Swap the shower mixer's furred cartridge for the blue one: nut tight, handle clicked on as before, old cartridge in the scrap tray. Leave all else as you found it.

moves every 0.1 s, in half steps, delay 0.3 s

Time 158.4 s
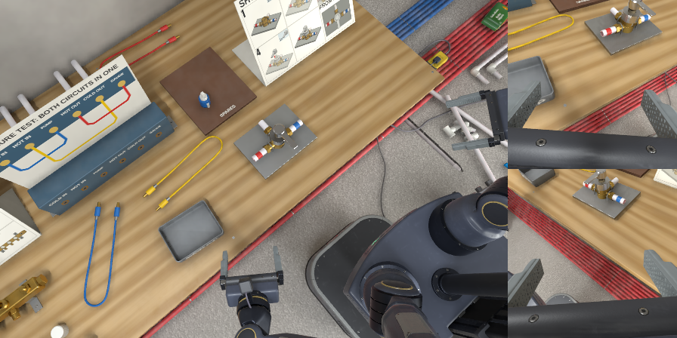C572 R619704342418557502508508599110e704657274 L495721268494558581600497509110e563643215

hold
B502505500
B508516500
B515530500
L492504498 B519539501
B520541501
B518536500
B512524500
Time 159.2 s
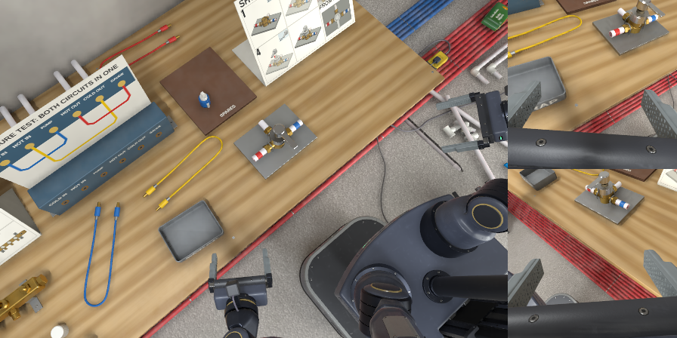C572 R606704340418557502508508599110e692657271 L483721265494558581600497509110e551643212

hold
hold
hold
hold
hold
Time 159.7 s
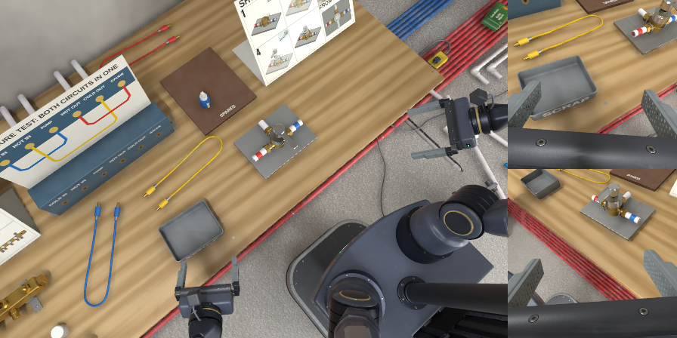C572 R595705337418557502508508599110e680657269 L472721262494558581600497509110e540643209

hold
hold
L508498516501498502465
L516496532500494504500
L526490555503492508500
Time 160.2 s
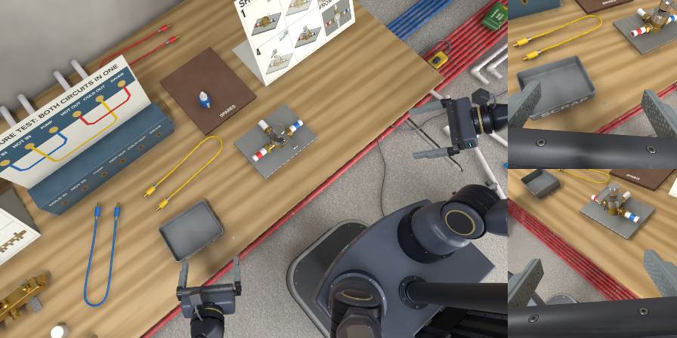C572 R595704337418557502508508599110e680657269 L471721262494558581599497510110e540643209

L535488573504494509500
L543488584502494511500
L546486589502494511500
L547486591502496511500
L547488594502496511500
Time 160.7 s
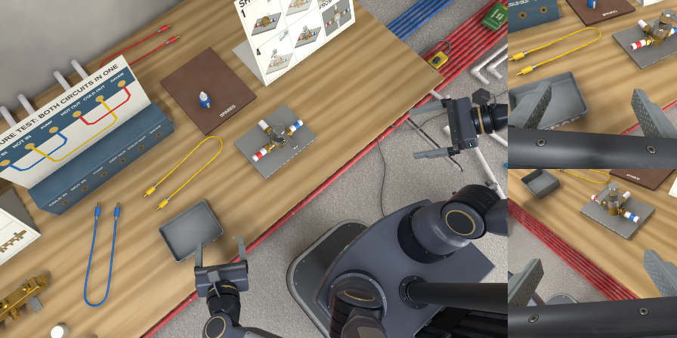C572 R595704337418558502508508599110e680657269 L480719281484555582599505516075e548643207

L545488592503498508500
L548486595503498508500
L546486594502498506500
L549486594503498505500
L546488594504496502500
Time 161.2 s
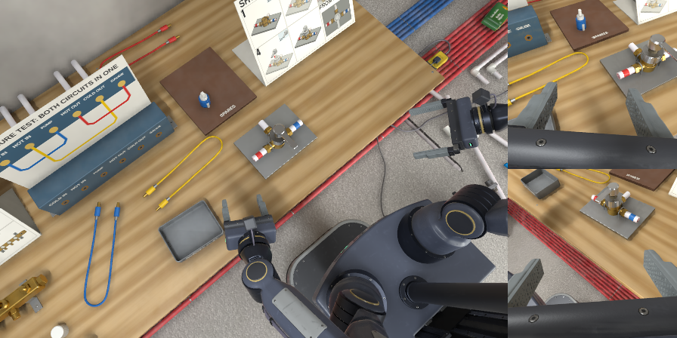C572 R595704337418557502508508599110e680657269 L492716303478552582598512518075e547644204

L546492594503494498500
L548500595501492494500
L547508591499490491500
L546522589496488486500e417524592
L542534583492484484500
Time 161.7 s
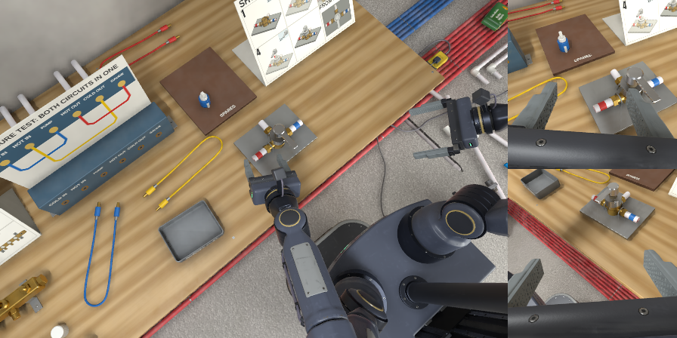C572 R595704337418557502508508599110e680657269 L505714329474551582596512523075e529645214

L538540573490480485500
L531538556491478487500
L522530538491480489500
L511518521494486494500
L505510508496490498500
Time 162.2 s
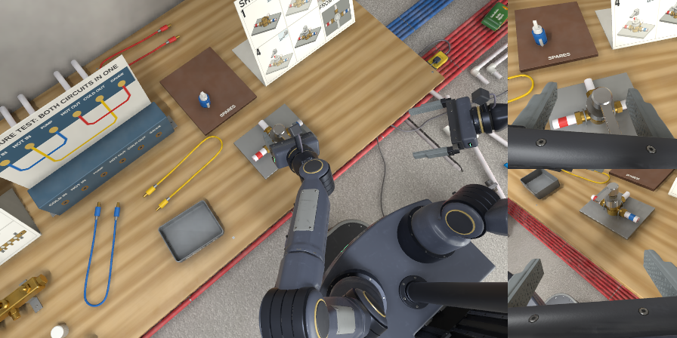C572 R595705337418558502508508599110e680657269 L516724350469561573592501539075e513652241

L502504503
L501502502499498498500
hold
hold
hold
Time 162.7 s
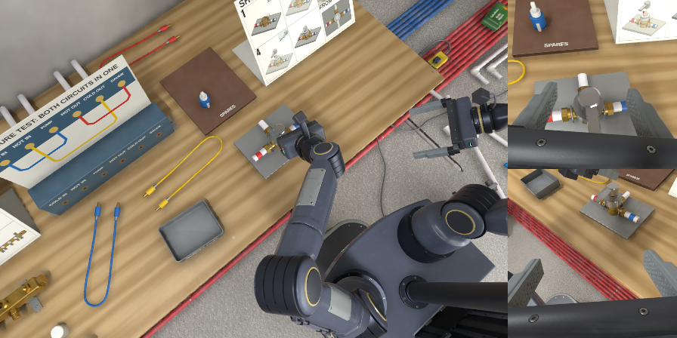C572 R595705337418557502508508599110e680657269 L518727354465565567589500546075e512655249

L501498497
hold
L500496496
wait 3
L499514503500500500481
L495530508
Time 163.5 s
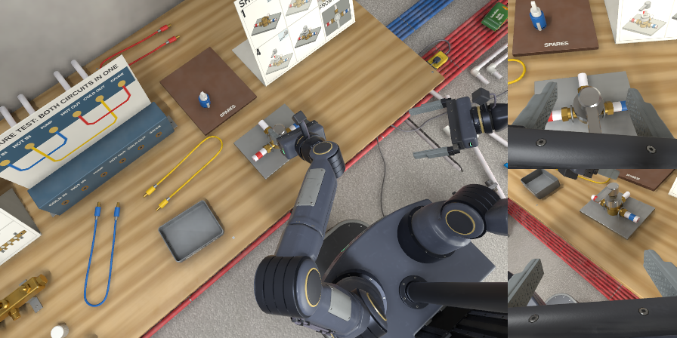C572 R595705337418557502508508599110e680657269 L518726353465565567589500546075e512654248

L493544512
L492550513
L490554514
L492550513501498502500
L494540509
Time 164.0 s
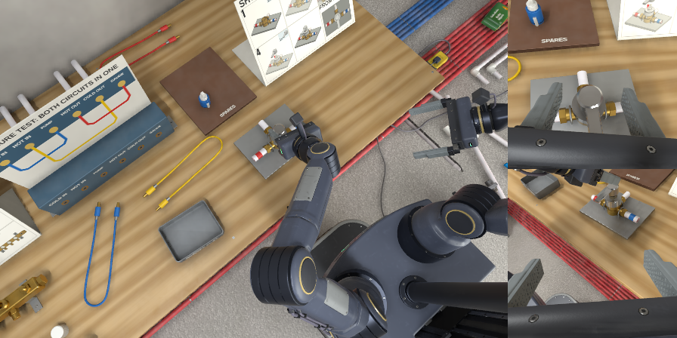C572 R595705337418557502508508599110e680657269 L516735356465565567589500546056e510658254

L497526507
L498514504
L498506501
hold
hold
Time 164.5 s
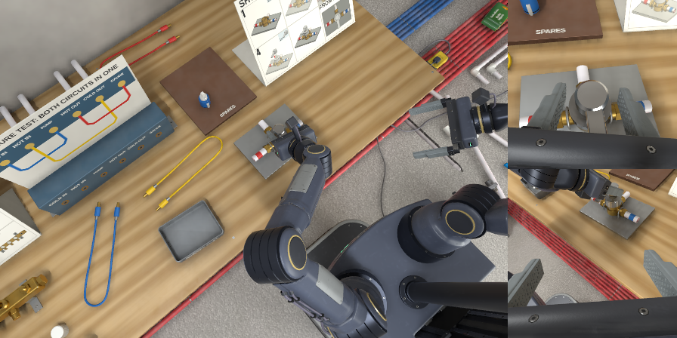C572 R595705337418557502508508599110e680657269 L515745359464565567588501547056e507663261

L501500497500500500460
L501500497500500500460
L501498497500500500460
hold
L502498499502500499460
L500498500502500499465
hold
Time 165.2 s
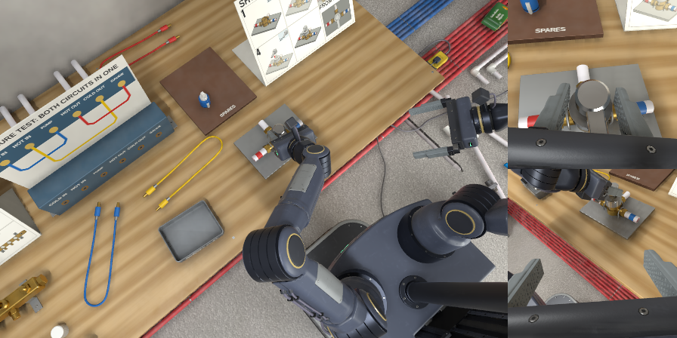C572 R595705337418557502508508599110e680657269 L515745359464565567588501547035e507663261

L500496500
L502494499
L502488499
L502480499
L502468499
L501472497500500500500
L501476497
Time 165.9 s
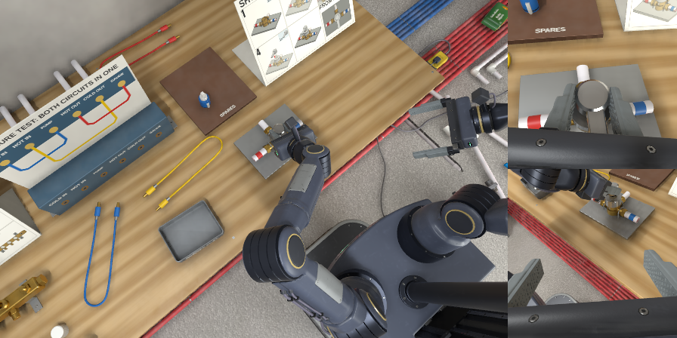C572 R595705337418557502508508599110e680657269 L515743359464565567588500547035e508662260

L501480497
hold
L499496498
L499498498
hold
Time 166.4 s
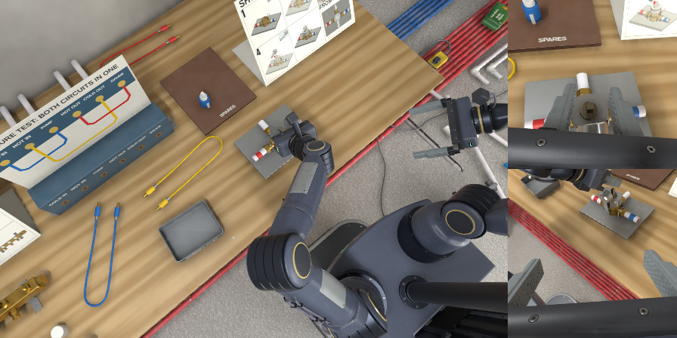C572 R595705337418557502508508599110e680657269 L515738359464565567588500547017e509660257

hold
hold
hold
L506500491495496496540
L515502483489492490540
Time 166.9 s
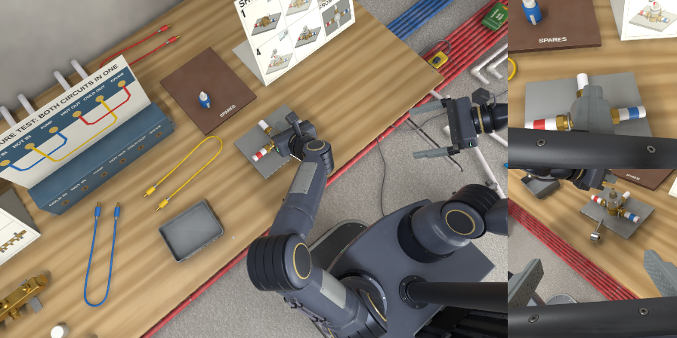C572 R595705337418557502508508599110e680657269 L515738359464565567588500547000e509660257

L526504474483488485540
L533508467477482479540
L538514463471478474540
L540522459469476470530
L535530463466476470500
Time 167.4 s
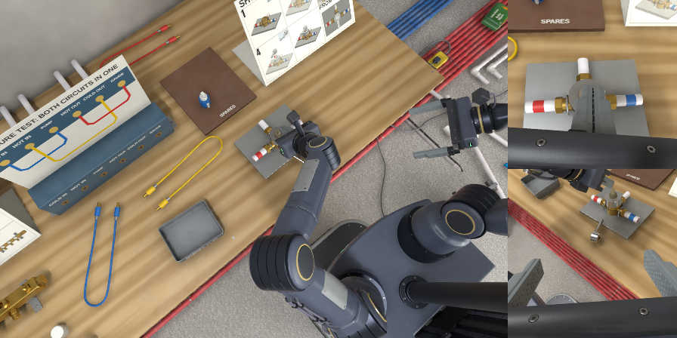C572 R595705337418557502508508599110e680657269 L520740353467579552582496557022e511659258

L533534467466476470500e484530534
L531540470466476470500
L523544473469476470500
L517538482475480476500
L511530488480486484500
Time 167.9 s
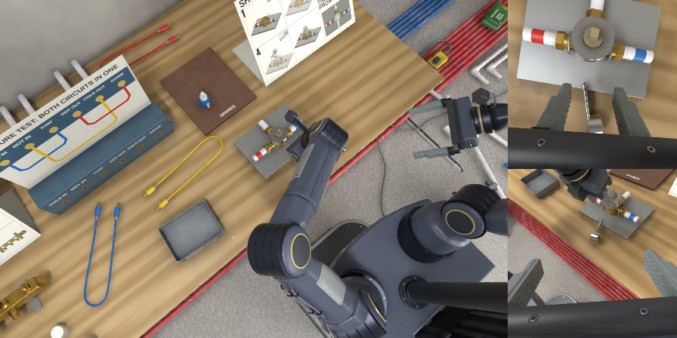C572 R595705337418557502508508599110e680657269 L530749344484597518565497576044e508665265

L506520491488492489500
L503512493493494493500
L502506496
L502502496499498498500
L501500497
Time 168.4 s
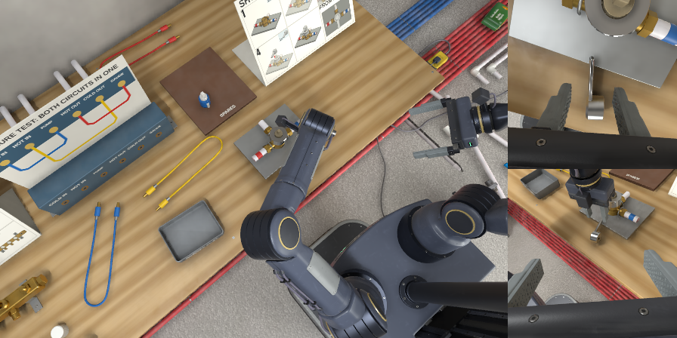C572 R595705337418557502508508599110e680657269 L532755342495600504557500582044e506671271

hold
hold
hold
L502512496500500500479
L502524496500498500500
L502534496
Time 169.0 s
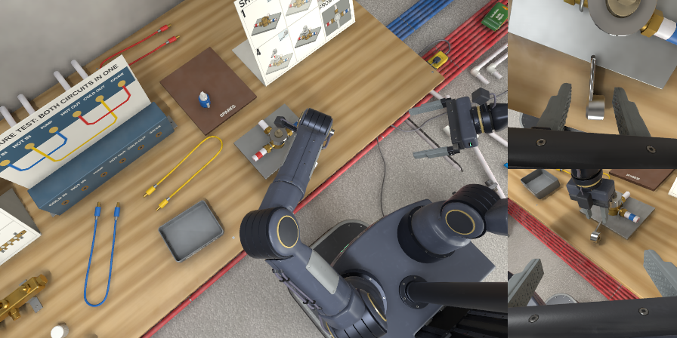C572 R595705337418557502508508599110e680657269 L532756341496600503556500583044e506671271

L504536495500498500500
L502528496500498500500
L502518496500498500500
L502510496
L501506497
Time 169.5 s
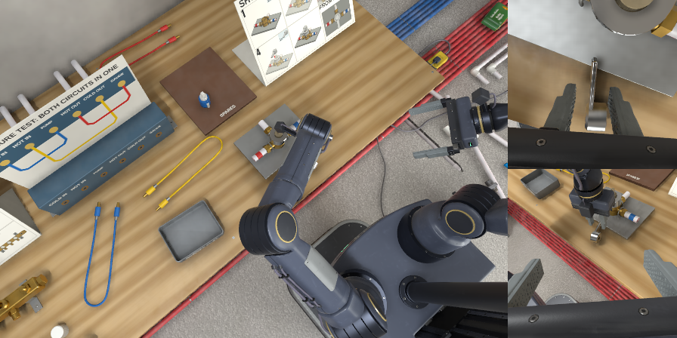C572 R595705337418557502508508599110e680657269 L532765341496600502555500584023e505674274

hold
hold
L501498497500500500476
hold
hold
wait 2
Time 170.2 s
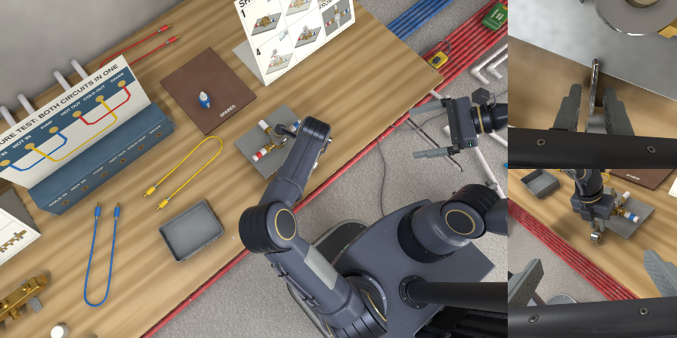C572 R595705337418557502508508599110e680657269 L533766341496600502555500584023e505675275

hold
L499496498
L501486497
L502476499
L502468499
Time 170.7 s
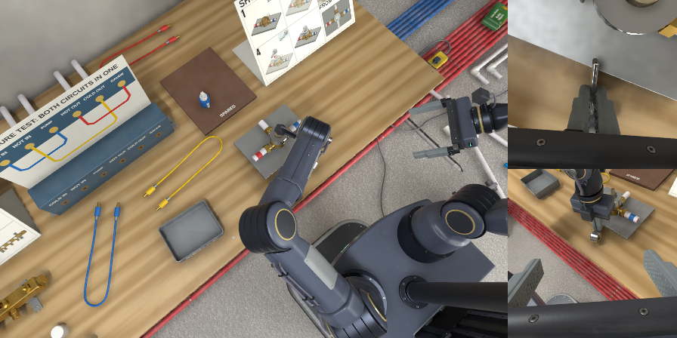C572 R595705337418557502508508599110e680657269 L532766341496600502555500584005e505675275

L502464499
L501468497
L501478497
hold
hold
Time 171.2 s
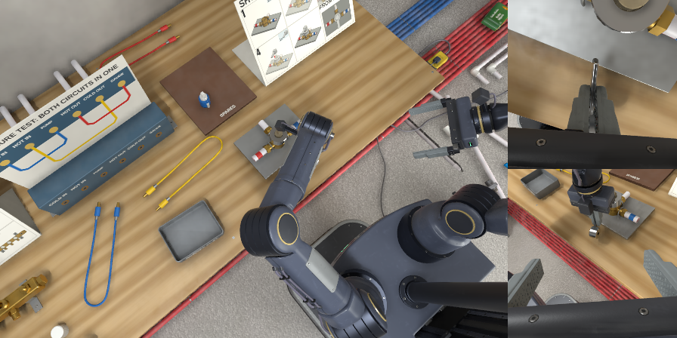C572 R595705337418557502508508599110e680657269 L533758341496600502555500584005e506672272

hold
L497496495507512503500
L495496492513528508500
L491496487520542513500
L487496484524554515500
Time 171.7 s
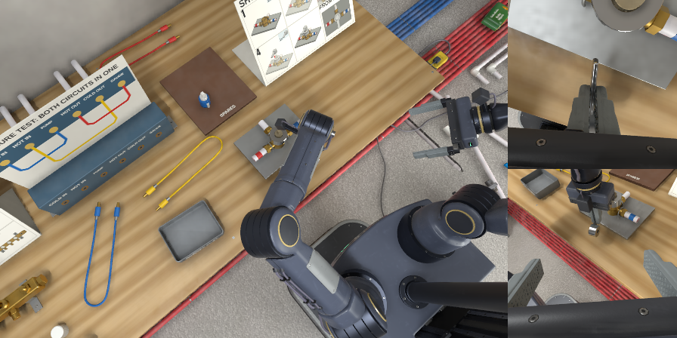C572 R595705337418557502508508599110e680657269 L532757341495600504558499582005e506671271

L485494481526564519500
L484494479529568522500
L486492478530570524500
L489494479527568523500e484488434
L488496477525566524500e485492436
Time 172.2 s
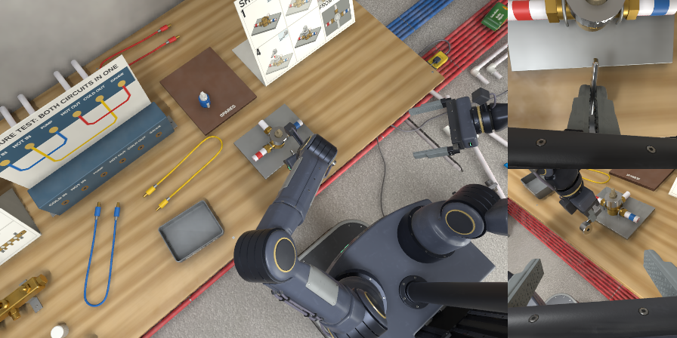C572 R595705337418557502508508599110e680657269 L528756336489593535594498535005e503665257

L486496478522562524500e491492439
L488496477521560525500e495494441
L488496477521558525500
L486498475522558524500
L486498475522554524500
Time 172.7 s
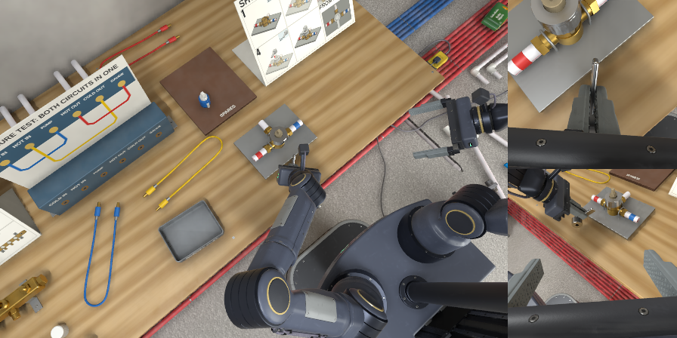C572 R595705337418557502508508599110e680657269 L525755331496582557597517482005e500662240

L488500477522552524500
L489500476521550522500
L486502475524550522500
L486502475525550524500
L486502475527550523500
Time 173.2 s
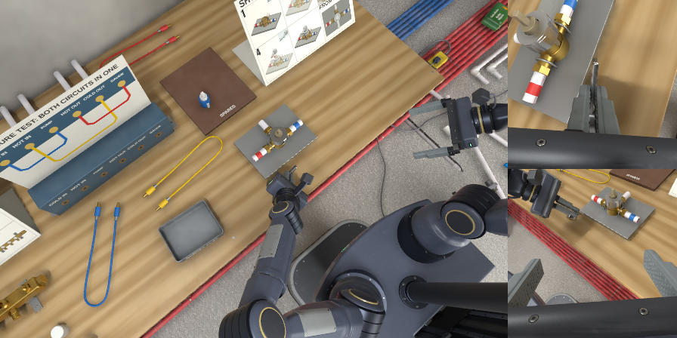C572 R595705337418557502508508599110e680657269 L521755325513569571571544444005e497664226

L488500477527548523500
L488502477530548524500
L488504477531548525500
L486504475532550527500
L486504475533550529500
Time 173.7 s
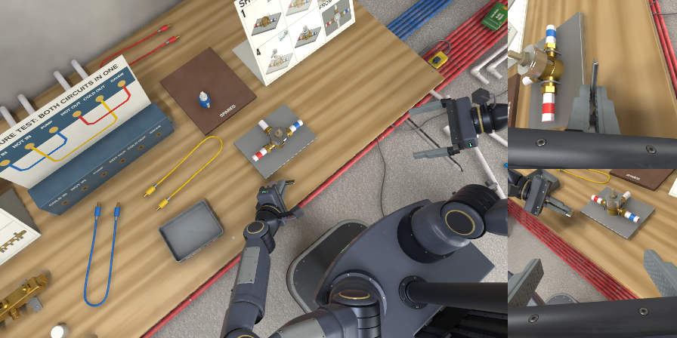C572 R595705337418557502508508599110e680657269 L517756318534555576528571436005e489674214

L488506477532548527500
L490506480529544526500
L492504484523534521500
L495504489517524515500
L497512495508512509500
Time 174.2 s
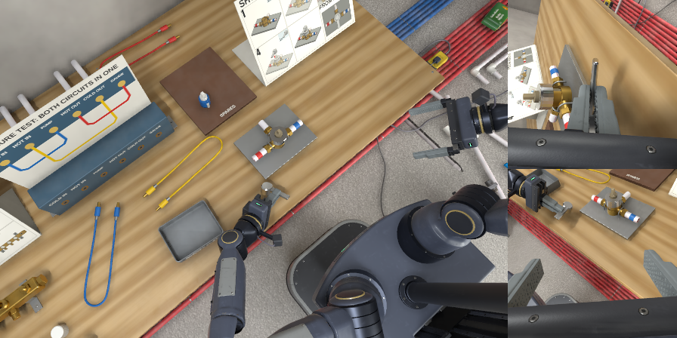C572 R595705337418557502508508599110e680657269 L514758312556544570482589459005e484686208

L500522500
L503524501
L502522499
L502514499
L502506499
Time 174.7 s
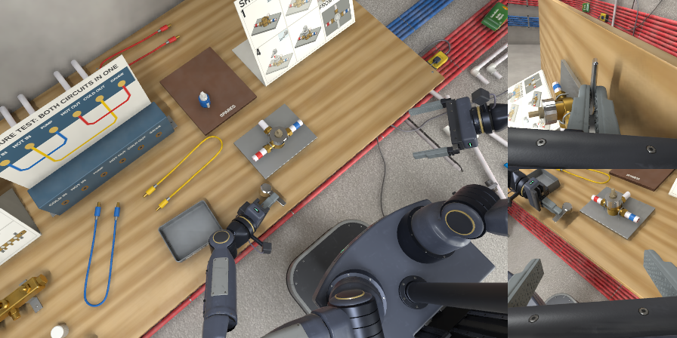C572 R595705337418558502508508599110e680657269 L513762311561542567472591468005e481691208

L502502499
hold
L500500500500500500500
hold
L500500500500500500515
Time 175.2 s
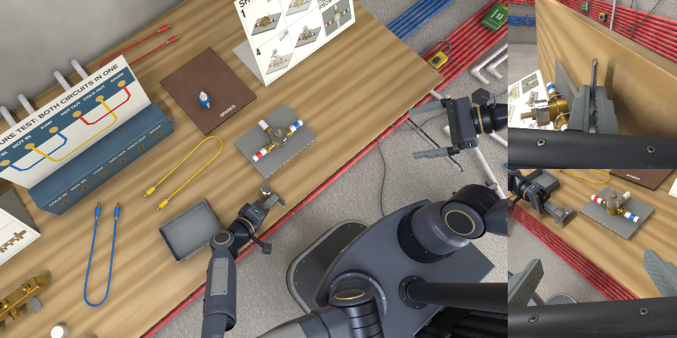C572 R595705337418557502508508599110e680657269 L513764311561542567472591469005e480693208

L502500499500500500513
L499500498500500500527
L498500497
L497500495
L497500495
L497500495
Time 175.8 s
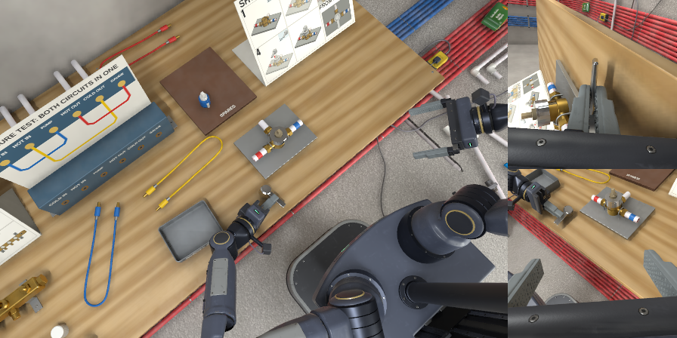C572 R595705337418557502508508599110e680657269 L513764311561542567472591469005e480693208

L498498497
L497496495
L493496490
L491492487
L490486485
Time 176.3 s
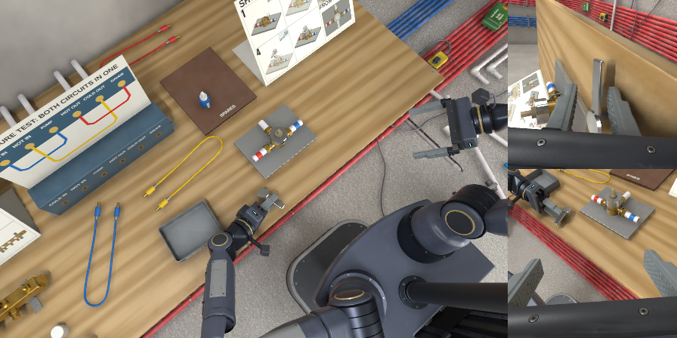C572 R595705337418558502508508599110e680657269 L511764309561542567472591469032e480693207

L489480486
L491470489
L496464493497498499526
L499474498492492498500
R500500500498498501470 L498490504482484495500
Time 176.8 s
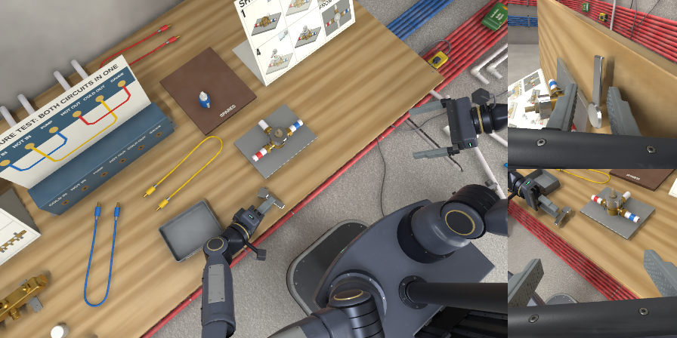C572 R595705337418558502508508599110e680657269 L508761306561542567472591469032e483689204

R486506500490492499500 L494494506473472491500
R469512501482486498500 L493494507466462488500
R450522504472478494500 L491494508464454488500
R434528505463472491500 L489492509464448485500
R423534510462472486500 L487492509467446486500
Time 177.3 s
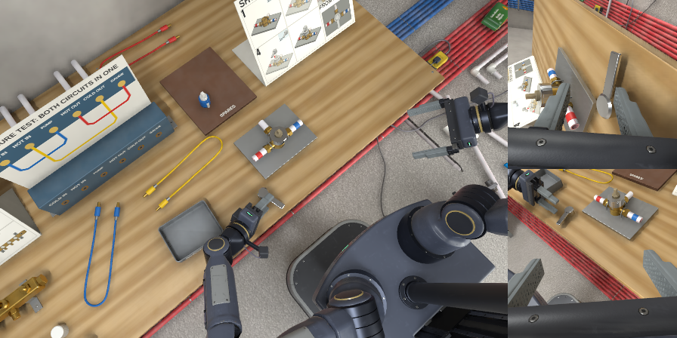C572 R591706337419558493503515599087e678654276 L507756307550552569486584447058e490676207

R416536509466474484500 L487492509471444485500
R411538510475478483500 L487492509477440484500
R411540513482482480500 L487490509481438481500
R413540516491484479500 L487490509487438480500
R414538518499486479500 L488490510493438478500
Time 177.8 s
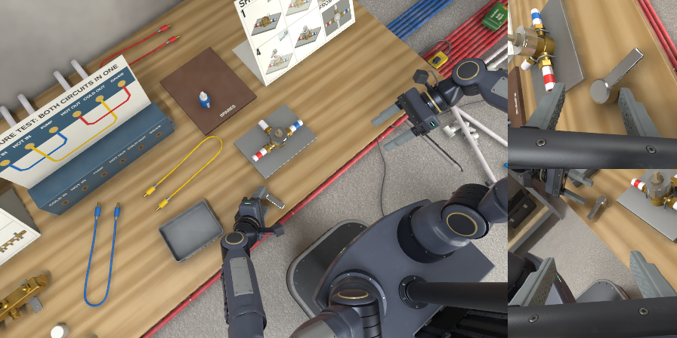C572 R572714340431559458485544588080e654645313 L503754309525567570525565429058e503660214

R414538518507488478500 L487492509496440476500
R412542522515488476500 L488494510500438474500
R414542525527486475500 L488496510504438473500
R414540525536486474500 L489498512506440472500
R415536527542484473500 L488498510508440471500
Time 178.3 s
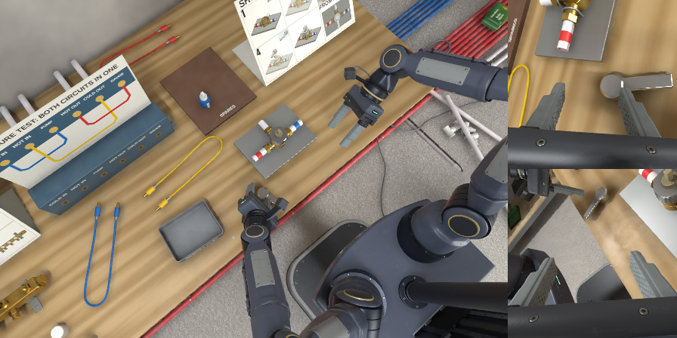C572 R548725345452570448482551584080e627650332 L499752312498571570574548453058e510654217

R415534531550480470500 L489500512510440472500
R425528532553480471500 L488502510513440472500
R439520528549482473500 L488502510516440473500
R462512522541486478500 L491504508515446476500
R478506517531490485500 L493504507515454479500
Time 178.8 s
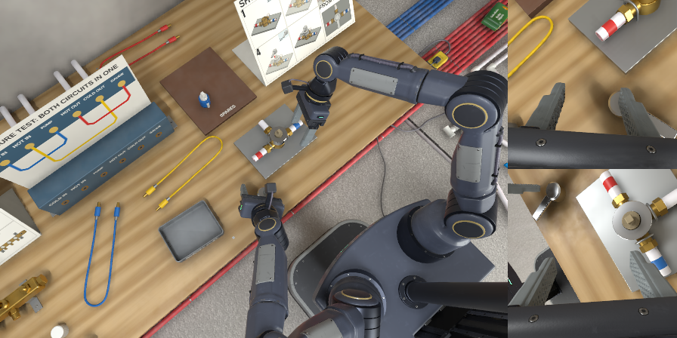C572 R524736353482594472477523594080e596658329 L496753316477570567597525507058e499663216

R488502510520494490500 L497504507512462482500
R496500505511496495500 L498502504510474489500
L499500503504486495500
R503498501
hold
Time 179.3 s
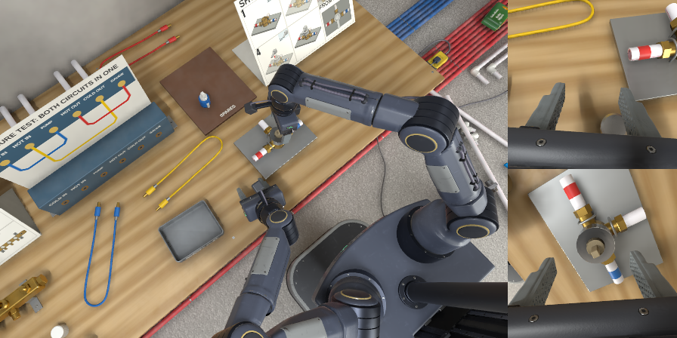C572 R515740357500600499469501595080e584663323 L493754318463569563587502550058e491671220

hold
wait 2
R504496500 L503498501
L506498501
R504498500
hold
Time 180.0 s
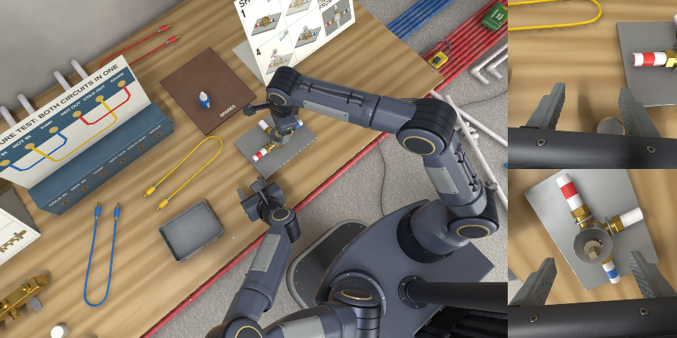C572 R515739357500600500469500595080e584663322 L493754318461568562585500553058e490672221

hold
R503504501500506500495
R503512501500512500500
R502522499500520500500
R502528499500526500505
R503534501500532500500
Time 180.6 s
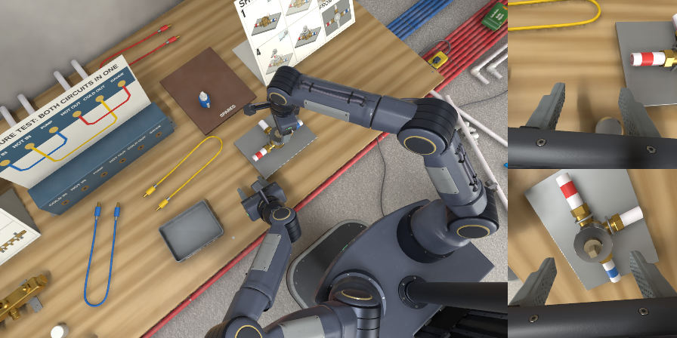C572 R516741357500600500473500596080e584663322 L493754318461568562585500553058e490672222

R501538502500536500500
R502540499500536500500
R502538499501534502500
R502534499501530502500
R503526501500524500500
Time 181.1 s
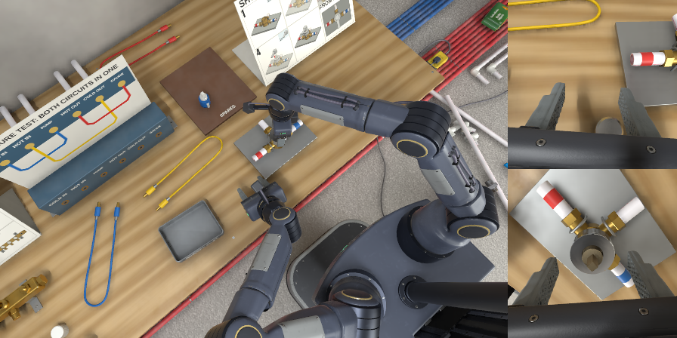C572 R515749357500600500500500600075e580666321 L493754318461568562585500553058e490672222

R503516501500518500500
R503510501500510500488
R502504499500508500500
R503500501500510500500
R503498501500514500500
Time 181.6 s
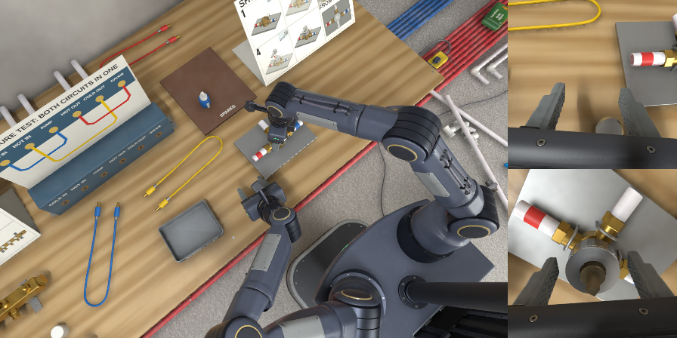C572 R515757357500600500523500597075e578668321 L493754318461568562585500553058e490672222

R503498498500516500500e492500488
R502498499
R502498499501502502500
hold
R503498501500500500460
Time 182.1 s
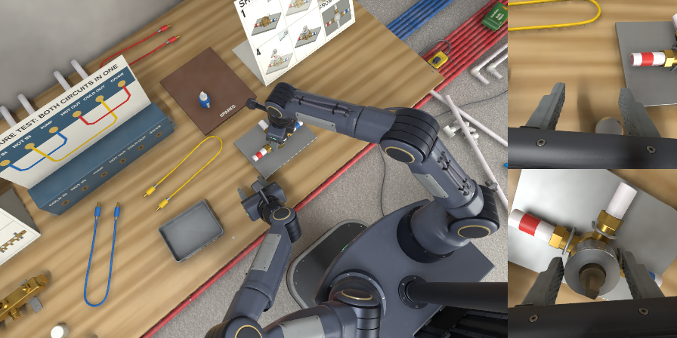C572 R515757357501600500534500594063e576668319 L493754318461568562585500553058e490671222

R503498501500500500460
R503498501500500500460
hold
R503498498498500501460
R503498498498500501490
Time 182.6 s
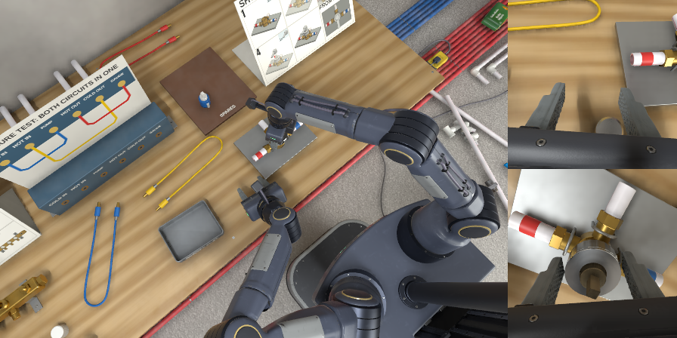C572 R515757358500600500534500594056e576668319 L493754318461568562585500553058e490672222

R503498498500492500490
R503498498500456500490
R503498498500416500500
R503498498500396500500
R502498499500392500500
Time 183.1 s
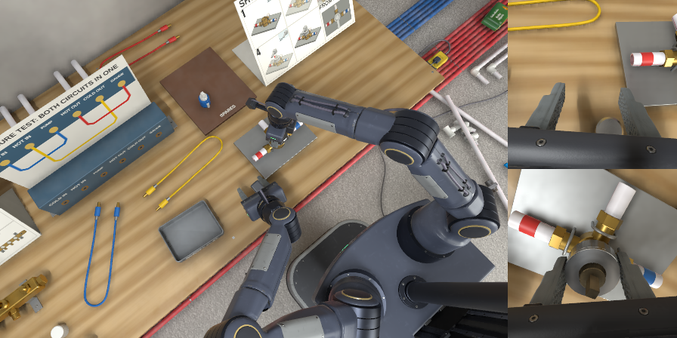C572 R515757358500600500521500598052e577668320 L493754318461568562585500553058e490672222

R502498499500392500500
R502498499500394500500
R503498501500392500500
R503498501498394501500
R503498501500392500500
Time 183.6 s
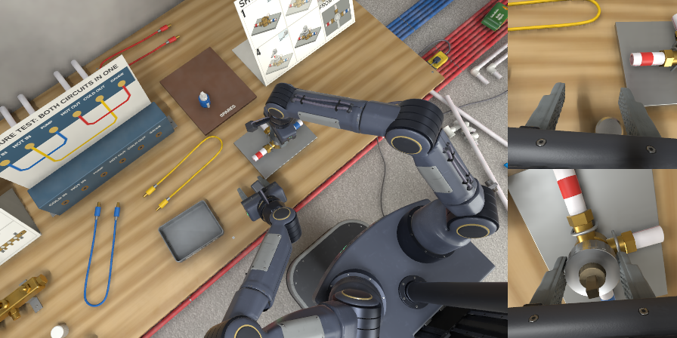C572 R515757357500600501436500577052e581668326 L493754318461568562585500553058e490672222

R503498501499392498500
R502498499499394498500
R502498499499392498500
R500498500499394498500
R500498500499394498500
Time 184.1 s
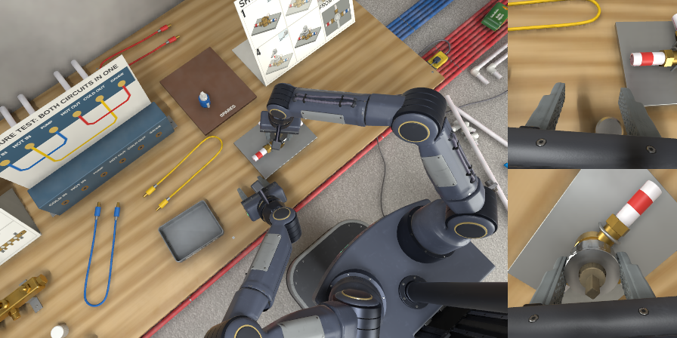C572 R515757357500600501401500487052e584669333 L493754318461568562585500553058e490672222

R500498500500392500500
R500498500500392500500
R500498500500392500500
R500498500500392500500
R500498500500392500500
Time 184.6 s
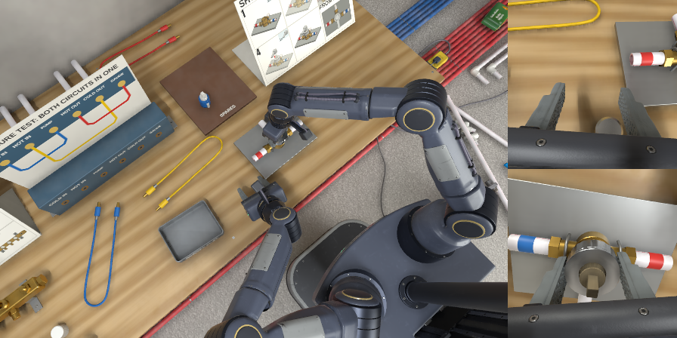C572 R516757357500600500458500409052e587672339 L493754318461568562585500553058e490672222

R499498498500392500500e507522526
R499498498500392500500
R499498498500392500500
R501498497500394500500
R501498497500392500500
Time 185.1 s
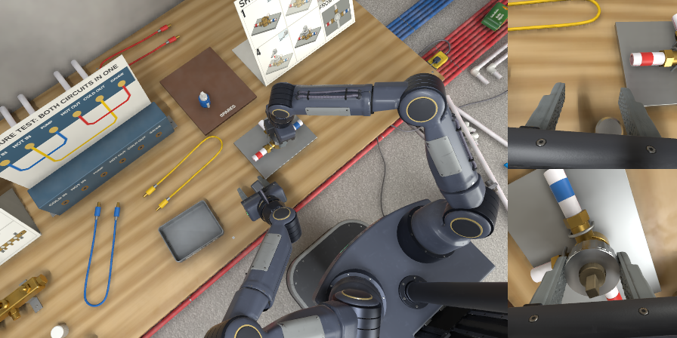C572 R516757358500600500555500416052e590676346 L493754318461569562585500553058e490672222

R501498497500392500500
R501498497500392500500
R501498497500390500500
R501498497500390500500
R502498499500392500500
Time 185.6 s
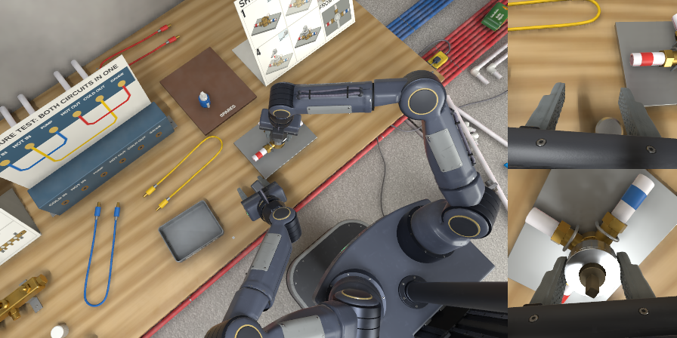C572 R515757358500600500600500501052e591680350 L493754318461568562585500553058e490672222

R502498499500394500500
R502498499500394500500e502524518
R502498499500402500500
R502498499500438500500
hold
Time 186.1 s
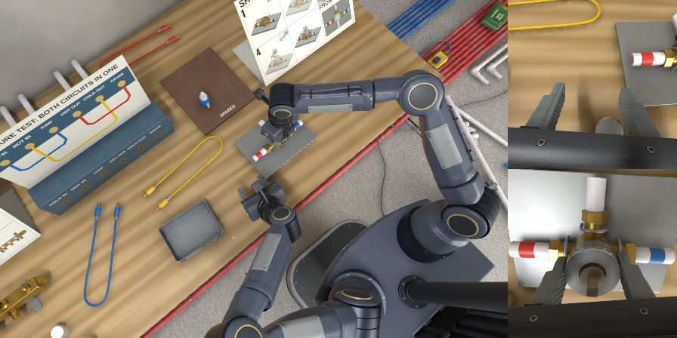C572 R515757358500600500542500591052e593684354 L493754318461568562585500553058e490671221

hold
R502498499500500500500
R502498499500500500515
R502498499500500500511
hold
hold
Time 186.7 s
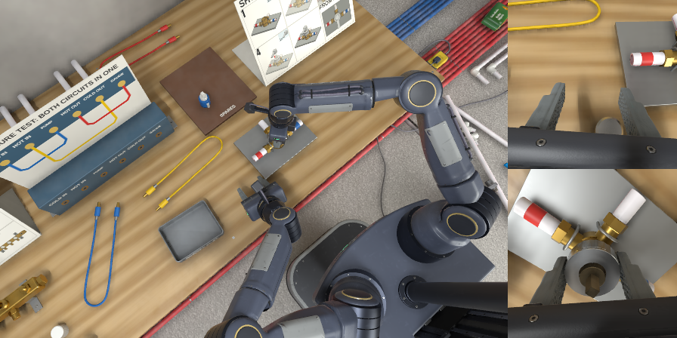C572 R515757358500600500516500599052e593686355 L493754318461568562585500553058e490672222

R504498500500508500500
R504498500500546500500
R502498499500584500500
R502500499500602500500
R502500499500606500500
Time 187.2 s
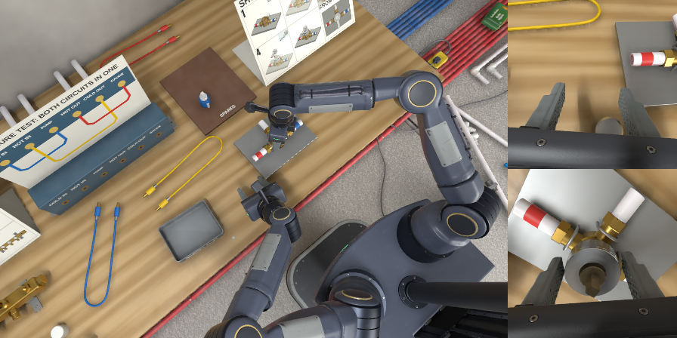C572 R515757358500600500530500595063e593685355 L493754318461568562585500553058e490672222

R503498501500608500500
R502498499500608500500e495490489
R502498499500606500500
R502498499500606500500
R502498499500606500500
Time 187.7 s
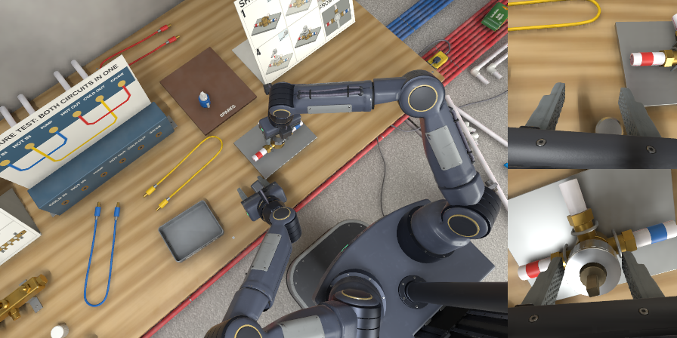C572 R515757357500600500599500516063e592680351 L493754318461568562585500553058e490672222

R503498501500608500500
R503498501500608500500
R503498498500608500500
R503498498500608500500
R502498499500606500500
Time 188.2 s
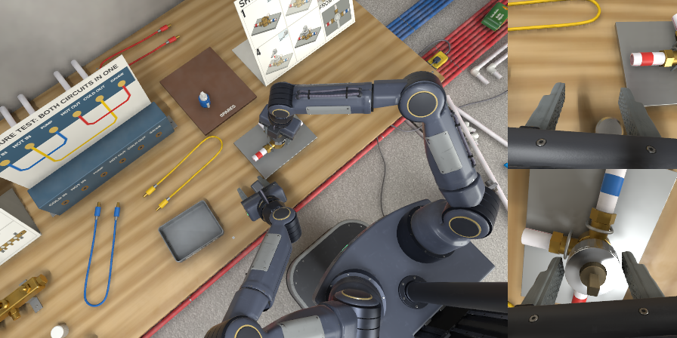C572 R515757358500600500574500433063e590676346 L493754318461568562585500553058e490672222

R502500499500606500500e490494485
R502498499500608500500
R503498501500608500500
R503498501500608500500
R502500499500606500500
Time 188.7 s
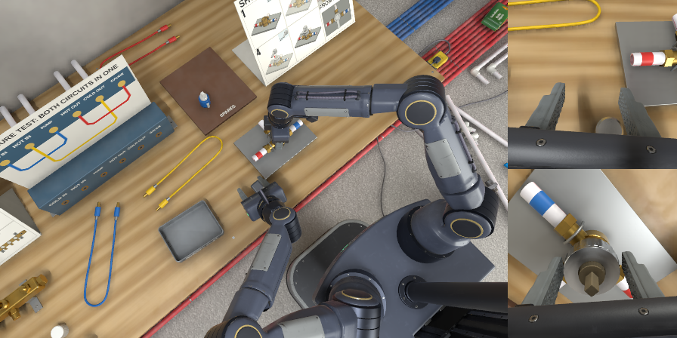C572 R515757357500600500472500404063e588673341 L493754318461569562585500553058e490672222

R502498499500608500500
R502498499500606500500
R502498499500606500500
R503498501500606500500
R503498501500606500500
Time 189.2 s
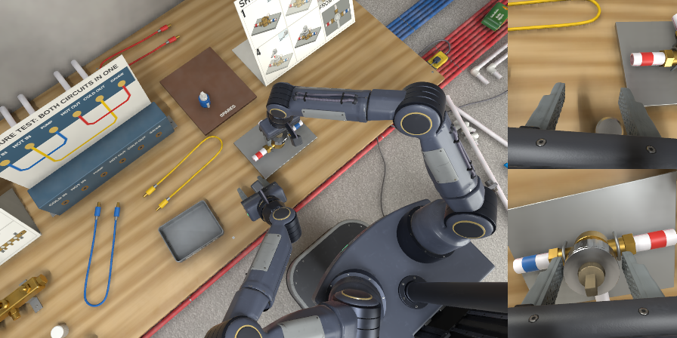C572 R515757357500600500407500463063e585670334 L493754318461568562585500553058e490672222

R503500498500608500500
R503500498500606500500
R503498501500608500500
R503498501501608502500e490498480
R502498499501608502500
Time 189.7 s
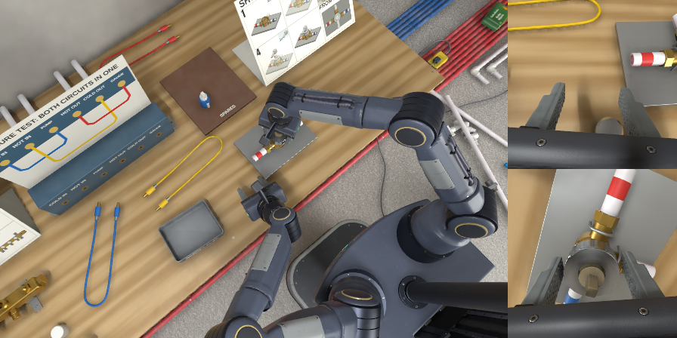C572 R515757357500600500419501559063e581668327 L493754318461568562585500553058e490672222

R502498499500610500500
R502498499500608500500
R503498501500598500500
R504500500500570500500
R502500499500536500500
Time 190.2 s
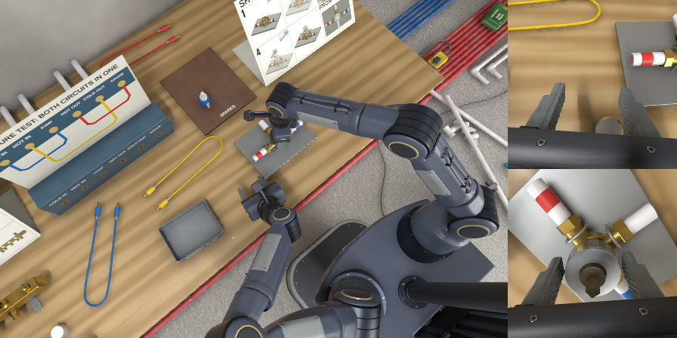C572 R515757357500600500507500600063e578668320 L493754318461568562585500553058e490672222

R503498501500514500500
hold
hold
R502498499500500500460
R502498499500500500460
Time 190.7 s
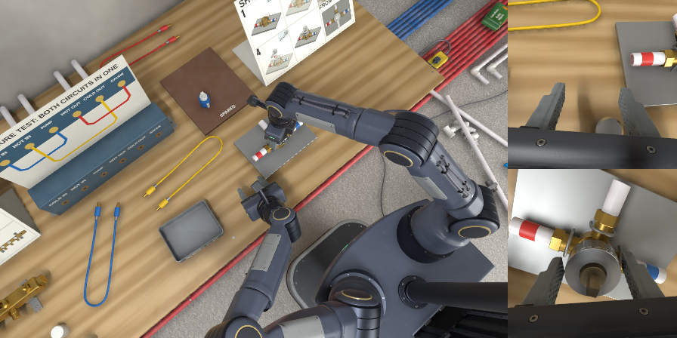C572 R515757357500600500541500591063e576668318 L493754318461568562585500553058e490672222

R502500499500500500460
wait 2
R502498499500500500460
R502498499500492500490
R503498498500454500490
R503498498500414500490
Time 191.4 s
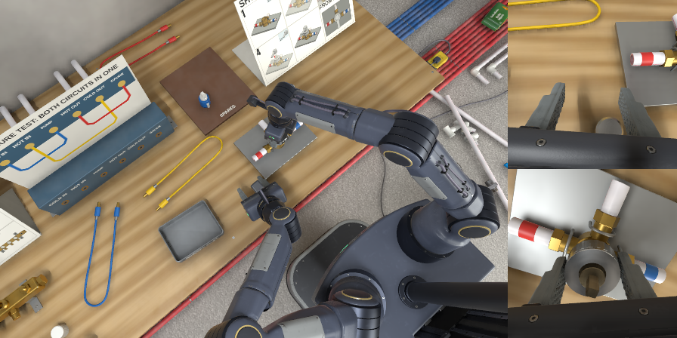C572 R515757358500600500541500591054e576668318 L493754318461568562585500553058e490672222

R502498499500394500500
R502498499500392500500 L502498499
R502498499500392500500
R502498499498392501500
R502498499498392501500
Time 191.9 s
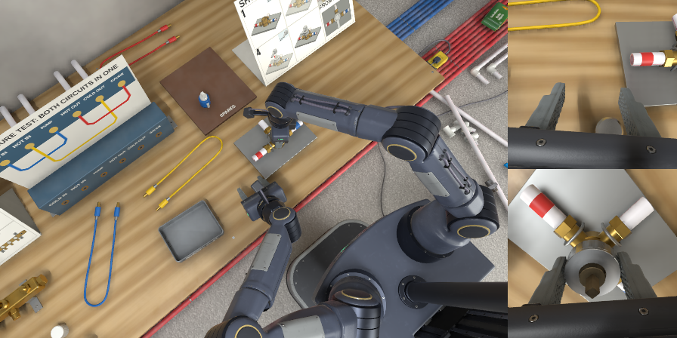C572 R515757357500600500478500598054e579668323 L493754318461568562585500553058e490672221

R502498499498394501500
R502498499498390501500
R502498499498392501500
R502498499498392501500
R502498499500392500500
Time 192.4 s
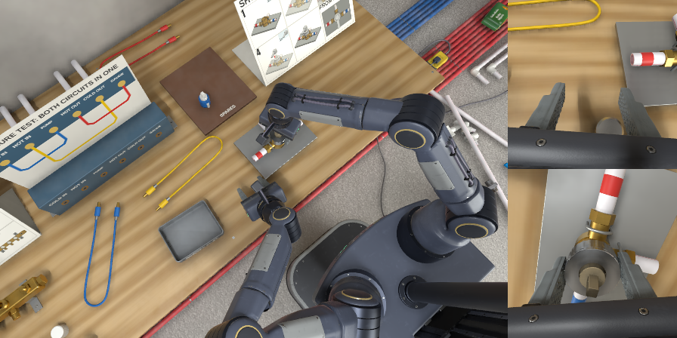C572 R515757357500600501405500533054e583668330 L493754318461568562585500553058e490672221

R500498500500394500500
R500498500500392500500
R500496500500392500500
R500496500500392500500
R500496500500392500500
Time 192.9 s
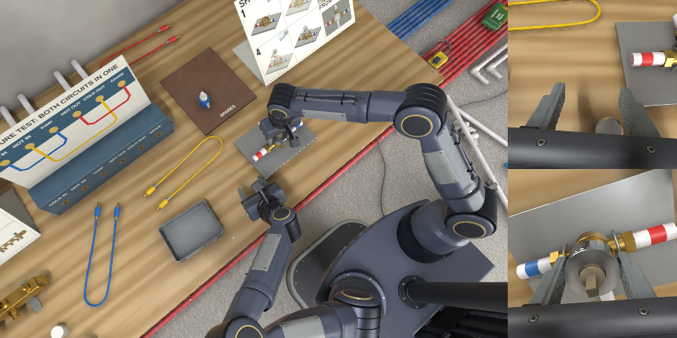C572 R516757357500600500423500436054e586670336 L493754318461568562585500553058e490672221

R500496500500392500500
R500496500500390500500
R500496500500392500500
R499496498500392500500
R499496498500390500500
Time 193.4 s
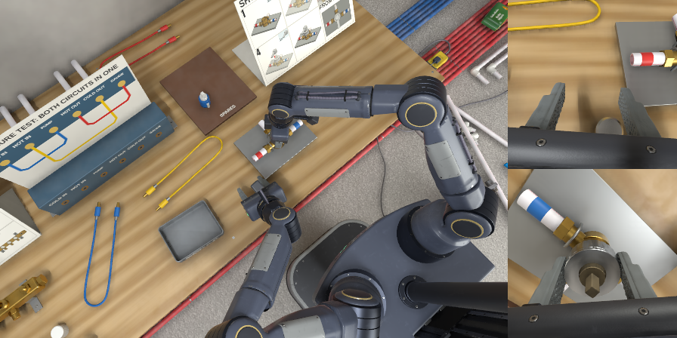C572 R516757358500600500514500401054e589673342 L493754318461568562585500553058e490672221

R501496497500392500500
R501496497500392500500
R501496497500392500500
R501496497500392500500e504522521
R501496497500394500500
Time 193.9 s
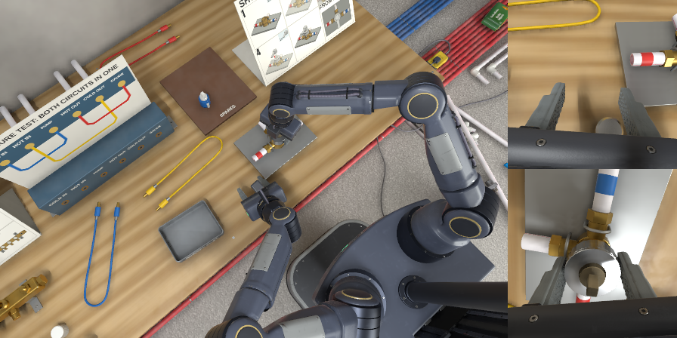C572 R515757358500600500596500471054e591677347 L493754318461569562585500553058e490672221

R501496497500392500500
R502496499500392500500
R502496499500392500500
R502496499500392500500
R502496499500400500500e501522516
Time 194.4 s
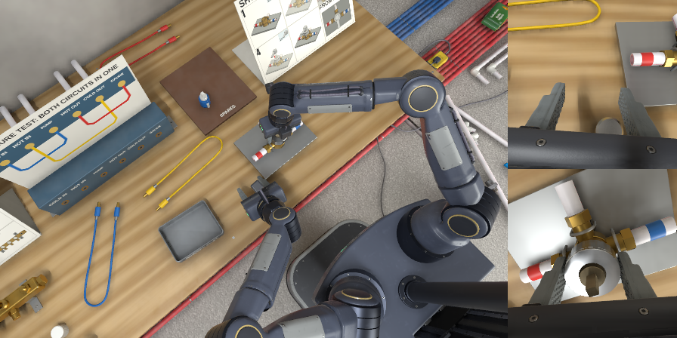C572 R515757358500600500582500558054e592682352 L493754318461568562585500553058e490671221

R502496499500436500500
R502496499500478500500
hold
hold
R502496499500500500514
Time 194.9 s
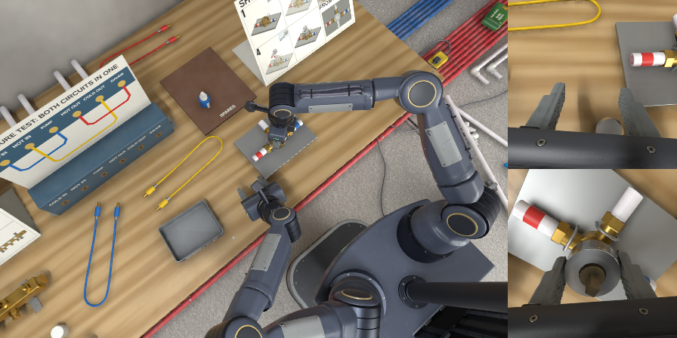C572 R515757358500600500516500599054e593685355 L493754318461568562585500553058e490671221

R502496499500500500509
hold
hold
R504500500500508500500
R504500500500546500500
R503500501500586500500
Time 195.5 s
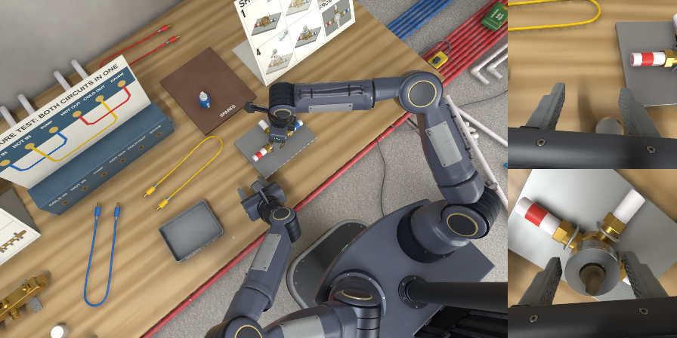C572 R515756357500600500516500599063e593685355 L493754318461568562585500553058e490671221

R502500499500604500500
R502498499500606500500
R502498499500608500500
R502498499500608500500e494490487
R502498499500606500500
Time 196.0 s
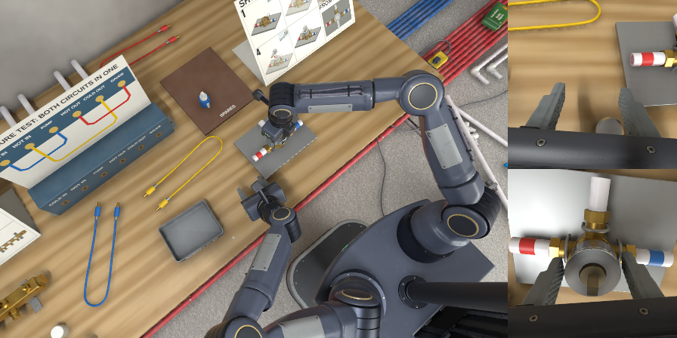C572 R515757358500600500578500563063e592682352 L493754318461568562585500553058e490672221

R502498499500608500500
R503498501500608500500
R504498500500608500500
R503498498500606500500
R502498499500608500500
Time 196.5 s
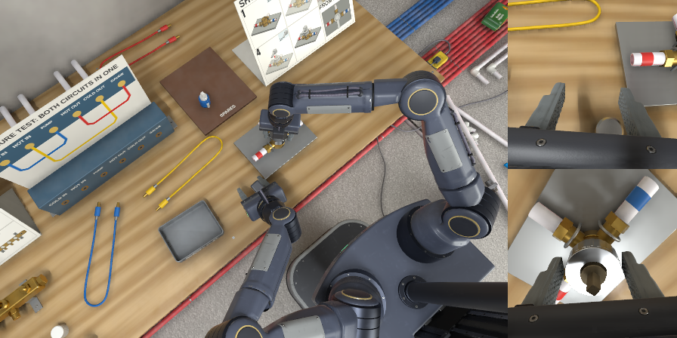C572 R515757358500600500594500466063e591678348 L493754318461568562585500553058e490672221

R503498501500606500500
R502498499500608500500e490492485
R502498499500608500500
R502500499500608500500
R502498499500608500500
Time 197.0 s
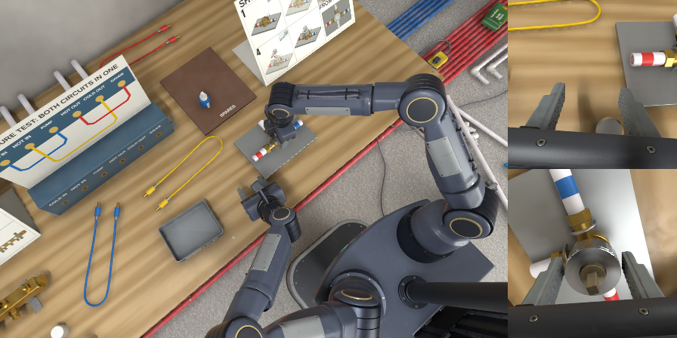C572 R515757357500600500522500402063e589674342 L493754318461568562585500553058e490672221

R502498499500608500500
R503498501500606500500
R504498500500606500500
R503498501500606500500
R502498499500608500500
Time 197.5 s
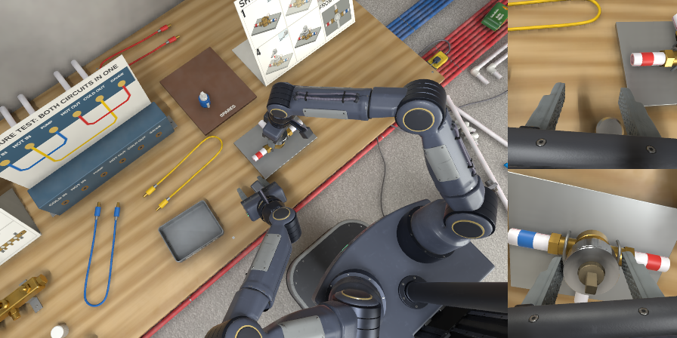C572 R515757357500600500429500430063e586671336 L493754318461568562585500553058e490672221

R502500499500606500500
R502500499500608500500
R502498499500608500500
R502498499501608502500e491496482
R503498501501608502500
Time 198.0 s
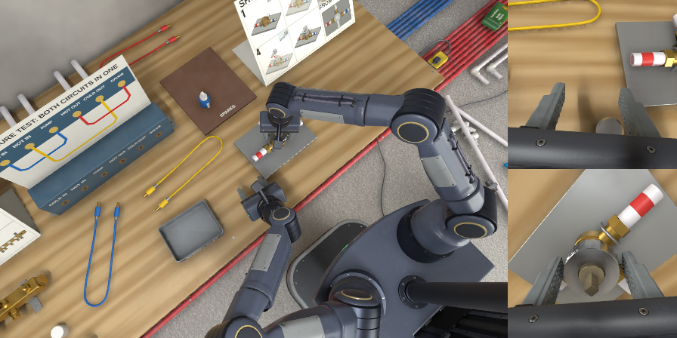C572 R515757357500600500405500532063e582669330 L493754318461568562585500553058e490672221

R506498501500608500500
R503500498500606500500
R502500499500608500500
R502498499500606500500
R503498501500600500500
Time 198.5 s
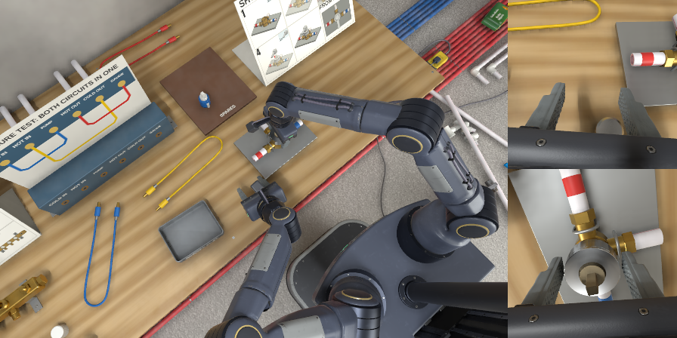C572 R515757357500600500468500595063e579668323 L493754318461568562585500553058e490672221

R503498501500568500500
R503498501500536500500
R503498501500514500500
hold
hold
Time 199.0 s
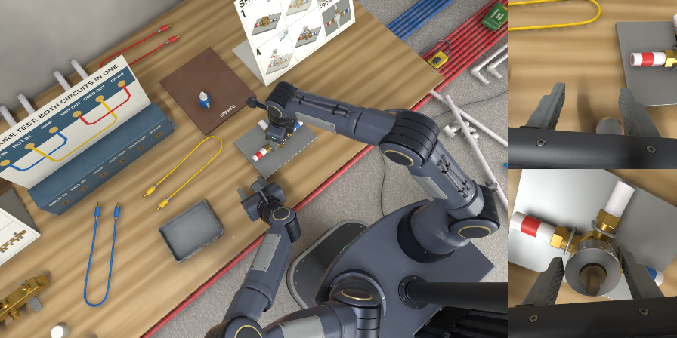C572 R515757358500600500540500592063e576668318 L493754318461568562585500553058e490672221

R502498499500498500460
R502498499500498500460
R502500499500500500460
R504500500501500502460
R503498498501500502490
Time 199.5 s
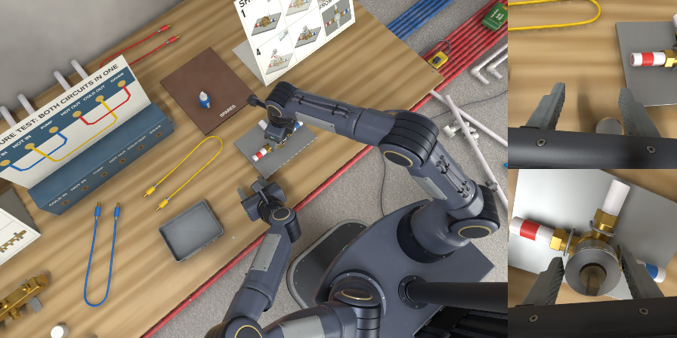C572 R515757357500600500541500591056e576668318 L493754318461568562585500553058e490672221

R503498498500500500490
R503498498500492500490
R503498498500454500500
R503498498500414500500
R503498498500396500500
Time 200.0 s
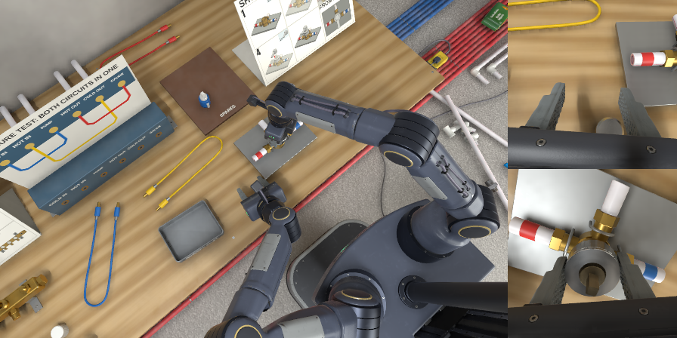C572 R515757358500600500535500594052e576668318 L493754318461568562585500553058e490672221

R503498498500390500500
R503498498500390500500
R503498501500392500500
R503498501500392500500
R503498501500392500500
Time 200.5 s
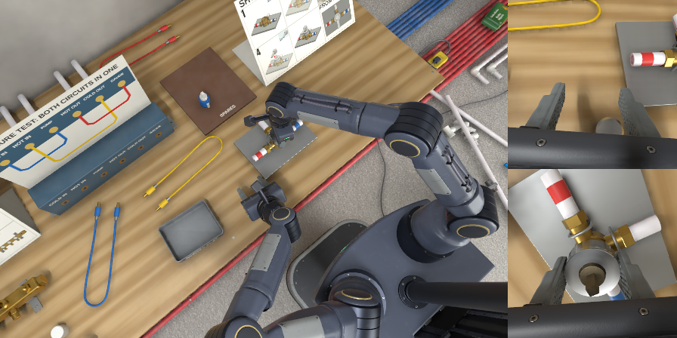C572 R515757357500600500450500586052e580668324 L493754318461568562585500553058e490671221

R503498501500390500500
R503498501500392500500
R503498501500390500500
R501498502500394500500
R500496500500390500500
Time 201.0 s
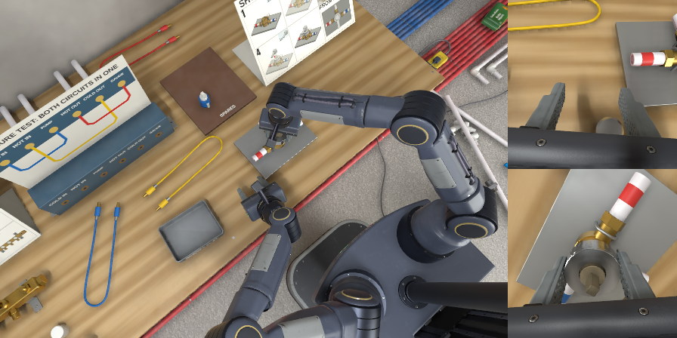C572 R515757357500600500400500502052e583668331 L493754318461568562585500553058e490672221

R500496500500392500500
R500496500500392500500
R500496500500392500500
R500496500500392500500
R500496500500392500500
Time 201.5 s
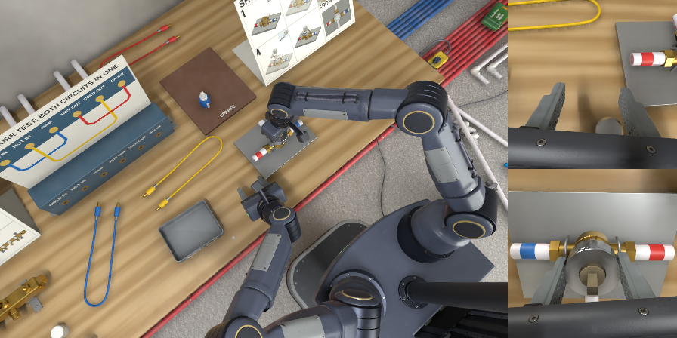C572 R516756357500600500455500411052e587670337 L493754318461568562585500553058e490672221

R500496500500390500500
R499496498500392500500
R499496498500392500500
R499496498500390500500
R501496497500390500500
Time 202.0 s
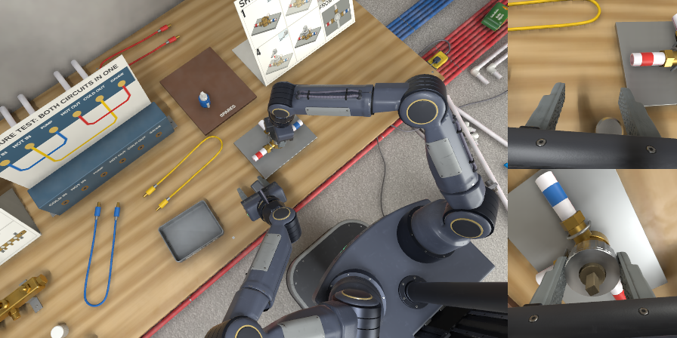C572 R516756358500600500543500410052e589674343 L493754318461568562585500553058e490672221

R501496497500394500500
R501496497500390500500
R501494497500390500500
R501494497500392500500
R501494497500392500500e503522519
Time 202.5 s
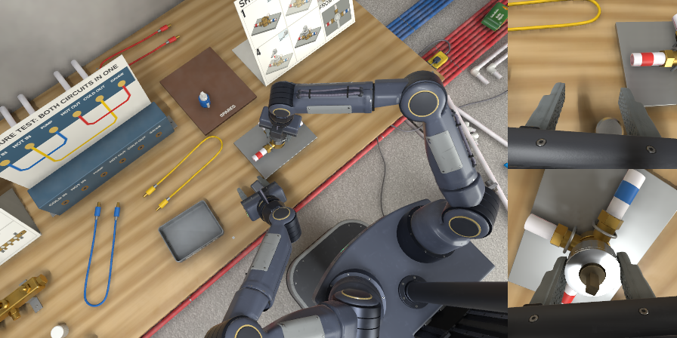C572 R515756358500600500600500490052e591677348 L493754318461569562585500553058e490671221

R501494497500394500500
R502494499500390500500
R503494498500392500500
R502498499500398500500e504524517
R503496501500438500500
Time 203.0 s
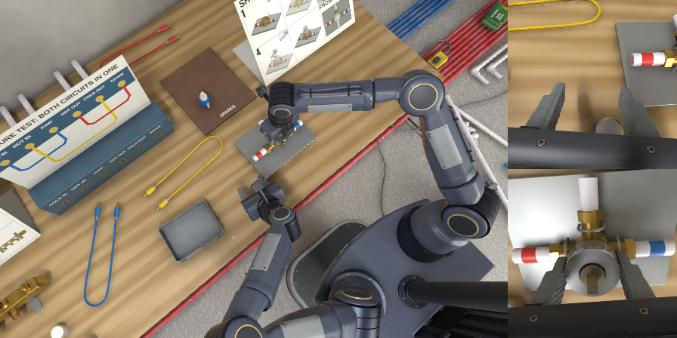C572 R515756358500600500552500585052e592682352 L493754318461568562585500553058e490671221

R503496501500480500500
hold
hold
R502484499
R502470499e504500502
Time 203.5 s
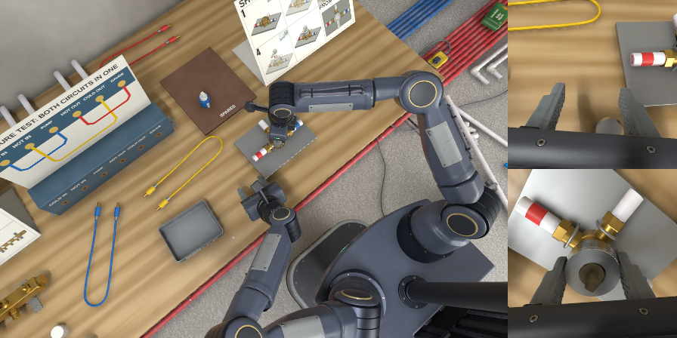C572 R515755358500600500516500599052e593685355 L493754318461568562585500553058e490671221

R503456498e505502504
R507446500e506498501
R516432506500502500500e514486500
R531428515500506500500e527478504
R558452531500512500500e553478516
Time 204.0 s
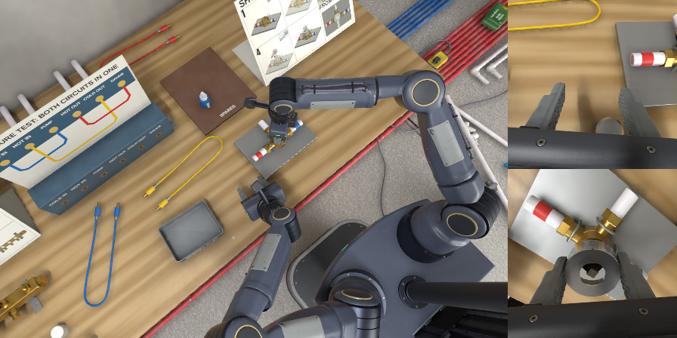C572 R516747357500600500516500599052e594684355 L493754318461569562585500553058e490672221

R580482546500516500500 L504498502501500502487
R589498552498518501500 L509488513
R590500551500518500500 L516478525500498500500
R589500549499518498500 L526466543503494501500
R589500549499518498500 L533456562504492502500
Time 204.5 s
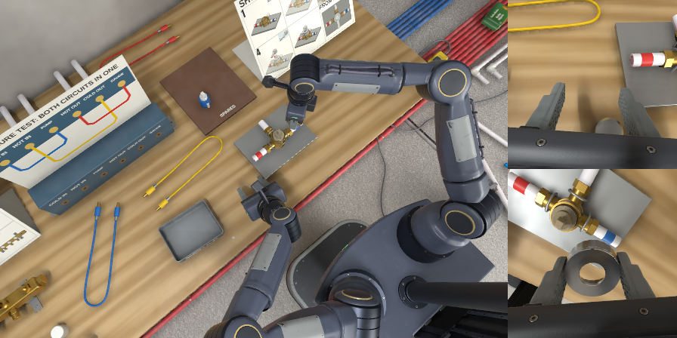C572 R532737367499600500528500596052e610678359 L494754319461568562585500553056e490671223

R586500549500518500500 L541454574502492503500
R584500548500516500500 L546454582501492502500
R570498538500514500500 L548462585504492502500e507516598
R552498528500512500500 L546470585504492502500e509524602
R535498518 L543480577504492502500
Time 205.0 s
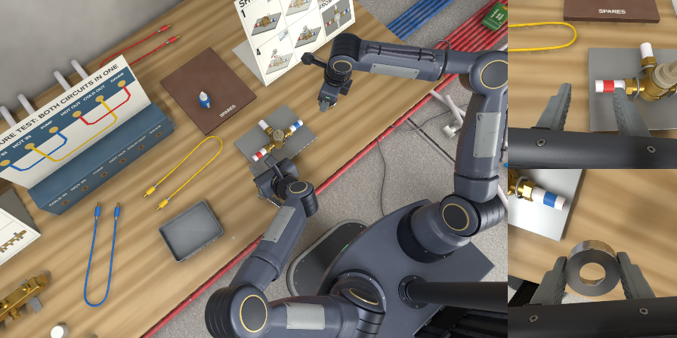C572 R557738381500600500544500590052e631673359 L504742339456566560581500559045e492670241

R521498510502504499500 L538486566504494502500
R509498503 L527492545503496501500
L515496526
R501496497 L509498513501498502500
L504498507
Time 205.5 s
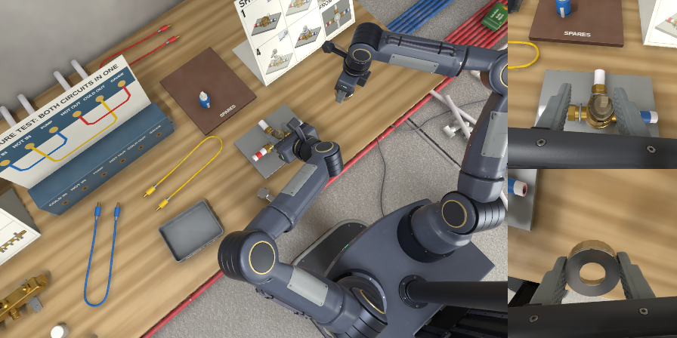C572 R564738385500600500549500587052e637671358 L514738356451564559577500564045e496675263

hold
hold
hold
hold
hold
R498498497 L498498497
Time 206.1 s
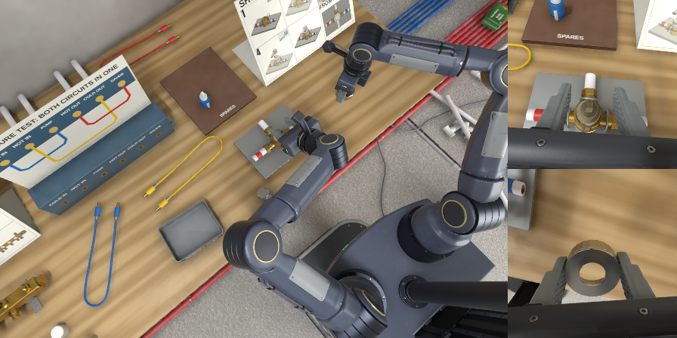C572 R564738385500600500549500587052e637671358 L515738358450564559577500564045e497676266

hold
hold
hold
L501510497500500500483
L502522496
L501530497
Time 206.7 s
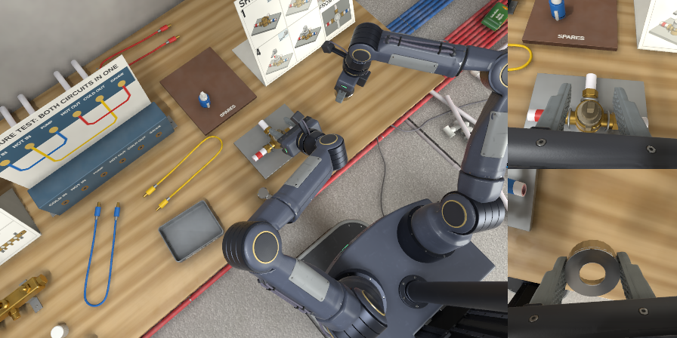C572 R564738385500600500549500587052e637671358 L515738358450564559577500564045e497676266

L501530497
L501524497
L502516496
L501508497
L501504497
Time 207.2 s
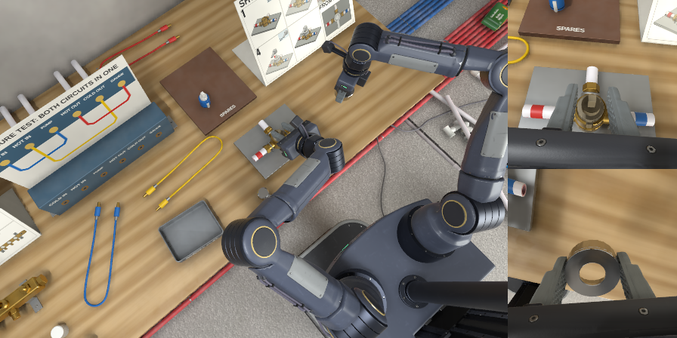C572 R564738385500600500549500587052e637671358 L515746358450564559577501564028e496679268

hold
hold
L499498498500500500472
hold
hold
hold
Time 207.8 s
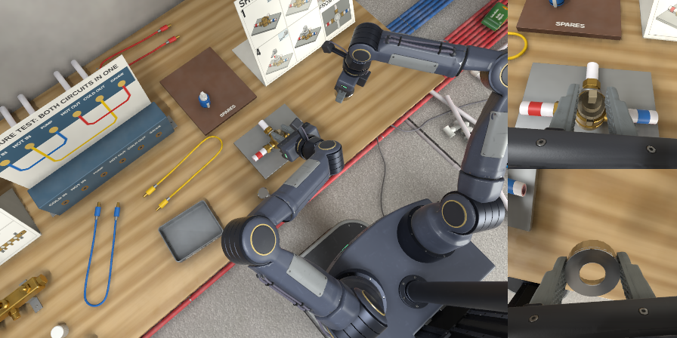C572 R564738385500600500549500587052e637671358 L515747358450564559577501564028e496679269

hold
hold
L501496497
L501486497
L501472497
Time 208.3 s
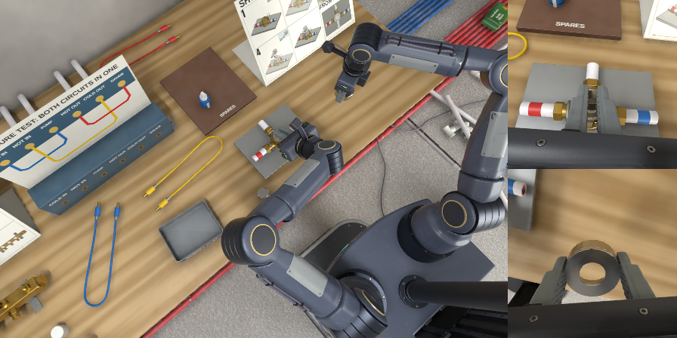C572 R564738385500600500549500587052e637671358 L515747358450564559577501564008e496679269

L501462497e501490487
L501460497
R501496497 L501466497
L502474499
L502488499
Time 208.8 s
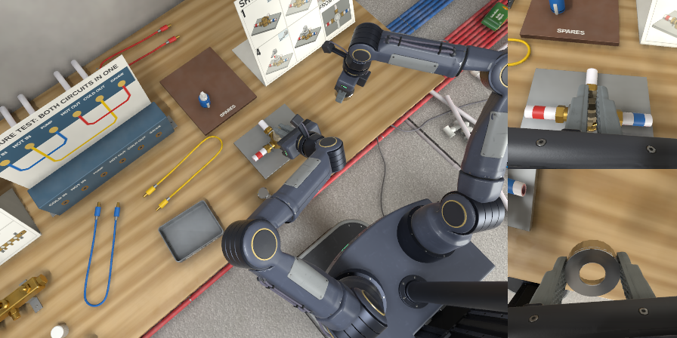C572 R564738385500600500549500587052e637671358 L514740358450564559577501564008e497677266

hold
L501496497
hold
L500498496
L489498486
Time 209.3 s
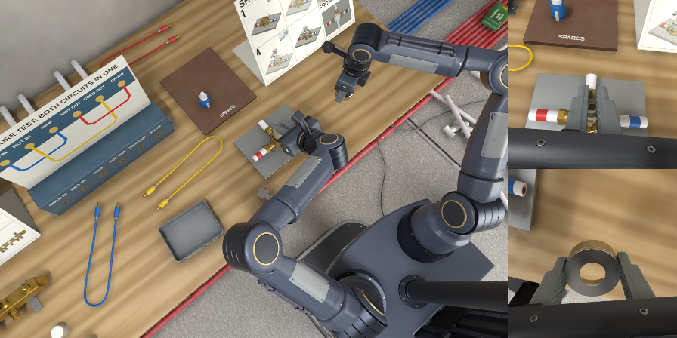C572 R564738385500600500549500587052e637671358 L515737358450564559577501564008e497675265

L477498472502498499500
L463496455502496499500
L449496440500494500500
L437496429498492501500e484482424
L433498422500490500500e487482418
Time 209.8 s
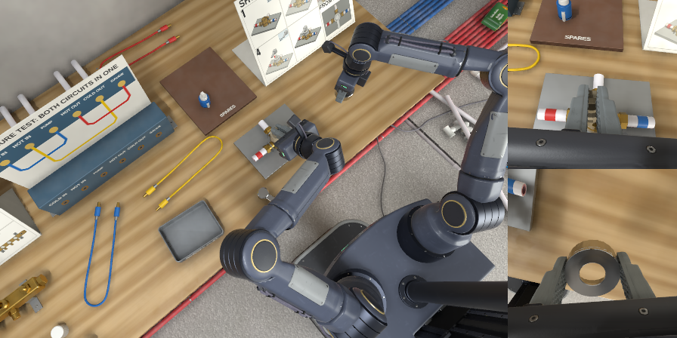C572 R564738385500600500549500587052e637671358 L510737353450564559576500565008e496673259

L432498420500490500500e497478414
L431496419500490500500e506476413
Re500508507 L433498422500490500500e515476416
L430498421500488500500e523476421
L430498421498490501500e529476424
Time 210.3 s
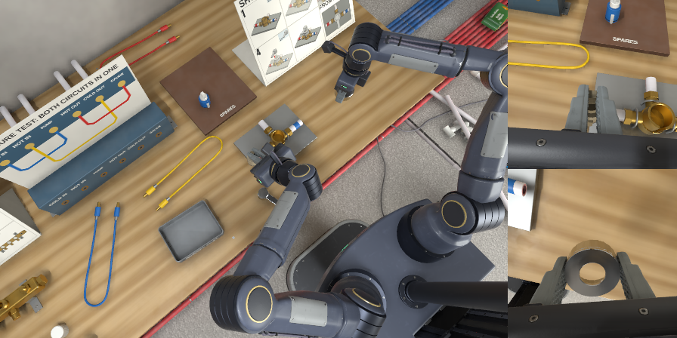C572 R564738385500600500549500587052e637671358 L490736330445564554569500572008e494667235

L433498422498492501500
L433498419500490500500
L433498419500490500500
L431498419500490500500
L432500420500490500500
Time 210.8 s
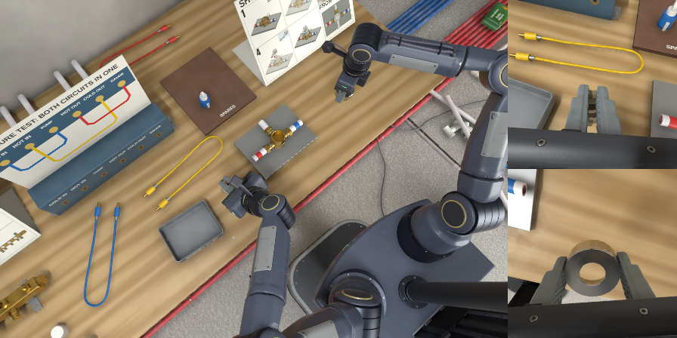C572 R564738385500600500549500587052e637672359 L472736311440564549563500577008e503659215

L440508429501490502500e523492473
L451520443501490502500e498508478
L468536461e473524484
L484548479e454538487
L495554492e442548488
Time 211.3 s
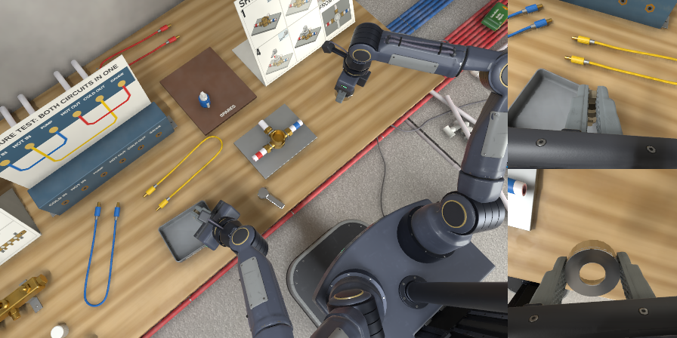C572 R564738385500600500549500587052e637672359 L455739292436564543556500583008e512656206

L501554497e442552492
L502540499e458542494
L503528501
L502516499
L503508498
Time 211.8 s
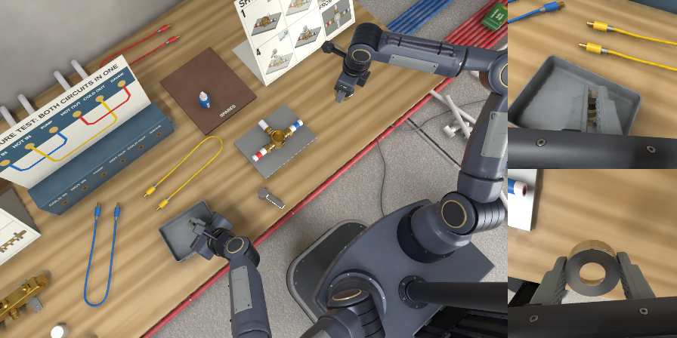C572 R564738385500600500549500587052e637672359 L452753290436564543555500583008e499667203

hold
hold
hold
L502502499499500498522
hold
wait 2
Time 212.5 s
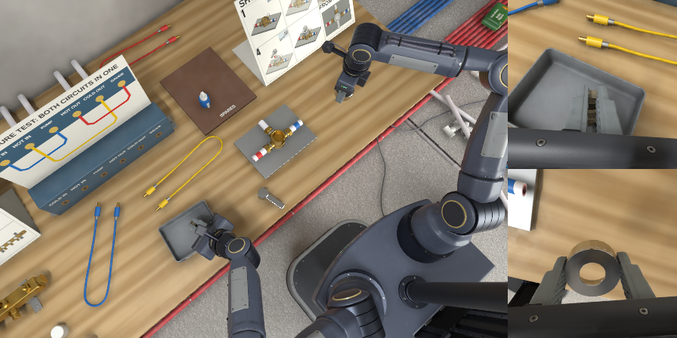C572 R564738385500600500549500587052e637672359 L453754290436563543555500583008e497669203

hold
hold
L502488499
L501472502501502502500
L502452511501504502515
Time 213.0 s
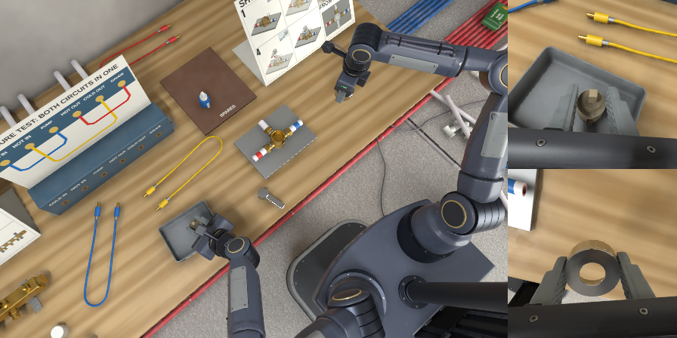C572 R564738385500600500549500587052e637672359 L453755290436564543555500583030e497669203

L502434525501506502500
L505440552501508502500
L505464585501508502500
L505486604503508501500
L506494608504510502500
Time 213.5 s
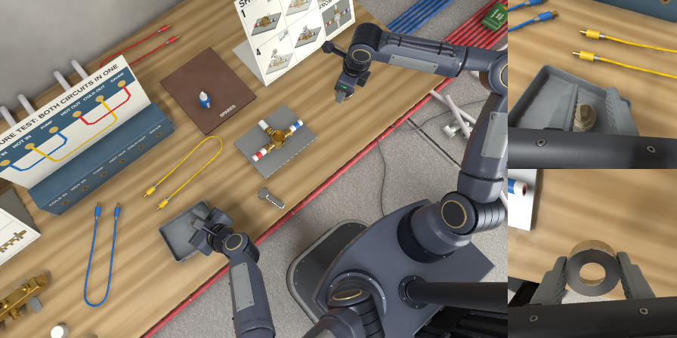C572 R564738385500600500549500587052e637672359 L453742296437563546559500581032e504661206

L506494608502510503500e438552566
L506494608502508503500
L506496608502508503500
L506496608502508503500
L504498605503508501500
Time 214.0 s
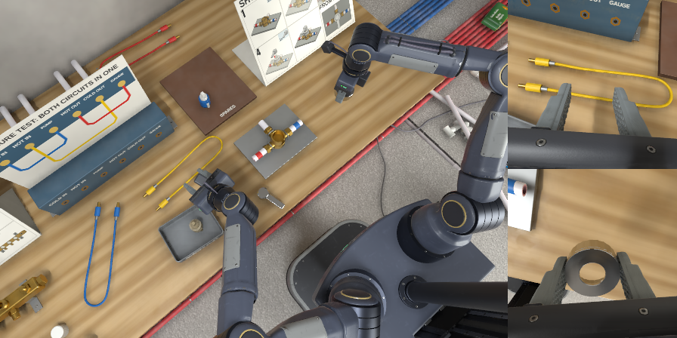C572 R564738385500600500549500587052e637672359 L454741325440561552565500576045e489672223

L505498604504508502500
L505500607502508503500
L504500609502508503500
L505504607504508502500e502550587
L505504604504508502500e508552586
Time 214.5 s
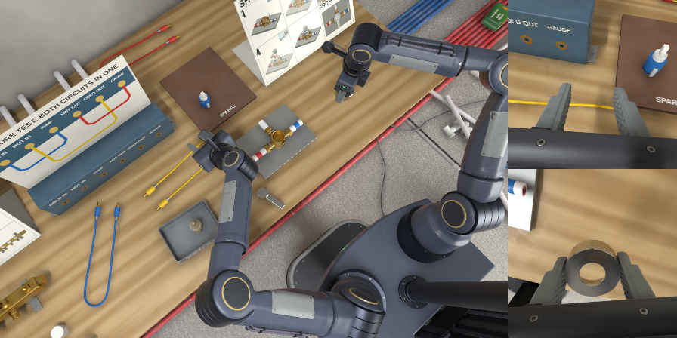C572 R564738385500600500549500587052e637672359 L456741355443559557571500571045e484683247

L503506600504508502500e515550586
L503504586502506503500e520544575
L502504565502504503500e520536561
L500502540
L498498523503502501500
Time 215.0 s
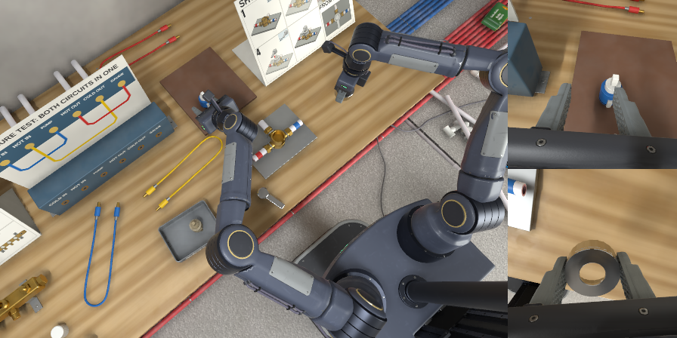C572 R564738385500600500549500587052e638672359 L457743383446558561575500566045e488696270

L500498512
L500498504
hold
hold
hold
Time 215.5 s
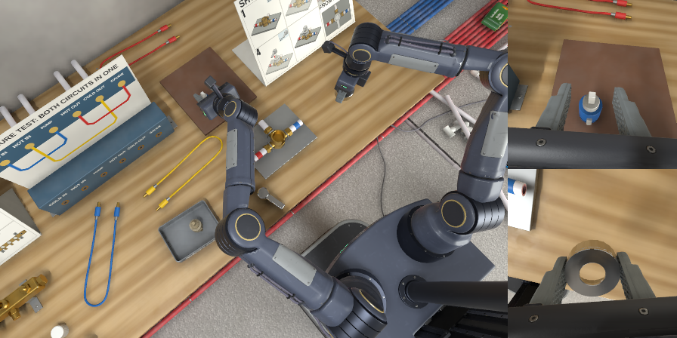C572 R564738385500600500549500587052e638672359 L457744390447557563576500565045e490699275

L496508500500500500483
L493520504
L493532507500502500500
L494532509
L494524506
L498514504
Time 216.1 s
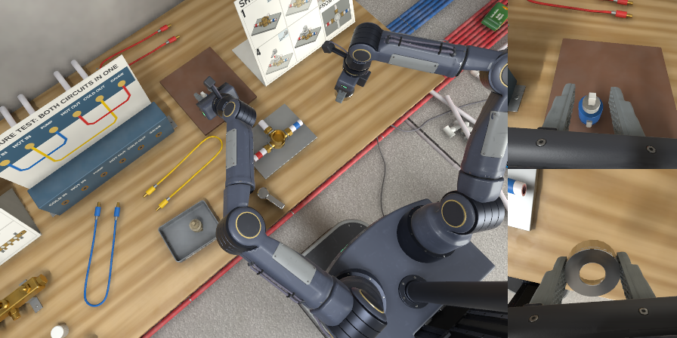C572 R564738385500600500549500587052e638672359 L456749392447557563577500564028e490702277

L498506501
L500504500
L499502498
hold
L501498497
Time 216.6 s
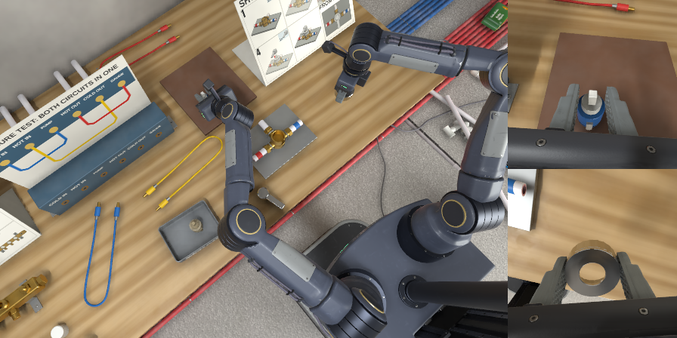C572 R564738385500600500549500587052e638672359 L455752393447557563577500564028e491705279

L501498497500500500472
hold
hold
hold
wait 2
L502496499
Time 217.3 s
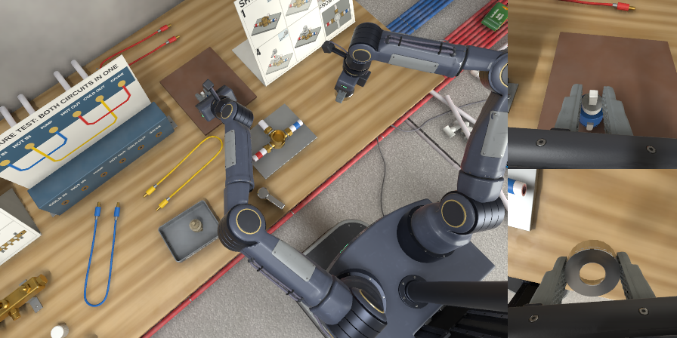C572 R564738385500600500549500587052e638672359 L455752393447557563577500564009e491705279

L502486499
L503474498
L501466497
L501464497
L501468497
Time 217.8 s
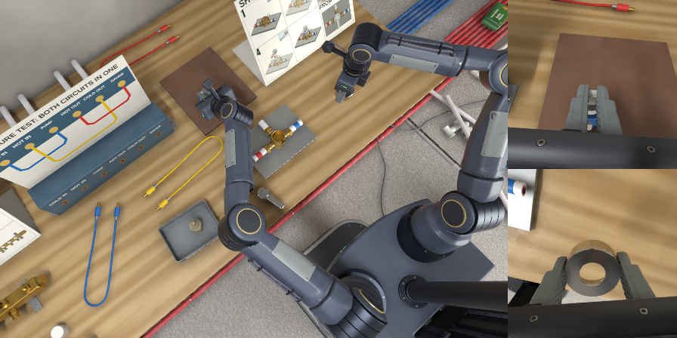C572 R564738385500600500549500587052e638672359 L455750393447557563577500564008e491704278

L502478496
L501488497
hold
hold
hold
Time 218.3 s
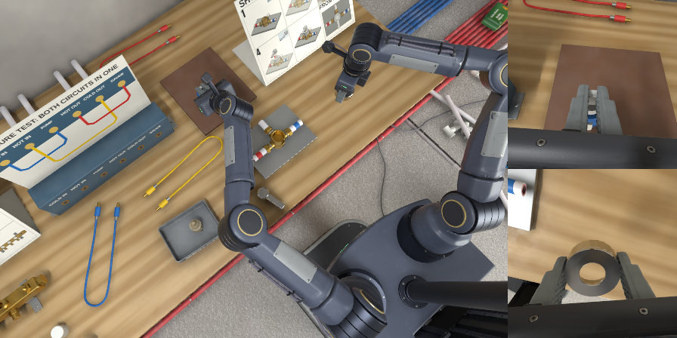C572 R564738385500600500549500587052e638672359 L455744393447557563577500564008e491701278

L515492490
L530484480
L550472467
L568468458
L579466453
L588470448
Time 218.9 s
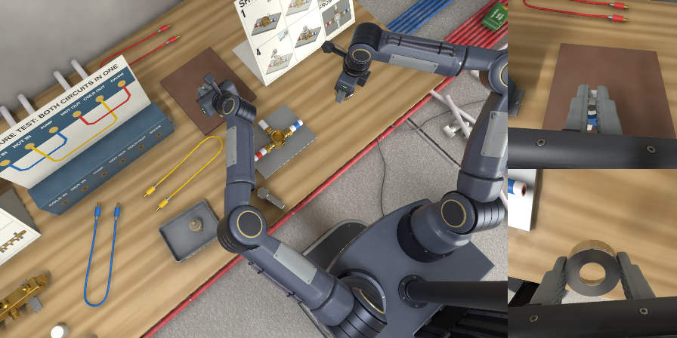C572 R564738385500600500549500587052e638672359 L461741389447556563577500564008e491696274

L593476445e505460471
L593484445
L594490444
L596496445
L594500446
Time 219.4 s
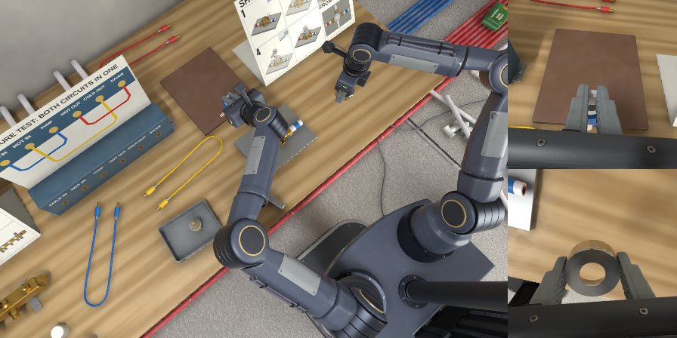C572 R564738385500600500549500587052e638672359 L484734376447556563577500564008e492683265

L594502446
L583504451e514486507
L569508460
L545514473
L520520487
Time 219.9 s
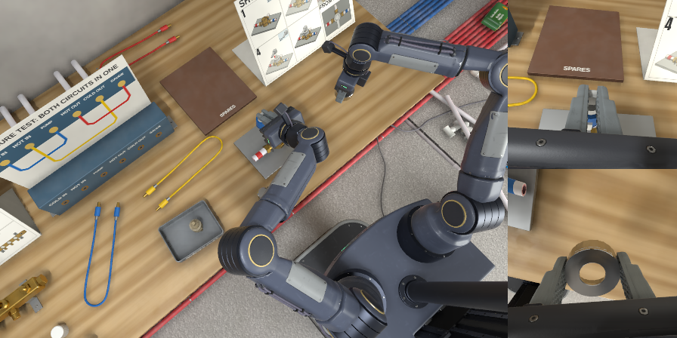C572 R564738385500600500549500587052e637672359 L508734361447556563577500564008e496676264

L508518495
L503510498
hold
L501500497
hold
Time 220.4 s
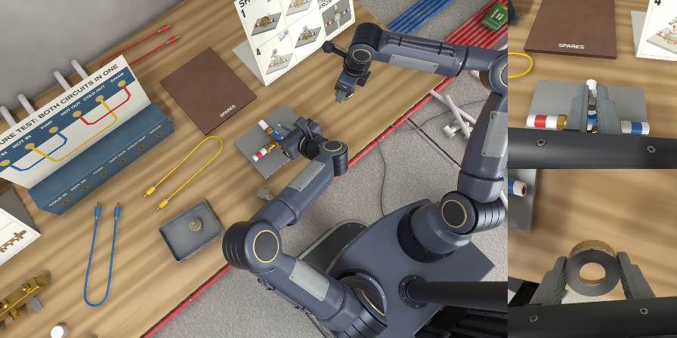C572 R564738385500600500549500587052e637672359 L515738358447557563577500564008e497676266

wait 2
L500502500
L500508500
L502510499
L501510497
L501510497
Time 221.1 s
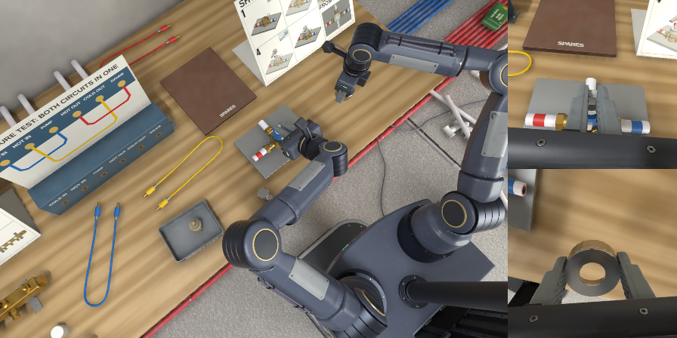C572 R564738385500600500549500587052e637672359 L514740358447557563577500564008e497677267

L501510497
L502508499
L502508499
L501510497
L501510497
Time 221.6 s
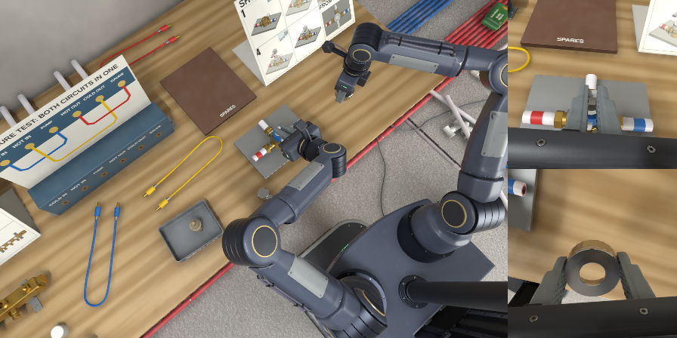C572 R564738385500600500549500587052e637672359 L515743358447557563577500564008e497678268

L499510498
L499510498
L501510497
L501508497
L501504497
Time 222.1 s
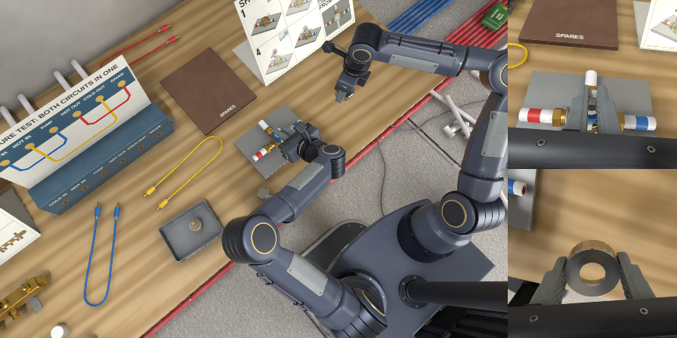C572 R564738385500600500549500587052e637672359 L515746358447557563577500564008e496680269

hold
hold
L501502497500500500524
hold
hold
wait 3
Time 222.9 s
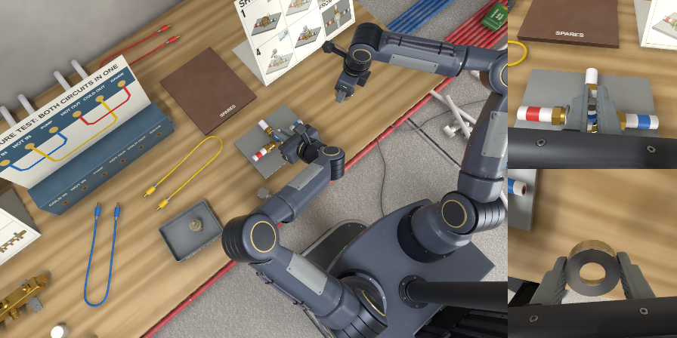C572 R564738385500600500549500587052e637672359 L515747358447556563577500564008e496681270

R497496495 L501494497
R485496488500496500500 L501480497
R470496479500492500500 L498466494499498498533
R448494467500490500500 L495454477498496497500
R431494456500486500500 L488458455498496497500
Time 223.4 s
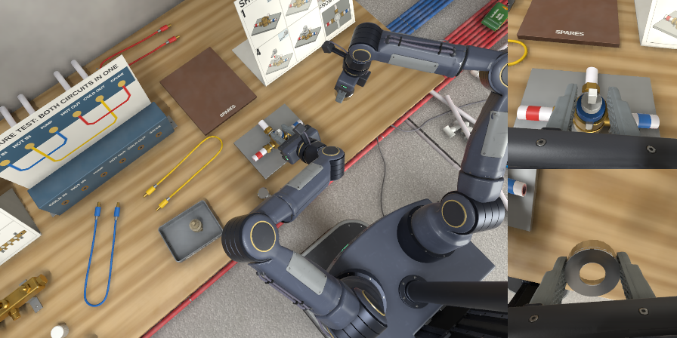C572 R563738384500600500548500588052e636672359 L515746358447557563577500564032e496680269

R417494449500482500500 L481480427498496497500e486474435
R410492446500482500500 L473508408496496498500e481480427
R410492446501482502500 L471526404495496496500e484484427
R412494445501482502500 L475536406495496496500e485490433
R413494447500482500500 L478548412495496496500
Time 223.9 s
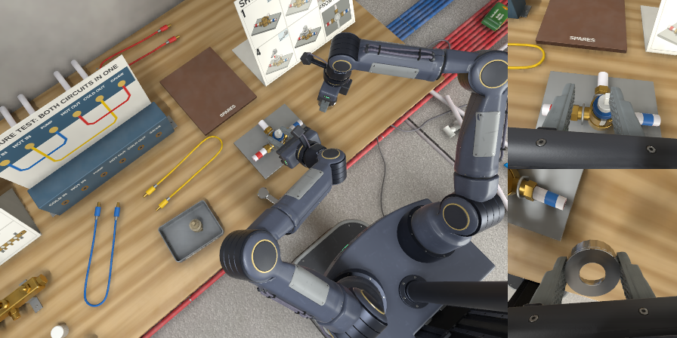C572 R546737375500600500537500593052e620675360 L511739346447559560575500566051e495672255

R416496447500482500500 L477556417
R427504454501484502500 L481554431496498498500
R445516467501486502500e445536493 L488544448496498498500
R469530482e466540506 L493530467
R487542492 L496520479499498498500
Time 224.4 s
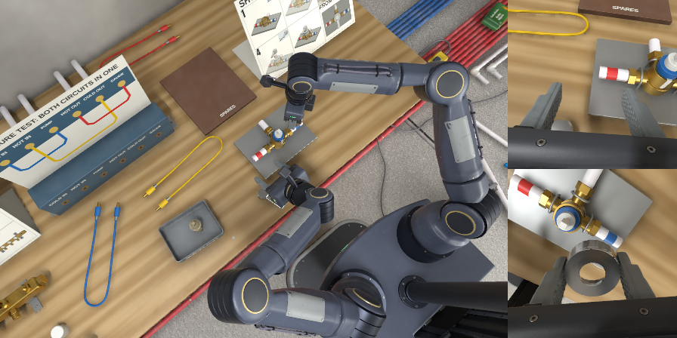C572 R521736361500600500521500598052e598681355 L504751323447563557573500568065e490672240

R500548496 L499510487
R503548498 L500504493
R503536501
R503524501 L502500499
R502514499
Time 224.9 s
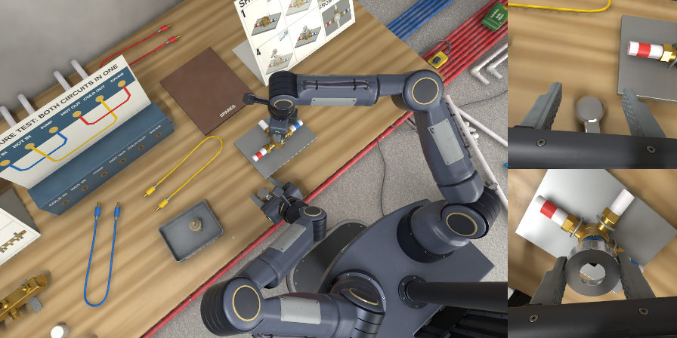C572 R515747357500600500516500599052e593688357 L502758316447565555572500569065e488674238

R502506499
hold
hold
hold
hold
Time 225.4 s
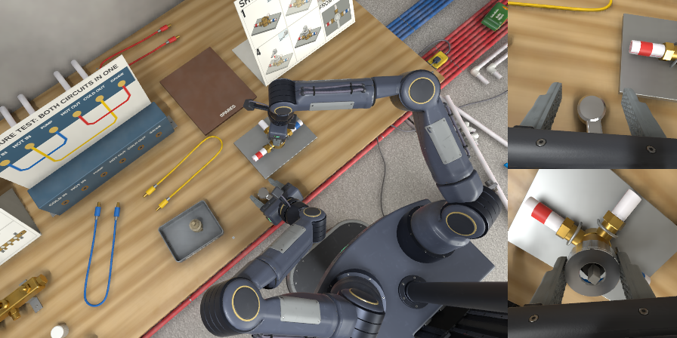C572 R515753357500600500516500599052e593690358 L502758316447565555572500569065e488674238

hold
R504498500 L504498500
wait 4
R502502499
R502506499
R502508499
R502508499
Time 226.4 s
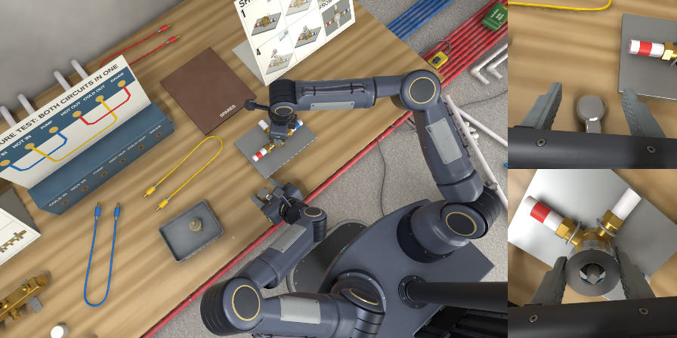C572 R515753357500600500516500599052e594690358 L502758316447565555572500569065e488674238

R503508501
R503506501
R502506499
R502504499
R502502499
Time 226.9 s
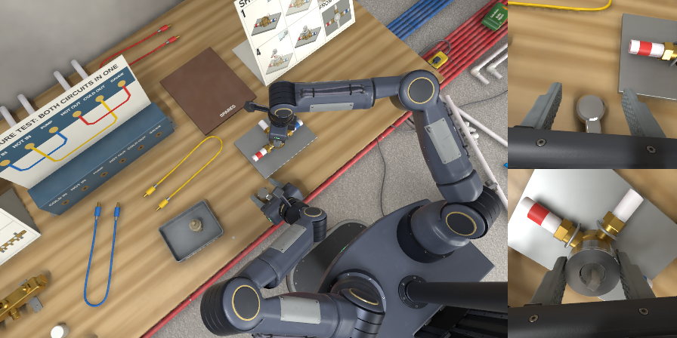C572 R515756358500600500516500599052e593691358 L502758316447565555572500569065e488674238

hold
hold
R503500498500510500500
R503498498500524500500
R503498498500558500500
R503498498500590500500e500494496
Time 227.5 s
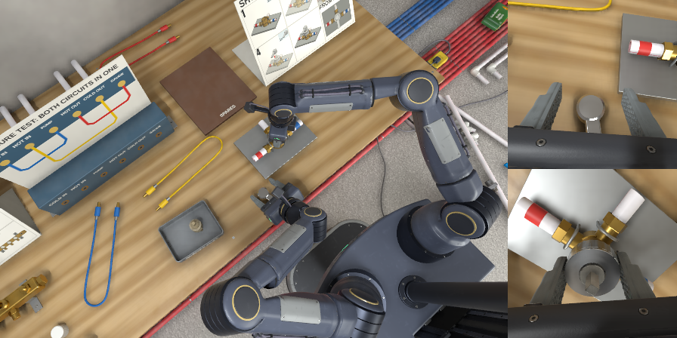C572 R515756358500600500517500599052e593691358 L502758316447565555572500569065e488674239

R503498498500606500500
R503498498500606500500
R503498498500608500500
R502498496500608500500
R502498496500608500500e496488491
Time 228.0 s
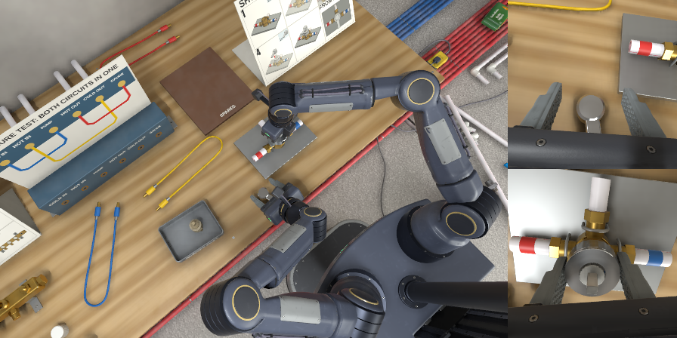C572 R515756358500600500577500564052e593688357 L502758316447565555572500569065e488674238

R502498496500608500500
R502498496500606500500
R502498496500610500500
R502498496500610500500
R501498497500608500500e494488487
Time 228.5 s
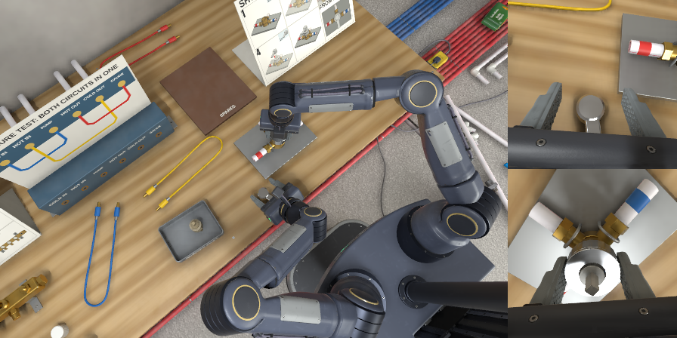C572 R516756358500600500595500470052e593683353 L502758316447565555572500569065e488674239

R501498497500606500500
R501498497500606500500
R501498497500608500500
R501500497500606500500
R501500497500606500500e491492487
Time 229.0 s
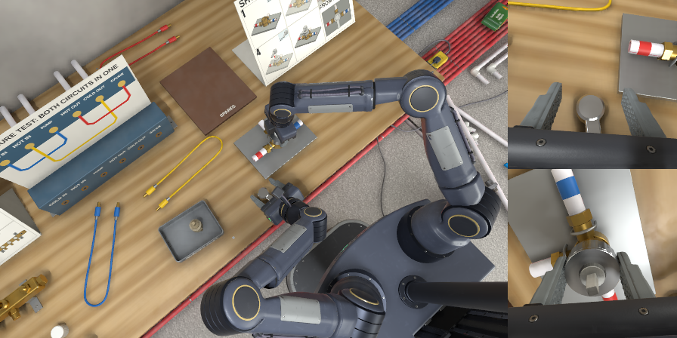C572 R516756358500600500514500401052e591679349 L502758316447565555572500569065e488674239

R501500497500608500500
R502500499500608500500
R502500499500608500500
R502500499500606500500
R502500499500606500500
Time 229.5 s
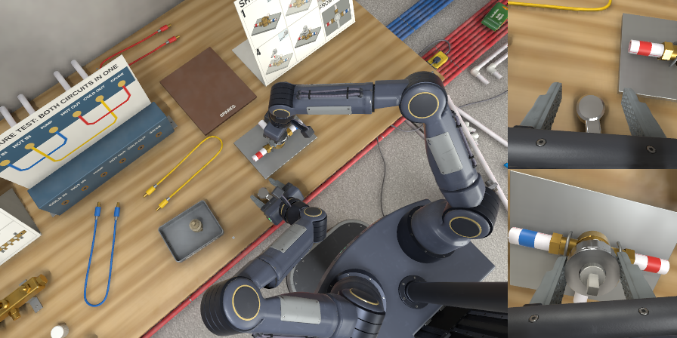C572 R516757357500600500431500428052e590675344 L502758316447565555572500569065e488674239

R502500499500606500500
R502500499500608500500e490494485
R502500499500608500500
R502500499500606500500
R502500499500608500500
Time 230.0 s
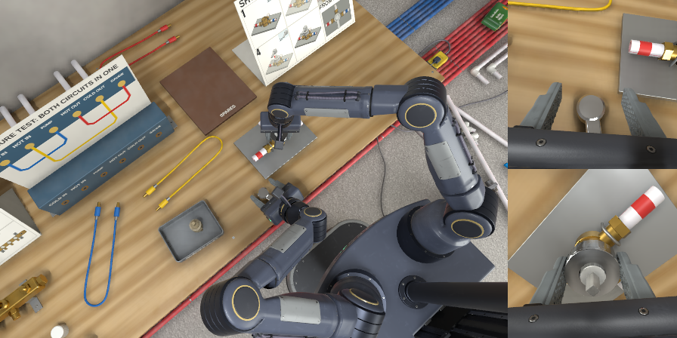C572 R515757357500600500405500530052e587671338 L502758316447565555572500569065e488674239

R503500498500606500500
R503500498500608500500
R503500498500604500500
R503500498500582500500
R503500498500560500500
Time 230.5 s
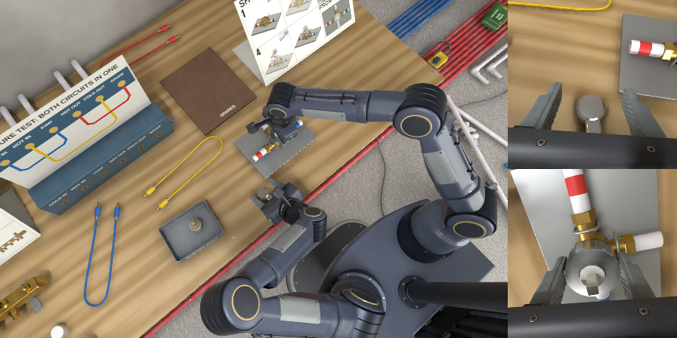C572 R515757357500600500465500594052e584669332 L502758316447565555572500569065e488674239

R505500497500550500500e485500477
R505502497499548498500e469500444
R505500497500534500500e466500441
R503500498500516500500
hold
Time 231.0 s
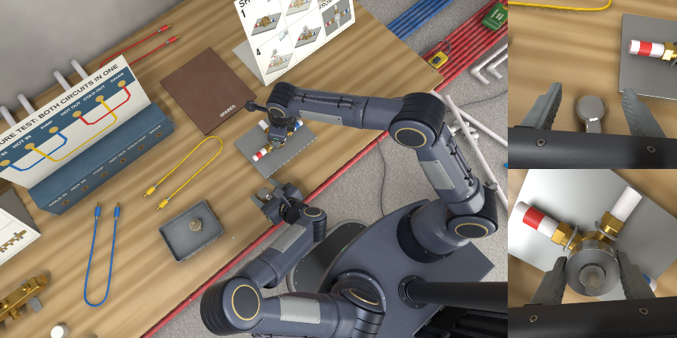C572 R515757358500600500535500594052e579668323 L502758316447565555572500569065e488674238

hold
R503500498500498500515
R503500498500498500511
R503498498500490500500e493502490
R503498498500454500500e494502494
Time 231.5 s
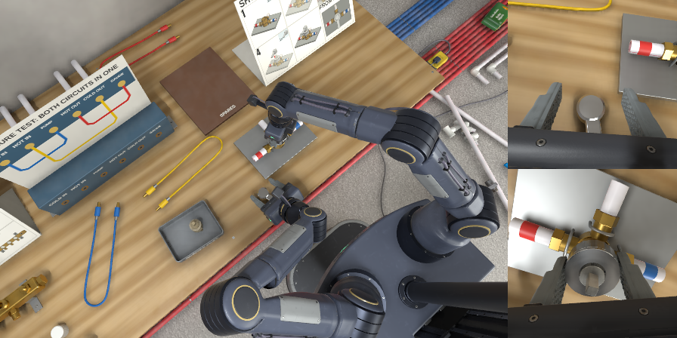C572 R515757358500600500542500591052e577668319 L502758316447565555572500569065e488674239

R502498499500414500500
R503498501500394500500
R503498501500392500500
R502498499500394500500
R502498499498392501500
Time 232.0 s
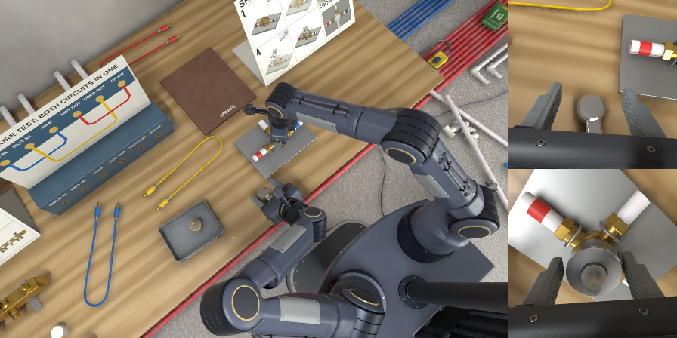C572 R515757357500600500480500598063e578667321 L502758316447565555572500569065e488674239

R503498501498394501500
R503498501500392500500
R502500499500392500500
R502500499500396500500
R503498501500392500500
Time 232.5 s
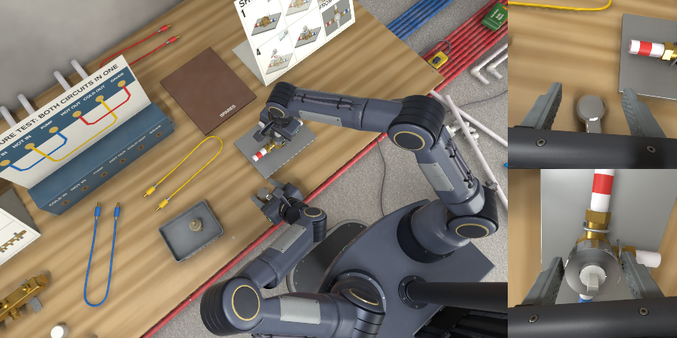C572 R515757357500600500410500543063e582668328 L502758316447565555572500569065e488674239

R503498498500394500500
R503498498498394501500
R502498499498394501500
R503498501500390500500
R503500501500392500500
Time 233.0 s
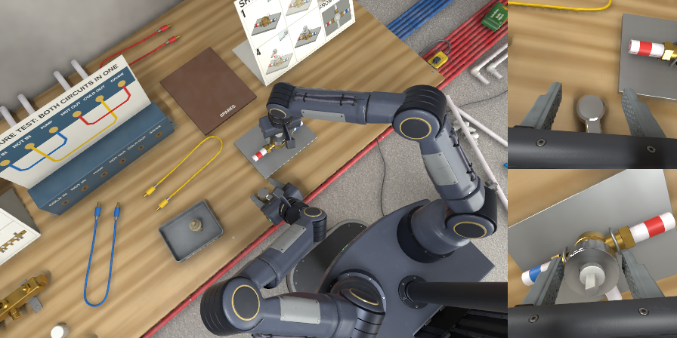C572 R515757357500600500415500448063e585669334 L502758316447565555572500569065e488674239

R502500499500392500500
R502498499501392502500
R502498499501394502500
R503498501500392500500e509520528
R503500501500392500500
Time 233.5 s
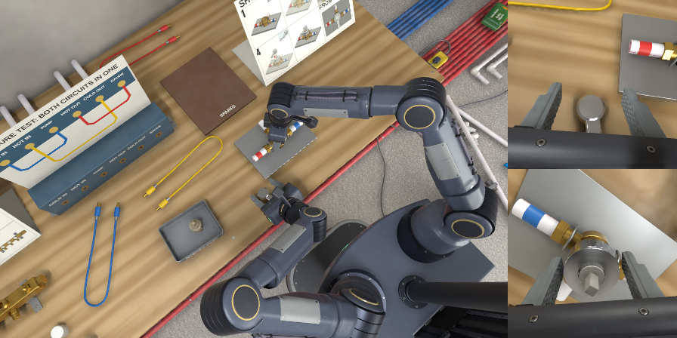C572 R515756357500600500510500401063e588672340 L502758316447565555572500569065e488674239

R502500499500394500500
R502498499500392500500
R502498499500392500500
R502498499500392500500
R502498499500394500500
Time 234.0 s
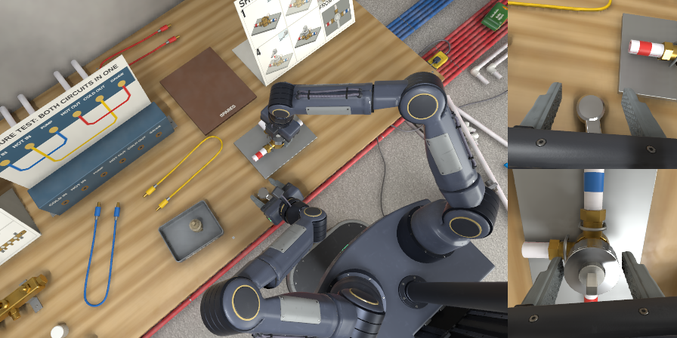C572 R515757357500600500590500456063e590676346 L502758316447565555572500569065e488674239

R503500501500394500500
R502500499501392502500
R502498499500394500500
R503498498500392500500e505530526
R502500499498392501500
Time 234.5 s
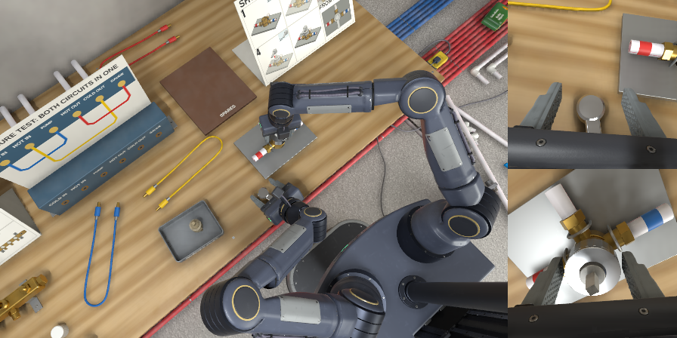C572 R515757357500600500585500552063e592680351 L502758316447565555572500569065e488674239

R503500501498400501500
R502498499500430500500
R502498499500464500500
R502498499500486500500
hold
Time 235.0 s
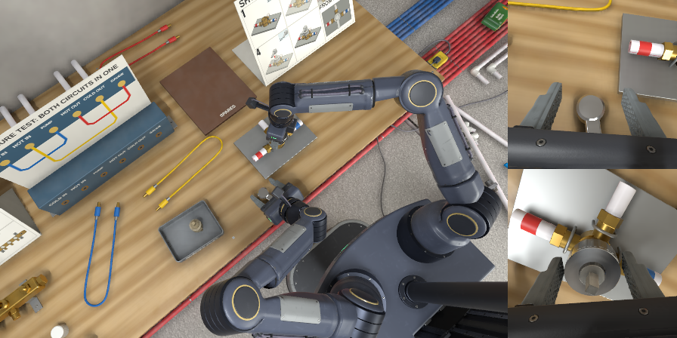C572 R516757357500600500522500598063e593686355 L502758316447565555572500569065e488674239

hold
R502498499501502502460
R502498499501500502460
R503498501500500500460
hold
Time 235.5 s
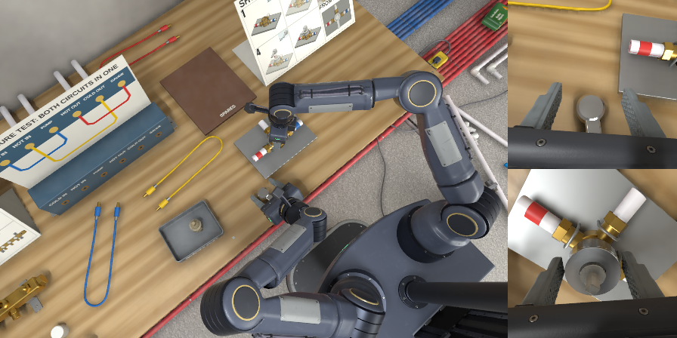C572 R515757357500600500516500599063e593686355 L502758316447565555572500569065e488674239

R502500499500500500460
R502500499500500500490
R502500499500508500490
R502500499500546500490
R502500499500586500500
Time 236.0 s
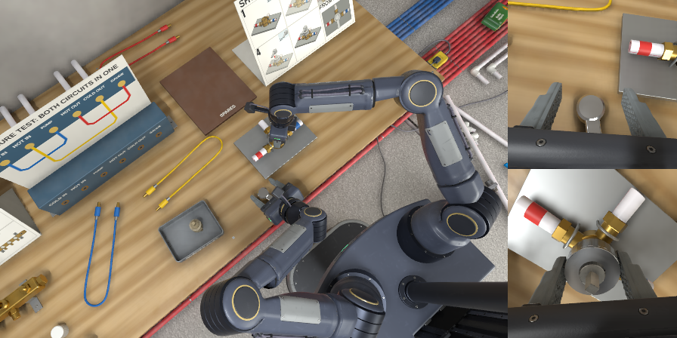C572 R516757357500600500517500599054e593686355 L502758316447565555572500569065e488674239

R502500499500606500500
R502500499500608500500e496490491
R502500499500610500500
R502500499500608500500
R502500499500606500500
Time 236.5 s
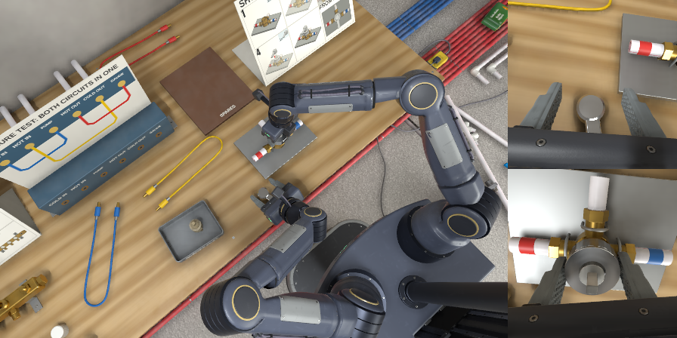C572 R515757357500600500578500562054e592682353 L502758316447565555572500569065e488674239

R502500499500610500500
R502500499500610500500
R502500499500608500500
R502500499500610500500
R502500499500608500500e493490485
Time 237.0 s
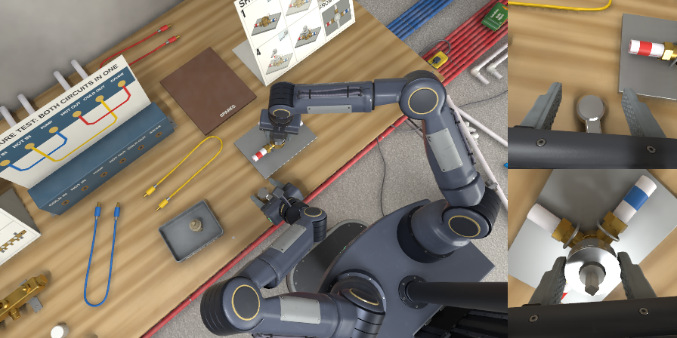C572 R515757357500600500594500466054e591678348 L502758316447565555572500569065e488674239

R503500498500608500500
R503500498500610500500
R503500498500608500500
R503500498500608500500
R503500498500608500500
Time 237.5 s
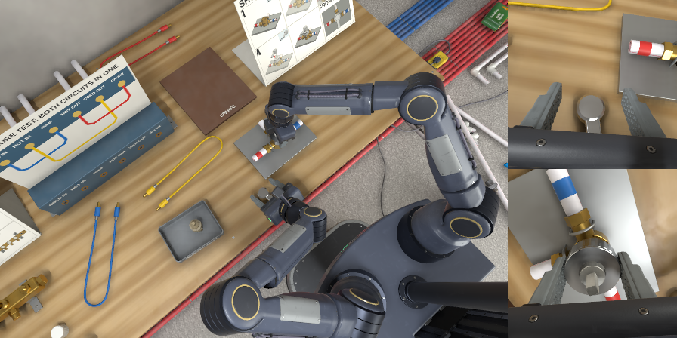C572 R515757357500600500519500402054e589674343 L502758316447565555572500569065e488674239

R503500498500606500500
R503500498500608500500
R503500498500610500500e488496482
R502500496500608500500
R502500496500610500500
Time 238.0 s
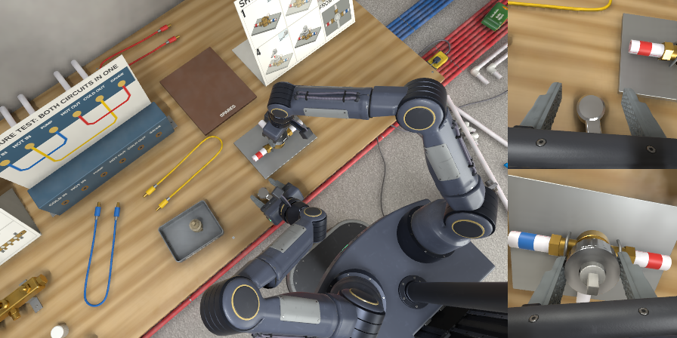C572 R515757358500600500426500433054e586670337 L502758316447565555572500569065e488674239

R502500496500610500500
R502500496500606500500
R502500496500608500500
R502500496500608500500
R502500496500610500500
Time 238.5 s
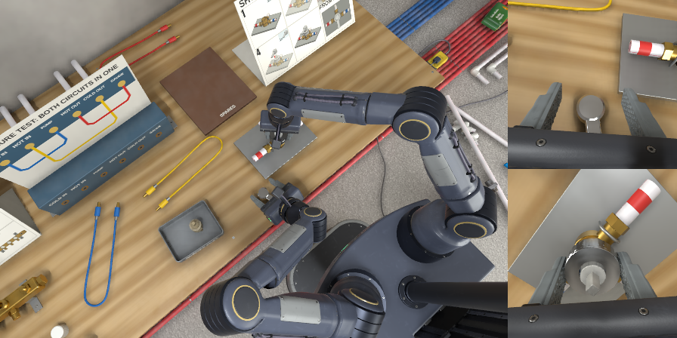C572 R515757358500600500407500537054e583668330 L502758316447565555572500569065e488674239

R502500496500606500500
R502500496500606500500
R502500496500606500500
R502500496499610498500
R502500496499602498500
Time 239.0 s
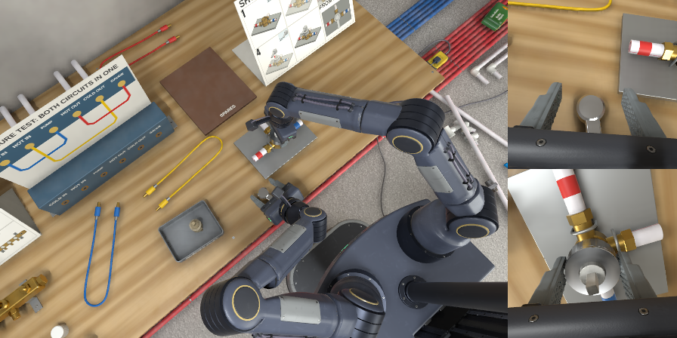C572 R515757358500600500483500599054e580667323 L502758316447565555572500569065e488674239

R502500496500562500500e482506476
R502500499500522500500
hold
R502500499500500500500
hold
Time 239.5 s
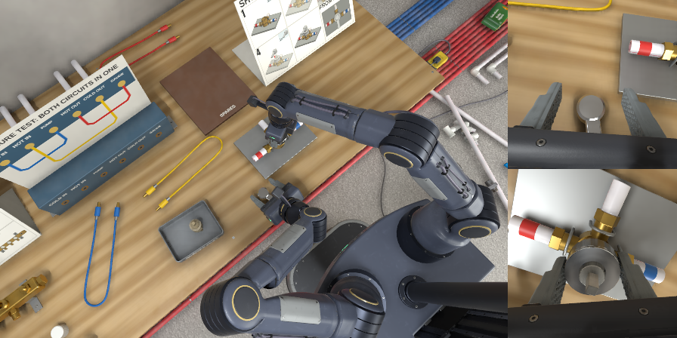C572 R515757358500600500541500591054e576668317 L502758316447565555572500569065e488674239

R502500499500500500515
R502500499500500500509
hold
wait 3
R503498498500492500500
R503498498500454500500
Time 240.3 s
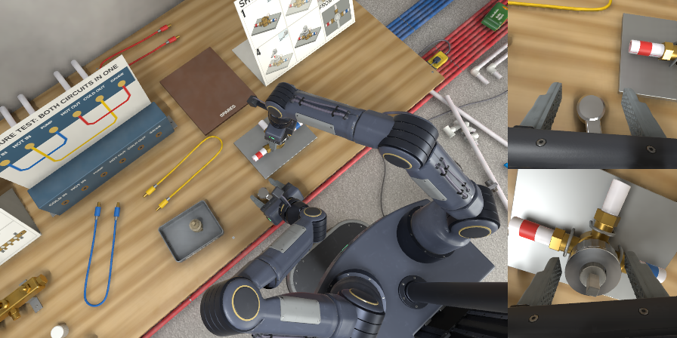C572 R515757357500600500541500591063e576668317 L502758316447565555572500569065e488674238

R503498501500416500500
R503498501500398500500
R503498501500392500500
R502498499500390500500
R502498499500394500500
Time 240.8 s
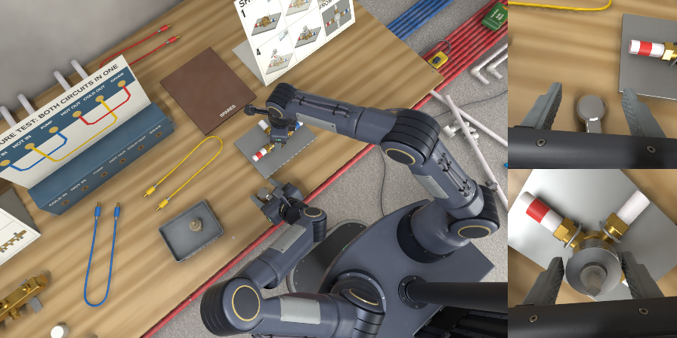C572 R515757357500600500490500600063e578668320 L502758316447565555572500569065e488674238

R502498499498392501500
R503500501498394501500
R503500501500392500500
R502498499500392500500
R502498499500394500500
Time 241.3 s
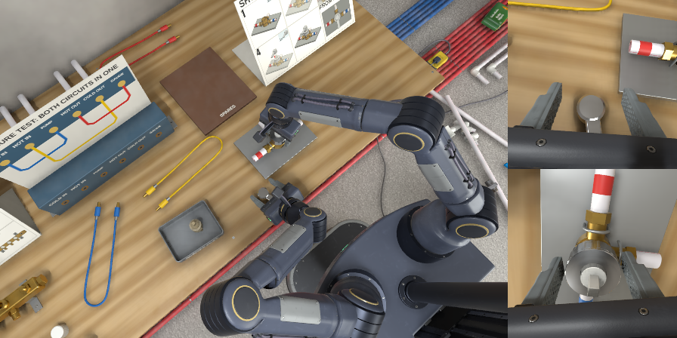C572 R515757357500600500410500544063e582668328 L502758316447565555572500569065e488674238

R503498501500392500500
R504498500500392500500
R502498499500392500500
R502500499500394500500
R502500499500396500500
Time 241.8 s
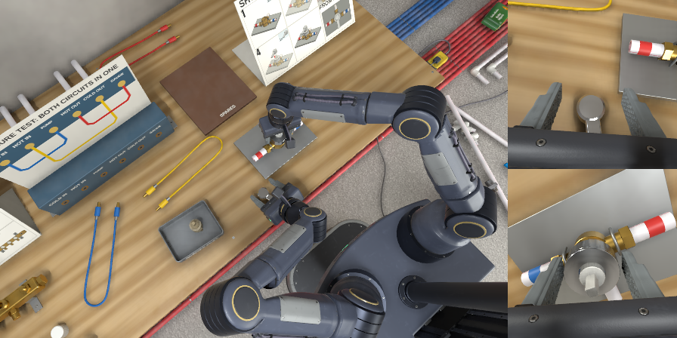C572 R516757357500600500422500438063e585670334 L502758316447565555572500569065e488674238

R503498498500394500500
R503498501500394500500
R503498501500392500500
R502500499500392500500
R502500499500394500500e509520528
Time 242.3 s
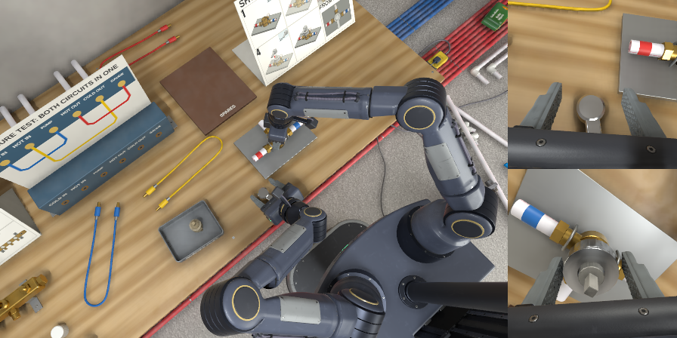C572 R515757357500600500500500400063e588672340 L502758316447565555572500569065e488674238

R502500499500394500500
R503498501500392500500
R502498499500390500500
R502498499500392500500
R502498499500396500500
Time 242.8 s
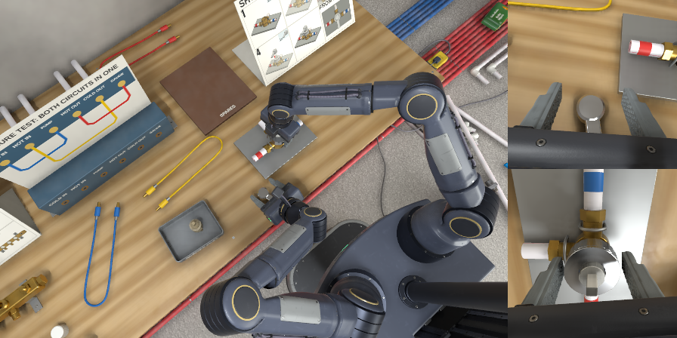C572 R515757357500600500585500447063e590676346 L502758316447565555572500569065e488674239

R502498499498394501500
R502498499498392501500
R503500501501390502500
R502500499501392502500
R502498499500392500500
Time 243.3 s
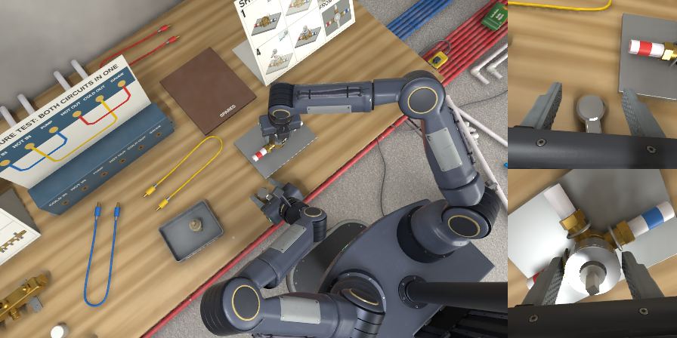C572 R515757357500600500590500543063e591680351 L502758316447565555572500569065e488674239

R502498499500398500500e501522516
R502498499500428500500
R503500501500464500500
R502498499500486500500
hold
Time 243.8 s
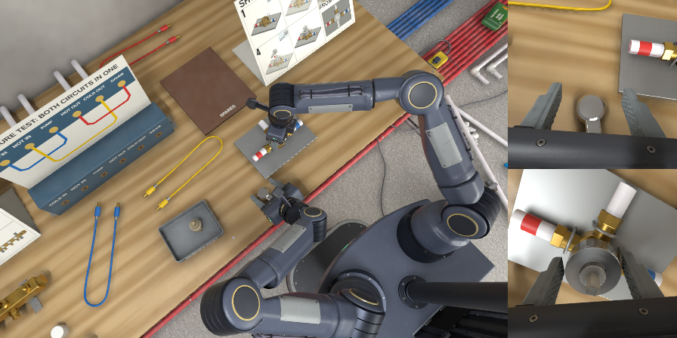C572 R515757357500600500522500598063e593685354 L502758316447565555572500569065e488674239

hold
R502500499500502500460
R502500499500500500460
R502498499500500500460
hold
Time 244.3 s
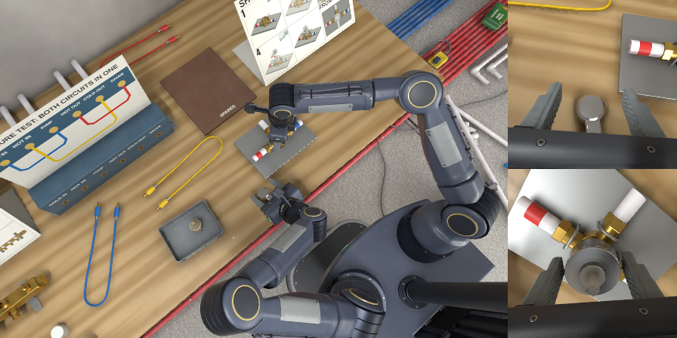C572 R515757357500600500516500599063e593685354 L502758316447565555572500569065e488674239

hold
R503498498500500500460
R503498498500508500490
R503498498500546500490
R503498498500586500490
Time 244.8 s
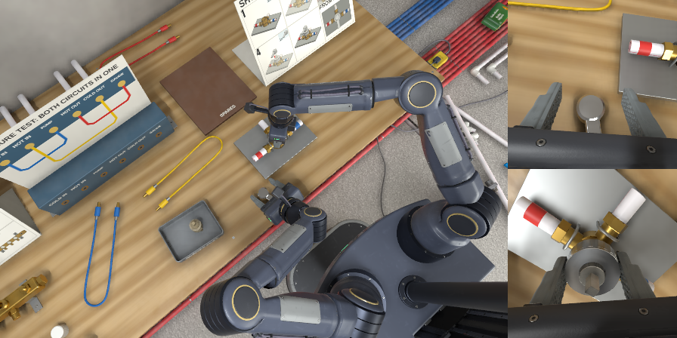C572 R515757357500600500516500599052e592685354 L502758316447565555572500569065e488674239

R503498498500606500500
R503498498500610500500e498488489
R503498498500610500500
R503498498500610500500
R502498496500610500500
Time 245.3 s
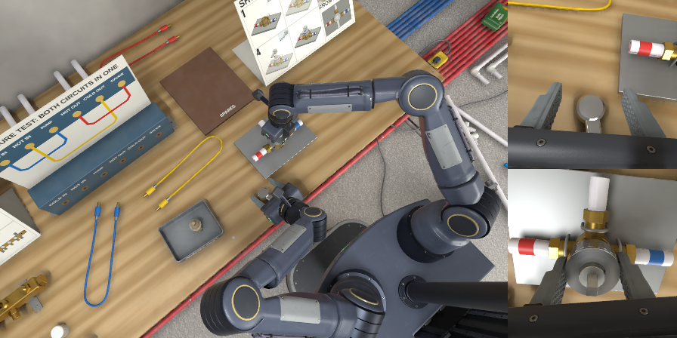C572 R515757358500600500579500562052e592682352 L502758316447565555572500569065e488674239

R502498496500612500500
R502500496500610500500
R502500496500610500500
R502500496500612500500
R502500496500610500500
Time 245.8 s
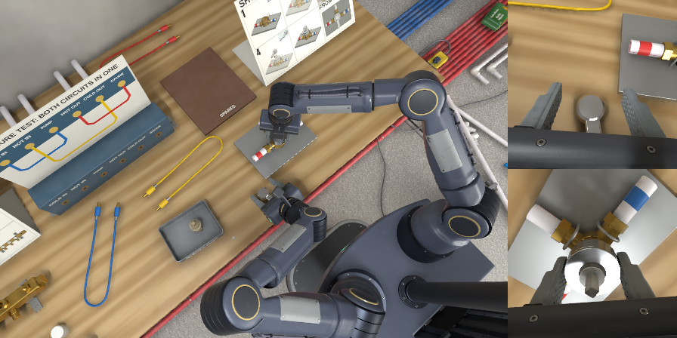C572 R515757358500600500590500455052e590677347 L502758316447565555572500569065e488674239

R501500497500612500500e492492484
R501500497500612500500
R501500497500612500500
R501500497499608498500
R501500497499608498500
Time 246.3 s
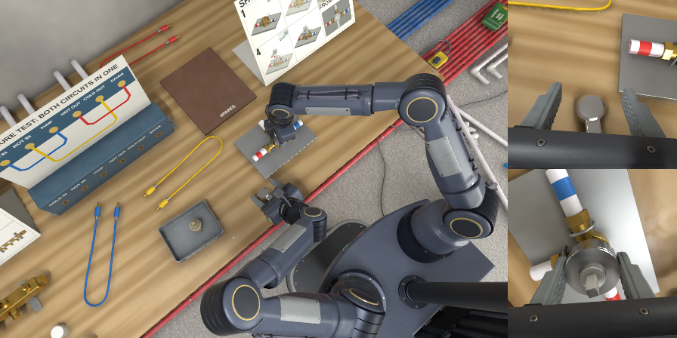C572 R516757358500600500518500402052e589673342 L502758316447565555572500569065e488674239

R502500499500610500500
R502500499500612500500
R502500499500608500500
R502500499500608500500
R502500499500608500500
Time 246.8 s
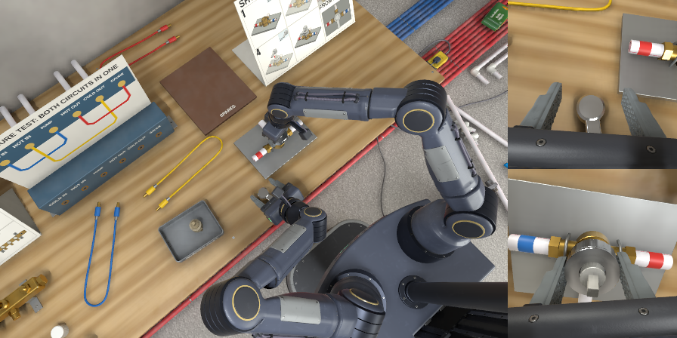C572 R516757357500600500425500434052e586670336 L502758316447565555572500569065e488674239

R502500499500610500500
R502500499500606500500
R502500499500608500500
R502500499500610500500
R503500498500608500500e487500480
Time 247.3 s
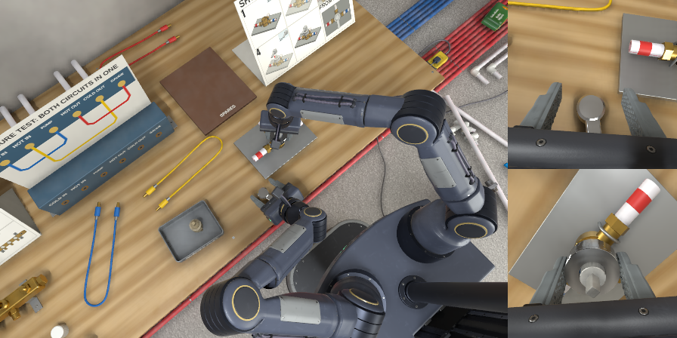C572 R515757357500600500405500530052e582668329 L502758316447565555572500569065e488674239

R503500498500606500500
R503500498500588500500
R503500498500568500500
R503500498500552500500
R503500498499546498500
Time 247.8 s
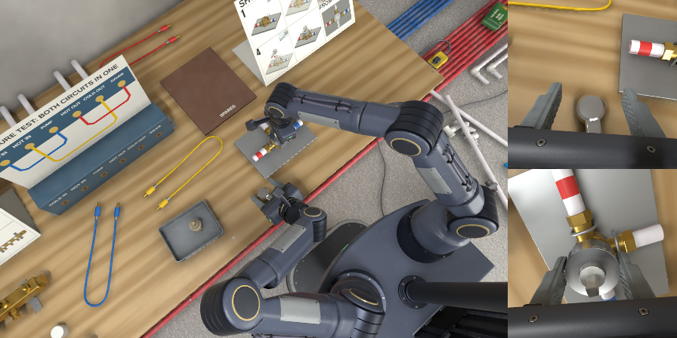C572 R515757357499600500471500596052e579668322 L502758316447565555572500569065e488674239

R503500498499542498500
R503500498500540500500
R503500498500528500500
hold
hold
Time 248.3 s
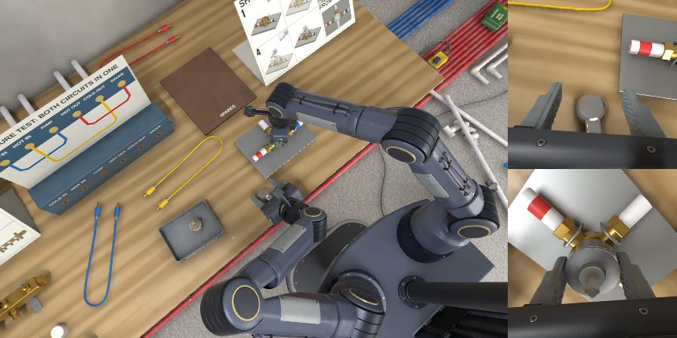C572 R515757358500600500509500600052e577668319 L502758316447565555572500569065e488674239

L503512501500500500489
L503524501
L503532501
L502536499
L502528499
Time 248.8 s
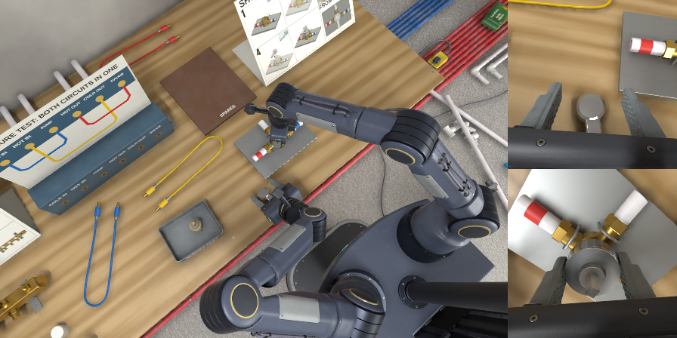C572 R515757358500600500513500599053e577668319 L502762316447565555572500569065e487677240

L502518499
L502508499
L502506499
hold
hold
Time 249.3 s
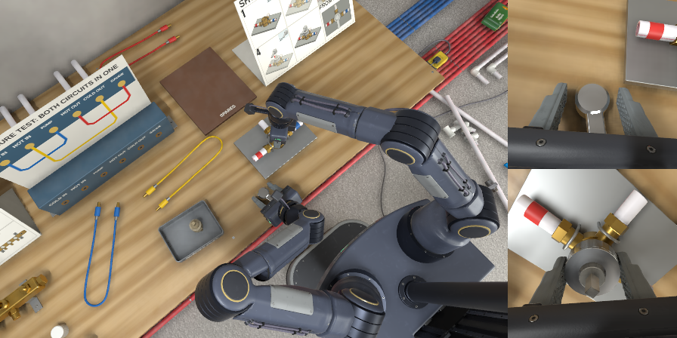C572 R515757358500600500513500599053e577668319 L502768316447565555572500569054e484683245

R503498498499506498517 L503498501500500500460
L503498501500500500460
R503498498500506500500 L502498499500500500460
hold
L503498498500500500460
L503500501498500501465
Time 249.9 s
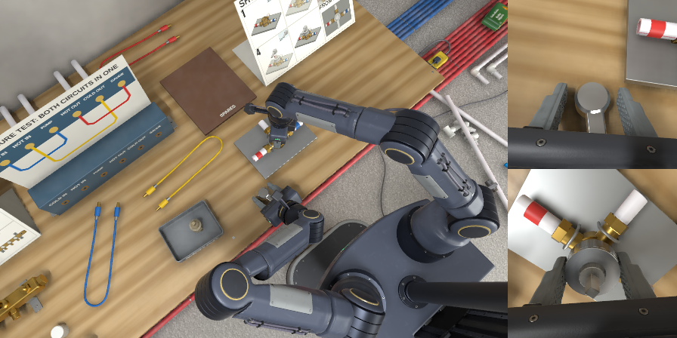C572 R515757358500600500514500599053e577668319 L502768316447565555572500569054e484684245

L503496501
R503484501 L502484499500500500500
R502464499 L502468499
R502438499 L503454498e516464473
R504424500 L504448500
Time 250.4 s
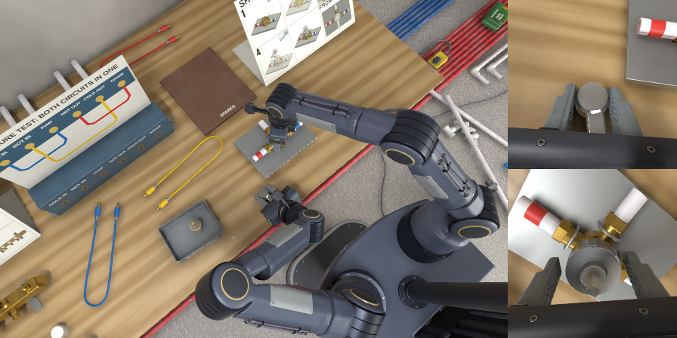C572 R515756357500600500516500599070e577667318 L502767316447565555572500569035e484682244

R513422506502504503500 L503456501
R524434515505510508500 L503470501
R537456524508516516500 L503484501
R543478529511520521500
R549488535514524522500
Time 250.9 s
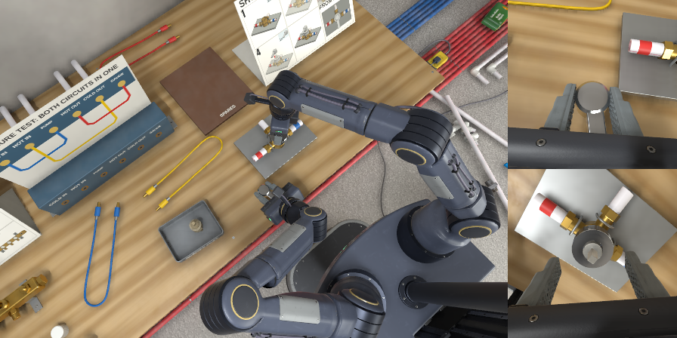C572 R518738359497600502520498598070e584660316 L502756316447565555572500569035e489673238

R552490536514524522500 L502498499
R553490535512524523500e549468473
R552490536512524523500e538474463
R552488536514524522500e532478460
R552488536514522522500e528482465
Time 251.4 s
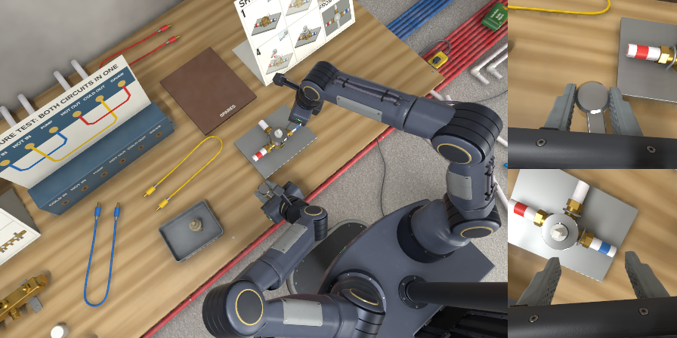C572 R529735367481597515539494592070e600649312 L502755316447565555572500569035e490672237

R553488537514522522500e526486466
R556488538514524522500e524488470
R554488536514524522500e521490474
R553488537514524525500e521490481
R552490536512524523500e524492489
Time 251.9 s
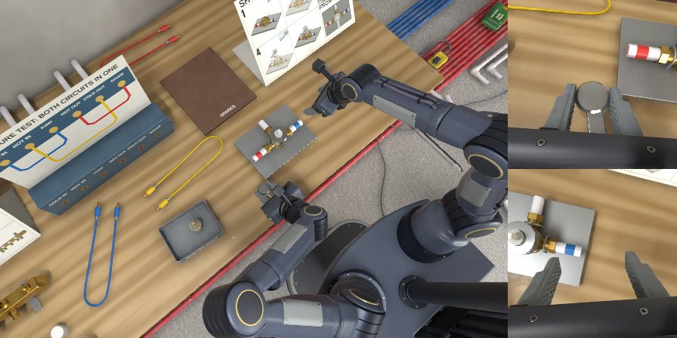C572 R544732378465587535561493579070e608644302 L502755316447565555572500569035e490672237

R550490532512522518500
R541490526510518515500
R533492522509514513500
R523494514505508508500
R513496506503504505500
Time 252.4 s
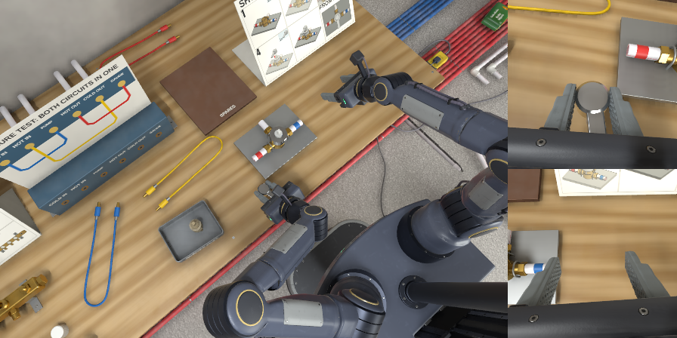C572 R557729386459575551576498565070e616642300 L502755316447565555572500569035e490672237

R507498503
hold
hold
hold
L504488509500502500500
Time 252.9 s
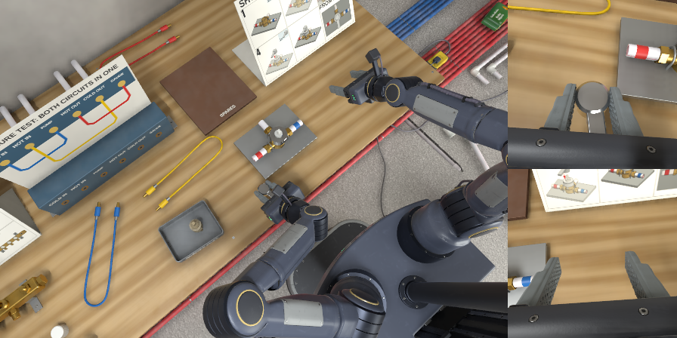C572 R561728389457571556580500561070e619641302 L502755316447565555572500569035e490672237

L508476523500504500500
L512462540500506500500
L517452551500508500500
L520446563501510502500
L522442574501512502500
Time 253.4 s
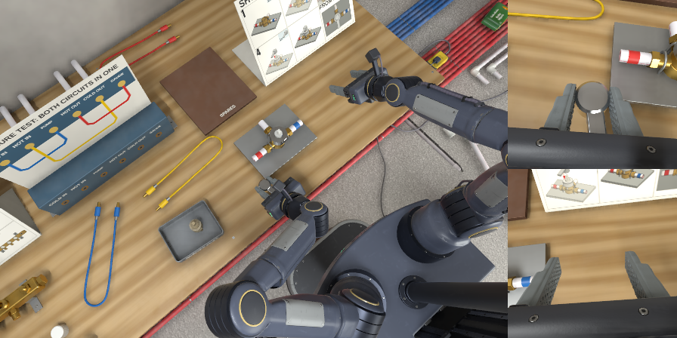C572 R561728389457571556580500561070e619641302 L504751321449565556574500567035e492670238

L523448580502514499500e503504534
L526458584502514499500e498514544
L526474588500514500500e498522559
L524488585501514502500e499528560
L522500574501512502500
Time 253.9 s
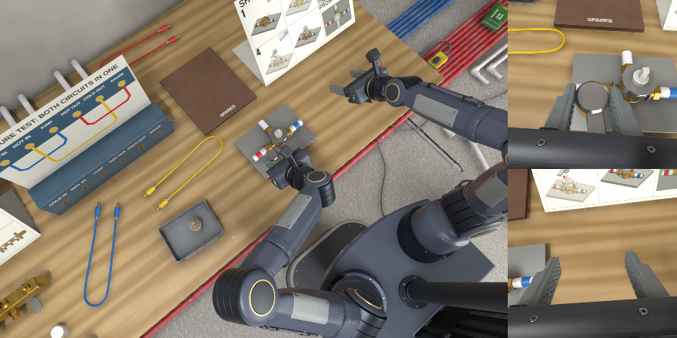C572 R561728389457571556580500561070e619641302 L510738341456565562581500559035e494669246

L518510553502510499500
L511514531
L504516509
L503512501
L502508499
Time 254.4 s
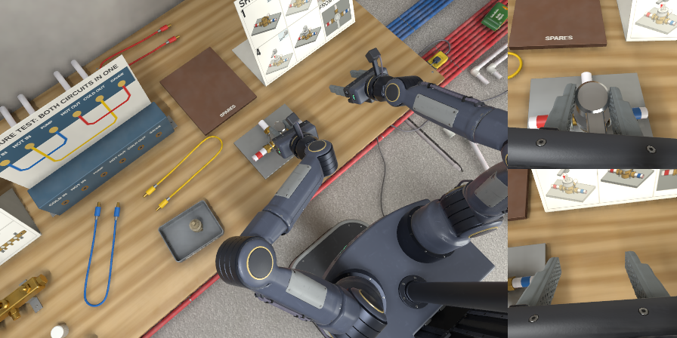C572 R561728389457571556579500561070e619641301 L514739359462565566586500551035e494676260

hold
hold
hold
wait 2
L501502497
L501506497
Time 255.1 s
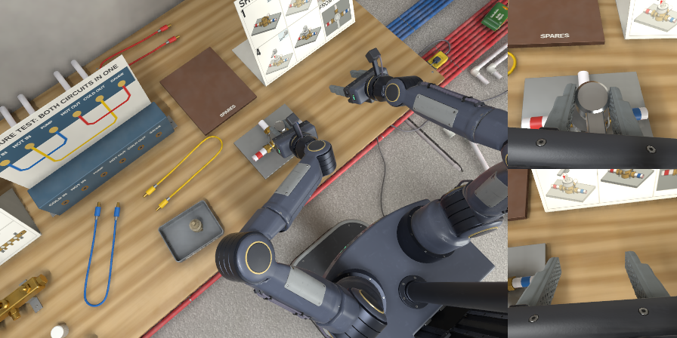C572 R561728389457571556580500561070e619641301 L515741359462565566586500551035e494677261

L499508498
L499508498
L501508497
L503508498
L502508499
L502506499
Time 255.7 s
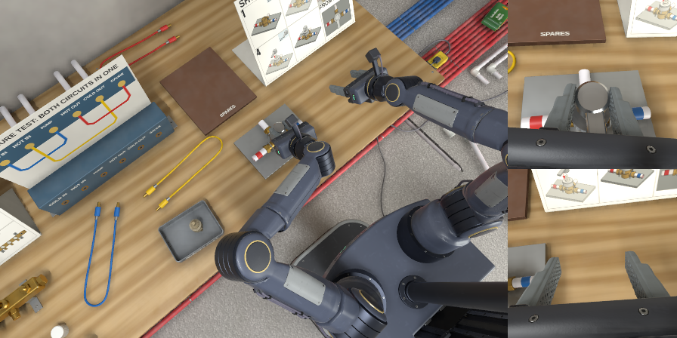C572 R561728389457571556580500561070e619641301 L514743359462565566586500551035e493678261

L502506499
L502506499
L501504497
L501508497
L501510497
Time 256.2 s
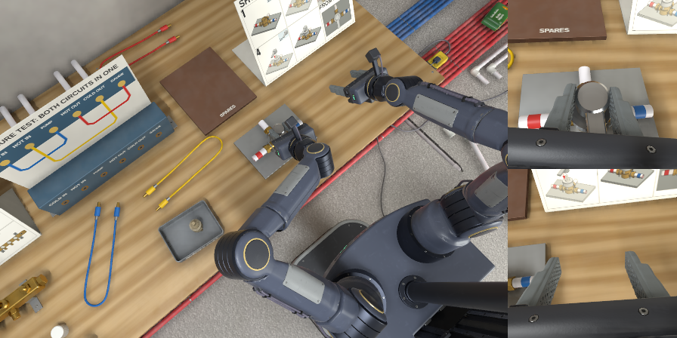C572 R561728389457571556580500561070e619641301 L514745359462565566586500551035e493679262

L501510497
L501512497
hold
hold
L501504497497500499500
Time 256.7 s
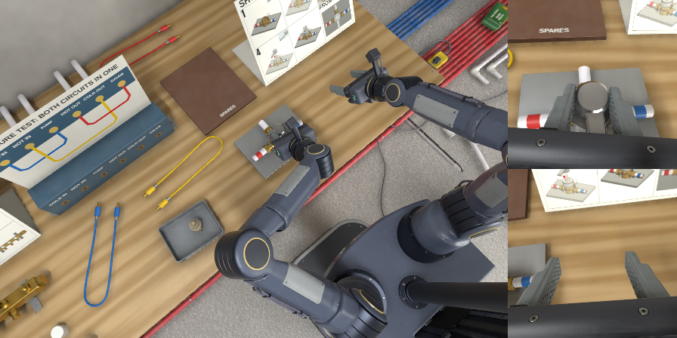C572 R561728389457571556580500561070e619641302 L514745359461564566586500551035e493679262

L501498497
L501496497
hold
hold
hold
L501496497500500500530
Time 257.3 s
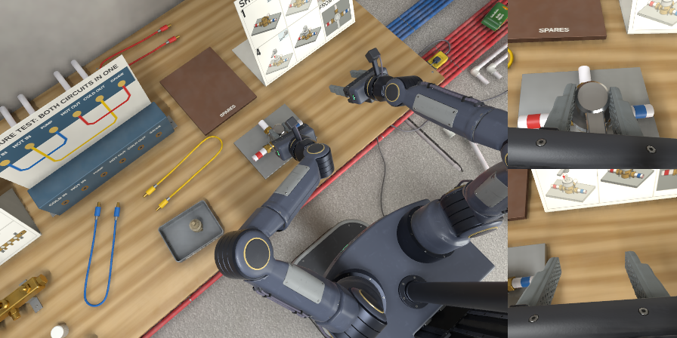C572 R561728389457571556580500561070e619642301 L514745359462565566586500551035e493679262

hold
hold
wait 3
L503492498
L505478497
L507462488
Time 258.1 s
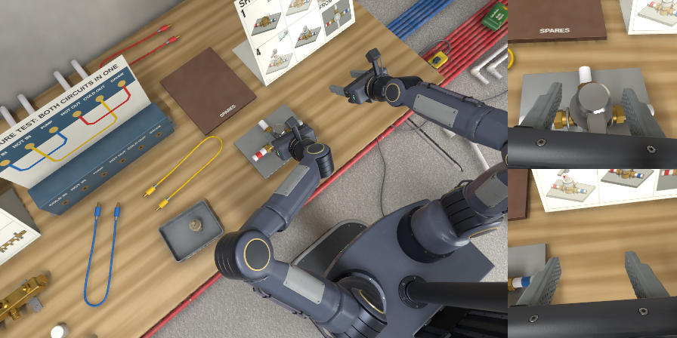C572 R561728389457571556580500561070e619641301 L514745359462565566586500551065e493678262

L507446474e508470468
L501444454e505464449
L493452431e506458425
L488464415e512456409
L486470409e522456398
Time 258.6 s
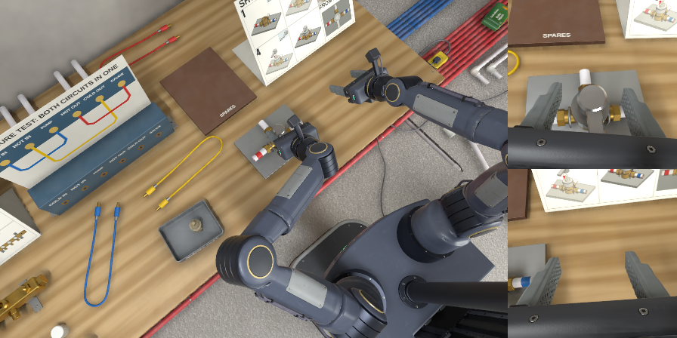C572 R561728389457571556579500561070e619641302 L515736355462565566586500551065e495671254

L486474412e534456397
L484474413e549454392
L487476425
L491482442
L494488461
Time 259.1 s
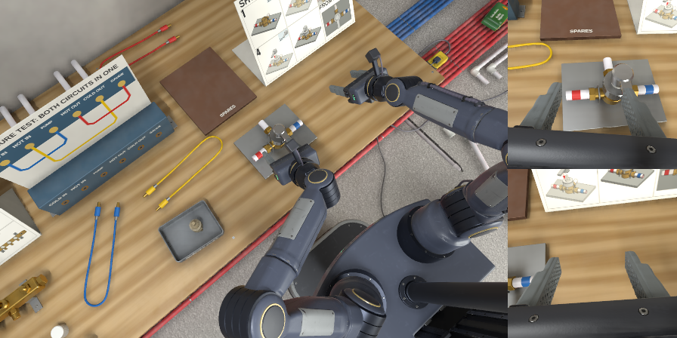C572 R561728389457571556580500561070e619641302 L511727332462565566586500551065e502659226

L495492474
L500496486498500501500
hold
L501498497
hold
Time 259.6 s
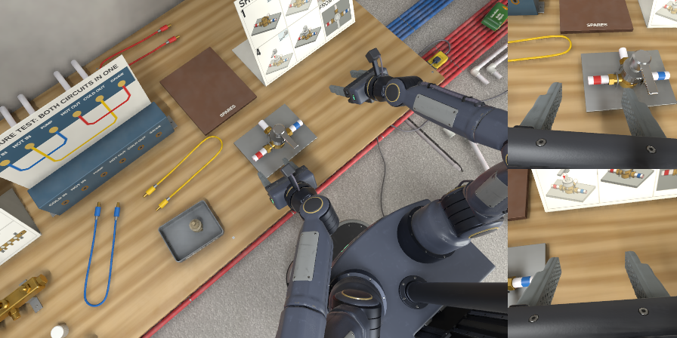C572 R561728389457571556580500561070e619641302 L509723320462565566586500551065e516651213

hold
hold
hold
hold
hold
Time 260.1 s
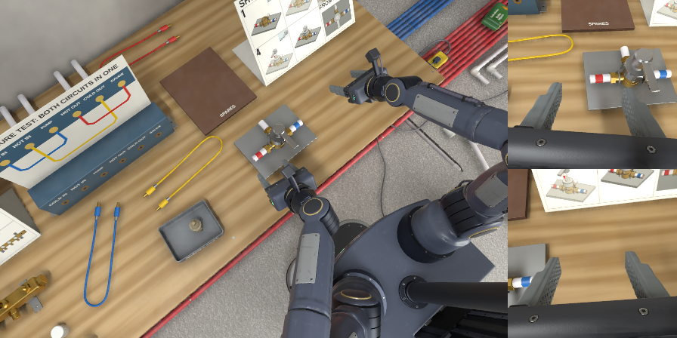C572 R561728389457571556580500561070e619641302 L509723320461565566586500551065e516651213

hold
hold
hold
hold
hold
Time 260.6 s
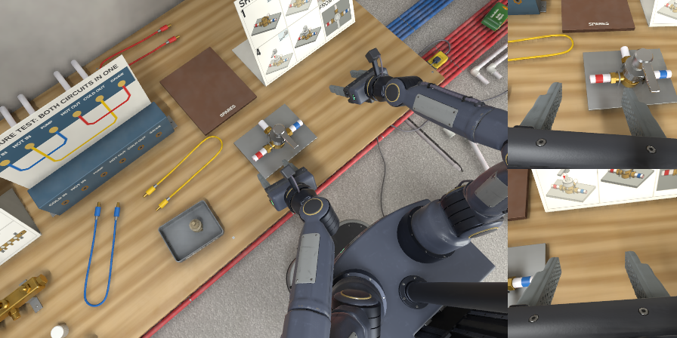C572 R561728389457571556580500561070e619641302 L509723320461565566586500551065e516651213

done
